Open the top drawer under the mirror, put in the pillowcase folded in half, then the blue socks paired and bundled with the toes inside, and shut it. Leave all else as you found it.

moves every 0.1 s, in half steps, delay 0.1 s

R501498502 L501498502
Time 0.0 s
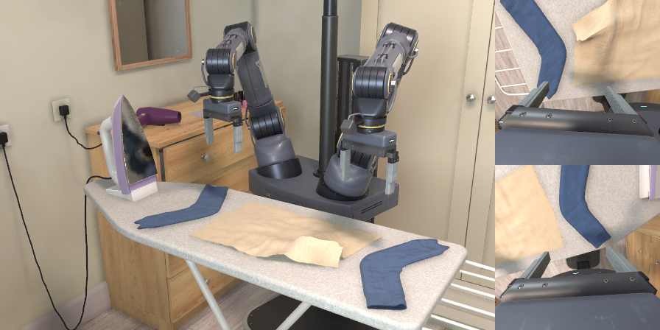C518 R481603597500600500434500575110e493536674 L564606526500600500434500575110e596535597

R501494504 L501494504
R501484504e500484500 L501482504e500484500
R499468504e500468500 L499466502e499468498
R499456502e499460498 L499454502e499458498
R501448502e499458498 L501448504e500458500
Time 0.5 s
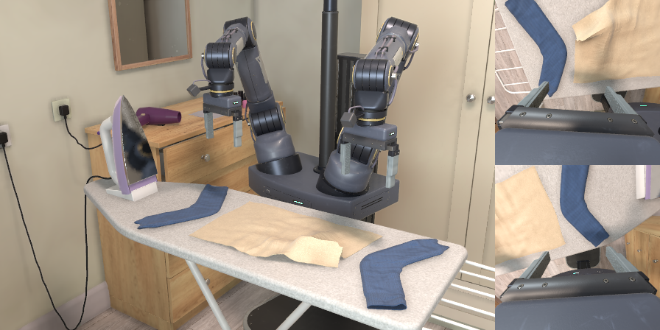C518 R481598597500600500434500575110e494533674 L564601526500600500434500575110e596532597

R501448502e500458500 L501448502e500458500
R501456504e500460500 L501454502e499460498
R499462504e500462500 L499460504e499462498
R499460502e499462498 L499460504e498460501
R501458502e499460498 L501458504e498460501
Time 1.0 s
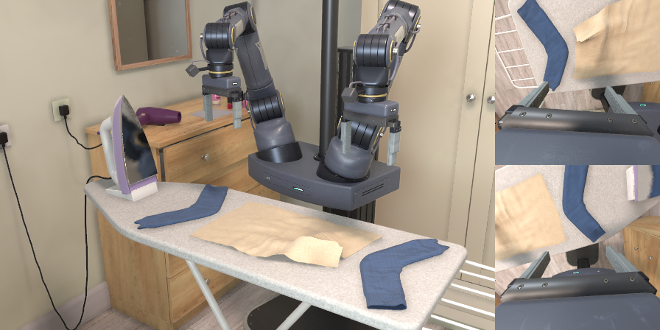C518 R481585597500600501434500575110e494521674 L564589526500600500434500575110e596520597

R501458502e499460498 L501458502e499460498
R501460504e500460500 L501458502e499460498
R501466504e500460500 L499466502e499460498
R499478504e499468498 L499480504e499468498
R499492502 L501492504
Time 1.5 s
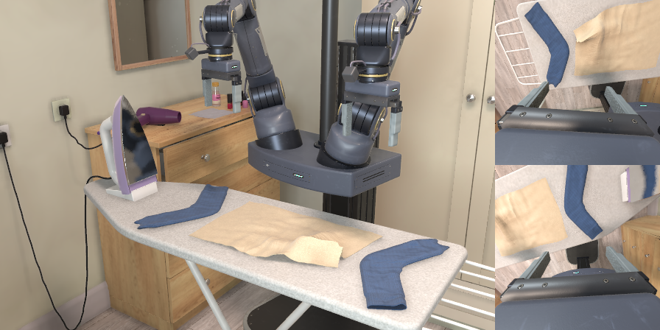C518 R481575597500600500434500575110e494510674 L564579526500600500434500575110e596509597

hold
hold
hold
R489500518495500506470 L479498519494500506470
R473506535489500512500 L454502535489500512500
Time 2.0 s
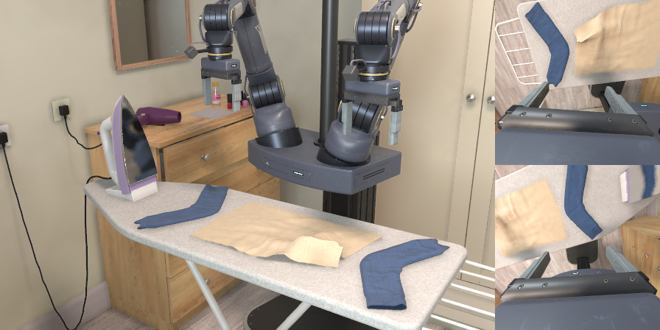C518 R481575597499600500434500575110e494508674 L564579526500600500434500575110e596507597

R459508552484500515500 L436502551484500517500
R449510559481500520500 L422504559481500520500
R444510565480500523500 L415504564480500523500
R444510565480500523500 L415504564480500523500
R443510567478500525500 L411504565480500525500
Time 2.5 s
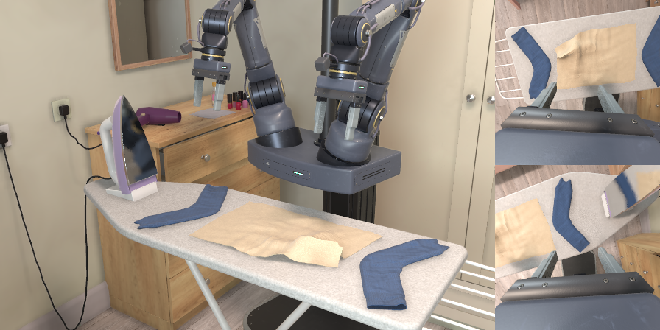C518 R468578611482597484434500575080e494503693 L544581540482597484434500575080e602505608

R443510567478502525500 L413504564480500525500
R443510567478502523500 L415504564480500523500
R443510567480500523500 L413502564480502523500
R446508562482500522500 L417502563480502523500
R451508559482500522500 L424502559482500522500
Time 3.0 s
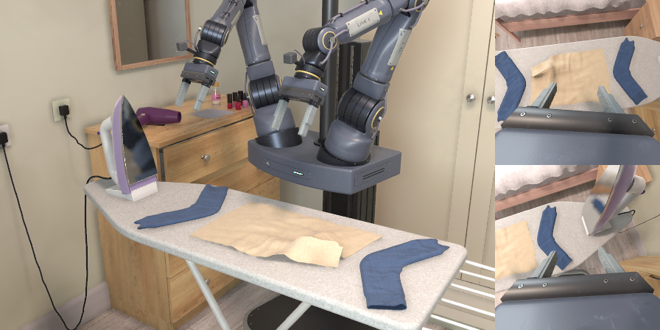C518 R452581629462586465434501575080e495504718 L520582557462586466434501575080e607505613

R462506547484500517500 L437502548485500519500
R474502533491502511500 L454500535490500514500
R486500517496502507500 L477500520496500507500
L494500506
hold
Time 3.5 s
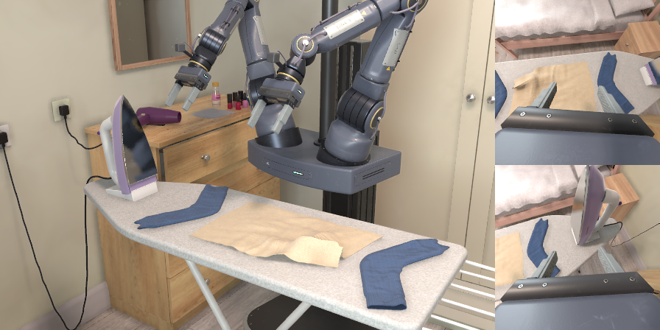C518 R444583638452576457434500575080e497506731 L507582567452577457434501575080e604505610

R502498501500500500500
hold
hold
R502498501 L504498501
R503498503
hold
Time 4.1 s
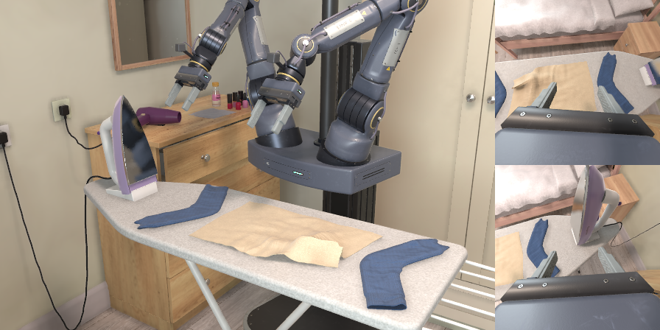C518 R444583638452576457434500575080e497507731 L507583567452577458434500575080e604505610

R502498501
hold
hold
B500500498
B499501493
B499501485
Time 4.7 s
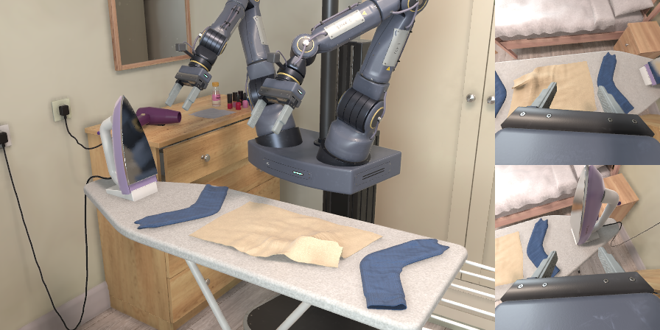C518 R444583639451576457434500575080e497507731 L507583567452577458434500575080e604505610

B498501477
B497502469
B497503462
B497503455
B496504449
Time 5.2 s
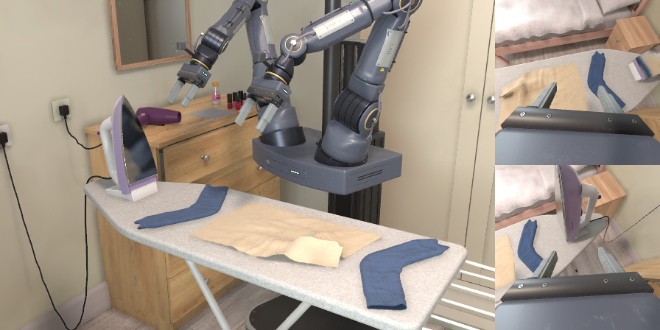C518 R443582652447576463443500582080e505507737 L497582574447577463443500582080e599505606

B495504443
B495505436
B494505431
L502498501 B494505427
B494506424
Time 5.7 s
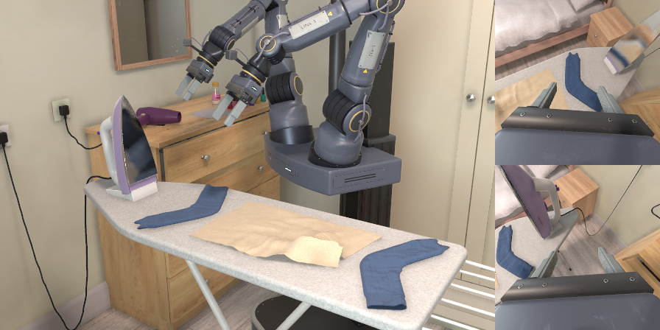C518 R444583680440576477464500593080e523507748 L478583591440577477464500593080e586505599

B494506422
B494506420
B494506419
L502498499501500502500 B493506418
B493506417
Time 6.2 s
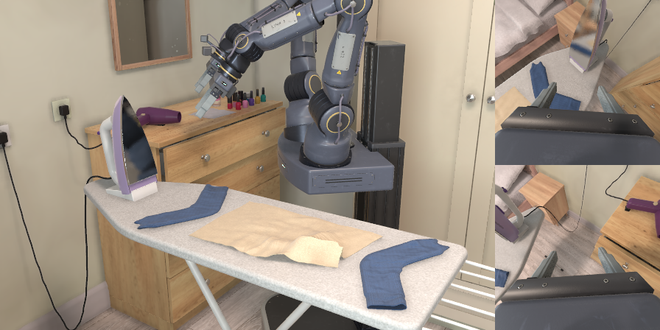C518 R455583714436576496494500600080e551507755 L461582619436577496494500600080e567505594

B494506419
B494506423
L500500500 B494506424
B494505427
B494505432
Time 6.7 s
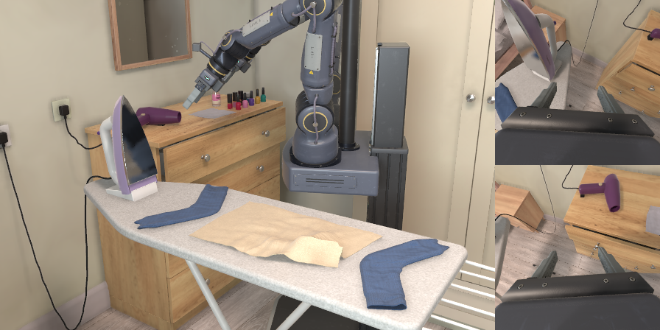C518 R476583743437576515524500597080e580507753 L453582651437576516524500597080e546505595

B495505436
R502498499 B496504442
B496504448
B496503453
B497503460
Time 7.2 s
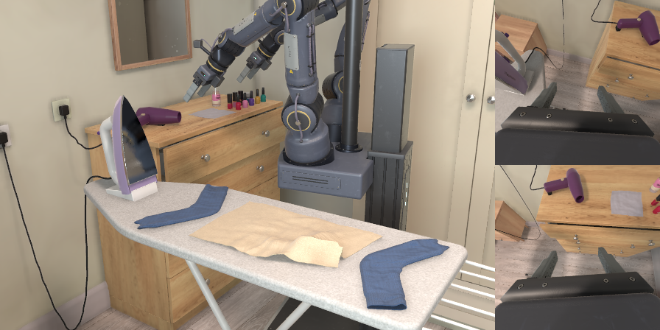C518 R497583760442576529545500589080e601507746 L454582675442576529545500589080e532505600

B497502468
B498502476
B499501484
B499500492
hold
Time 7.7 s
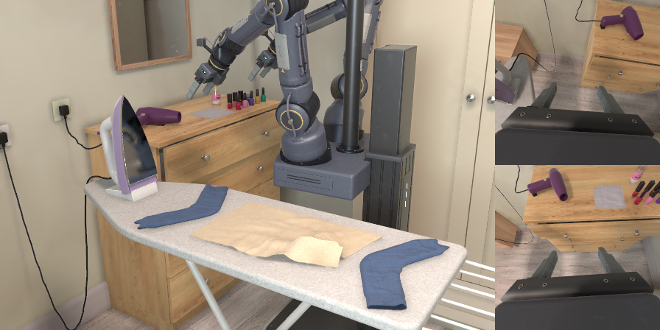C518 R507582765445576534554500584080e610507741 L456582685446576535554500584080e525505604

hold
hold
hold
B495499496
B484497487
B474494479
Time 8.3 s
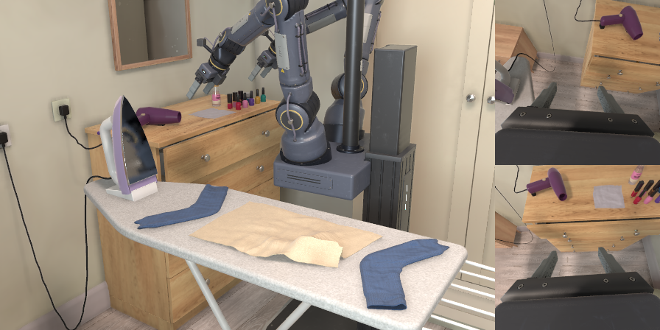C518 R508583766446576535554500584080e612507740 L456583686446577535554500584080e526505604

B474494480
B486497489
hold
hold
hold
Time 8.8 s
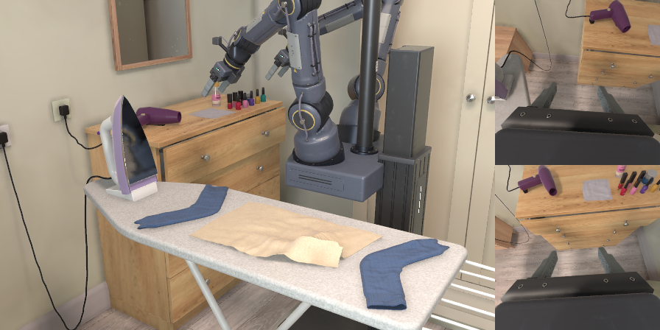C518 R523582765447576538558500581080e625507735 L468582688447576538558500581080e531505603

hold
hold
hold
hold
L499518519500500500485
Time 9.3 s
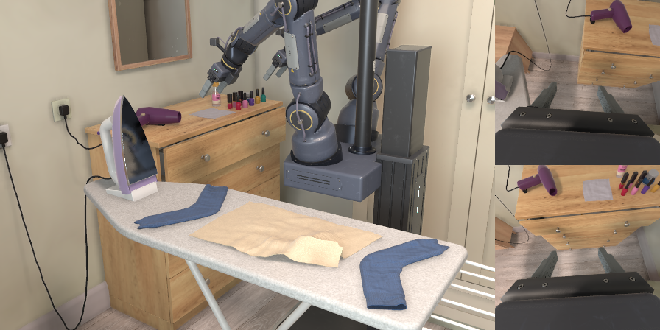C518 R522582766447576537558500581080e624507735 L467582688448576538558500581080e531505603

L500538540
L497556559
L497564572
L497570580500500500500
L496570576
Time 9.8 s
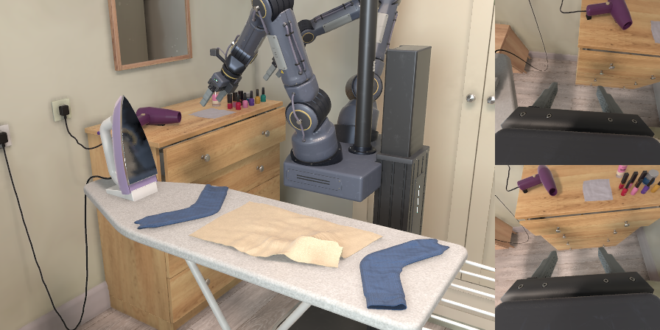C518 R522582765447576538558500581080e624507735 L466592698448577537558500581076e513507614

L498570576
L498570576
L497572578500500500500
L495572579
L496570576
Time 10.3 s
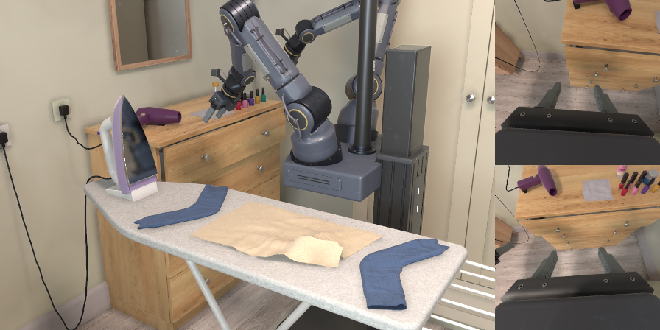C518 R522582766447576538558500581080e624507735 L464614722448577537558500581065e492518641

L495570575
L496570576
L496570576499500498500
L495570575
L494570575
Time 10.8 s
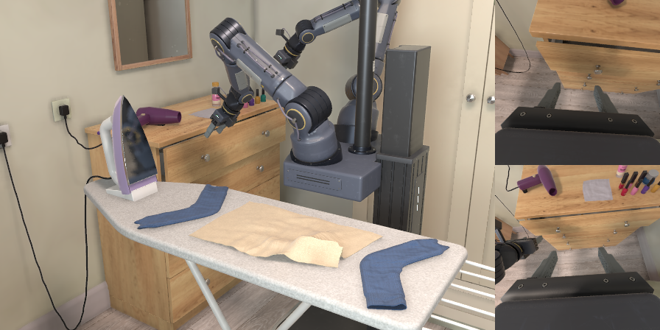C518 R522582766447576538558500581080e625507735 L463634744448578536558500581065e484536666

L494570575
L494570575
L487568569
L479568561
L470562547
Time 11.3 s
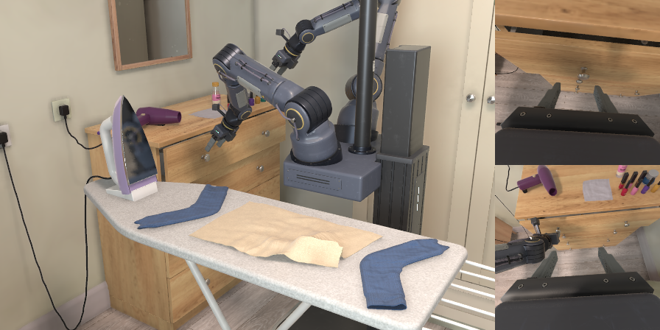C518 R522583766447576537558500581080e625507735 L461654765449578536558501582065e485557685

L466558533
L469542522
L475530514
L485514507
hold
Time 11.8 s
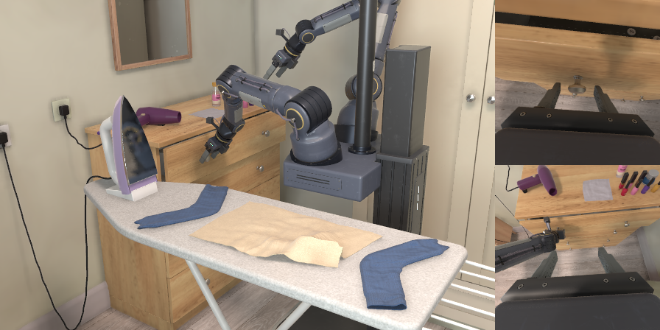C518 R522583766447576537558500581080e625507735 L454669774449578536558500582065e487574691

hold
L501496498500500500460
L501498498500500500460
L499498498500500500460
hold
L501498498502500499460
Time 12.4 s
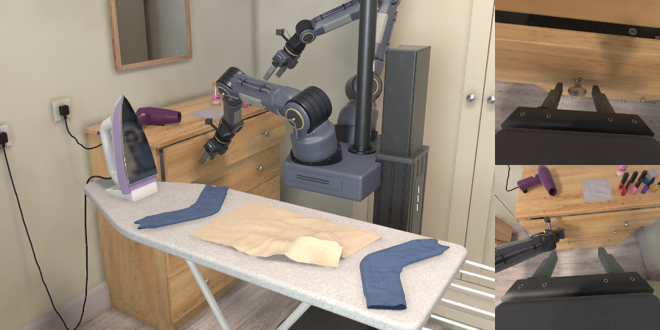C518 R522583766447576537558500581080e625507735 L453669774449578536558500581050e487575691

L501498498502500499465
hold
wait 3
L505498494
L512498490
L522498483
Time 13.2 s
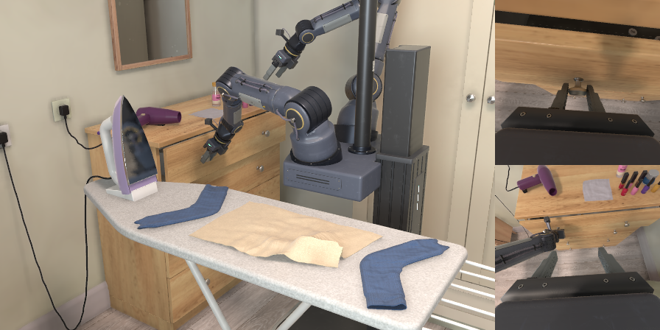C518 R522583766447576537558500581080e625507735 L453669774449578537558500581034e486575691

L532498476
L548498465
L563498454
L577498443
L581498442
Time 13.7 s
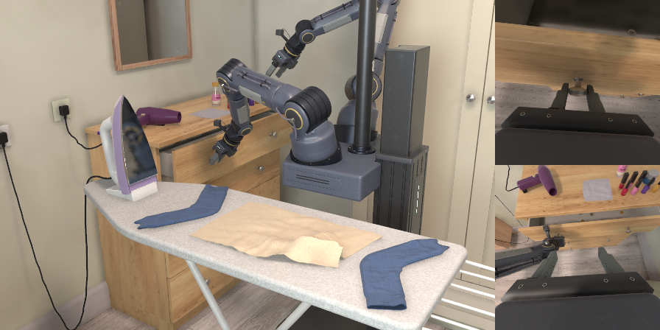C518 R522583766447576537558500581080e625507735 L464669766449577537558499581034e487568691

L579498443
L577498445
L577498445
L577500445
L581500444
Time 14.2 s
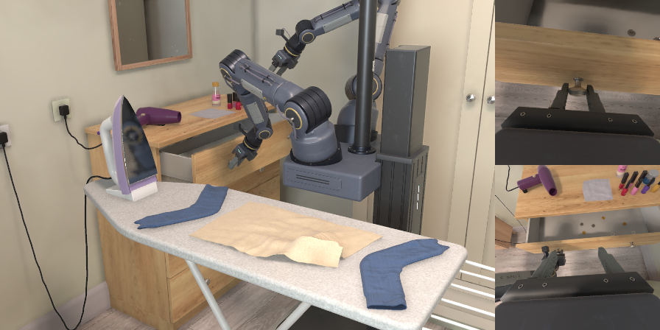C518 R522583766447576537558500581080e625507735 L484669751449577538558499581034e490560690

L579500445
L579500445
L581500444
L574500448
L559500461
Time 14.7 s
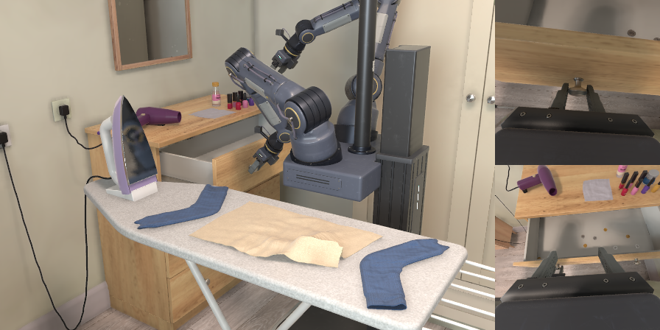C518 R522583766447576537558500581080e625507735 L504669737449577537558499581034e495559694

L541500475
L526500484
L518500490
hold
hold
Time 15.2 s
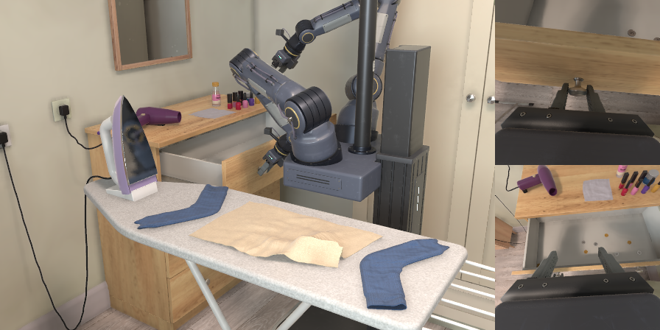C518 R522583766447576537558500581080e625507735 L511669732448577537558499581034e498560697

hold
R515490493496500493520 L508498498498500499531
R528480489490500486500
R541470483486500481500 L508496498
R552464478482500476500 L508492498498500499500
R553464475481500472500 L511474497493500492500
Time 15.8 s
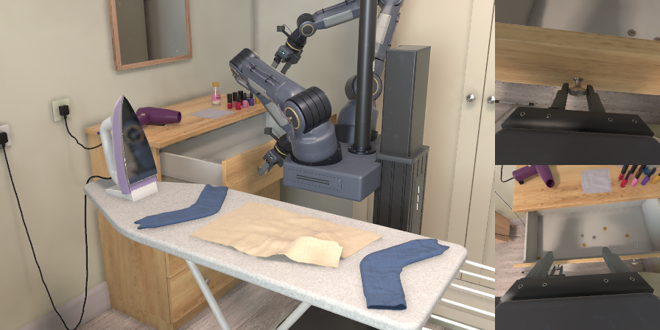C518 R527579764455583532558500581100e629508735 L511669732449577537558499581034e498560697

R551464476481498472500 L508456493488500487540
R540470481485498479500 L506436492484500482538
R529478487489500485500 L505418494483500478500
R516488491 L501404498482500476500
L498398499482500476500
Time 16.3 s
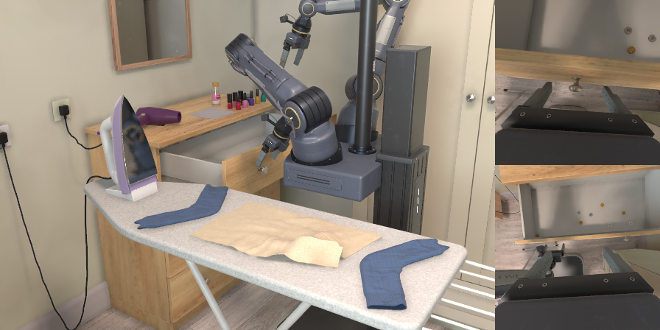C518 R539571760473594519558501582100e632510736 L514655731460587528558501581100e494545686

L489394491485498479500e473442412
L483398478488498483500
L472408456493500490500
L463418440496500495500
L458422431
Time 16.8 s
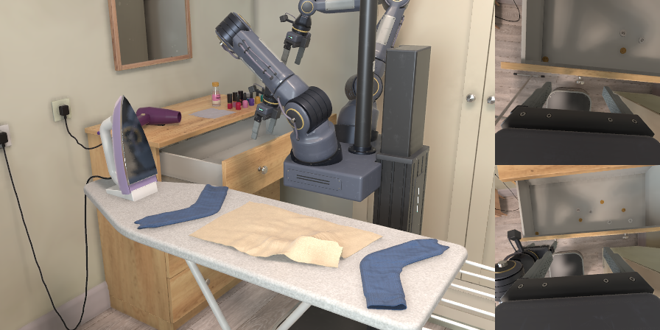C518 R540570759474595518558500582100e632510736 L510628726476595517558500581100e489528662

L458424429
L460426429e520460387
L457426427499500502500e532464386
L458428429e548464391
L460428431
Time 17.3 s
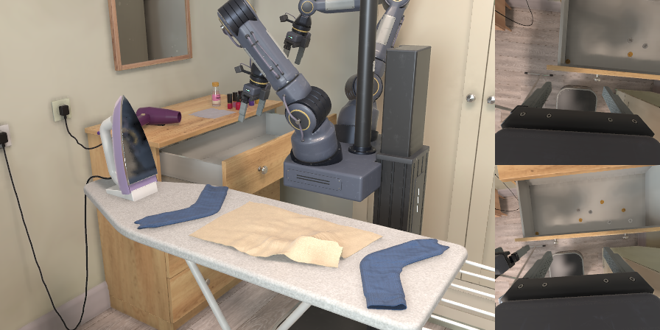C518 R540570759474595518558500582100e632510736 L499607707476596517558500581100e494516630

L458424429
L458424429
L460424431501500502500
L460426431
L460426431
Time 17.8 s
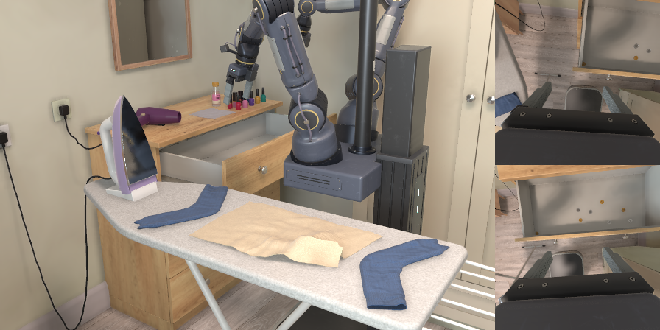C518 R539570759474595518558500582100e632510736 L487587689475595517558500581100e521506607

L463430434
L469442445
L478460461
L487478479
hold
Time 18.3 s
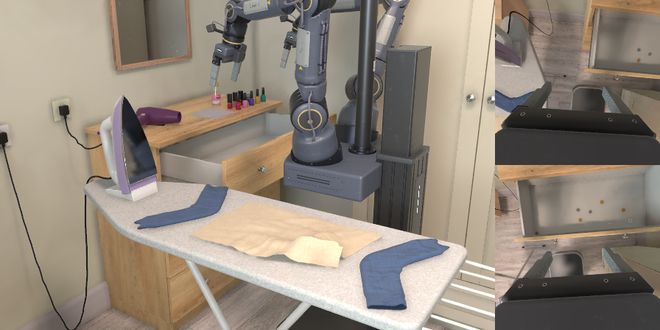C518 R540570759474595518558500582100e632510736 L478571673475595518558500581100e544504605

hold
hold
hold
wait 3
B500500501
B500501506
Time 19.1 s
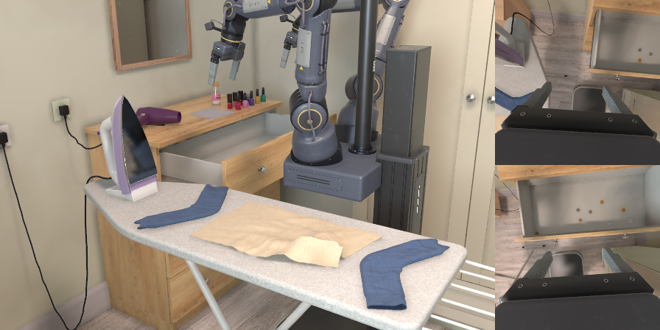C518 R540570759474595518558500582100e632510736 L478570673475595517558501581100e544504605

B500502513
L499500498 B500503520
B500503527
B500504533
B500505539
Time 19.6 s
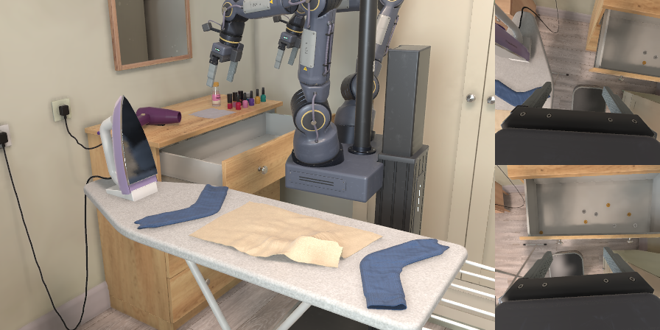C518 R532570754473595516552500585100e627510737 L476570664474595515552501585100e547504601

B500506545
L501500498 B500506550
B500507556
B500507562
B500508565
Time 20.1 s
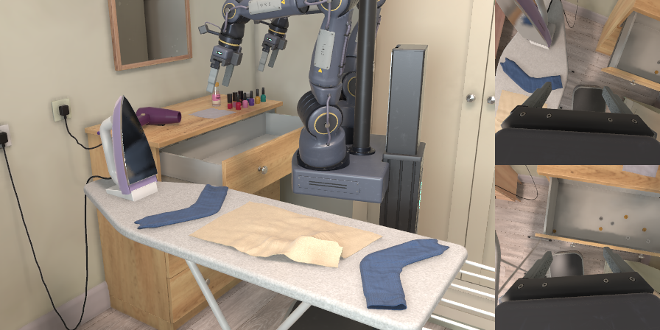C518 R514570740470595511535500594100e611510741 L476570641471595510535501594100e556504593

B500509571
B500510574
B499509575
B499510580
B500510581
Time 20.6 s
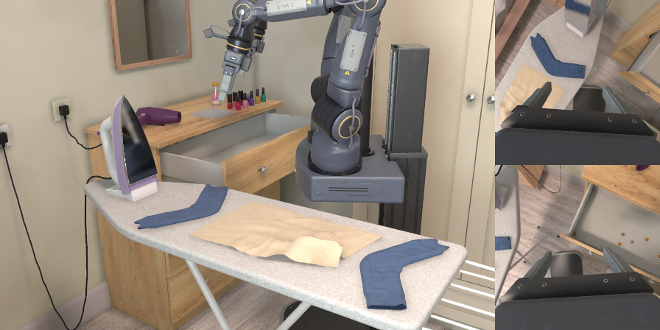C518 R492570713468595502508500600100e586510741 L483570608470595502508501600100e573504584

B500510584
B500510582
B499511585
B499511583
B500510582
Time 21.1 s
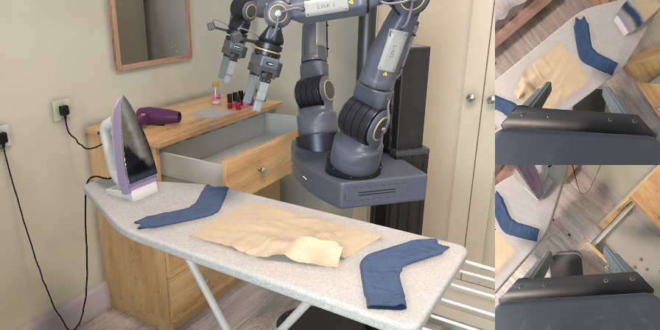C518 R478570677469595492476500597100e559510733 L503570573471595492476501597100e596504579

B500510582
B500510580
B500510577
B500510576
B499509572
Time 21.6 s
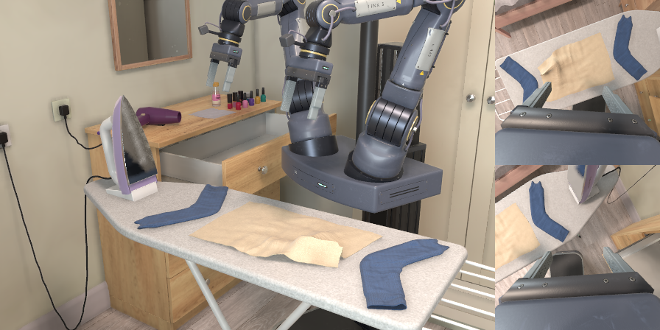C518 R476570639473595483448500585100e536510717 L530570548474595484448501586100e617504582

B499508567
B500508563
B500507557
B500506552
B500506548
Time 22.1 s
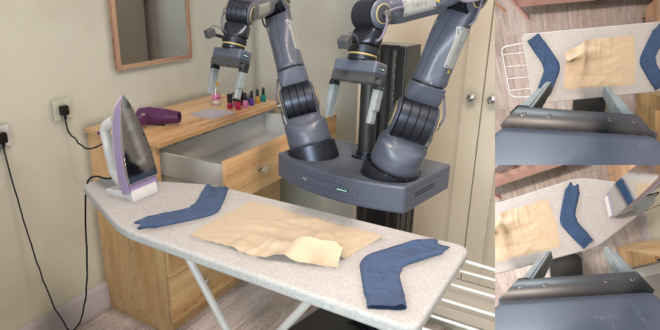C518 R482570610478595477429500571100e522510699 L557570535479595478429501571100e634504588

B500505542
B500504535
B500504529
B500503521
B500502515
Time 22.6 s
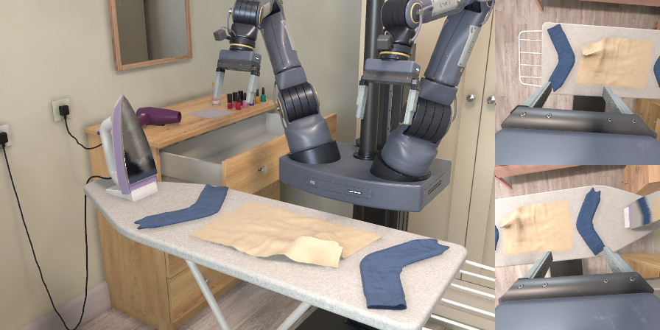C518 R489570595481595474420500560100e515510687 L573570530482595475420501560100e643504594

B500501508
hold
hold
hold
R497516484502500499460 L489518493502500499460
R493536464505500496460 L476538482505500496460
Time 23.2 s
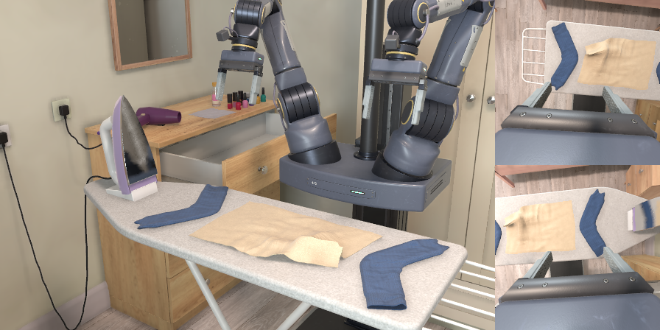C518 R490570592482595474419500558100e514510685 L576570530483595475419501559100e644504596

R489554445508500493460 L467554473508500493460
R488564435508500493500 L461562468509500495500
R489572428508500493500 L456570465509500495500
R487572431508500493500 L454572466508500493500
R487570431508500493500 L455572468508500493460
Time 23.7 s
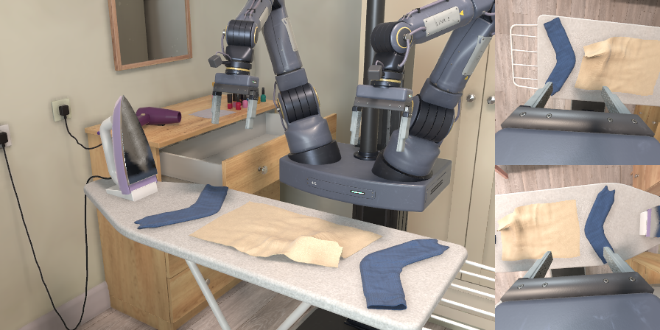C518 R487585578487597481419500559100e515504660 L567585522488598482419500559088e642508567

R487570431508500493500 L455570470509500495460
R487570431508498493460 L455570468509500495460
R488568433508498493460 L455570468508500493460
R487572431508500493460 L455572468508500493460
R487570431509500495460 L457570467508500493460
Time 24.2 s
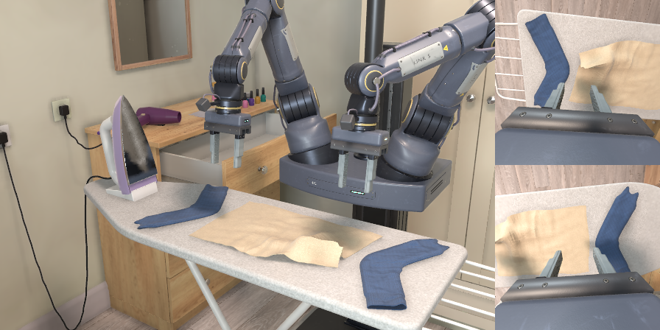C518 R484605558494599491419500558060e511509628 L554605513494599491419500559042e628521540

R488572433509500495460 L457572469509500495472e442564440
R489572436508500493464 L460572472507500496500e446566447
R491576449506500494500 L470572478505500496500
R493576464503500497500 L479570487503500497500
R497566484 L490560495
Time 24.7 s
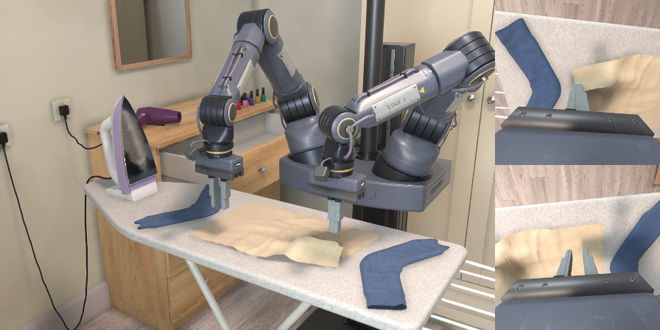C518 R480626540500600500419500558013e506525603 L543625504500600499419500559000e613537525

R501548496 L496544501
R501526502 L501524502
hold
R501498504500500500500
hold
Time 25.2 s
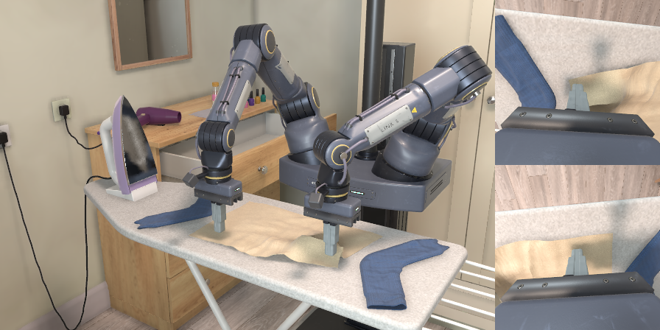C518 R480637538500600500419500558000e504532597 L541636503500600500419500558000e610543522

R501498502
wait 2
R500498500 L501496504
hold
L501498502
hold
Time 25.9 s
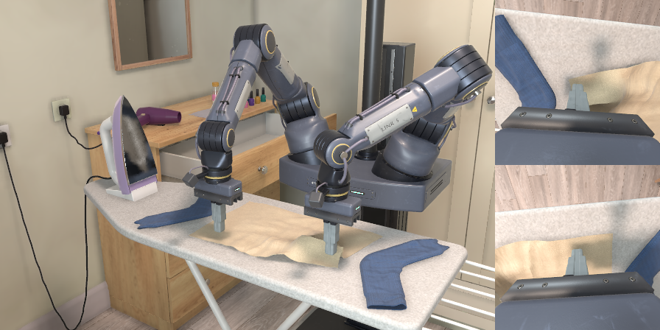C518 R480637537500600500419500558000e504532597 L541636504500600500419500558000e610543522

hold
R501514504 L501514502
R501530504 L501530502500498500500
R501534504 L501536502
R499526502 L501528498
R499514504 L501516483
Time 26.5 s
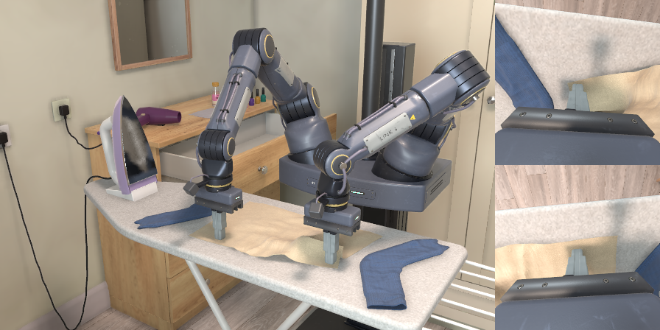C518 R480643538500600500419500558000e503535595 L541642503500600500418500558000e608545521

L502506466e500528487
L502506451e500530485
L502506445500500500500
L501506449
R499508504 L502502458
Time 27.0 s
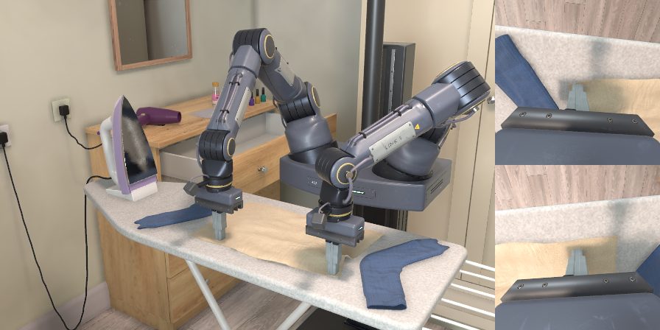C518 R480643538500600500419500558000e503535595 L541642493500600501419499558000e608550518

R499486504 L502482472
R506462505500500500540 L498456492498500499540
R531446513498500501540 L474444525498500501540
R558448526500500500540 L451452551500500500540
R581466534500500500540 L432468565500500500540e452494515
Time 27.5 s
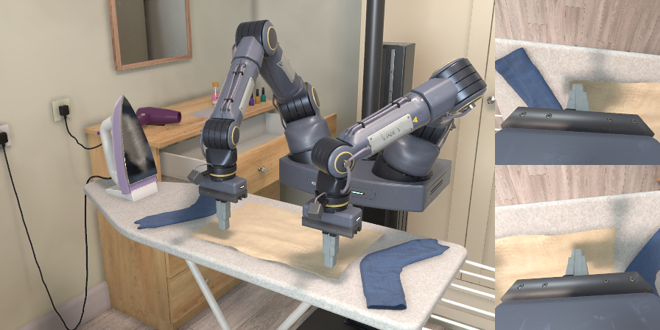C518 R484635539500600500419500558000e505530598 L538634492500600500418500558000e607549520

R595482538500500500540 L421480570500500500540e442502516
R600488541500500500540 L418486575500500500540e436504517
R598488541500500500540 L420486574500502500540e435504520
R602488540500502500540 L420486574500502500540e432506525
R600490539501502498538 L427492568498500501539e435510526
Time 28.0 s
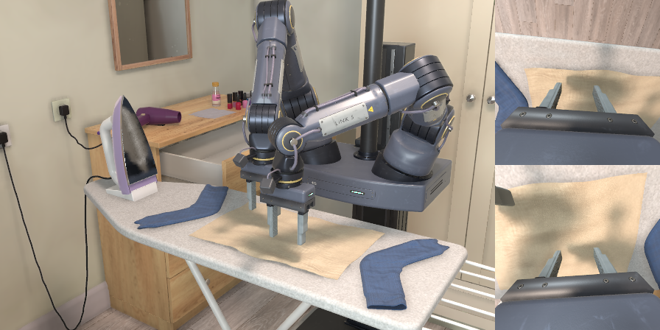C518 R510630550499600499419500558069e518518606 L516629511500600501419500559068e591547524

R600490539501500498500 L446508550
R591494537 L471522528
R569510527 L487518512
R536522514
R517518507
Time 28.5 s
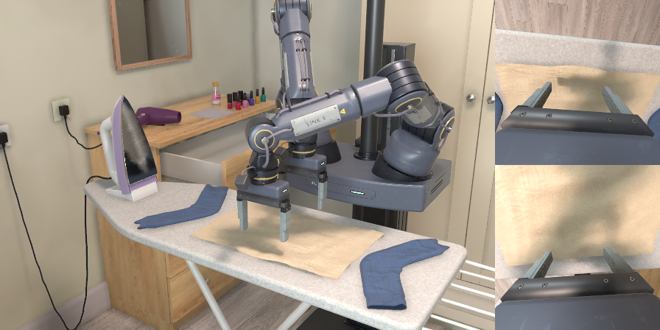C518 R532630558500600500419500559100e530512611 L506632520500600500419500558099e580550529

hold
hold
hold
R500518500 L501518502
R499536498 L501536502
R499542498 L500544500
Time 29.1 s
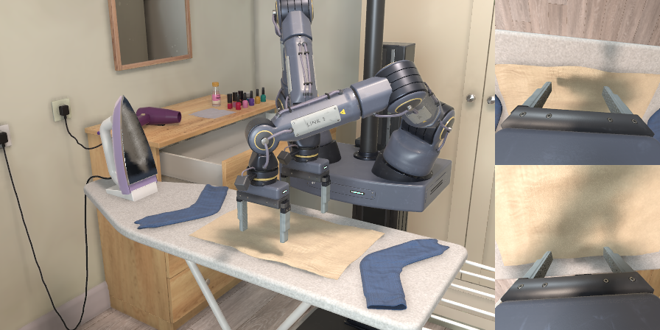C518 R533634559500600500419500559100e531514608 L506633520500600500419500558099e580551529

R500540500 L500540500501502502500
R501532502 L501530502
R501522502 L501520502500500500500
R501510502 L501510502
L501510502
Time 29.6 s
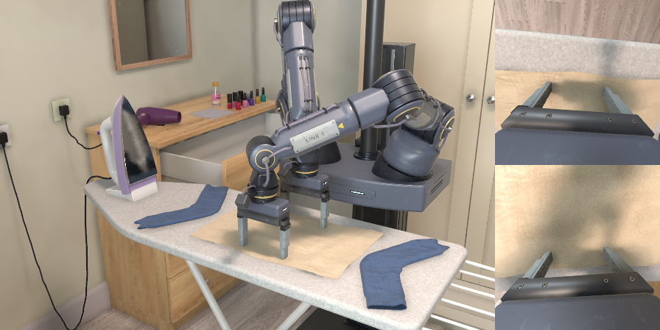C518 R533643558500600500419500559100e531518602 L505642520500600500419500559099e578555528

hold
R501510502500500500500
hold
R501510502500500500490 L501510502500500500490
R501508504500500500490 L500510500500500500490
R501508504500500500490 L500510500500500500490
R502506506500500500490 L500510500500500500490
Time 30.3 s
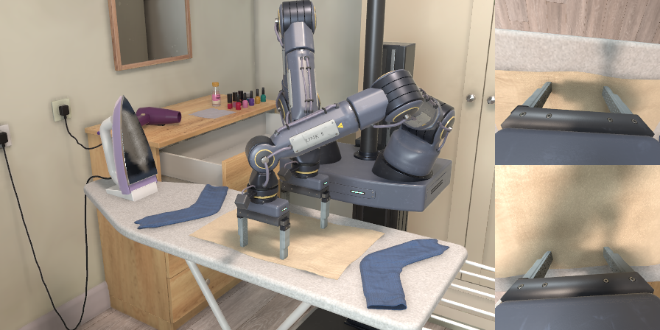C518 R533643558500600500419500559098e531519601 L505642520500600500419500559098e578555528

R502506506500500500490 L500510500500500500490
R504508505500500500490 L498510499500500500490
R504508505500500500490 L498510499500500500490
R502506508500500500490 L500510500500500500490
R502508508502500499490 L499510498500500500490
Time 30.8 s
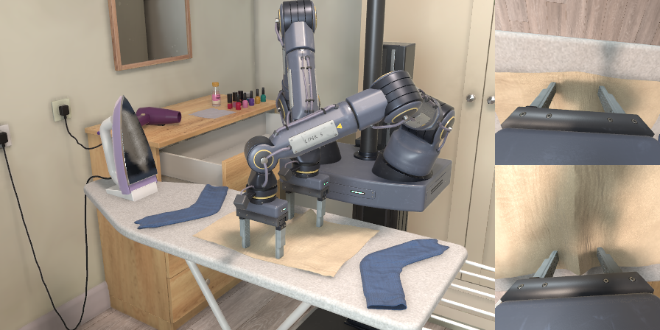C518 R534643558499600500419500559074e532518602 L505642519500600500419500559082e577556528

R504508507502500499490 L499510498500500500490
R504508507500500500490 L499510498500500500490
R503508510500500500490 L499510496500500500490
R503508510502502499490 L499510496500500500490
R505508509502502499490 L499510496500500500490
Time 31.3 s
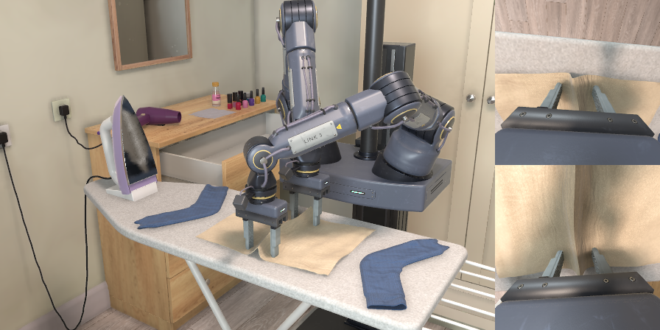C518 R534643559499600499419500559053e532518602 L505642519500600500419500559057e577556528

R505506509501500498490 L499510496498500501490
R505506509501500498490 L499508496498500501490
R502504508502500499490 L499506496498500501490
R504502507502500499490 L501504496500500500490
R504498507502500499490 L501500496500500500490
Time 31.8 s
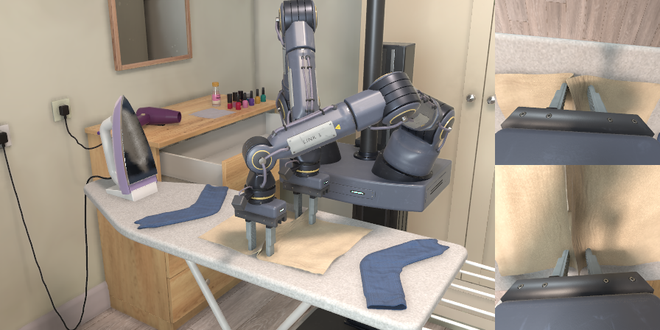C518 R534642559499600499419500559029e532518602 L504642519500600500419500559038e577556528

R504492505502500499490 L501496498498500501490
R503486503500500500490 L502488499498500501490
R502480501499500498484 L502480501500500500490
R501482502 L501480504500500500481
R501490502500500500500
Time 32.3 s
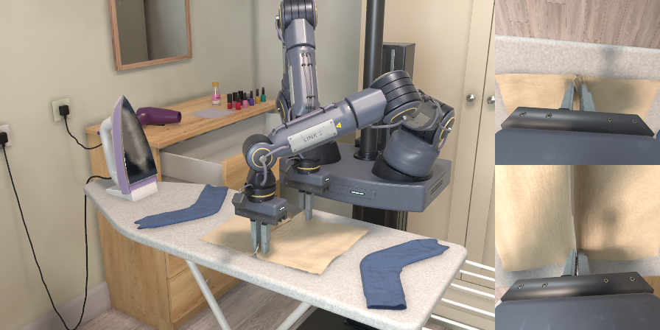C518 R534640560500600500419500559003e532516604 L504640518500600500419500559011e577555528

R501498502
R501498502 L501498502
L501496502
R497480505500494500500 L506478498500494500500
R492456509500486500500 L511456495500486500500
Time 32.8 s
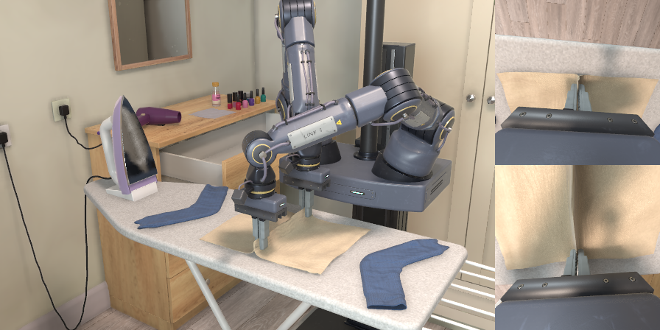C518 R534639560500600500419500559003e532516605 L504639518500600500419500559003e577554528

R486432515500478500500 L519432494500478500500
R479416519500472500500 L524416495500472500500
R476416524500468500500 L529416498500468500500
R475428528501466502500 L532426503500466500500
R475438528502464501500 L535438506500464500500e536462508
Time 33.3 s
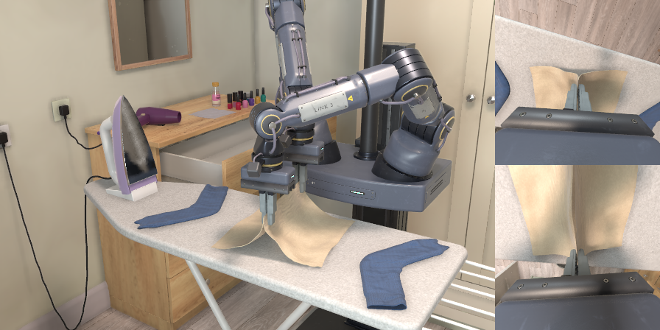C518 R530621563500600499409500541003e526508621 L509621517500600500409500541003e584543531

R475444527502464499500 L536444510500464500500e536464508
R476450524500466500500 L538450514500466500500e535464510
R475450527500464500500 L536448516500464500500
R476454524500466500500 L537452520502464499500
R475458522501466502500 L536456522502466499500
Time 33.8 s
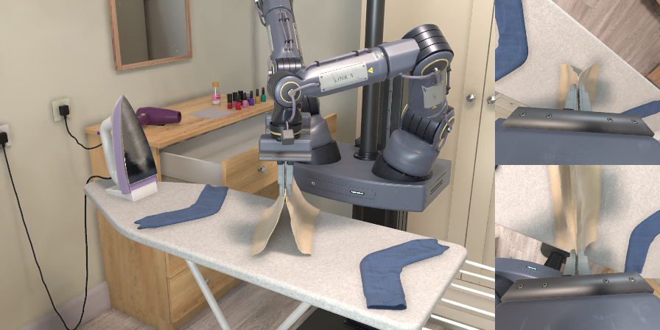C518 R523606570500600500400500508003e519504636 L519606519500600500400500508003e595532534

R475464520501466502500 L537464524500466500500
R477468520500464500500 L538470528500464500500
R479476519500464500500 L539476532500464500500
R479482519500466500500 L538480535500466500500
R478488517500466500500 L536486537500466500500
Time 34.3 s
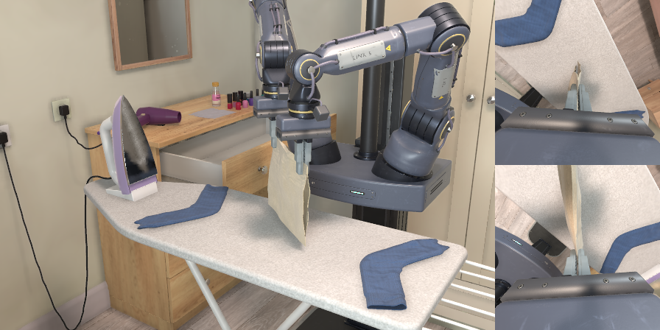C518 R516596576500600500403500475003e515503647 L529597526499600500403499474003e605522541

R478492517501466502500 L535492540500466500500
R479494515501464502500 L536494543500466500500
R483494513500464500500 L537494545502466499500
R485496513500466500500 L533494546502466499500
R485496511500466500500 L534496548500464500500e527482525
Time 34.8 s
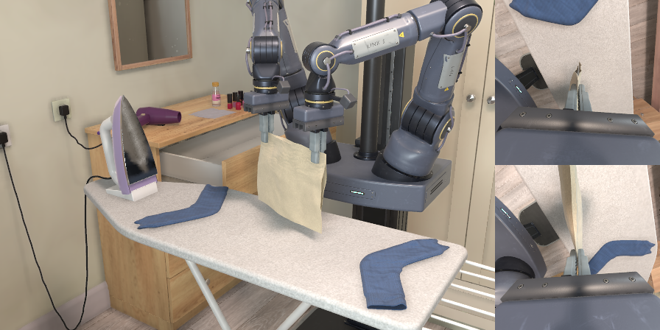C518 R510594579500600500417500445003e513504651 L539594537499600500416499445003e613514549

R486494508500466500500 L532496549500466500500e526484523
R487494506501466502500 L529494548502468499500
R489496505501472502500 L523494541500472500500
R493498504500480500500 L516496533500478500500
R497498503500488500500 L510498518
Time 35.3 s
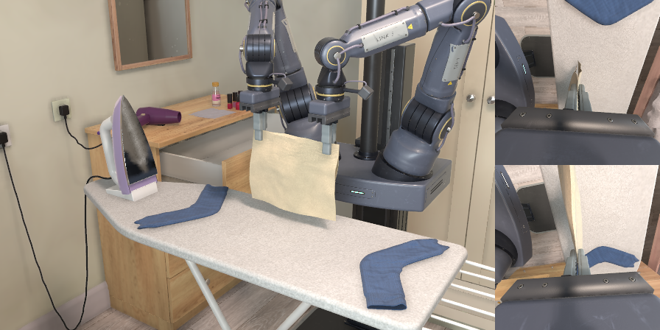C518 R506593581499600500437500422003e512504653 L546593549499600500437500422003e620509557

hold
hold
L501500502500498500500
hold
hold
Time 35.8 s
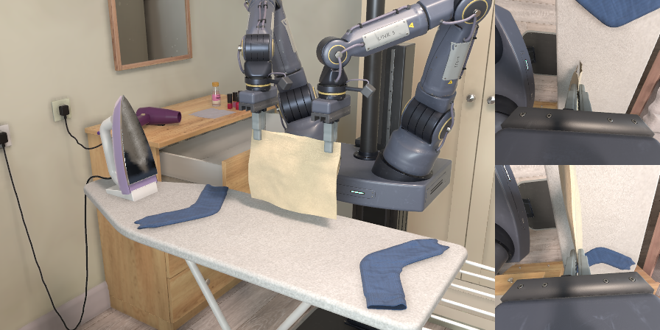C518 R505593581499600500442500419003e512504653 L547593551499600501441500419003e621509558

L502498501
hold
hold
hold
hold
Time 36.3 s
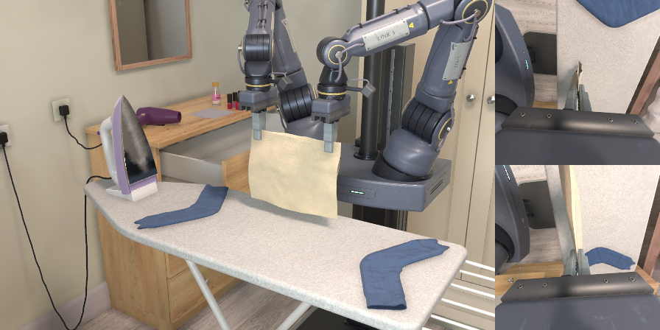C518 R505593581499600500442500419003e512504653 L547593552499600500442500419003e621509558

hold
hold
hold
B500500498
B500499493
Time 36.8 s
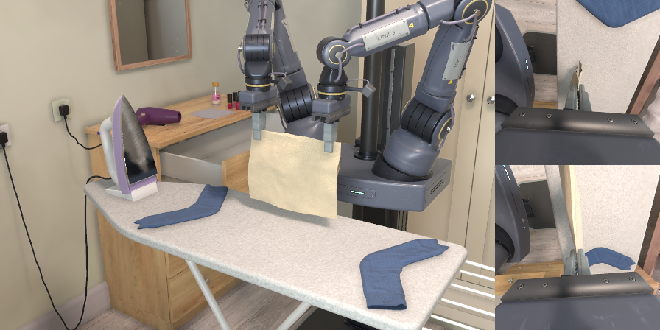C518 R505593581499600500442500419003e512504653 L547593552499600500442500419003e621509558

B500498486
B500497478
B500496472
B500495465
B500495459
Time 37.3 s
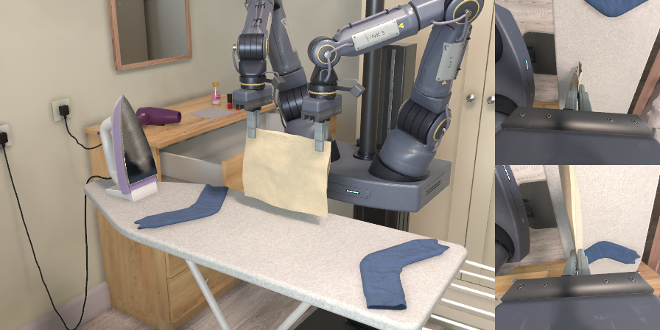C518 R501593588499600500436500423003e513504659 L541593555499600501437500423003e615508557

B500494453
B500493449
B499492442
B499492437
B500491432
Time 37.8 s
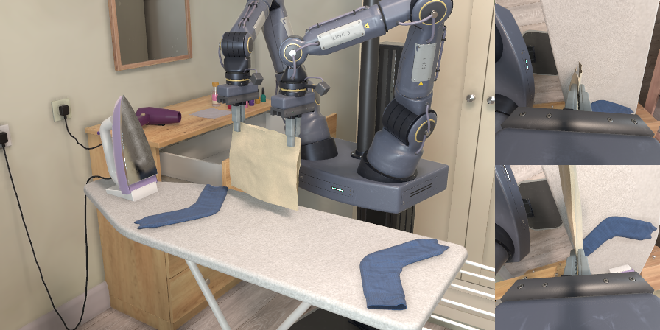C518 R491593606500600501424500436003e515504675 L524593567499600501424500436003e597508555

B500491428
B499490426
B499490424
B499490419
B499490419
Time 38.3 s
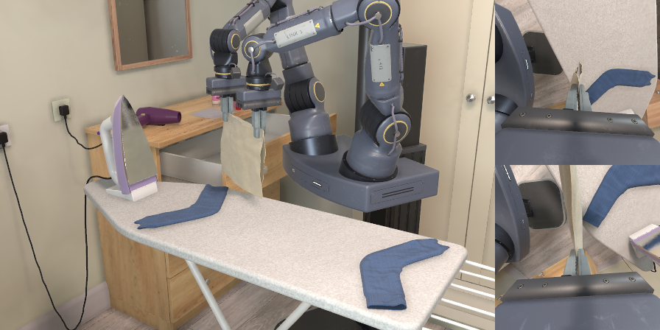C518 R483593638500600501409500459003e525504697 L504593591500600501409500459003e571508559

B500489417
B500489417
B499489417
B499489415
B499489418
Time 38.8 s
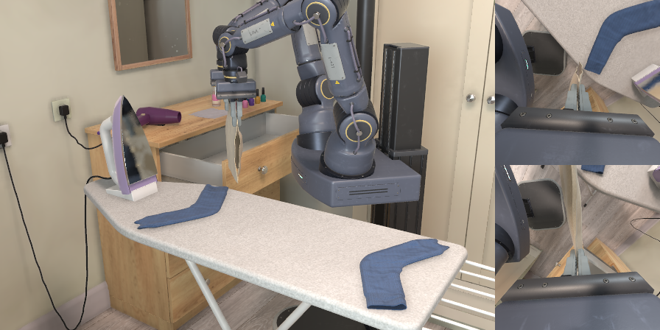C518 R484593675500600501401500490003e542504717 L489593623500600501401500490003e543509572

B499489420
B500490421
B500490424
B499491429
B499491431
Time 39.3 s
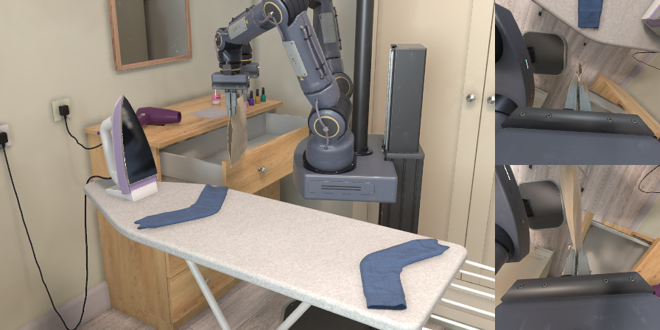C518 R496593708500600501402500520003e564504731 L486593658500600501402500520003e522508593

B500491434
B500492438
B500493445
B500494452
B500494457
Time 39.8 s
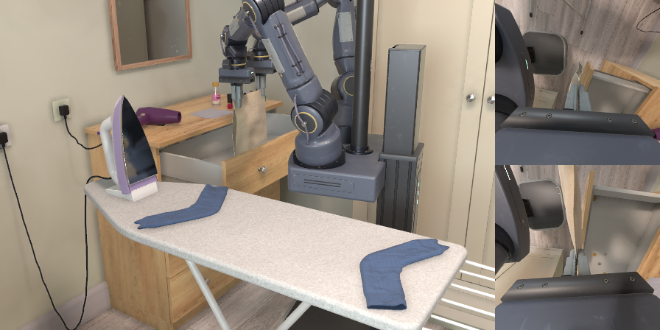C518 R512593731500600500410500543003e584504737 L490593685500600501410500543003e510509613

B499495462
B500496468
R501498498 B500497474
B500497482
B500498489
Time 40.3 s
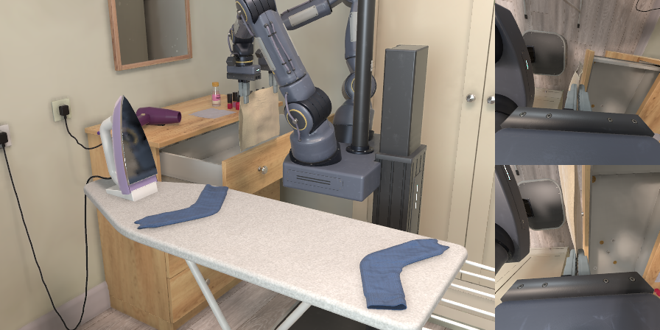C518 R524593742500600500416500555003e596504738 L496593699500600501416500555003e505508625

hold
hold
hold
hold
hold
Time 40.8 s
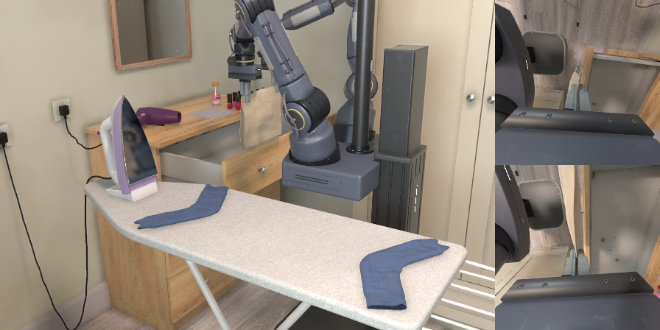C518 R526593743500600501417500556003e598504738 L497593701500600501417500556003e505509627

hold
hold
hold
hold
hold
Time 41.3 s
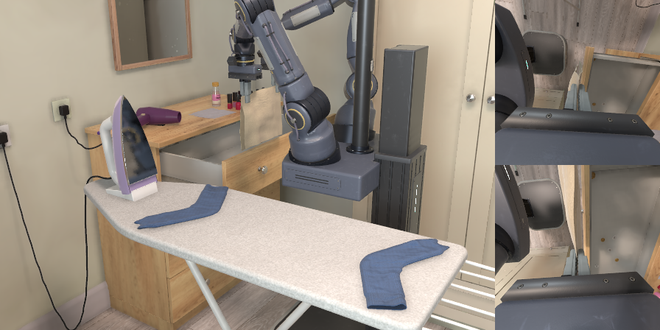C518 R526593743500600501417500556003e598504738 L497593701500600501417500556003e505508627

hold
hold
hold
R490500522 L490500522
R477504547 L475504547
R463508572500502500500 L461508570
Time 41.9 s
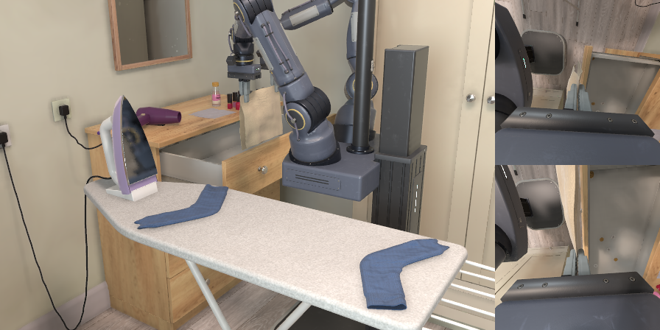C518 R524593747500600501417500556003e597504739 L495593704501600501417500556003e504509629

R458512582 L456512582500502500500
R463536576 L461536577
R472562559 L470562559
R486584529 L487584531e468536547
R500598506 L498598507e472532532
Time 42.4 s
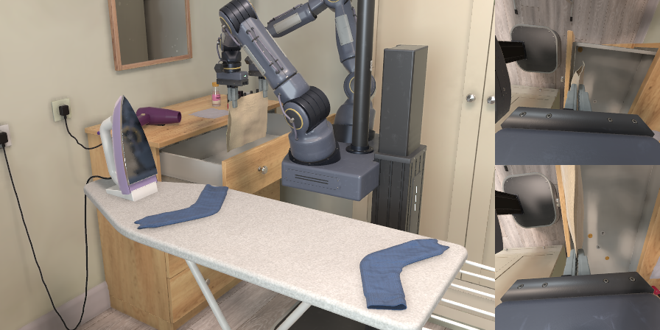C518 R514604766501600500418501557003e582508744 L485604723501600500418501557003e493518648

R503604497 L503606497e474534531
R499600498 L499602498e474536533
R488594508 L487594506e474542537
R474584518 L474584516e473550542
R461578529 L460578527e472558544
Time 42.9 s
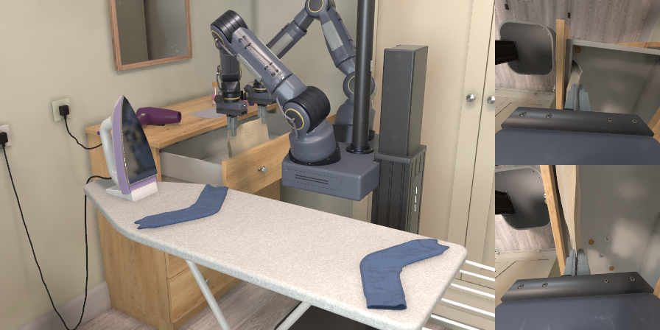C518 R512631767501600500418500557003e567516750 L483632725501600500418501557003e486528658

R452568534 L452568534e471562542
R448570537 L446570537e473570542
R445572538 L445574538e475576541
R445572538 L445574538e479580540
R446572537 L445572538e484582538
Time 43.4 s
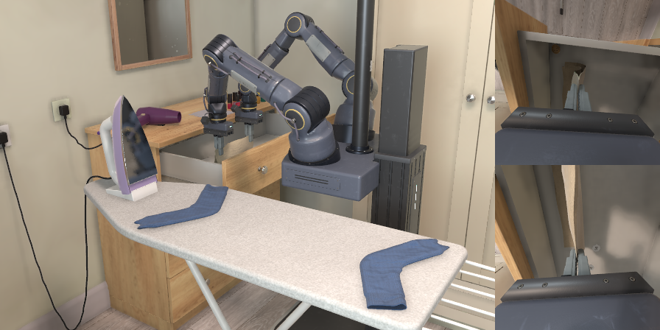C518 R498652777501600500418501557003e549533758 L469653735501600500418501557003e478546670

R450566534 L450566534e490582535
R454560533 L453558531e493580531
R459550529 L456550528
R460546527 L460546527
R465540523 L465540523
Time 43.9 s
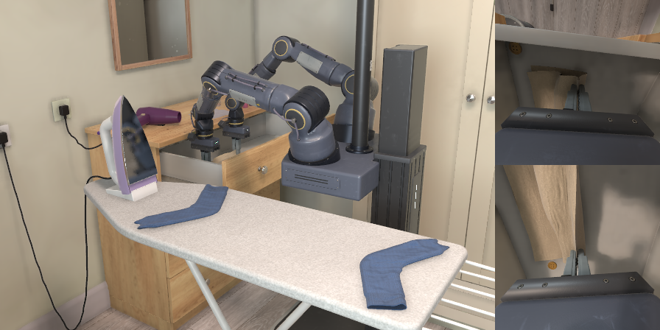C518 R484669786501600500418500557003e538555763 L455670744501600500418501557003e476568679

R474532518 L472530519
R486518510 L486520510
hold
hold
R502496499 L503500495
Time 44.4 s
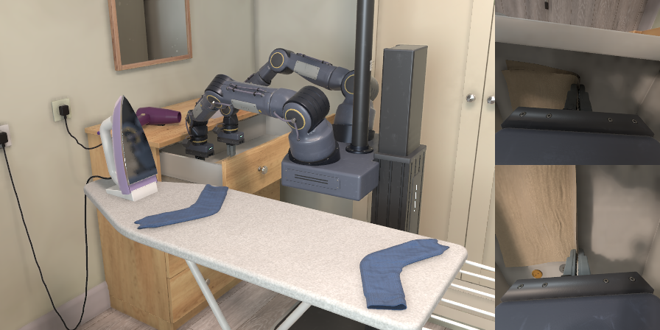C518 R479676790500600500418500557003e534566764 L450675748501600501418500557003e478580684

hold
R502498499500500500527 L503500495500500500527
L501498496
R500496500 L501496498
R500496500 L501496498
R501496498 L501496498
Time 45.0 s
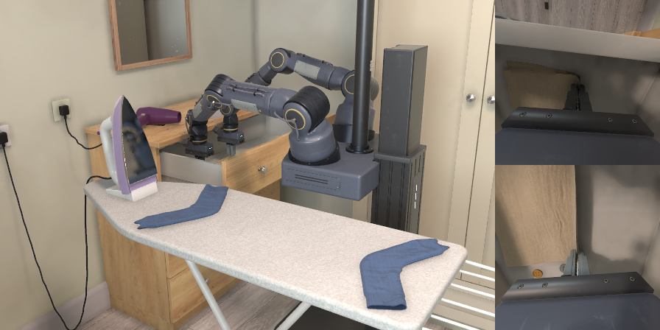C518 R479675790500600500418500557008e535566764 L450675748501600501418500557003e477579684

R501494498 L501496498
R499490498 L501490498
R501470498 L502468499
R501448498 L502446499
R501426498 L503426497
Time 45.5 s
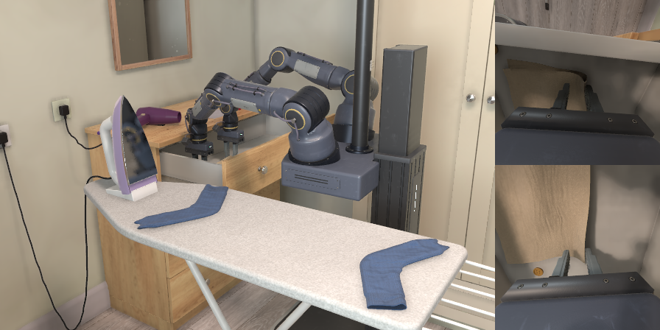C518 R479672790500600500418500557030e535564764 L450672748501600501418500557030e477577683

R503414497500502500500 L503414495500502500500
R510408497500508500500 L503408491500508500500e497446478
R516406497500516500500 L508406485500516500500e496444472
R525406499500524500500 L509406476500524500500
R533408498500532500500 L512408469500530500500
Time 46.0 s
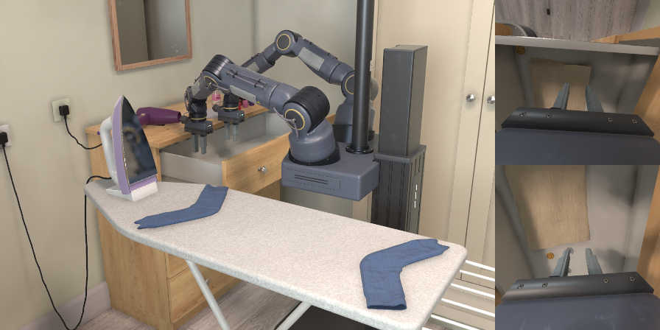C518 R481650790500600500421500562030e541548762 L450650746500600501422500562030e477561678

R537414497500534500500 L512414465500534500500
R536418493500534500540 L514418462498536501540
R538424488499536502540 L516424455499536502540
R540432481499534504540 L520432448499534504540e502448443
R545434476500534506540 L521434437500534506540
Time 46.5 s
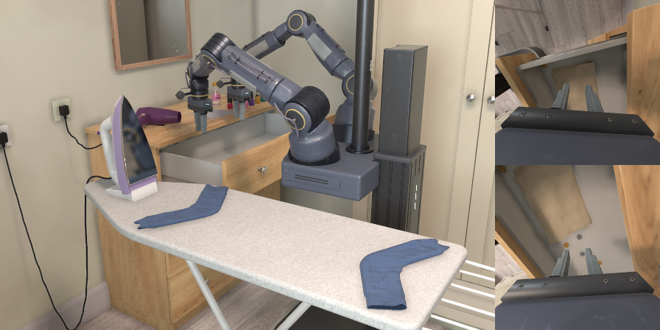C518 R490627789499600500445499583031e552530757 L454627737499600501445499583030e478543666

R547440469500534508540 L521440433500534508540
R550442466500534508540 L523442430499534511540
R548444466499534509500 L525444430499532509540
R547444469499534511500 L523444432499532509530
R546444467501532510500 L523444432499534509500
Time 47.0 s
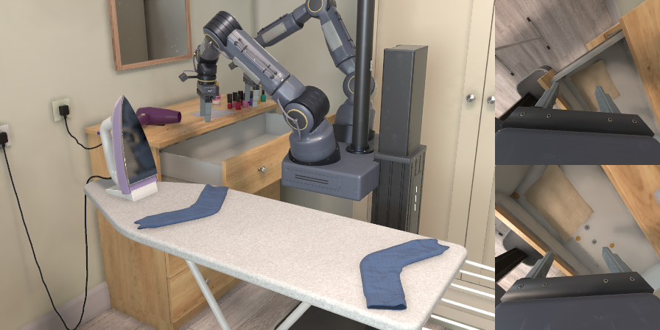C518 R503611781491600502475496597100e570514749 L460610719491600502475496597070e483526645

R550442466501534510500 L525442430501534510500
R548444466499534509500 L525444430501532510500
R548444466499534509500 L525444430499534509500
R549444468500532508500 L523446432499534509500
R549444468501534510500 L523444432499534509500
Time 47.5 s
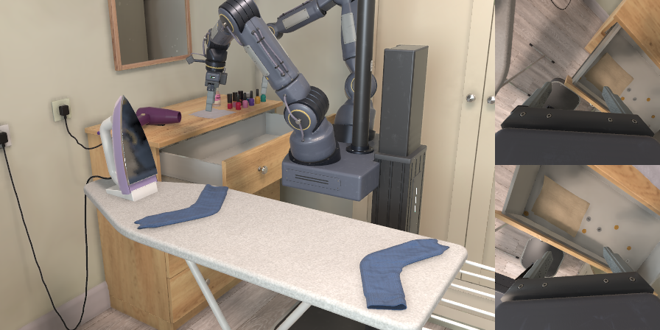C518 R516595772483598506507495600100e591505740 L466595700483598506507495600100e496514624

R548444466499534511500 L525442432499532511500
R549444468499532509500 L525444432501532510500
R549444468500532508500 L526444434500534508500
R549446468500534508500 L524444434499534509500
R546448471499532509500 L523448437499530509500
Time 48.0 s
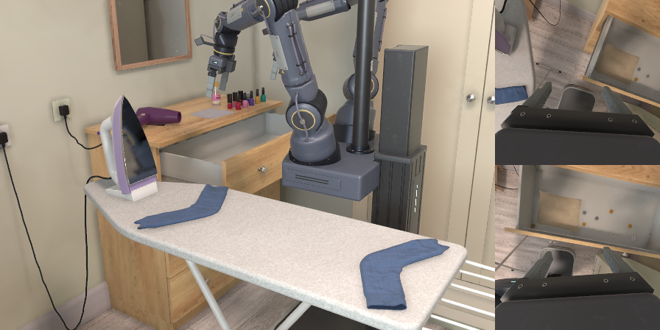C518 R529580764477596513538497592100e616505736 L472580682477596513539497592100e522505607

R537458476500526508500 L520458448500526508500
R526470482500518506500 L514470462500520506500
R514484490 L506484479
R503494497500502500500
hold
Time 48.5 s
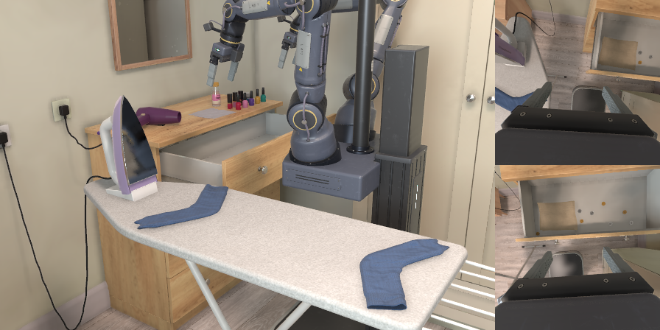C518 R538570758474595518557500582100e630509736 L477570670474595518557500582100e544505601

R500500500
hold
hold
R502500499
L500500500
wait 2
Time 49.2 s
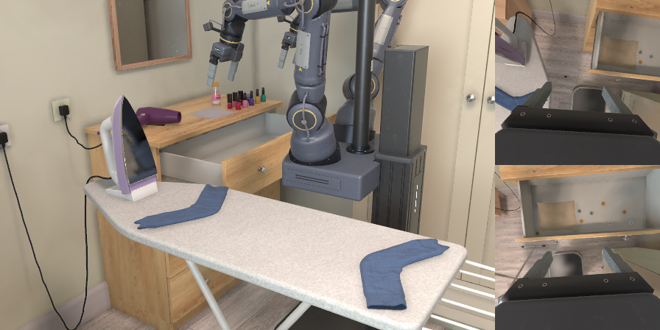C518 R537570759474595518557500582100e630509736 L477570670474595518556500583100e543505601

hold
B500500501
B500501505
B500502513
B500503520
B500503527
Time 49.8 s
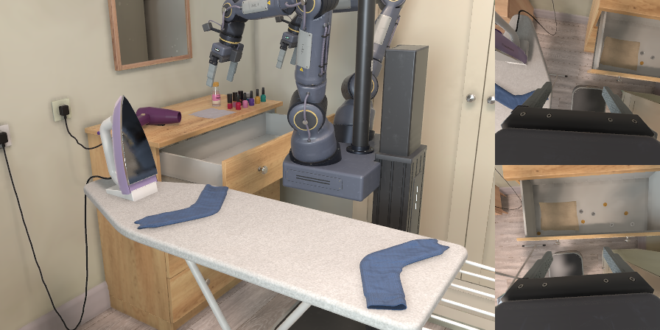C518 R535570757473595518554500584100e628509737 L476570667473595517554500584100e544505600

B500504533
B500505539
B500506545
B500507551
B500508557
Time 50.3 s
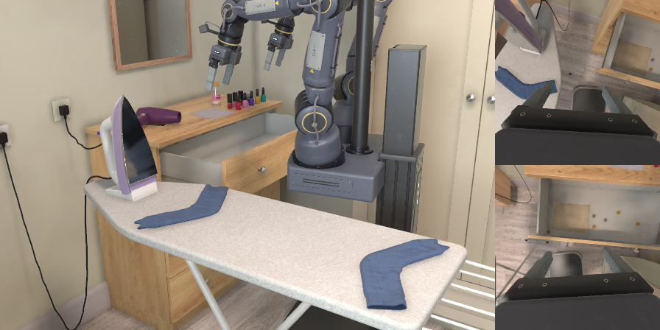C518 R520570747471595514542500591100e617509740 L475570649471595513541500591100e551505594

B500508562
B499508566
B499509570
B500510574
B500510575
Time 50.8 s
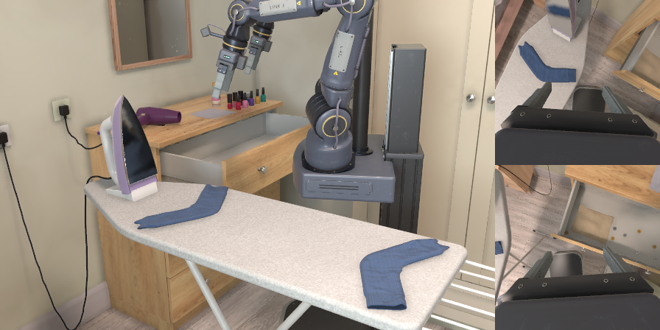C518 R499570724469595506518500598100e595509742 L480570619469595506518500598100e567505584

R502500499 B499511580
B499511580
B500511584
B500511584
B499511584
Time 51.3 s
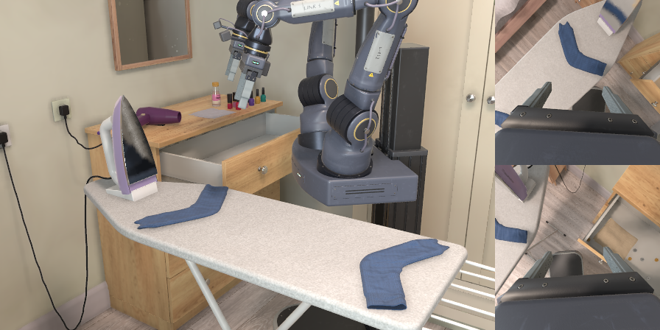C518 R482570691468595496487500599100e568509737 L495570584469595496487500599100e588505578

B499511585
B499511583
B500510580
B500510581
B500510577
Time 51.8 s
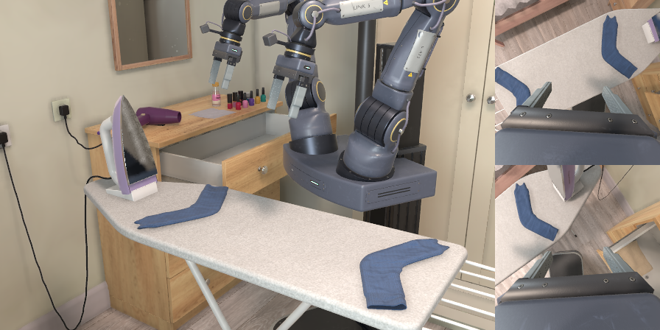C518 R475570652471595486457500590100e543509723 L521570555471595486456500590100e612505578

B499510572
B499509570
B500509567
B500508561
B500508556
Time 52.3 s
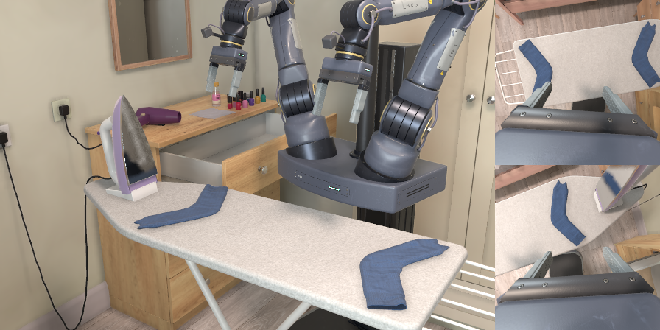C518 R479570619476595479434500575100e525509705 L550570538476595479434500575100e631505585

B500507551
B500506545
B500505539
B500504533
B500503528
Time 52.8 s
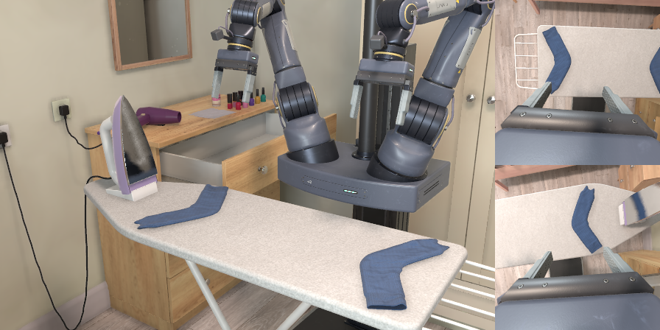C518 R487570599480595475422500563100e517509691 L570570531480595475422500562100e643505592

B500503520
B500502513
B500501506
hold
hold
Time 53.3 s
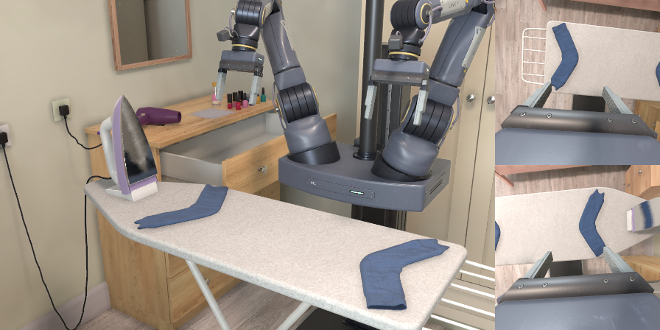C518 R490570593481595474419500558100e514509685 L577570530482595474419500558100e647505595

hold
hold
Le491498511
hold
R508504498499504498461 L501502496500502500460
R522512489499512496500 L498510486501508498460
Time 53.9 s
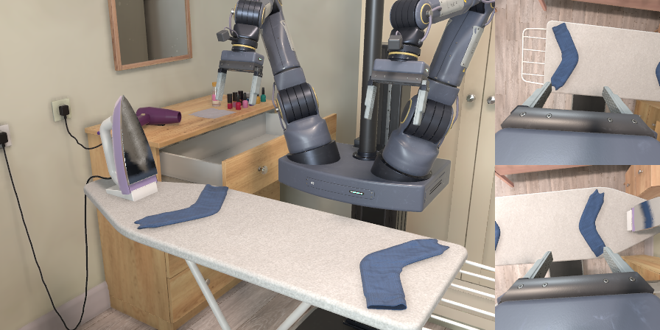C518 R490570593481595474419500558100e514510685 L577570530482595474418500558100e646504597

R537520478500522494500 L496518478501510498460
R551528470500530492500 L494522473501512498500
R557532466499532490500 L493524469501514496461
R558532465498532488500 L493530464501518496500
R560532465498534488500 L493532462503520495500
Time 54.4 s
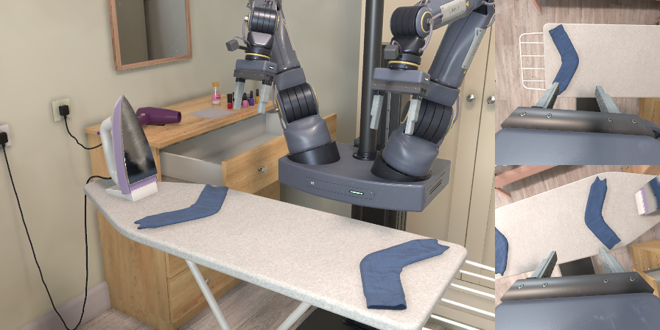C518 R500577587482596478433504574074e514507677 L575575524482596477425501566063e644504587

R561534467498536488500 L492532461503520495500
R559534467498534488500 L491532463501518496500
R559534467498534488500 L490532461500518494500
R561532467499534490500 L490532461502520493500
R561532467499536490500 L490532461503520495500
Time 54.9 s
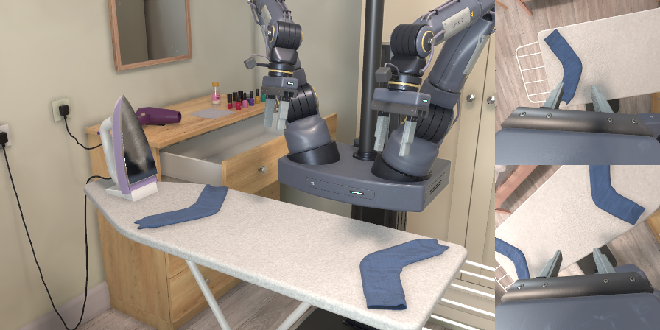C518 R516586577486597482461511591061e514503661 L573584513483597483438503578053e641506571

R560532465497534489500 L492532461501520496500
R559532467497534489500 L492532461500520494500
R559532467498534488500 L491532463500520494500
R561534467498536488500 L490532461503520495500
R558532465498534488500 L490532461503518495500
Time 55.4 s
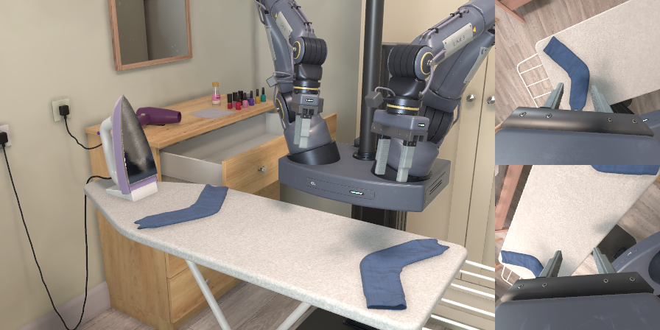C518 R533595567490598485494514599061e519503643 L570594502486598488455505589053e637512555

R559532467498534488500 L492532461501518496500e488532445
R559532467498534488500 L491530463501520496500
R557532468497534490500 L493530462500520494500
R557532466497534490500 L488530462500520494500
R558532465498534488500 L488532462503518495500
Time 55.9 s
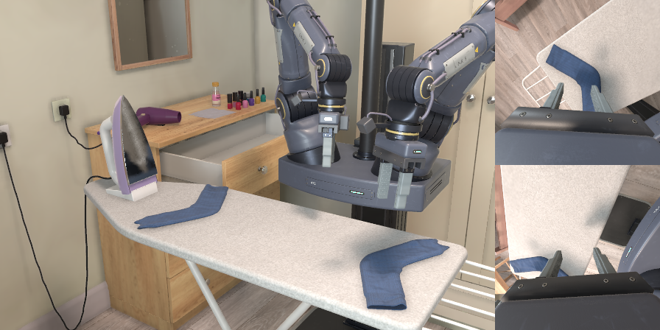C518 R549605558495599487528514595061e528504627 L568603490489599492472504596053e633520541

R558532465498534488500 L491532463503518495500
R559532467498534488500 L492532461500520494500
R559532467498534488500 L490530461500520494500
R558532465497534489500 L490530461503520495500
R557532468497534490500e556524464 L491532463503518495500
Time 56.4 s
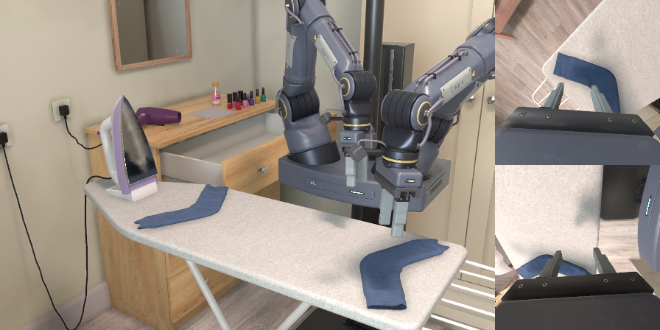C518 R565614548502599487559510580061e539510614 L565612479494600496491503600053e627531530

R559532467498534488500e568528471 L491534463500518494500
R560532465498534488500e576532475 L491534463500518494500
R562532462497534489500e578536476 L492536467501518496500
R565534459497532490500e582544475 L493540471501516496500
R568538456498526492500e587554476 L494542479499512498500
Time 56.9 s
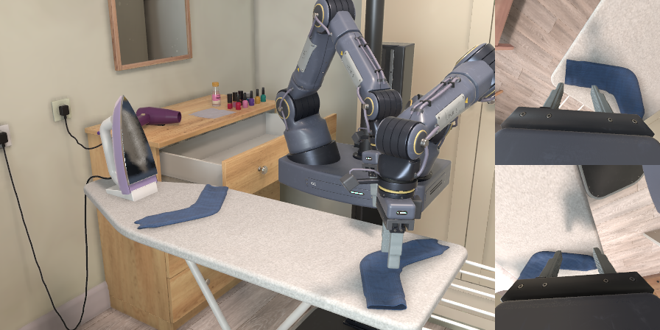C518 R582624537507598484582503557061e558518606 L563622468498600499508501600053e619543521

R570538454498516494500e589564477 L496542487499508498500
R570536454499508496500e585572478 L498540492
R563532460e565568480 L497534497
R549526468e540556480 L498528501e501524489
R532516480 L499520502e506522492
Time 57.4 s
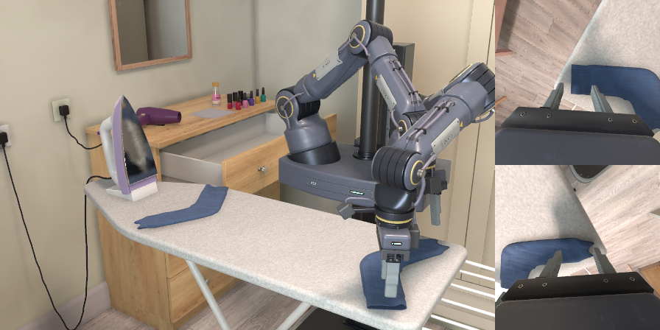C518 R600634525509598483590500545061e580535600 L562634464500600500515500599053e615551517

hold
L499500504500502500500
hold
L501498502500500500500
R501506502 L501504502
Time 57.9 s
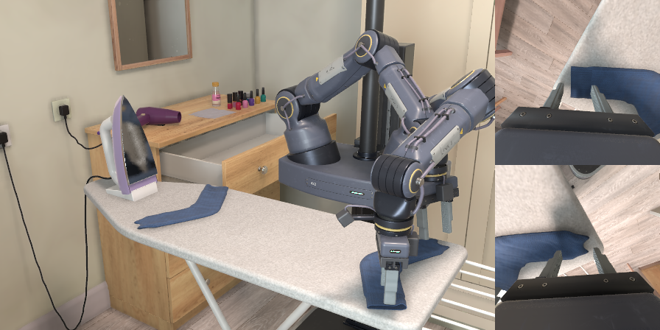C518 R605636522509598482589500545061e583539599 L562636464500600500516500599053e616554516

R498518501 L501518504
R498526501 L502526506
R499526502 L501526504
R499520502500500500485 L501518504500500500483
R496508501 L500508506
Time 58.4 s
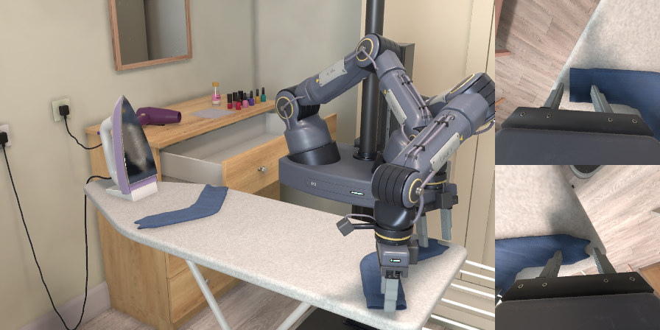C518 R604641522509598482589500545061e583542597 L562642464500600500516500599053e616556515

R492502500500500500470 L500502508
R489502497
R486502496500500500490 L502502506498498501490
R486502496500500500490 L502502512498500501490
R484502496500500500490 L503502516499500498490
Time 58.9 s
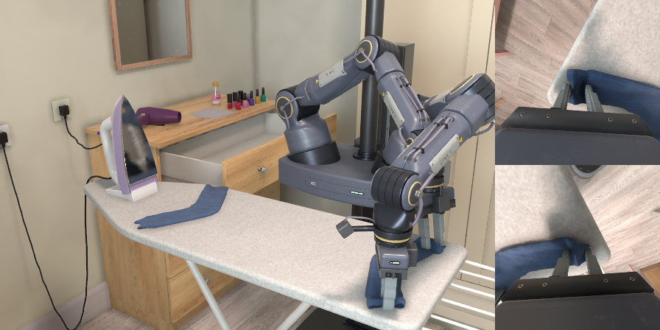C518 R603642521509598482589500545030e583542596 L563642465500600500515500599026e616556515

R487502498500500500490 L504502520499500498490
R484502496500500500490 L502502520500500500490
R487502498500500500495 L502502520
R487502498500500500500 L502502514500500500491
R491500499 L501502510500500500492
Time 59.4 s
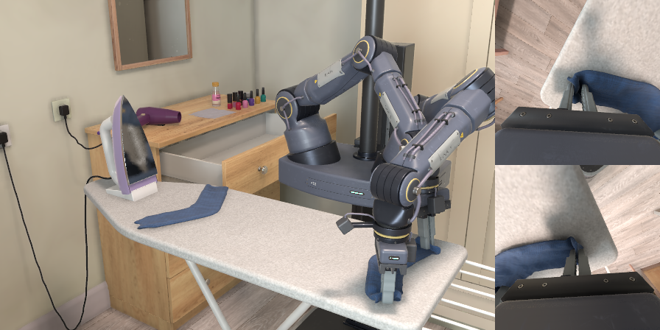C518 R599642519509598482589500545004e581542595 L563642469500600500515500599015e618553516

R494500500 L501502510500500500492
R494500502
R491486505500498500500 L500488508
R488464508500496500500 L499466509500496500500
R473444521500490500500 L491444511499490498495
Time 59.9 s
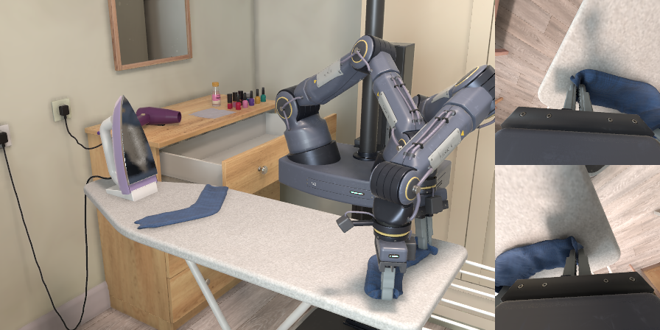C518 R597641518509598482589500545004e579541594 L563642470500600500515500599005e619552517

R451436540500480500500 L484434517499480498500
R449450539500480500500 L484448517499480498500
R473474521 L491474511
R494494508502496501500
hold
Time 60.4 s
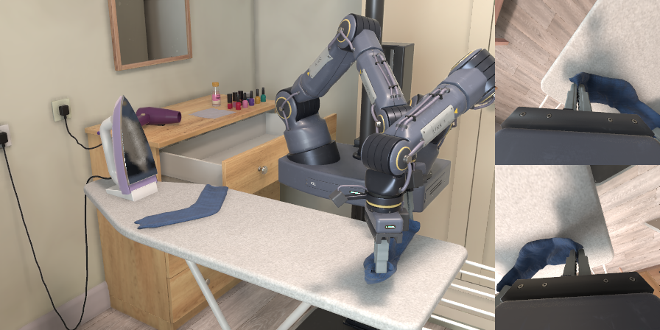C518 R588629525511598483583500556004e571529600 L560629473501600500503500600003e617544520

R501500502
L499498502500498500500
R479482515500494500500 L494480508500490500500
R448456535501482502500 L485454519500480500500e497482509
R424440552501470502500 L480440529499470498500e494474514
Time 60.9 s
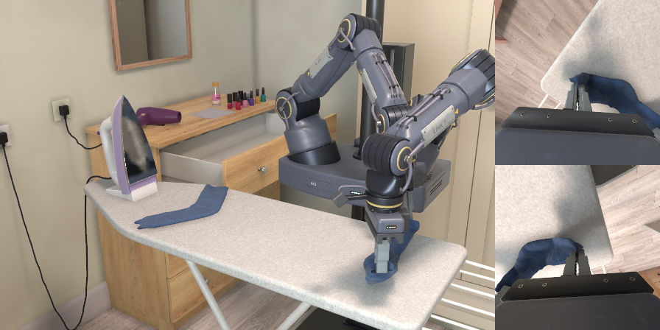C518 R587628526511598485581500558004e570528601 L560628473501600500499500600003e617544521

R417446557501466502500 L481446533501466498500
R416458555502466501500 L485458534501464498500
R418470552502464501500 L490470535501464498500
R418480548502464501500 L492480536501464498500
R420488545503464503500 L493486538499466498500
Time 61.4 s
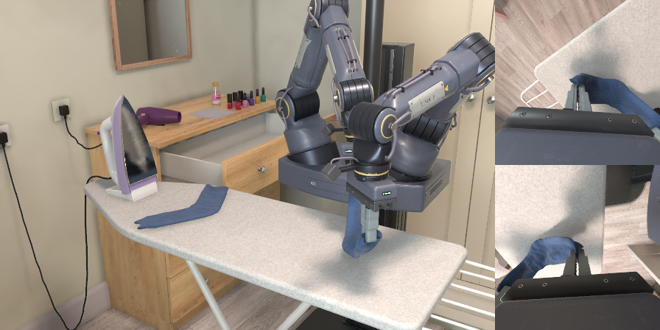C518 R565615539514598489560500580004e551513611 L556616482503600501469500595003e615536526

R419492543501464504500 L492490542501464498500
R422494540501466502500 L493492544502464499500
R422494538501464502500 L493492546502466499500
R421492536501464504500 L492492548501466498500
R422492532501464504500 L490492551501464498500
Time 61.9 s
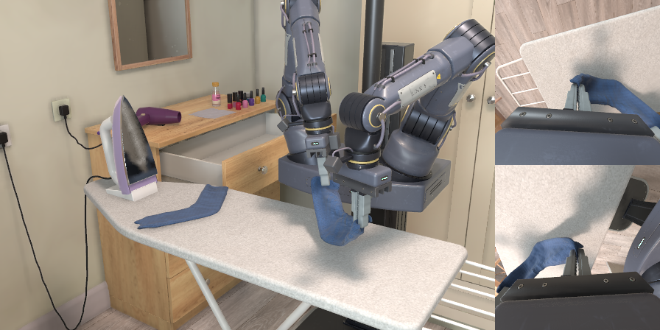C518 R543613550515599495530500596004e535508617 L554613492503600503439500579003e615530530

R421492530501464502500 L492492555502464499500
R425492529501466502500 L492492557502464499500
R425492527501464504500 L490492557502464499500
R427494522501464504500 L488492558502466499500
R425494521501464502500 L485492561502464499500
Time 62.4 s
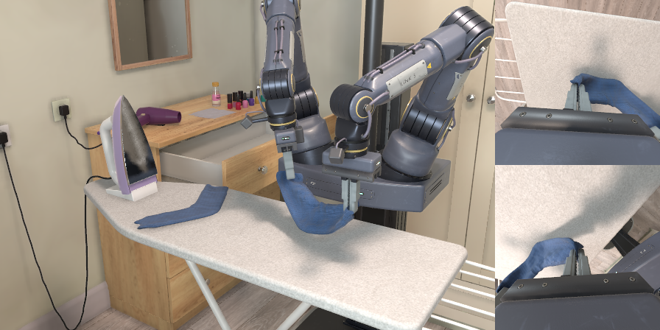C518 R522611558513599500496500600004e523508621 L551612507503600506416500555003e614524536

R428494518501466502500 L484494563504464499500e496486514
R429496515499464502500 L484496565504464499500e494488514
R433498512499464502500 L482498564502464499500e490488516
R430498511499464502500 L480496565502464499500
R435498507499466502500 L476498564502466499500
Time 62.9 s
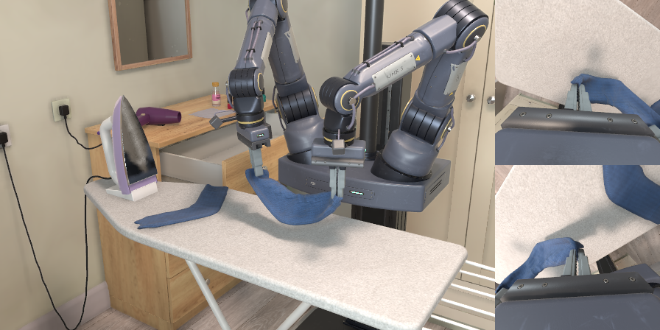C518 R502610562511599504463500593004e513509623 L546611523502600509403500523003e613519541

R437500505499464504500 L474500566502464499500
R439500504499464504500 L472500567502464499500
R438502502499464502500 L469500570502464501500
R439504500499464502500 L467504569502464501500
R443504498499464502500 L464504567502464501500
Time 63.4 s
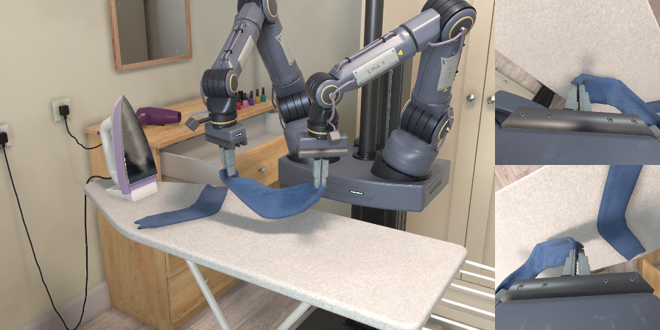C518 R484610562507600506434500576004e506512622 L539611541499599510400500490003e608516547

R447504497499464502500 L462504566502464501500
R446506495499464502500 L458506569502462501500
R448506495498464501500 L454506568502464501500
R453506496498464501500 L453504566502464501500e455502518
R455506495499464502500 L449504568502464501500e454504520
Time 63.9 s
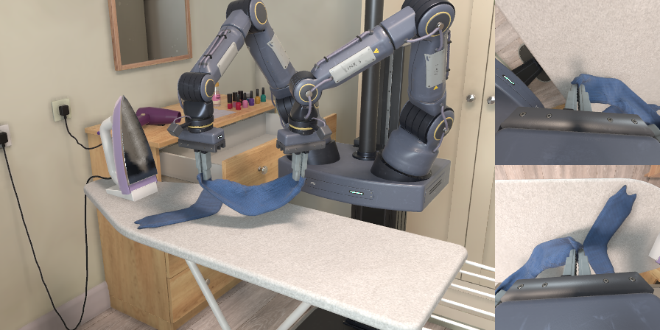C518 R469612561504600507413500549004e499517619 L528613559495599511410500457003e598514552

R458504494499466502500 L449506568502464501500
R461504495498466501500 L449506566502464501500
R463504496496464501500 L444504565501464502500
R466506498496464501500 L443506566501464502500
R468506497498464501500 L440506564501464504500
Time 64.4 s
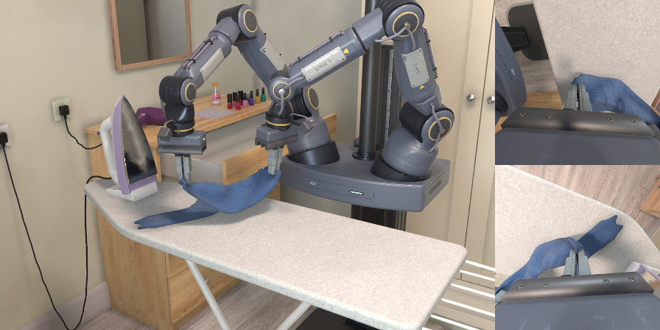C518 R457614559501600505402500517004e493522618 L513614577490599510429500429003e584515561

R470508499498464501500 L438508563501464504500
R473510500498466501500 L437510561502466501500
R474518504498466501500 L434518564502464501500e440518579
R475526508498464501500 L432526565501464502500e441522602
R478534511498466501500 L434532564499466504500e443530607
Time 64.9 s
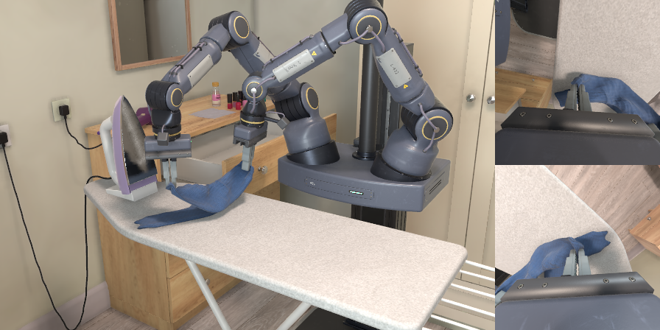C518 R448618559500600504401500484004e487526618 L495618594486599508457501410003e569519577

R483540513498470501500 L440540556499470504500e449540601
R487542512498474501500 L447542547501474504500e454546589
R490542514498478501500 L452542542501478504500e461550577
R488542514498482501500 L459542536501482504500e466550567
R488540514498488499500 L469540530501488504500e473548556
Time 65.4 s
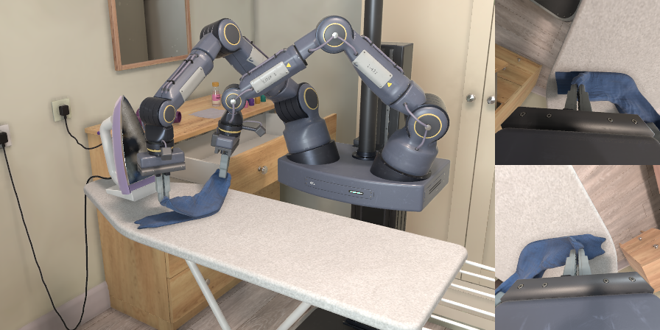C518 R443629562499600502409500458004e481531619 L478629609483598504483501401003e555530603

R489534512498494499500 L479534521e481540541
R491532513498498501500 L486532515499498502500e484534530
R495524510 L492524509e487524521
L499510502
hold
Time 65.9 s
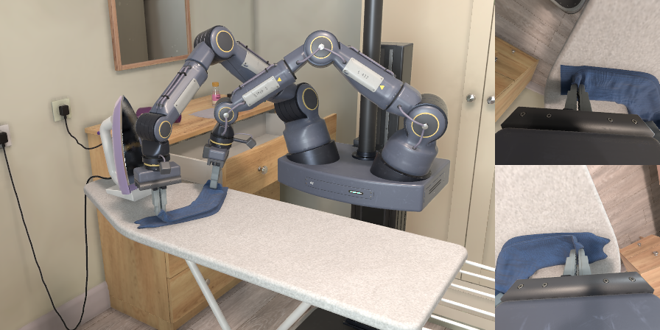C518 R440639566500600500412500452004e477535619 L471639614480598502489500401003e550540615

hold
hold
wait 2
R503496497 L506496500
hold
hold
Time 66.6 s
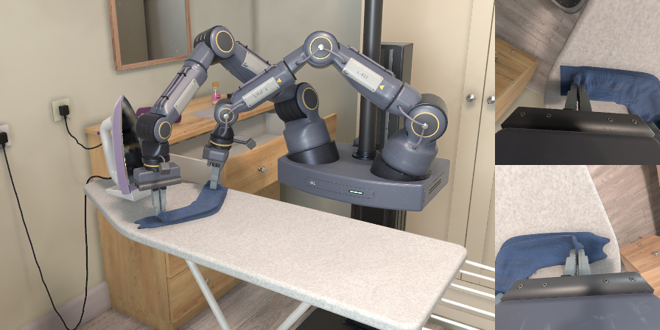C518 R439638565499600500412499452004e477535619 L472639614480598502489500401003e550539615

hold
R502498499500500500516 L502498501500500500517
Le500504508
Re492508507 L502498501
hold
R501498502500500500520e484512515 L502498501501500502525
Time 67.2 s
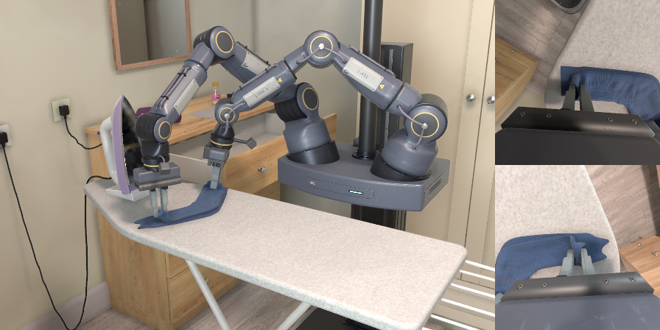C518 R440638565500600500412500452020e477536619 L472639614481598502489500401015e550540616

R498496499e483512513 L502496501
R495496497 L504498505500500500500
R494496494 L503498510
R489496493500500500540 L504498513
R486490494500502500540e490514501 L507480504
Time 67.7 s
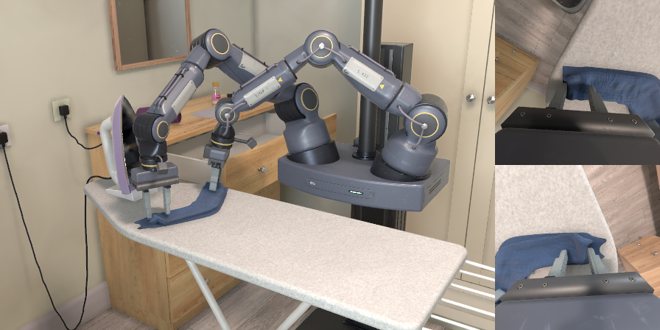C518 R438638564500600500412500452040e474538621 L472639615480598503489500401040e551540616

R484484495500504500535 L514456490
R488496495500504500500 L529446472500510500500e526458490
R499516496 L547450456500522500500e533448477
R502528499 L560458448500532500500
R502528501500500500482 L565466445500536500500
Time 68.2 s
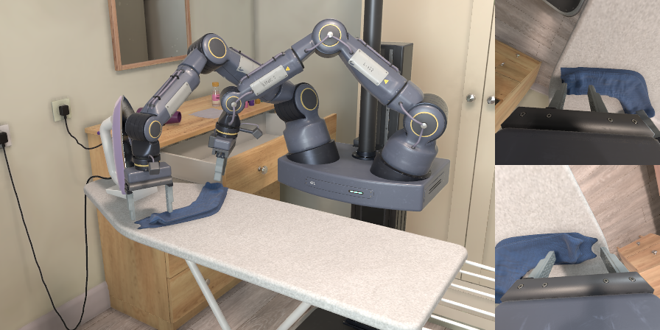C518 R435638563500600500411500454088e472541620 L478629611480598504481500402040e557531614

R504518501 L565472447500536500500
R507506502498500501465 L565472447500536500500
R512502505 L565472447499536498500
R512502507499500502460 L565472447498536499540
R516502510501500502470 L560474450498536499540
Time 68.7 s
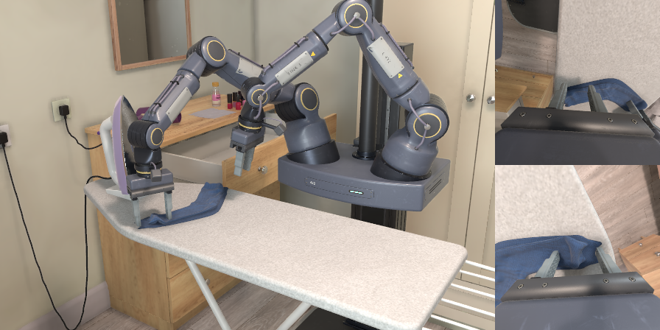C518 R436642563501600500411501454065e472543620 L495620596483598511449500414040e568517598

R517502509501500502467 L554472452496536499540
R517502507 L547472456493534498540
R517502507498500501490 L542472458491534499540
R520504511498500501491 L538474459491536499532
R520504511500500500494 L535474462489536499500
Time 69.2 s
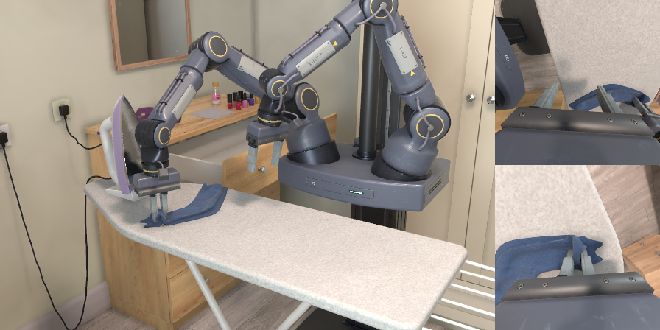C518 R440642565501600500411500454012e473540622 L509613583487599511423497436083e579510588

R520502511 L533474465489534497500
R520502511 L533474465489534497500
R517502507 L533472463489534499500
R512502505 L533472463489534499500
R509502503 L533474465489532499500
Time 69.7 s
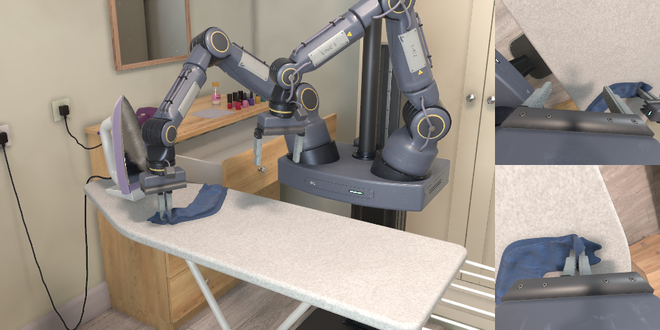C518 R443642567500600500411500454005e474537623 L517606573491599505406493466100e588506583

R508500506 L533474465489534499500
R511488507497500505500 L533472463489536499500
R512472507493500512500 L531474463489534499500
R515462508490496522500 L533474463489534499500
R522462512485492527500 L533474465489534499500
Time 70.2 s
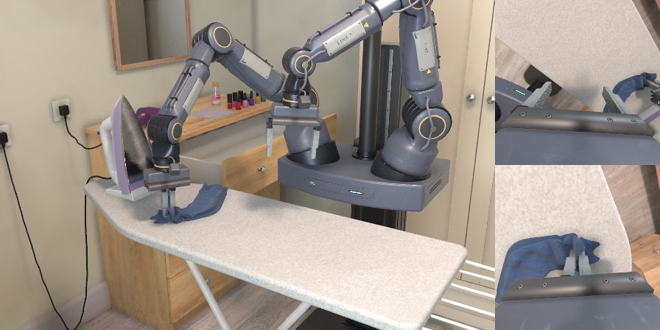C518 R445639568496600497411495454005e476533625 L525599563492600497400492499100e598504579

R526470517483488528500 L533474465489532499500
R529476518483484528500 L531472463489534497500
R529482518483484528500 L531472463489534497500
R529488518482484529500 L531474463489534499500
R523496514482486524500 L526478469492528500500
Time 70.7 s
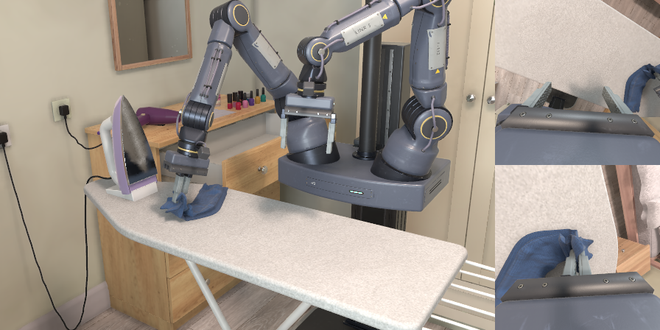C518 R451632572472594480422466448005e490518631 L534592553492599490405495531100e609502576

R522502510486490517500e578480441 L520484477494520500500
R536520516494492502500e588496413 L516488483494516500500
R535520519494492502500e612512387 L514486485494516500500
R516502512486490517500e626538372 L514486485496516499500
R514498512479486527500e619566370 L516486485496516499500
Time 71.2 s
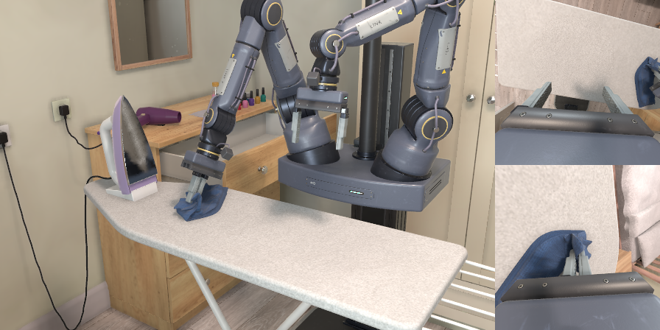C518 R459635577465588467432452445005e513514612 L539588546489598486414498551100e616502575

R519504515480486525500 L513490488496512499500
R517508514485490519500
R510506512491494513513 L501498502
R504500505495496506500
R500496500498498501530
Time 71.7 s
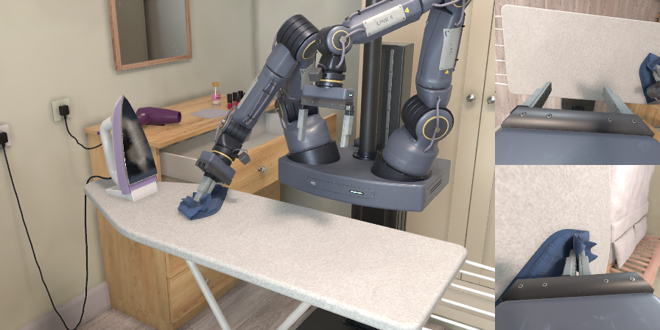C518 R463636580453574451449433447005e532530589 L541586543489598484419500558100e618502575

R498494499
R494490495
R494488494
R497490497503500497500
R503496503508500491500
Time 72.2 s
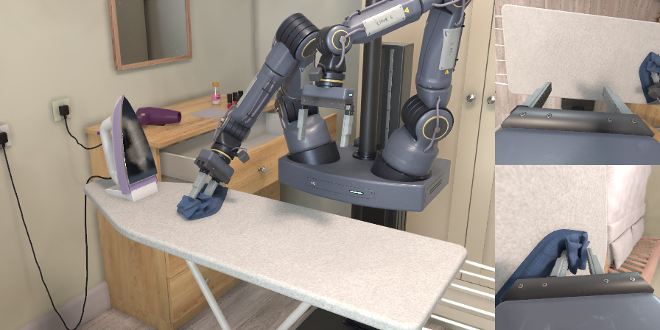C518 R462634579453573450449432447035e532528591 L541586543489598484419500558100e619502575

R509502508514500485500
R510506514521500479500
R510506514521500479500
R508502512516500485500e451464565
R507500508513500488500e458474555
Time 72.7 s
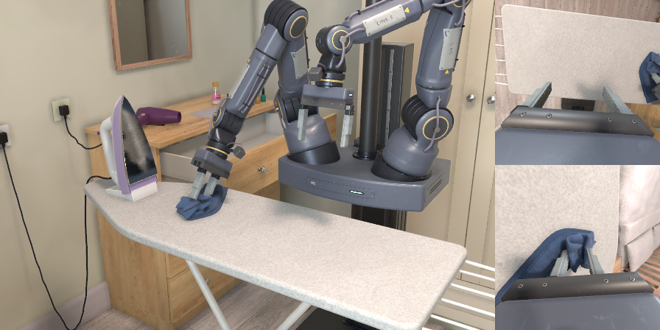C518 R464635580465585462441448438035e523517604 L541586543488598484418500558100e619502575

R511502507511500488500e461482545
R506500506512500490500e470490532
R508502512515498487500e517506480
R517502522521496481500e560526436
R528502536527494477500
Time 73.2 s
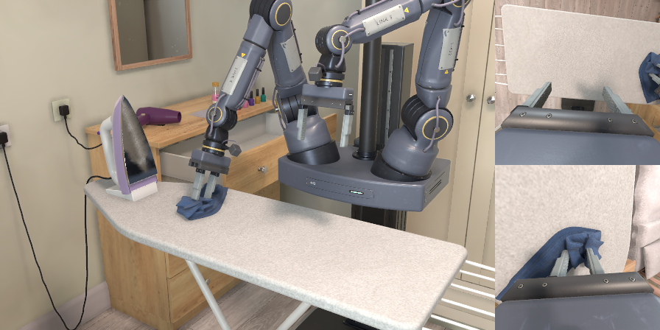C518 R465636582475593472436462433035e517513612 L541586544489598484418500558100e619502575

R530500545527492477539
R525496547523486480500 L501498502
R518492547519478486500
R510488541512470492500
R505484536507468496500
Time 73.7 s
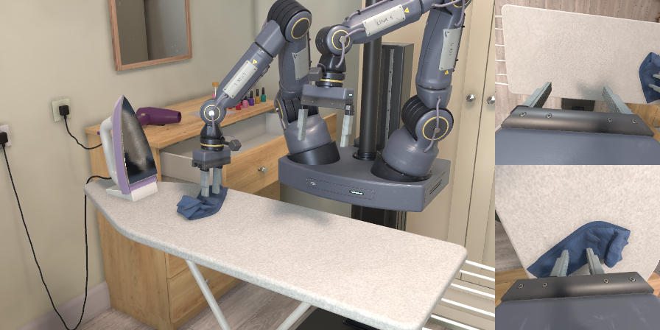C518 R471635593494599492441490420040e527518602 L541586543489598484419500558100e619502575

R502482535505466496500
R500484534506466498500
R500484535506466498500
R502486535506468498500
R503494545506470498500
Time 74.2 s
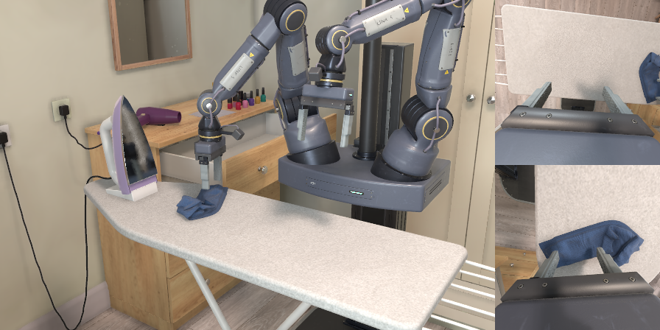C518 R472631603499600497469497405074e524514609 L541586543489598484418500558100e619502575

R504504553504474499500e487494512
R506514553502484499500e483500505
R507518544
R506512527
hold
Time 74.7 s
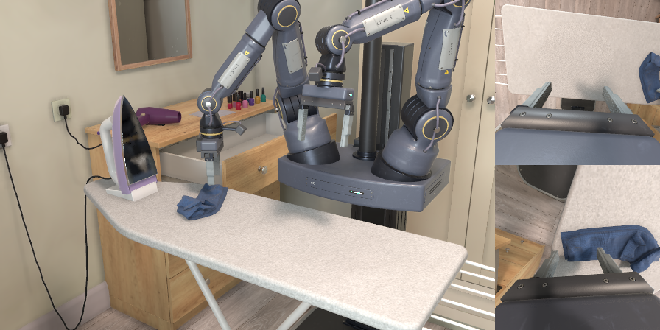C518 R472633615500600500488500401074e520512613 L541586543489598484418500558100e618502575

hold
hold
hold
R501500502
R499500502 L501500504
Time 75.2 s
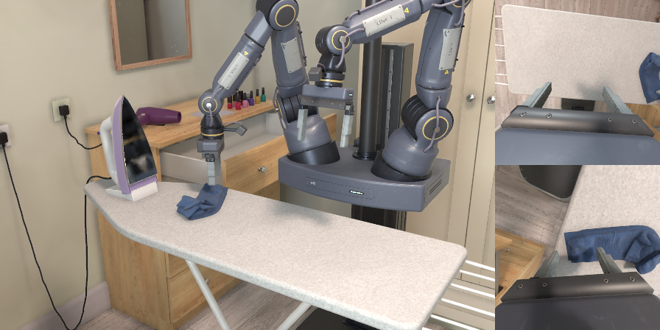C518 R473633616500600500487500401074e520512613 L541586543489598484418500558100e618502575

hold
R500500500
hold
hold
R494488481500508500460
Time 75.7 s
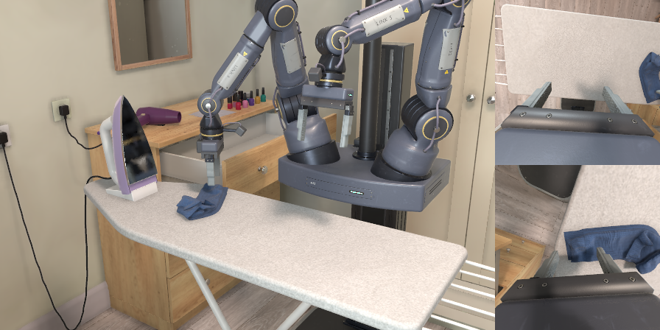C518 R472634616500600500487500401074e519512613 L541586544489598484419500558100e618502575

R485476458500518500460
R475468439500526500460
R468466424500532500460
R460476418500536500460
R454486411500536500462
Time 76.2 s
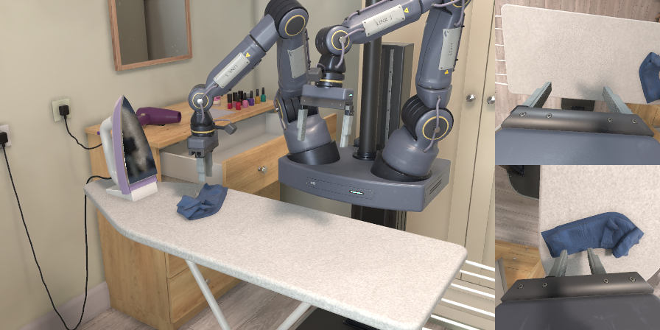C518 R466627601500600500466500406034e525516605 L541586544489598484418500558100e618502575

R450494411500534500500
R447498409498536501500
R448504411498534501500
R452512418498530501500
R467534447498520501500
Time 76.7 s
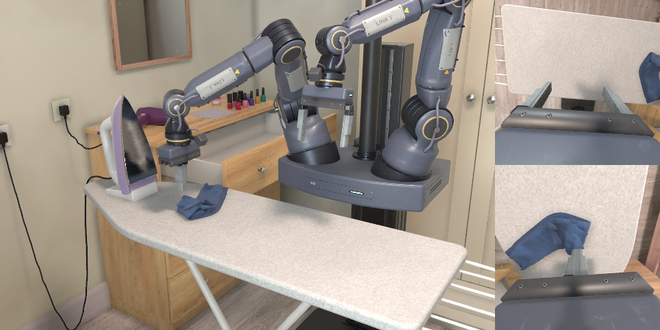C518 R452627576500600501438501422000e522531589 L541586543489598484418500558100e618502575

R482554474498510501500
R499552496
R514536510
R527518521
R536502529
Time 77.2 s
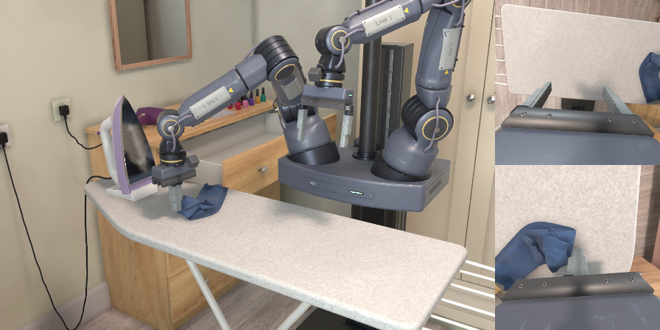C518 R450639572500600500432500427000e517541584 L541586544489598484418500558100e619502575

R539492532
R540488534
R540492536
R538494536500500500540
R538494541500498500540
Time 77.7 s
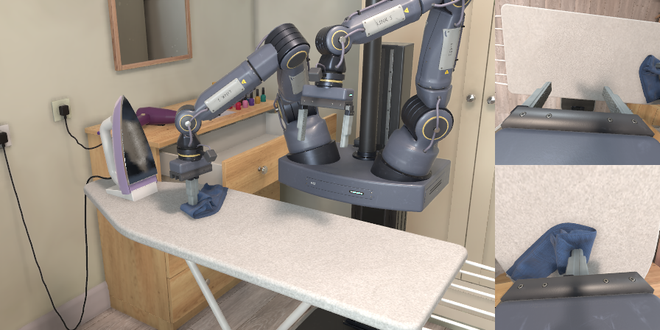C518 R461637581500600500432500426000e524534587 L541586544489598484418500558100e619502575

R539490545500492500540
R529484548502482499540
R520478551502472499540
R516476552500466500539e495456545
R514476552500464500500 L501498502
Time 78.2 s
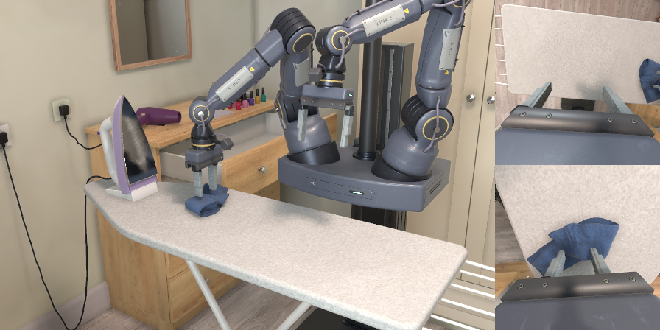C518 R468633593500600500445500416056e529525594 L541586543489598484418500558100e618502575

R513480557500462500500
R514490559502464499500
R513504563502468499500
R510512562500472500500
R508516554500476500500
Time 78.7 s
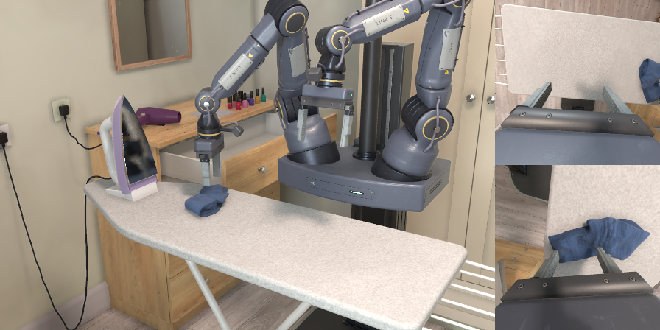C518 R472631609500600500475500403074e525515606 L541586543489598484418500558100e618502575

R506514542500482500500
R506508525500490500500
hold
hold
hold
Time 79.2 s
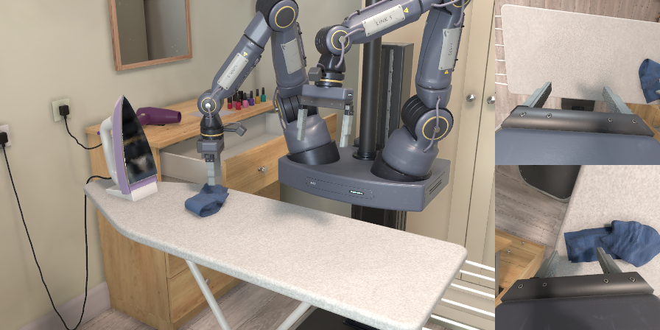C518 R473634616500600500486500401074e520513612 L541586544489598484418500558100e618502575

hold
R500502500
R500518500
R500534500501498502500
R501538502
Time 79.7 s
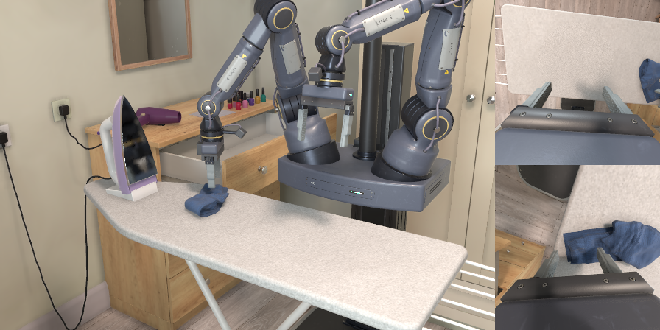C518 R472637616500600500486500401074e518513611 L541586544489598484418500558100e618502575

R501532502500500500482
R501518498
R500506494500500500463
R498502488
R500502485500500500460
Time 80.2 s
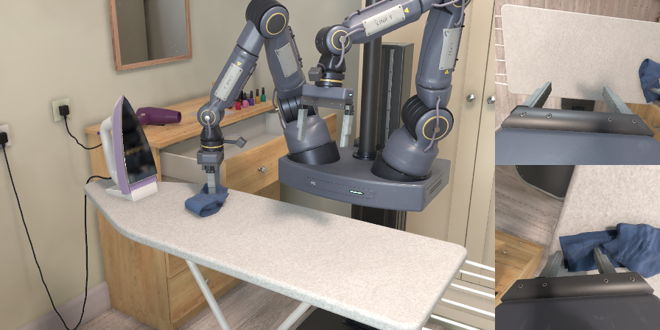C518 R472642615500600500487500401054e513517609 L541586544488598484418500558100e618502575

R500502487502500499490
R500502487502500499490
R500502485502500499490
R499502482500500500490
R499502482500500500490
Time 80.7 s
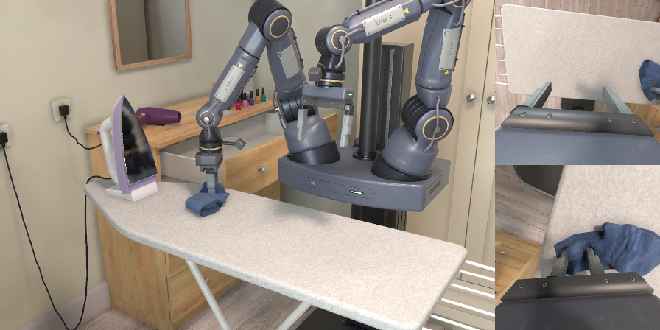C518 R471642610500600500487500401036e514518606 L541586544489598484419500558100e618502575

R499502484500500500490
R501502491502500499490
R501502498500500500494
R501500496500500500490
R501496496502500499490
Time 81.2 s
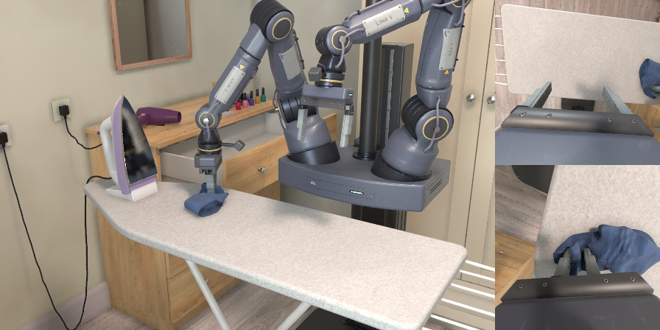C518 R471642608500600500487500401025e516519604 L541586544489598484418500558100e618502575

R502480493504502501490
R503460489510504499490
R503454482515510495500
R501456477521518494492
R501462475523524493492
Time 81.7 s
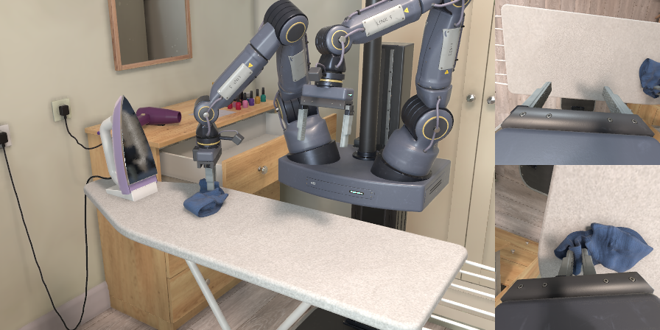C518 R471634604503600509481510402015e524520600 L541586544489598484418500558100e618502575

R500468473523526493492
R501472470525526492500
R501476470524526491488
R499482469524526489500
R496488468522524489500
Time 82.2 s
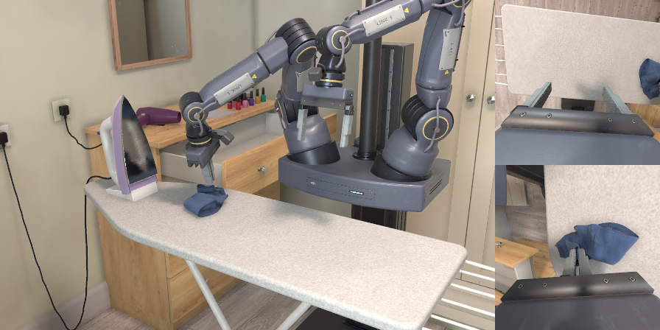C518 R471626595514594530460533414005e531531588 L541586543489598484418500558100e618502575

R494494466521524487500
R493498464523524485500
R490506466523524485500
R488512466522524483500
R484518469519522482500
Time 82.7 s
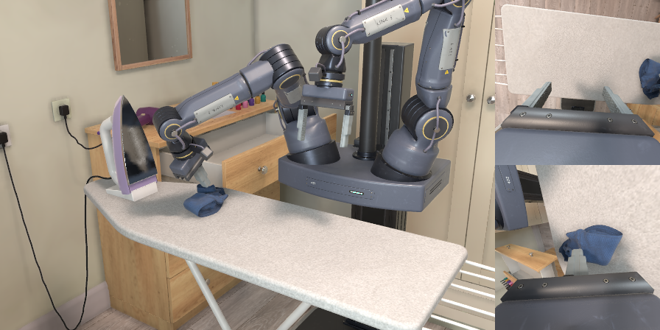C518 R469626585534583544449556435000e520546580 L541586543488598484418500558100e619502575

R482522470519518482500
R482520476516514485500
R489514485511510488517
R496504493505506494500
R502498499502502499535
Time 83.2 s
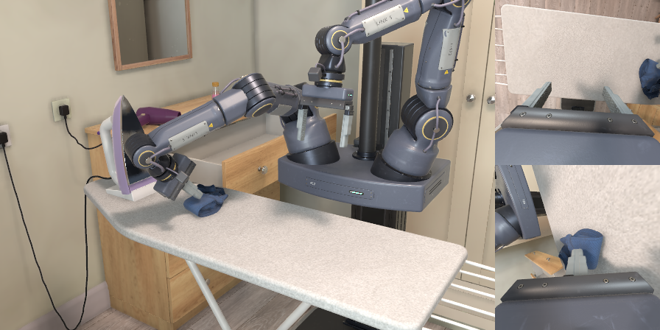C518 R464631579552569550450572452000e502563579 L541586543489598484418500558100e619502575

R505494503
R506492505498500501500
R507488508
R509486508
R506490505
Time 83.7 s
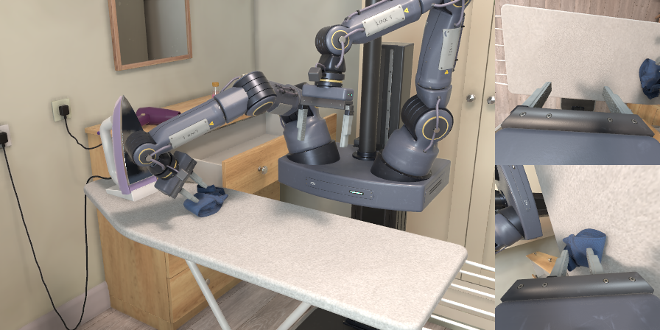C518 R465629580552570549449572452035e503562579 L541586544489598484418500558100e619502575

R503496503
hold
hold
R497500497494500506500
R493502492487500512500
R490502488483500520500
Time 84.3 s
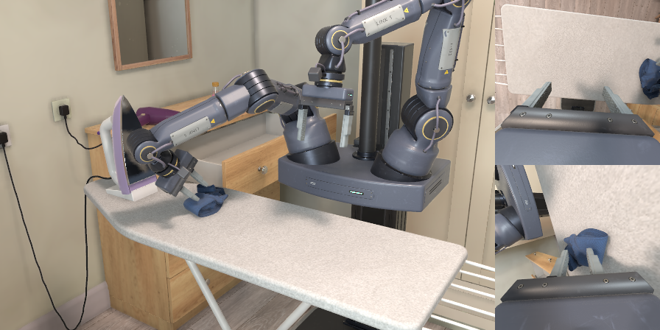C518 R465629579550572548448570451035e504560579 L541586543489598484418500558100e619502575

R487504483478500525500
R485506479475500527500
R483508478475500527500
R483510478475500527500
R482514476475500527500
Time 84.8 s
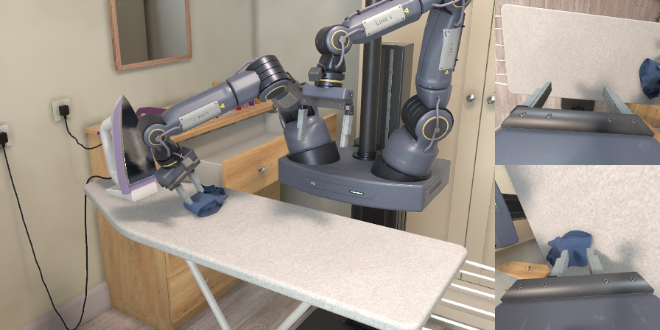C518 R462630575533589532436546439035e512551580 L541586544489598484418500558100e619502575

R482518476475500527500
R485520477475500527500
R489500485478508525500
R493476492484518522500
R499452498488526516500
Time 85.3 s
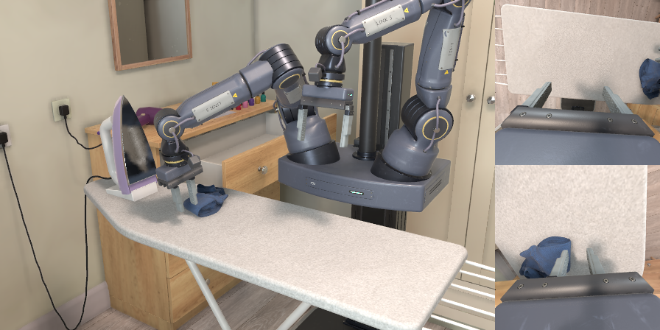C518 R457634568510599509427514434035e521545581 L541586543489598484418500558100e619502575

R503438503491530511540
R507442508494534508540
R508456512497536505540
R510476514499536502540
R510490514501536502540
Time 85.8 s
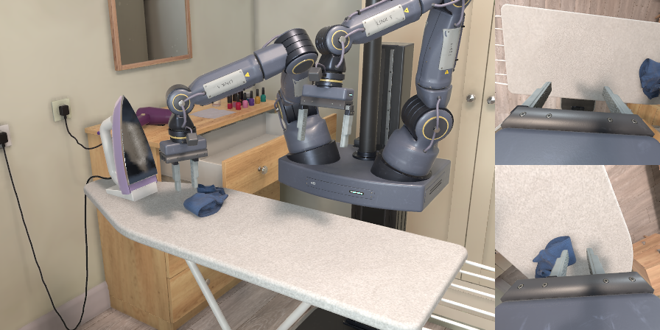C518 R458621569501600500410501457038e530537584 L541586544489598484418500558100e618502575

R511496515501536502540
R512498517500536500540
R512500517500536500528
R511500515500536500500
R511500515500536500500
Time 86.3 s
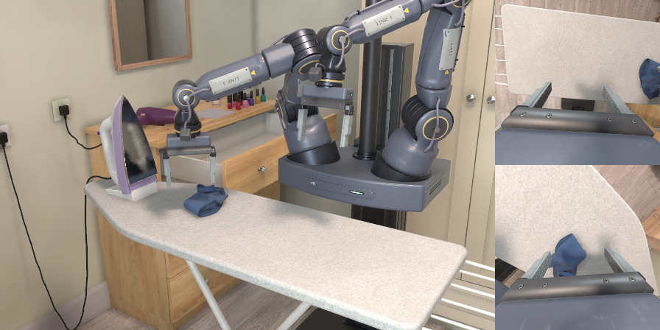C518 R460620573500600500400500491110e535537583 L541586543489598484418500558100e618502575

R512500517500536500500
R513500517500534500500
R512500517500536500500
R512500517500536500500
R512500517499536498500
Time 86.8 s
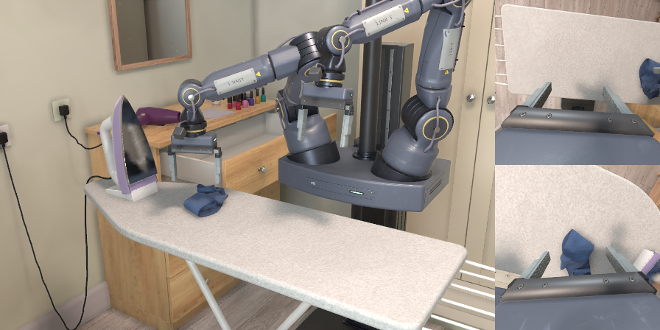C518 R463620577500600500403500525110e538539582 L541586543489598484418500558100e618502575

R511500515500536500500
R510500514500534500500
R510498512500528500500
R507498510500518500500
R504500507500510500500
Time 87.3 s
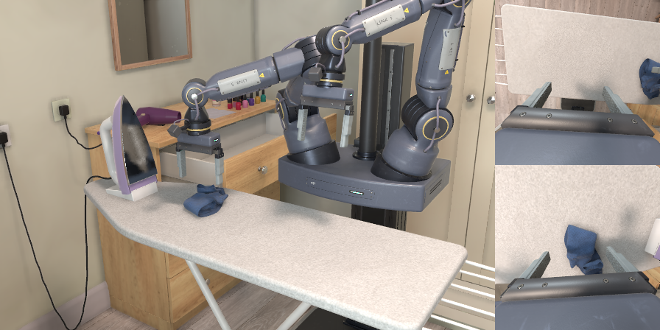C518 R466620581500600500416500554110e541540581 L541586543489598484418500558100e618502575

hold
hold
R502500506500490500466
R503500510500482500500
R502500514498474501500
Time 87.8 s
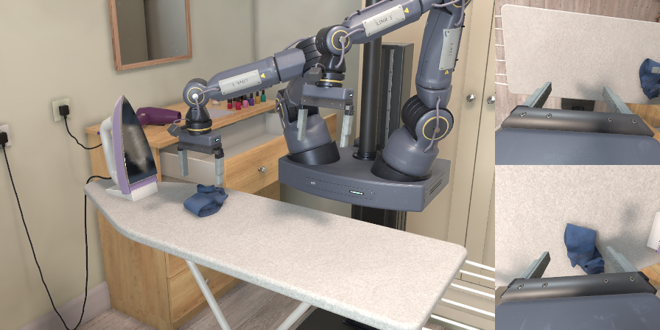C518 R466620582500600500417500556110e542540581 L541586543489598484418500558100e618502575

R503502516499468502500
R503502518501466502500
R503500518501466502500
R503500518498466501500
R503502518498464501500
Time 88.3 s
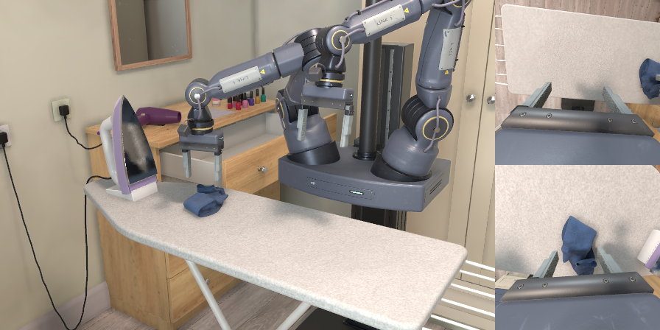C518 R467621585499600500405499530076e541536584 L541586543489598484418500558100e618502575

R501502518501466502500
R501502518501466502500
R503502518501466502500
R503502518500466500500
R503502518498466501500
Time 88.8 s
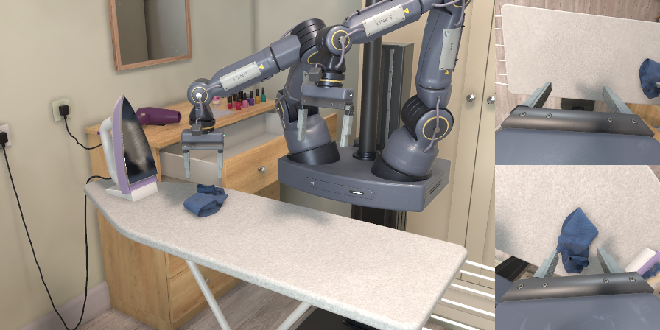C518 R467622590498600499400498497076e540531588 L541586543489598484418500558100e618502575

R503502518499464502500
R503502518501464502500
R503502518501466502500
R503502518498466501500
R503502518498466501500
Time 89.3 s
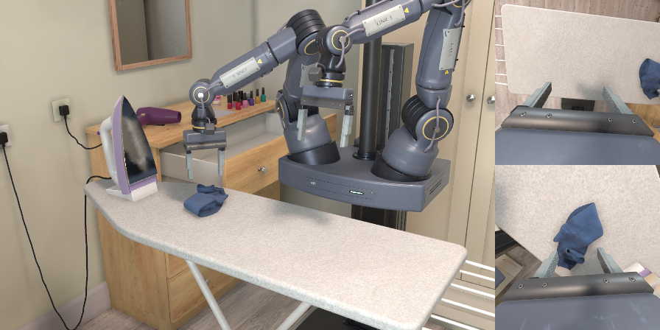C518 R468623594498600498406497465076e538526593 L541586543489598484418500558100e618502575

R503500518501466502500
R503502518501466502500
R503502518501466502500
R503502518499466502500
R503502518498464501500
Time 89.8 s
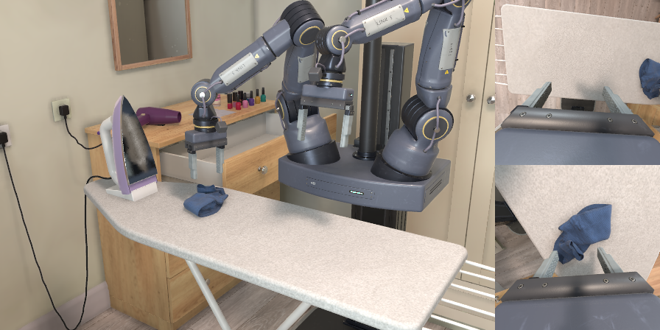C518 R469623599498600497423496437076e535521598 L541586543489598484418500558100e618502575

R503502518500466500500
R503500516501466502500
R505500517499466502500
R505502517499466502500
R503502518500466500500
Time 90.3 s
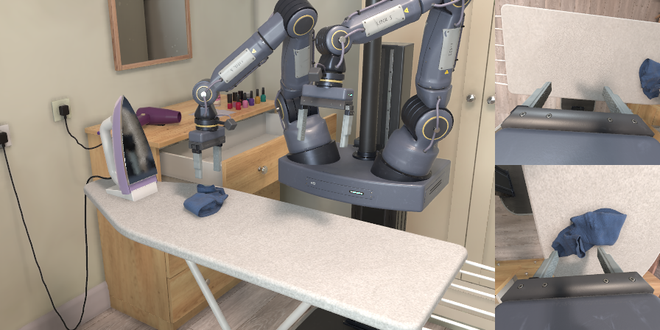C518 R469624603498600495448495415076e531515605 L541586543489598484418500558100e618502575

R503506518500466500500
R503512518501468502500
R504528513501474502500
R503546510498482501500
R502552514
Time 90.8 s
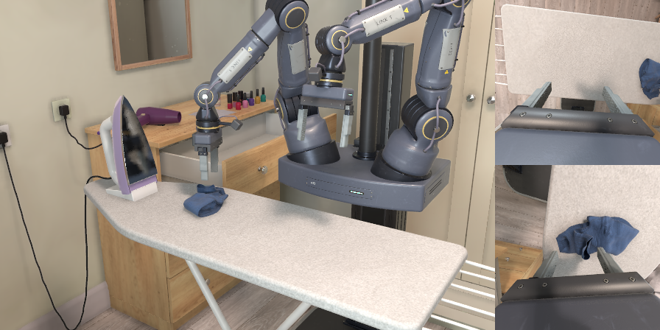C518 R470628607499600495476494403076e525513610 L541586544489598484418500558100e618502575

R503548518500498500500
R507536523
R508526527
R506522525
R506520519500500500488
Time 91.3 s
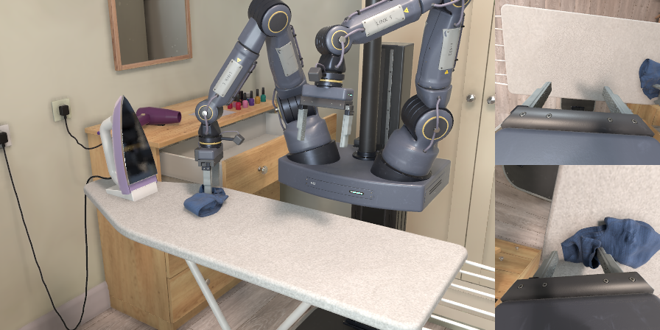C518 R471640612499600494480494402076e514516610 L541586543489598484418500558100e618502575

R503512510
R502504501501500502475
R501504498
R501504496500500500462
R499504490
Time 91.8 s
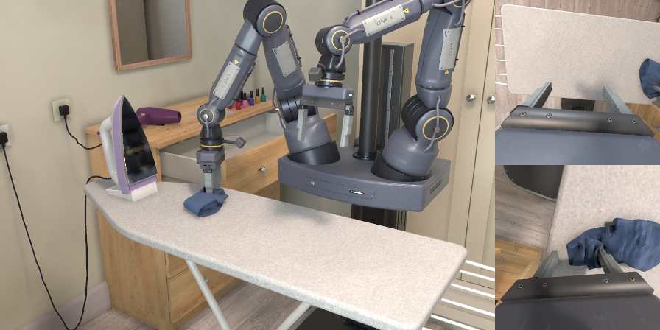C518 R471642614498600494480494402076e511516611 L541586544489598484418500558100e618502575

R498504486500500500460
R497504484500500500460
R500504487500500500460
R501504491502500499470
R500506492502500499471
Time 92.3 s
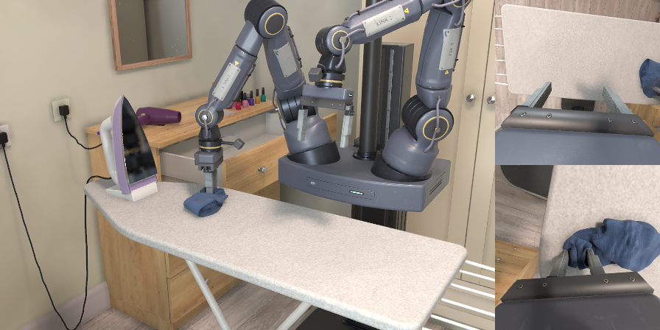C518 R470642610498600493480493402029e512517609 L541586543489598484418500558100e618502575

R500506492
R500506487
R500508485
R500508485
R500506487
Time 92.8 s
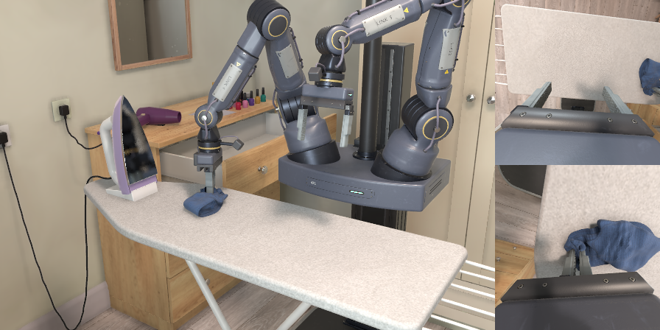C518 R470642608498600494480494402006e514518607 L541586544489598484419500558100e618502575

R501506489
hold
R502506493
R502506493
R502504493
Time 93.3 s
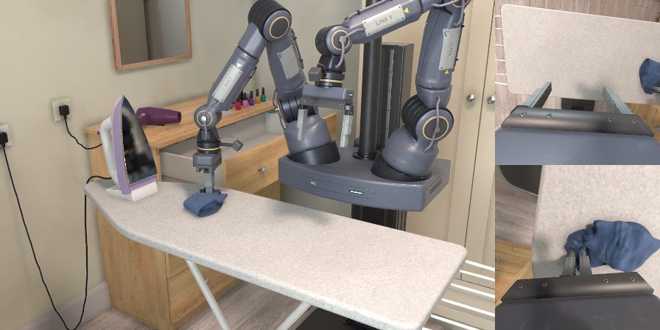C518 R469642606498600495480494402006e514519606 L541586544489598484418500558100e618502575

R502500493
R503498495
R502494499
R502490499
R502492499
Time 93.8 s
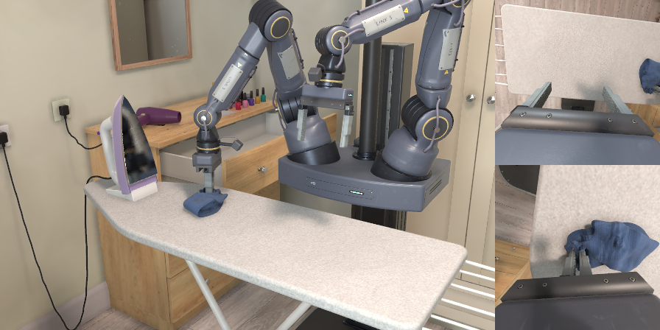C518 R469641605499600494480494402006e515518606 L541586543489598484418500558100e618502575

hold
hold
hold
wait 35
R504484499508500498500
R506468494515502495500
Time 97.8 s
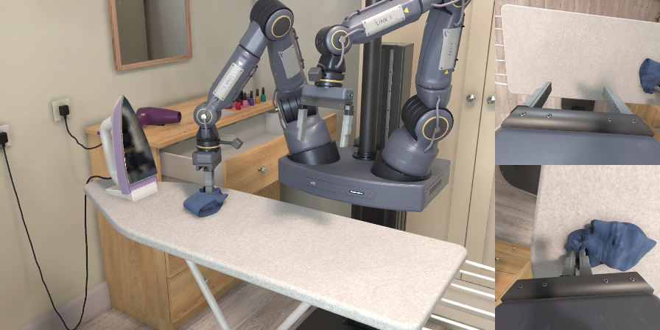C518 R470640605499600495480495402006e516518606 L541586544489598484418500558100e618502575

R506460486523506493500
R507460481527512492500
R506464479527518492500
R506468477527522492500
R503474476526522490500
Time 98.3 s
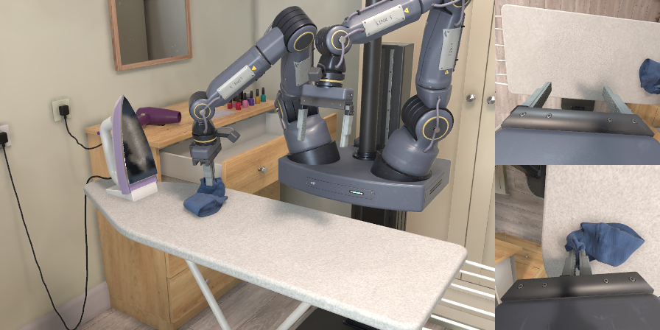C518 R471630600506598516470518406006e529524594 L541586543489598484418500558100e618502575

R502478472526522490500
R499484469526522488500
R496488466523522487500
R493494464523522487500
R493500462523520485500
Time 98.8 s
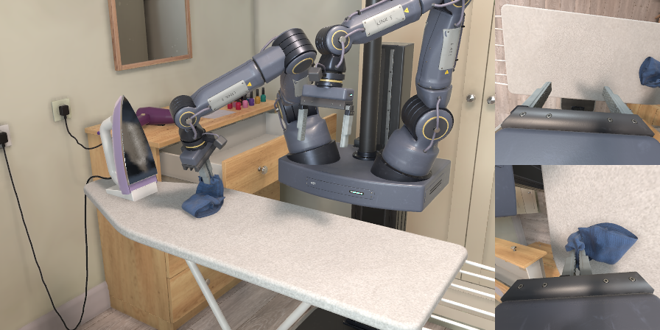C518 R470625592522591537455543421006e528537584 L541586543489598484418500558100e618502575

R490506461522520483500
R485510463522520483500
R481516466522518483500
R482520470520518483500
R485518477515514487500
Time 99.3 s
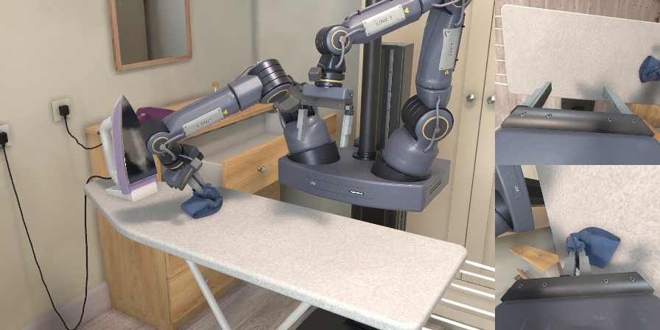C518 R466628581542576550451565442006e512554578 L541586543488598484418500558100e619502575

R489512485512510490500
R495506491
R499502498501502498500
hold
hold
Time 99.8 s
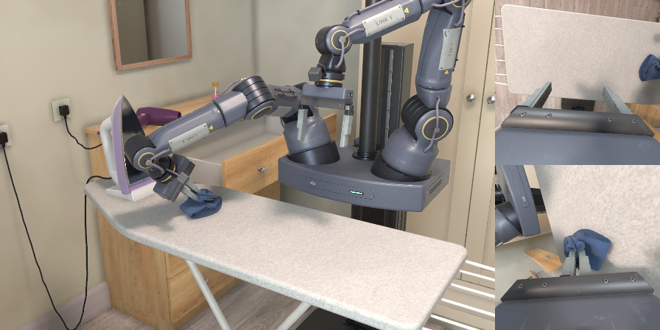C518 R464631578550569552452572450006e502564579 L541586544489598484418500558100e619502575

hold
hold
R502496501
hold
R503498503
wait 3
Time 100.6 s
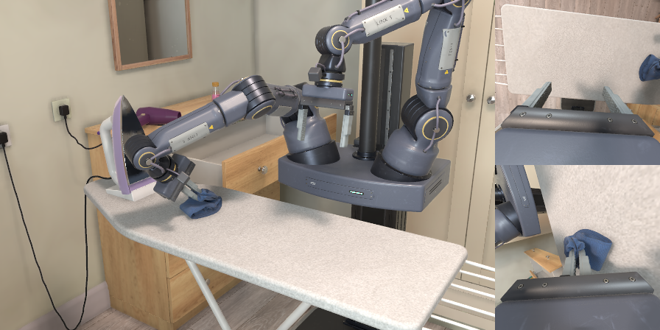C518 R464630578550569552452572450006e502564579 L541586543489598484418500558100e619502575

R502496501500500500512
R503496503500500500529
R504494505
R506492506
R506488506
R506486506499500502500
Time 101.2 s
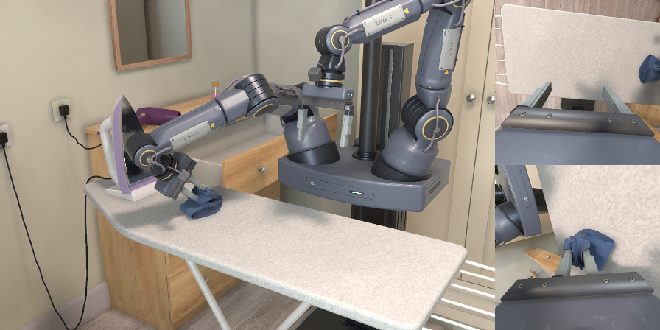C518 R465629579550569552452572450029e503563579 L541586543489598484418500558100e619502575

R502492501494500506500
R496500493487500512500
R490506486482500518500
R487506483478500523500
R486506481474500525500
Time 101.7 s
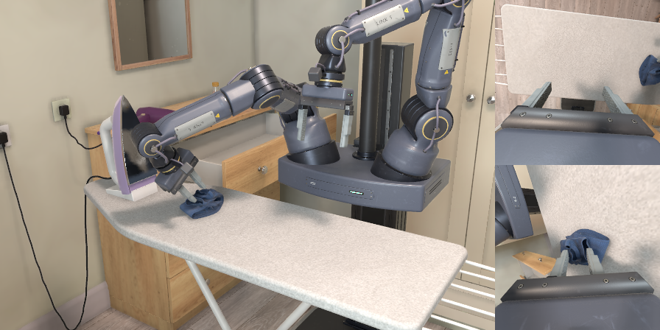C518 R464629577542579544445561443035e507558579 L541586543489598484418500558100e619502575

R485508479474500525500
R485512477474500525500
R485514477475500527500
R483516478473500527500
R485514479474500525500
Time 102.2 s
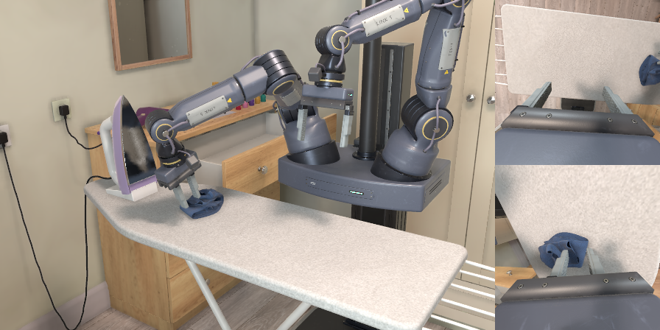C518 R459632571521595522434530431035e516549580 L541586543489598484418500558100e619502575

R487502483478506523500
R490486486481514520500
R496462495486524517500
R502446501491530511540
R506444506494534508540
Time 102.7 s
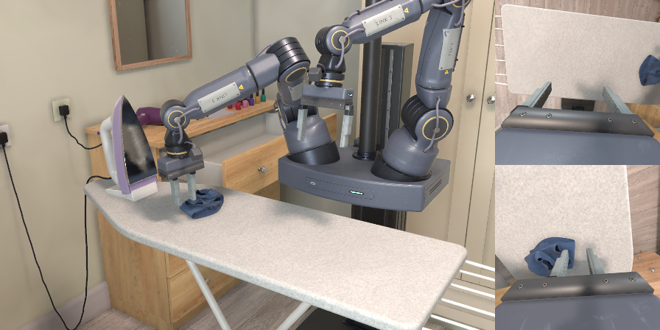C518 R456629567504600504422505438035e524542582 L541586543489598484418500558100e618502575

R505456509495536506540
R505472511497536505540
R506484513499536502540
R508494514500534500540
R508498514500536500535
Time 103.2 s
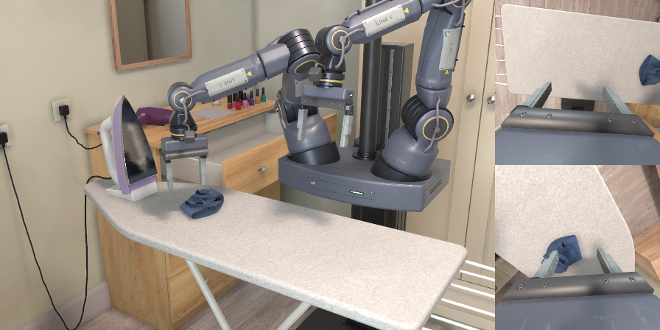C518 R458620569500600500406500467075e531537584 L541586543489598484418500558100e618502575

R508500514500536500500
R507498517500536500500
R507498517500536500500
R507500515500536500500
R507500515500534500500
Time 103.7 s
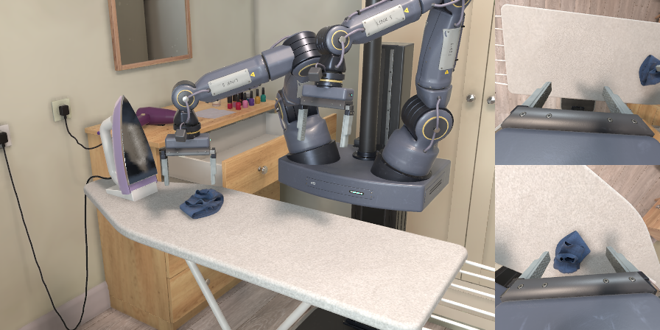C518 R460620573499600500400499501110e534538583 L541586543489598484418500558100e618502575

R509500516500534500500
R509498516500536500500
R507498515499536498500
R507500515499536498500
R507500515500536500500
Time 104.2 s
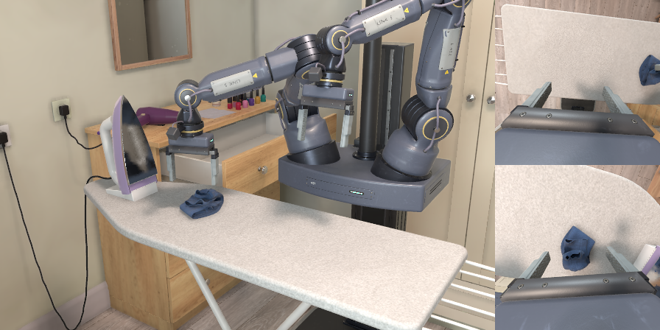C518 R461620577500600500406500534110e537540582 L541586543489598484418500558100e618502575

R508500514500534500500
R508500514500532500500
R506498513500526500500
R505498509500520500500
hold
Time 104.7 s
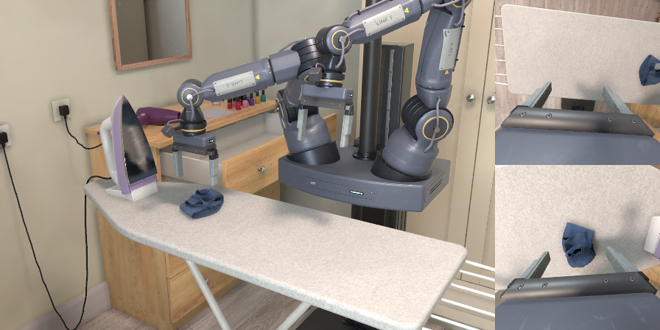C518 R463620580500600500420500560110e539542581 L541586543489598484418500558100e618502575

hold
R501500502500500500500
hold
R502500506500500500460
R511506515500500500460
R523512527500500500460
R528518531
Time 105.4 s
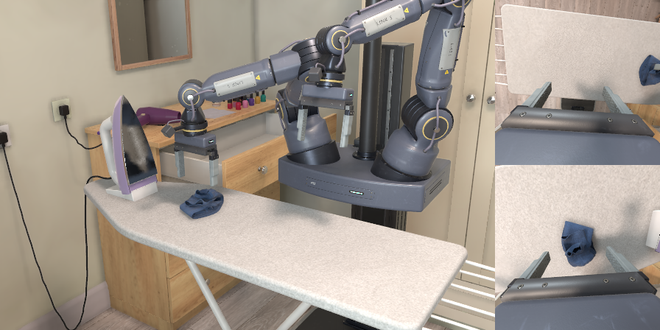C518 R464621582500600500422500562109e540542580 L541586543489598484418500558100e618502575

R526522530500500500460
R517532520500500500460e501496502
R506538506500500500460e487492504
R498536492500500500464e483502499
R492530481
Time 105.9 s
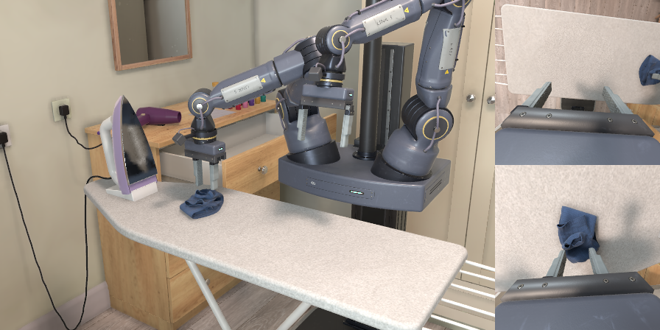C518 R469629587500600500422500562037e541540581 L541586543488598484418500558100e618502575

R487518472
R484510469
R484508467
R484504467
R486488473
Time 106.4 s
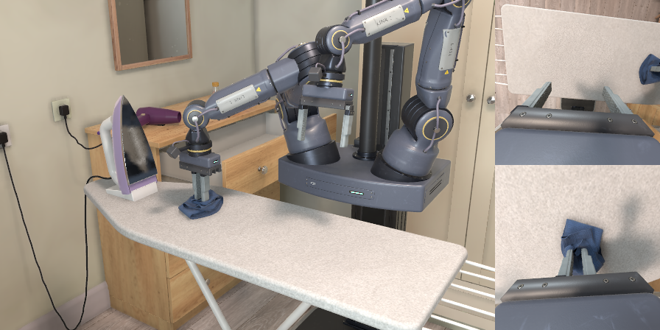C518 R465634579500600500422500562016e537545579 L541586543489598484418500558100e619502575

R490470482498500501540
R498452501498500501540
R504442520500500500540
R508452533500500500540
R509466537500500500540
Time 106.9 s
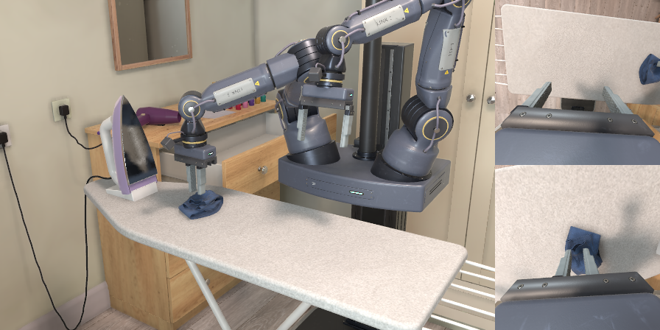C518 R463626577500600500422500562029e538541581 L541586543489598484418500558100e619502575

R506482525500500500540
R503494510500500500540
R501500502500500500540
R501500502500500500529
hold
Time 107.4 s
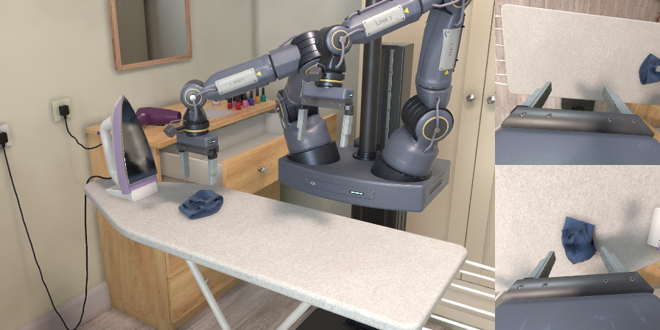C518 R465621582500600500422500562095e539538583 L541586543489598484418500558100e618502575

hold
R504518507500496500500
R505540511500492500500
R503556510500492500500
R502562506500494500500
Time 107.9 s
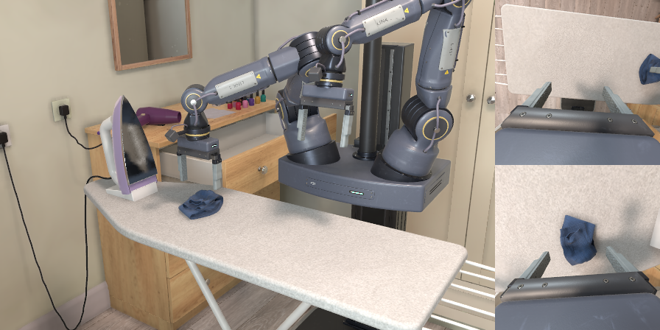C518 R465626583500600500420500560110e538539582 L541586543489598484418500558100e619502575

R503562503
R502554501
R501542502
R501532502501500502478
R501516504
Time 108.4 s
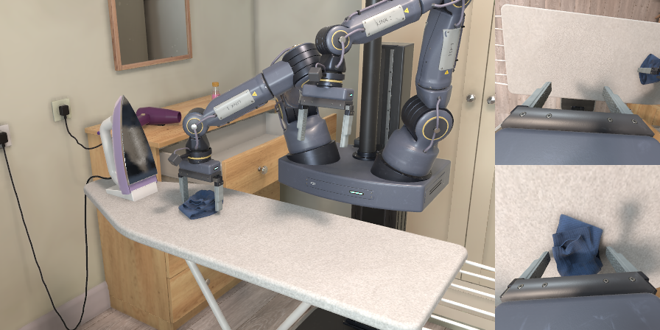C518 R465641584500600500418500558110e534545579 L541586543489598484418500558100e619502575

R503504503500500500460
R501504502501500502505
hold
hold
hold
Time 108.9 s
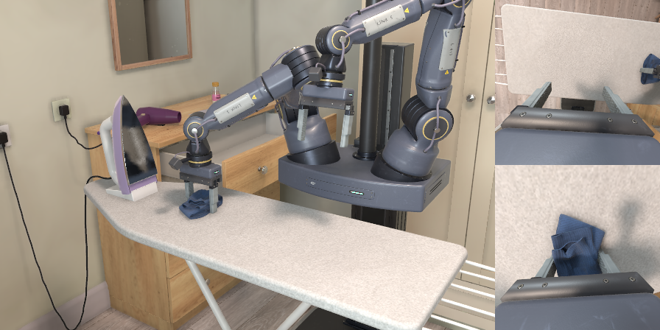C518 R465643584500600500418500558070e534546578 L541586543488598484418500558100e619502575

hold
hold
R502498501500500500500
hold
hold
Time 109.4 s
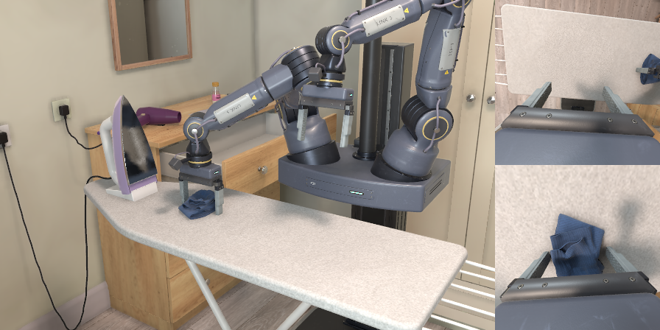C518 R465643584500600500418500558110e534546578 L541586543489598484418500558100e618502575

R501498502500500500480
R501500504500500500460
hold
R503500503500500500460
R503500503500500500464
R502500506500500500490
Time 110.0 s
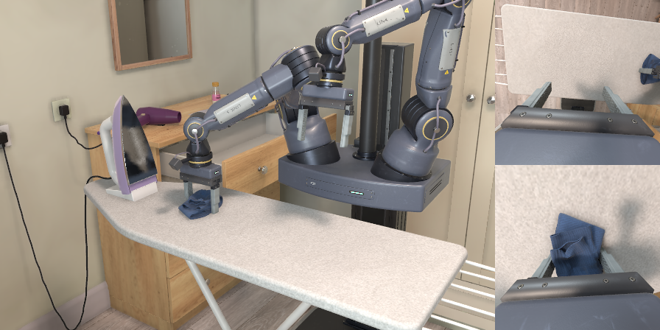C518 R466643584500600500418500558072e534546578 L541586543489598484418500558100e619502575

R502500506500500500490
R502500506500500500490
R501500504501500502490
R501500504500500500490
R501500504500500500490
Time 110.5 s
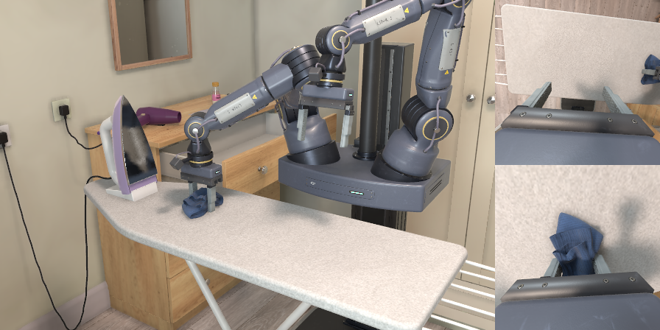C518 R466643585500600500418500558042e534546578 L541586543489598484418500558100e619502575

R503500503500500500490
R504500505500500500490
R502500506500500500490
R501500504500500500490
R503496503501500502490
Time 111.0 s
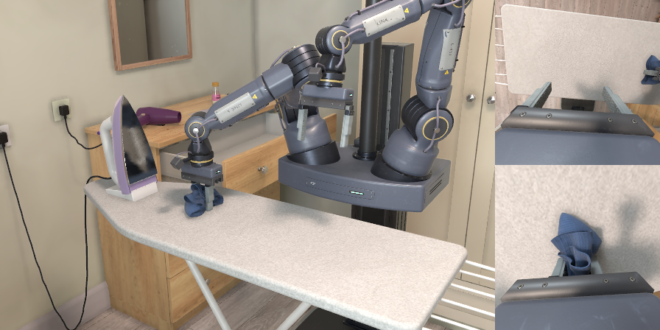C518 R466643585500600500418500558031e534546578 L541586543489598484418500558100e619502575

R503478503500500500490
R502456501500500500500
R505438496500500500490
R512428490500500500490
R518420484500500500490
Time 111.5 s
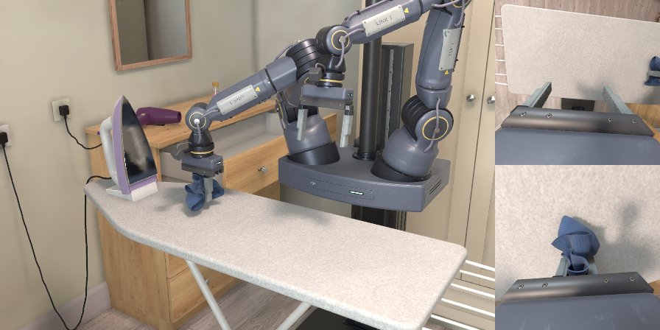C518 R467635585500600500418500558022e537542581 L541586543489598484418500558100e619502575

R521422481
R518436484499502498492
R514452490499502498492
R507474496500500500492
hold
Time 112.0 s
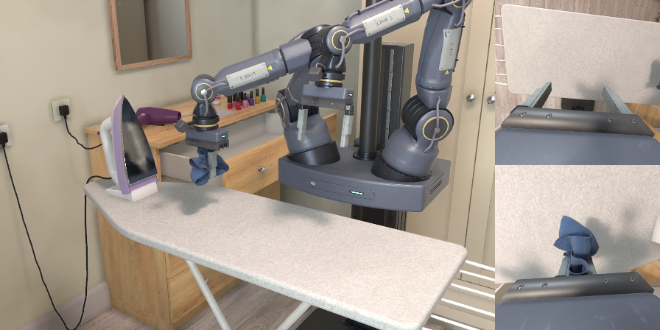C518 R471617581500600500419500558016e546535586 L541586543489598484418500558100e618502575

hold
R501500502500500500493
R501500502500500500493
R501498502500500500493
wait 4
R501500502
hold
hold
R501500502
hold
hold
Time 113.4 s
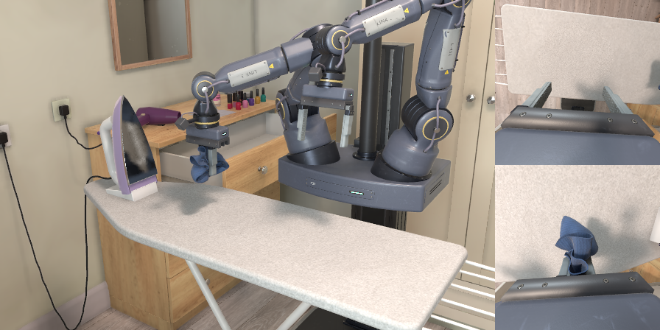C518 R472616580500600500419500558014e546534586 L541586543489598484418500558100e618502575

R501498502
B500500497
B500499490
B500497483
B500496476
B499496469
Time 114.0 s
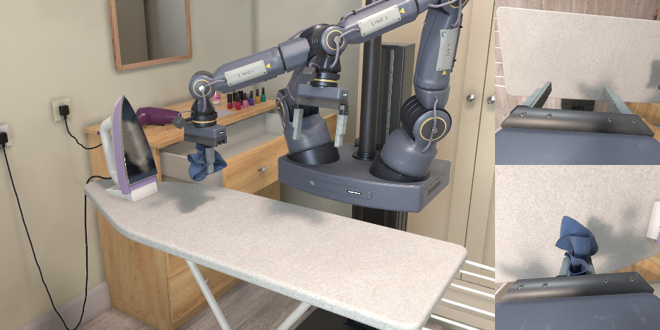C518 R469616585500600500421500561014e545534587 L537586545488598485421500561100e616502574

B499496463
B499494457
B499493451
B499493446
B499492440
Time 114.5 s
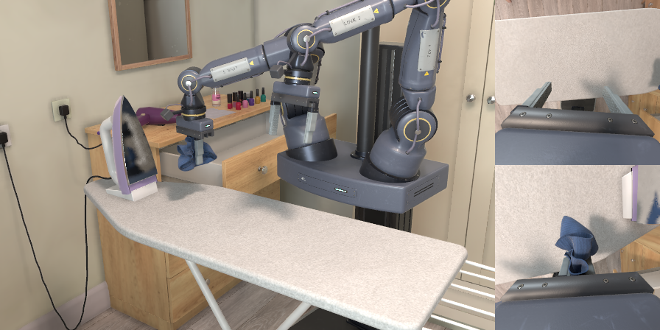C518 R460616607500600500431500573014e536534596 L521586557486598487431500573100e605502573

B499492435
B498491430
B498490428
B498490423
B499490423
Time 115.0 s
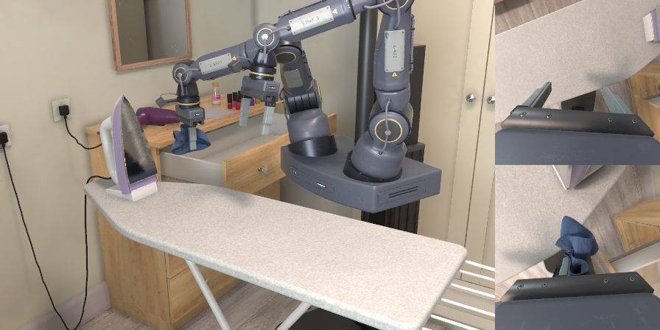C518 R454616644500600500453500588013e524534614 L500586581483598491453500588100e585502574

R502498501500502500500 B498489420
B498489416
B498489417
B498489416
B498489416
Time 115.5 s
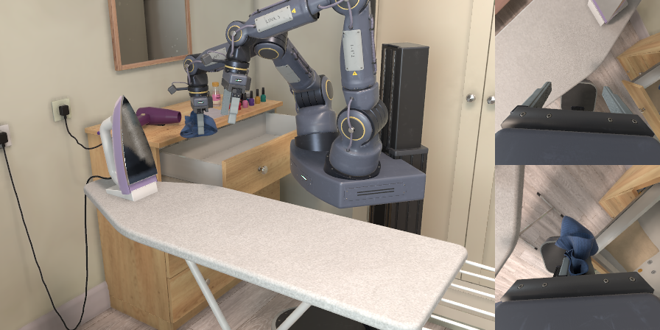C518 R459616689500600500483500598013e517534639 L483586614481598497482500598100e563502582

B498489416
B498490419
B498490420
B499490422
B499490426
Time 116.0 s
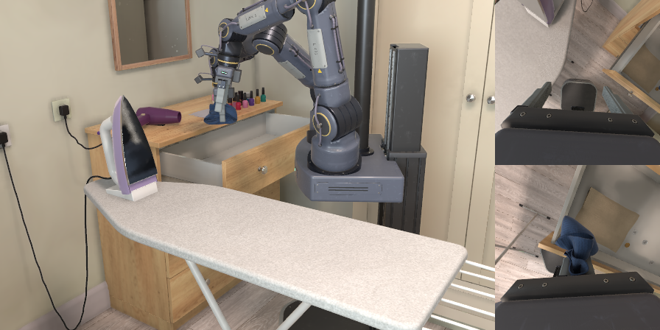C518 R478616731500600500514500599013e517534665 L477586652481598503513500599100e543502597

R500500500 B498490429
B498491432
B499492438
B499493445
B499493449
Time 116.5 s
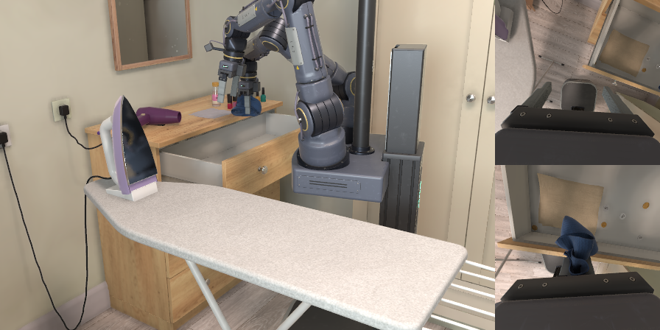C518 R501616759500600500538500592012e523534686 L482586683482598507538500593100e531502613

B499494453
B499495461
B499496466
B500496474
B500497481
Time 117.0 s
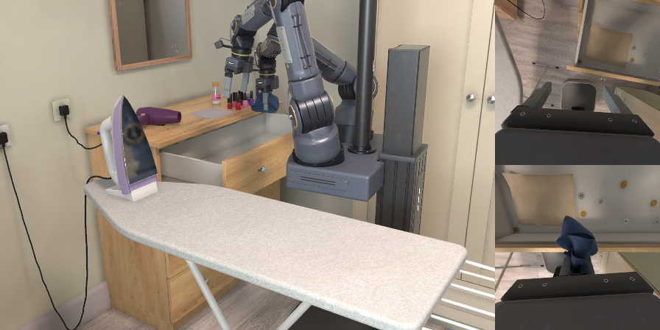C518 R520616773500600500552500585012e530534698 L488586701483598510552500586100e526502625

B500498487
hold
hold
hold
hold
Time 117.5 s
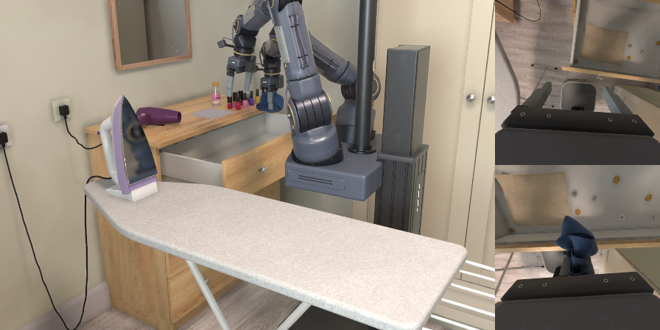C518 R523616775500600500555500584012e532534701 L490586704484598511554500584100e525502628

hold
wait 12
R505506524 L507506504501500502460
R511514551500502500500 L513514509501500502460
R515522577 L514518512501500502460
R517526589501502502500 L514518512503502503500
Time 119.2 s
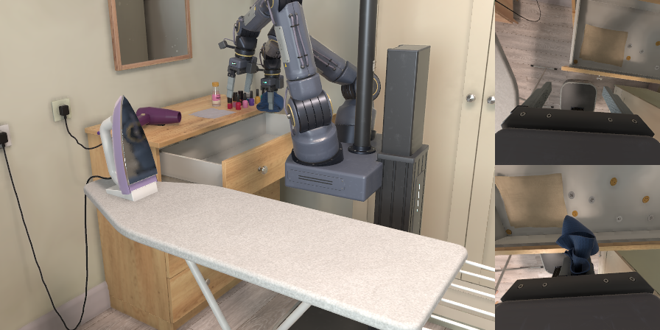C518 R524617781501600500555500583012e531535706 L491587705483598511554500584100e525502629

R519528597 L519520513504502505500
R519528597502502499500 L521524514504500505460
R518528601502504499500 L522528518503500503460
R517528597 L522530518503502503460
R518528599501504502500 L522530518504502505460
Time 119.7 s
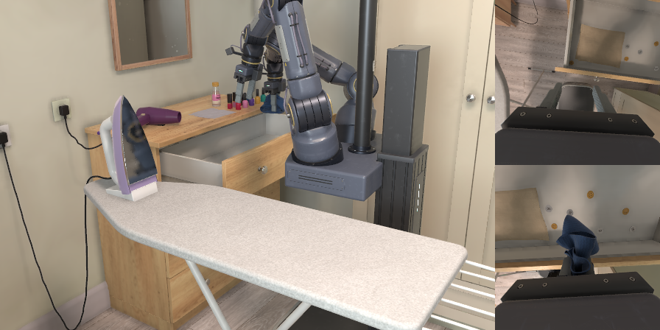C518 R528625807501600500557500582012e528543732 L495594710480597514555500584060e526502633

R517528597 L522530518504500505460
R516532595 L522530518504500505460
R514540588 L522530516504502505471
R508560573502502499500 L524532516504502505500
R496578549 L522530518504500505500
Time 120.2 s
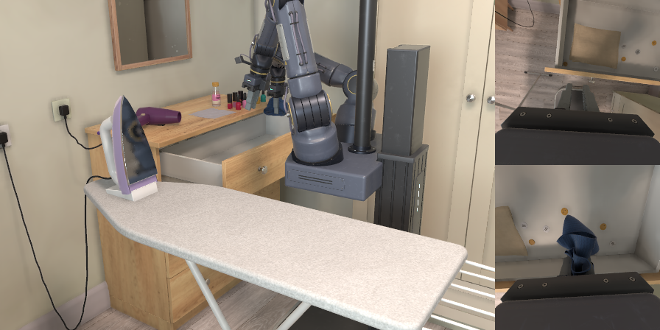C518 R533635834500600499558500582012e534556758 L501603715475595517556500583020e528503641

R490590528502502501500 L522530518504500505500
R486596515 L522530516504502505500
R486598508 L522530516504502505500
R487590506 L522530516503502503500
R490580503 L522532518503502503500
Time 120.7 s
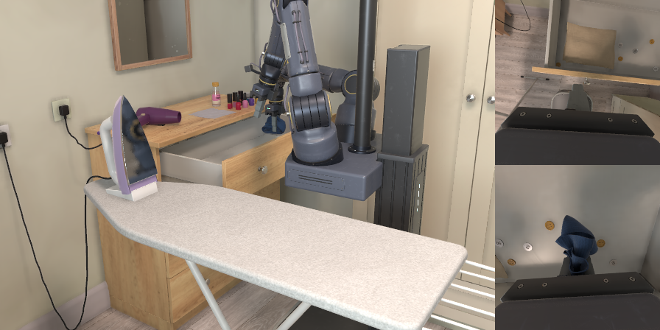C518 R530660843500600500559500581012e536575769 L507611721470593520557500582000e532504651

R494564502 L522530518504500505500
R498552499 L522530516504500505500
R499538496500500500523 L522530516506502505500
R501520498 L522532516506502505500
R501504498500500500540 L522532518504502505500
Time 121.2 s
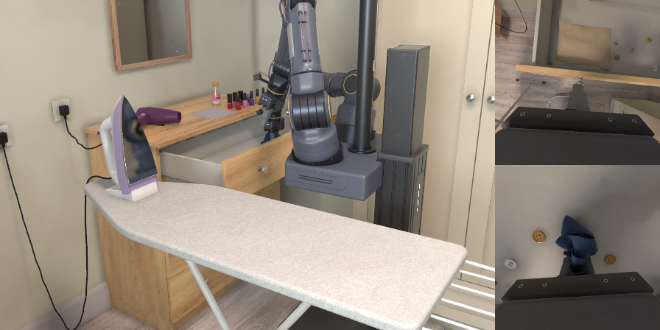C518 R529678843500600500559500581012e539588772 L513620726467591523557500582000e540507662

R501496498500500500540 L520530517504500505500
R499494498500500500540 L520532517504500505500
R499492498500500500540 L517534514
R501494498500500500536 L514536512503502503500
R501494498 L512536511
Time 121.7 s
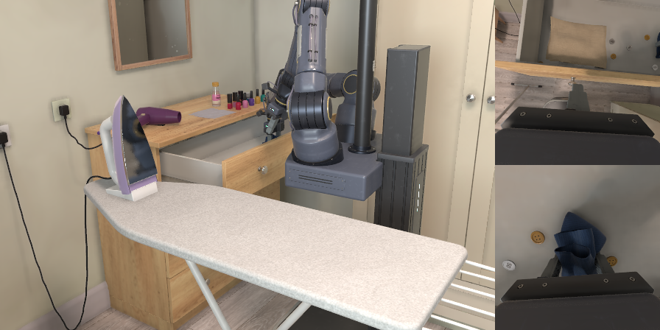C518 R529678843500600499558500581064e539588772 L518630732463589526558500582000e551513673

R501490498 L511538509
R501470498 L506540506502500501500
R501446498 L504538505
R499418496 L503540503501500502500
R501402498 L498540501
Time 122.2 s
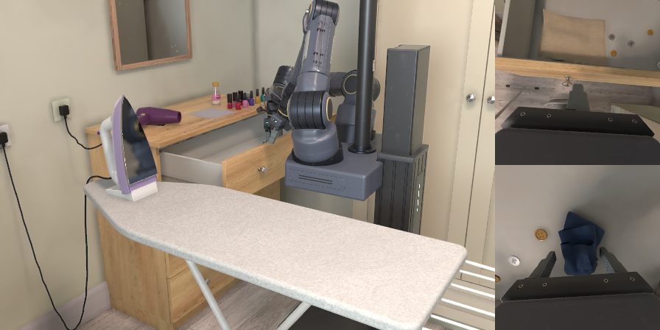C518 R529672843500600500558500581085e538584771 L520641735462588528559500581000e561521683

R501396498 L496536499
R501394498 L498534501
R499394498 L498528501
R501402498 L498522499
R501422496 L499518498
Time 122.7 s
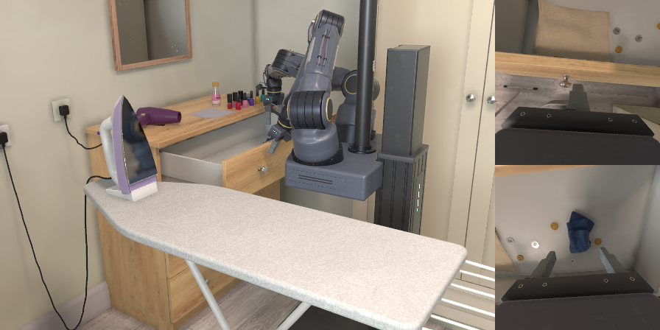C518 R529644844500600500558500581085e537567768 L519651736461588527558500581000e566530690

R501442498 L500516500
R501468498 L500510500
hold
hold
hold
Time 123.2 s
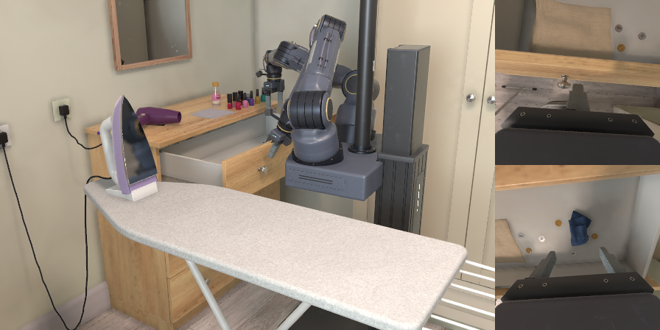C518 R529632843500600499558500581085e538561766 L519654736461588528558500581000e568534692

hold
hold
R499496496
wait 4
Le492498502
Le484496503
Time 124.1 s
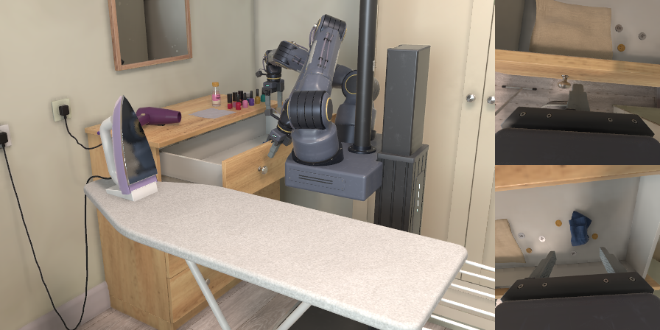C518 R529632843500600499558500581085e538561766 L519654736461588528558500581000e568534692

Le478494503
Le473492502
Le465492502
L501500496e457490503
Le444488502
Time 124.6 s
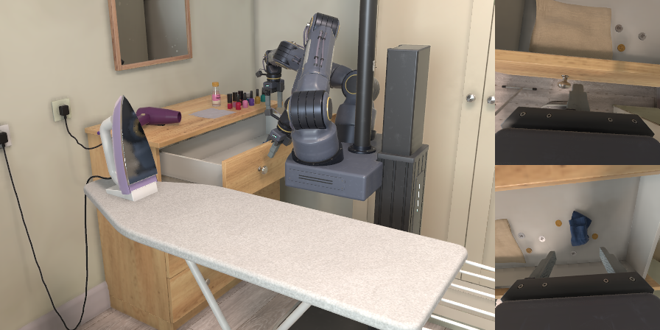C518 R529632843500600499558500581085e538561766 L519654736461588528558500581000e562532692

Le432488502
Le421492501
Le413496501
Le408502499
Le405508497
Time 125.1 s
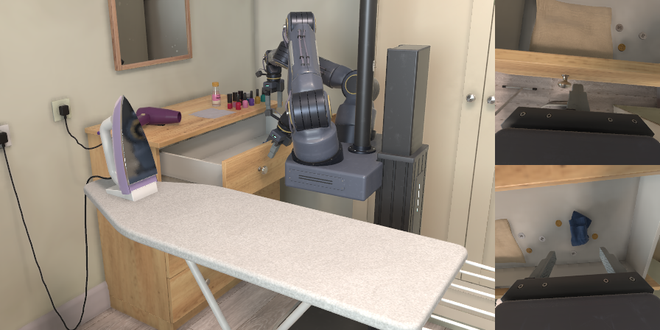C518 R529631843500600499558500581085e538561766 L519655736461588528558500581000e543529693

R500494485503500503494 L491500505e422512499
R495488464506500506500 L476498516e449512499
R491480442507500508500 L463500522502502501500
R489474422508498512500 L454498529
R487470410510498514500 L445498538503500503500
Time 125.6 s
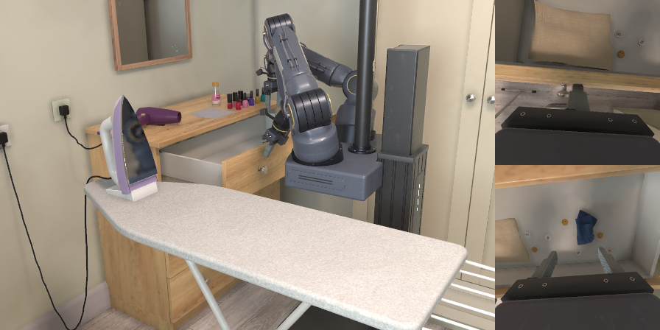C518 R527629835494600504558500581079e534555758 L514655739461588528559500581000e526532692

R484472407511498515500 L424498552507500508500
R484472407511498515500 L417498557507500510500
R487472410510498514500 L417498559507500510500
R485470404510498514500 L414498562508500512500
R486470406508498514500 L414496562510500512500
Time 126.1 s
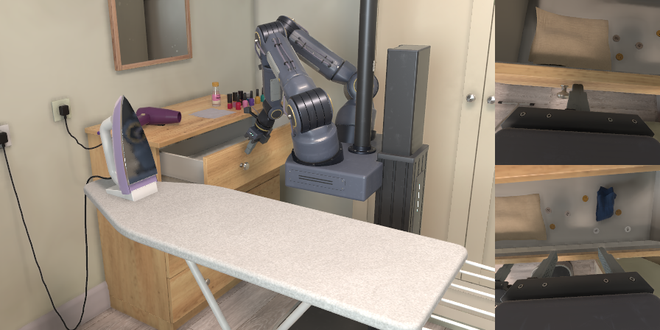C518 R523621809480597514556500583079e532536731 L494655754456584532559500581000e519537694

R487470408509498516500 L416496559509500510500e484536517
R487470408511500515500 L417496559507500510500e482540516
R486470406511498515500 L416496561508500512500
R485472410508498514500 L416494561510500512500
R487476424508498512500 L419494558509500510500
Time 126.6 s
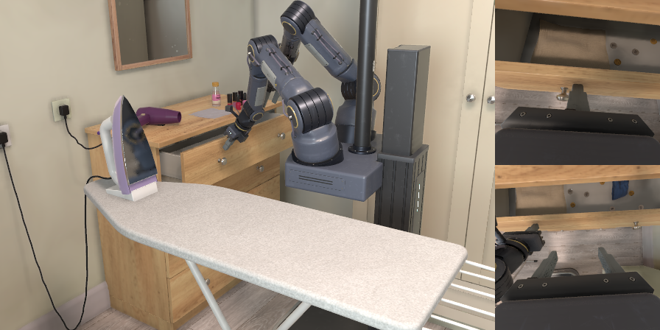C518 R519613784465591523555500584079e542523704 L471655770448576538559500581000e513548698

R491480442507498508500 L423494557507500510500
R495488462504500505500 L434494549507500508500
R497494484 L449494539506500506500
R501498496 L468496524
hold
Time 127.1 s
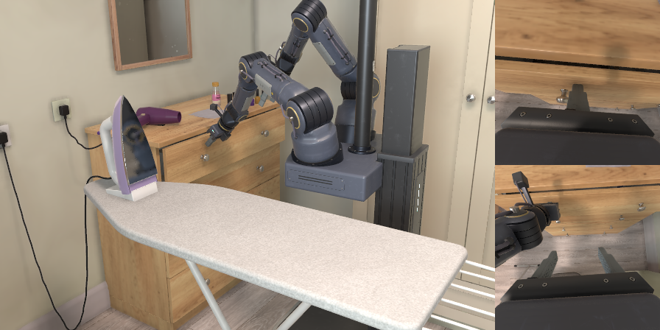C518 R517610774460588527555500584079e550520690 L454655783442570542559500581000e505562700

hold
hold
L501500498501500502500
L501500498
hold
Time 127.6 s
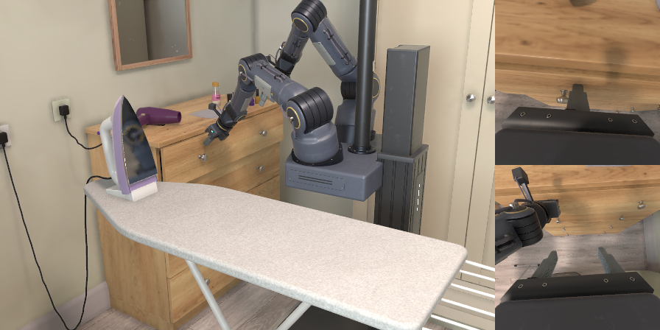C518 R517610774460588527555500584079e550520690 L453654784442569542559500581000e505564700

hold
L500500500
L497500503
L492500507
L488498508
L488498508
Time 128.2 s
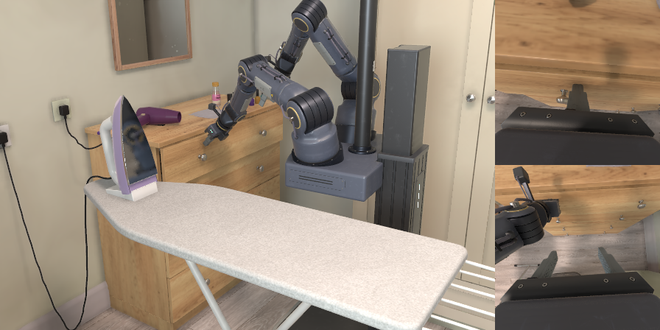C518 R517610773460588527555500584079e550520690 L452654784442570542559500581000e505565700

L490498507
L492498507
L493498504
L491498505
L491498505
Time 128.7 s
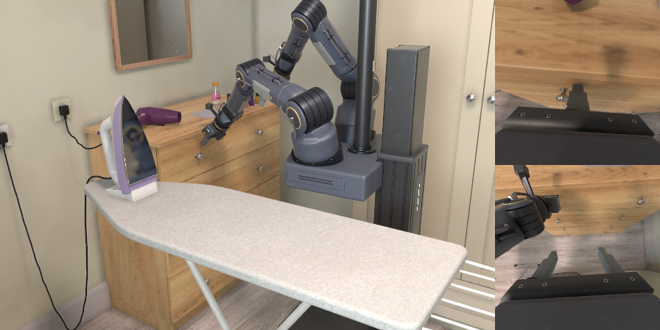C518 R517610774460588527555500584079e550520690 L449654787442570542559500581000e503568700

L493498504
L492498507
L486498508
L500498500
hold
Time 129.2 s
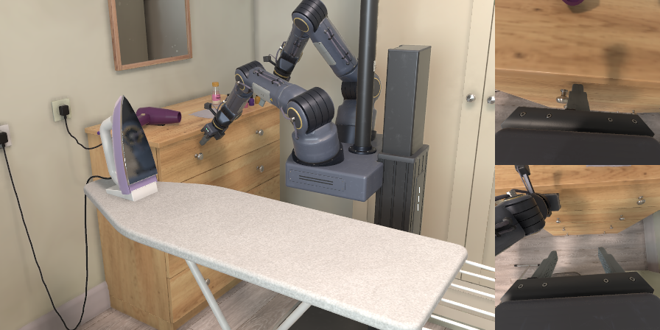C518 R517610773460588527555500584079e550520690 L448654787442570542559500581000e502571700

hold
hold
hold
hold
L519492486
L541484471502502499540
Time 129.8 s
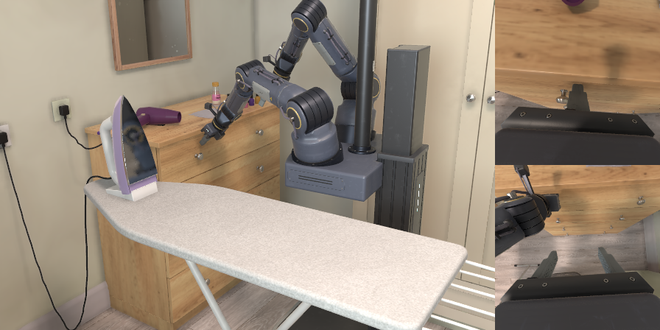C518 R517610774460588527555500584079e550520690 L448654787442570542559500581000e502570700

L561472452500502500540
L564466437499500498540
L559458426496498495540
L548452418494498494540e517412461
L540448417494500494540
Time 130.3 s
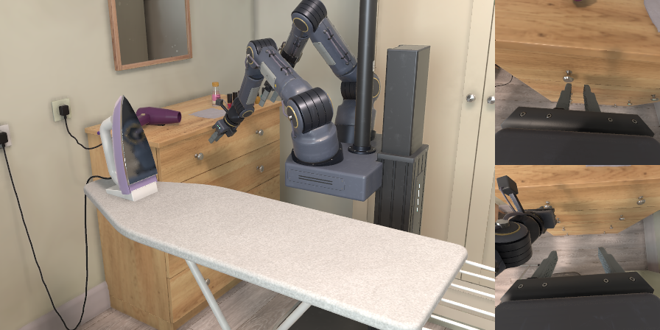C518 R517610774460588527555500584079e550520690 L462647774443571542559499581030e513548698

L532448421493500492535
L524458436496500493500
L519470452496500495500
L511484476
hold
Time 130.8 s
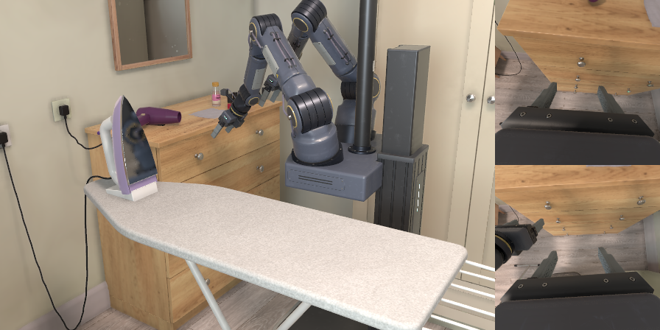C518 R517610773460588527555500584079e550520690 L470635756448576539559499580080e515530686

hold
hold
L501498498
hold
hold
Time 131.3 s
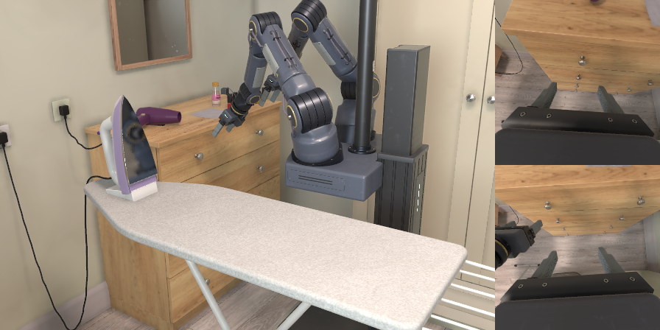C518 R517610774460588527555500584079e550520690 L471635755448576539559500581080e515529685

hold
hold
hold
hold
hold
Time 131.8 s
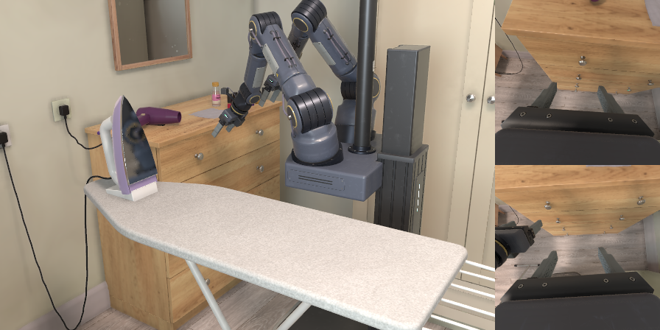C518 R517610774460588527555500584079e550520690 L471635755448576539559500581080e514529685

done
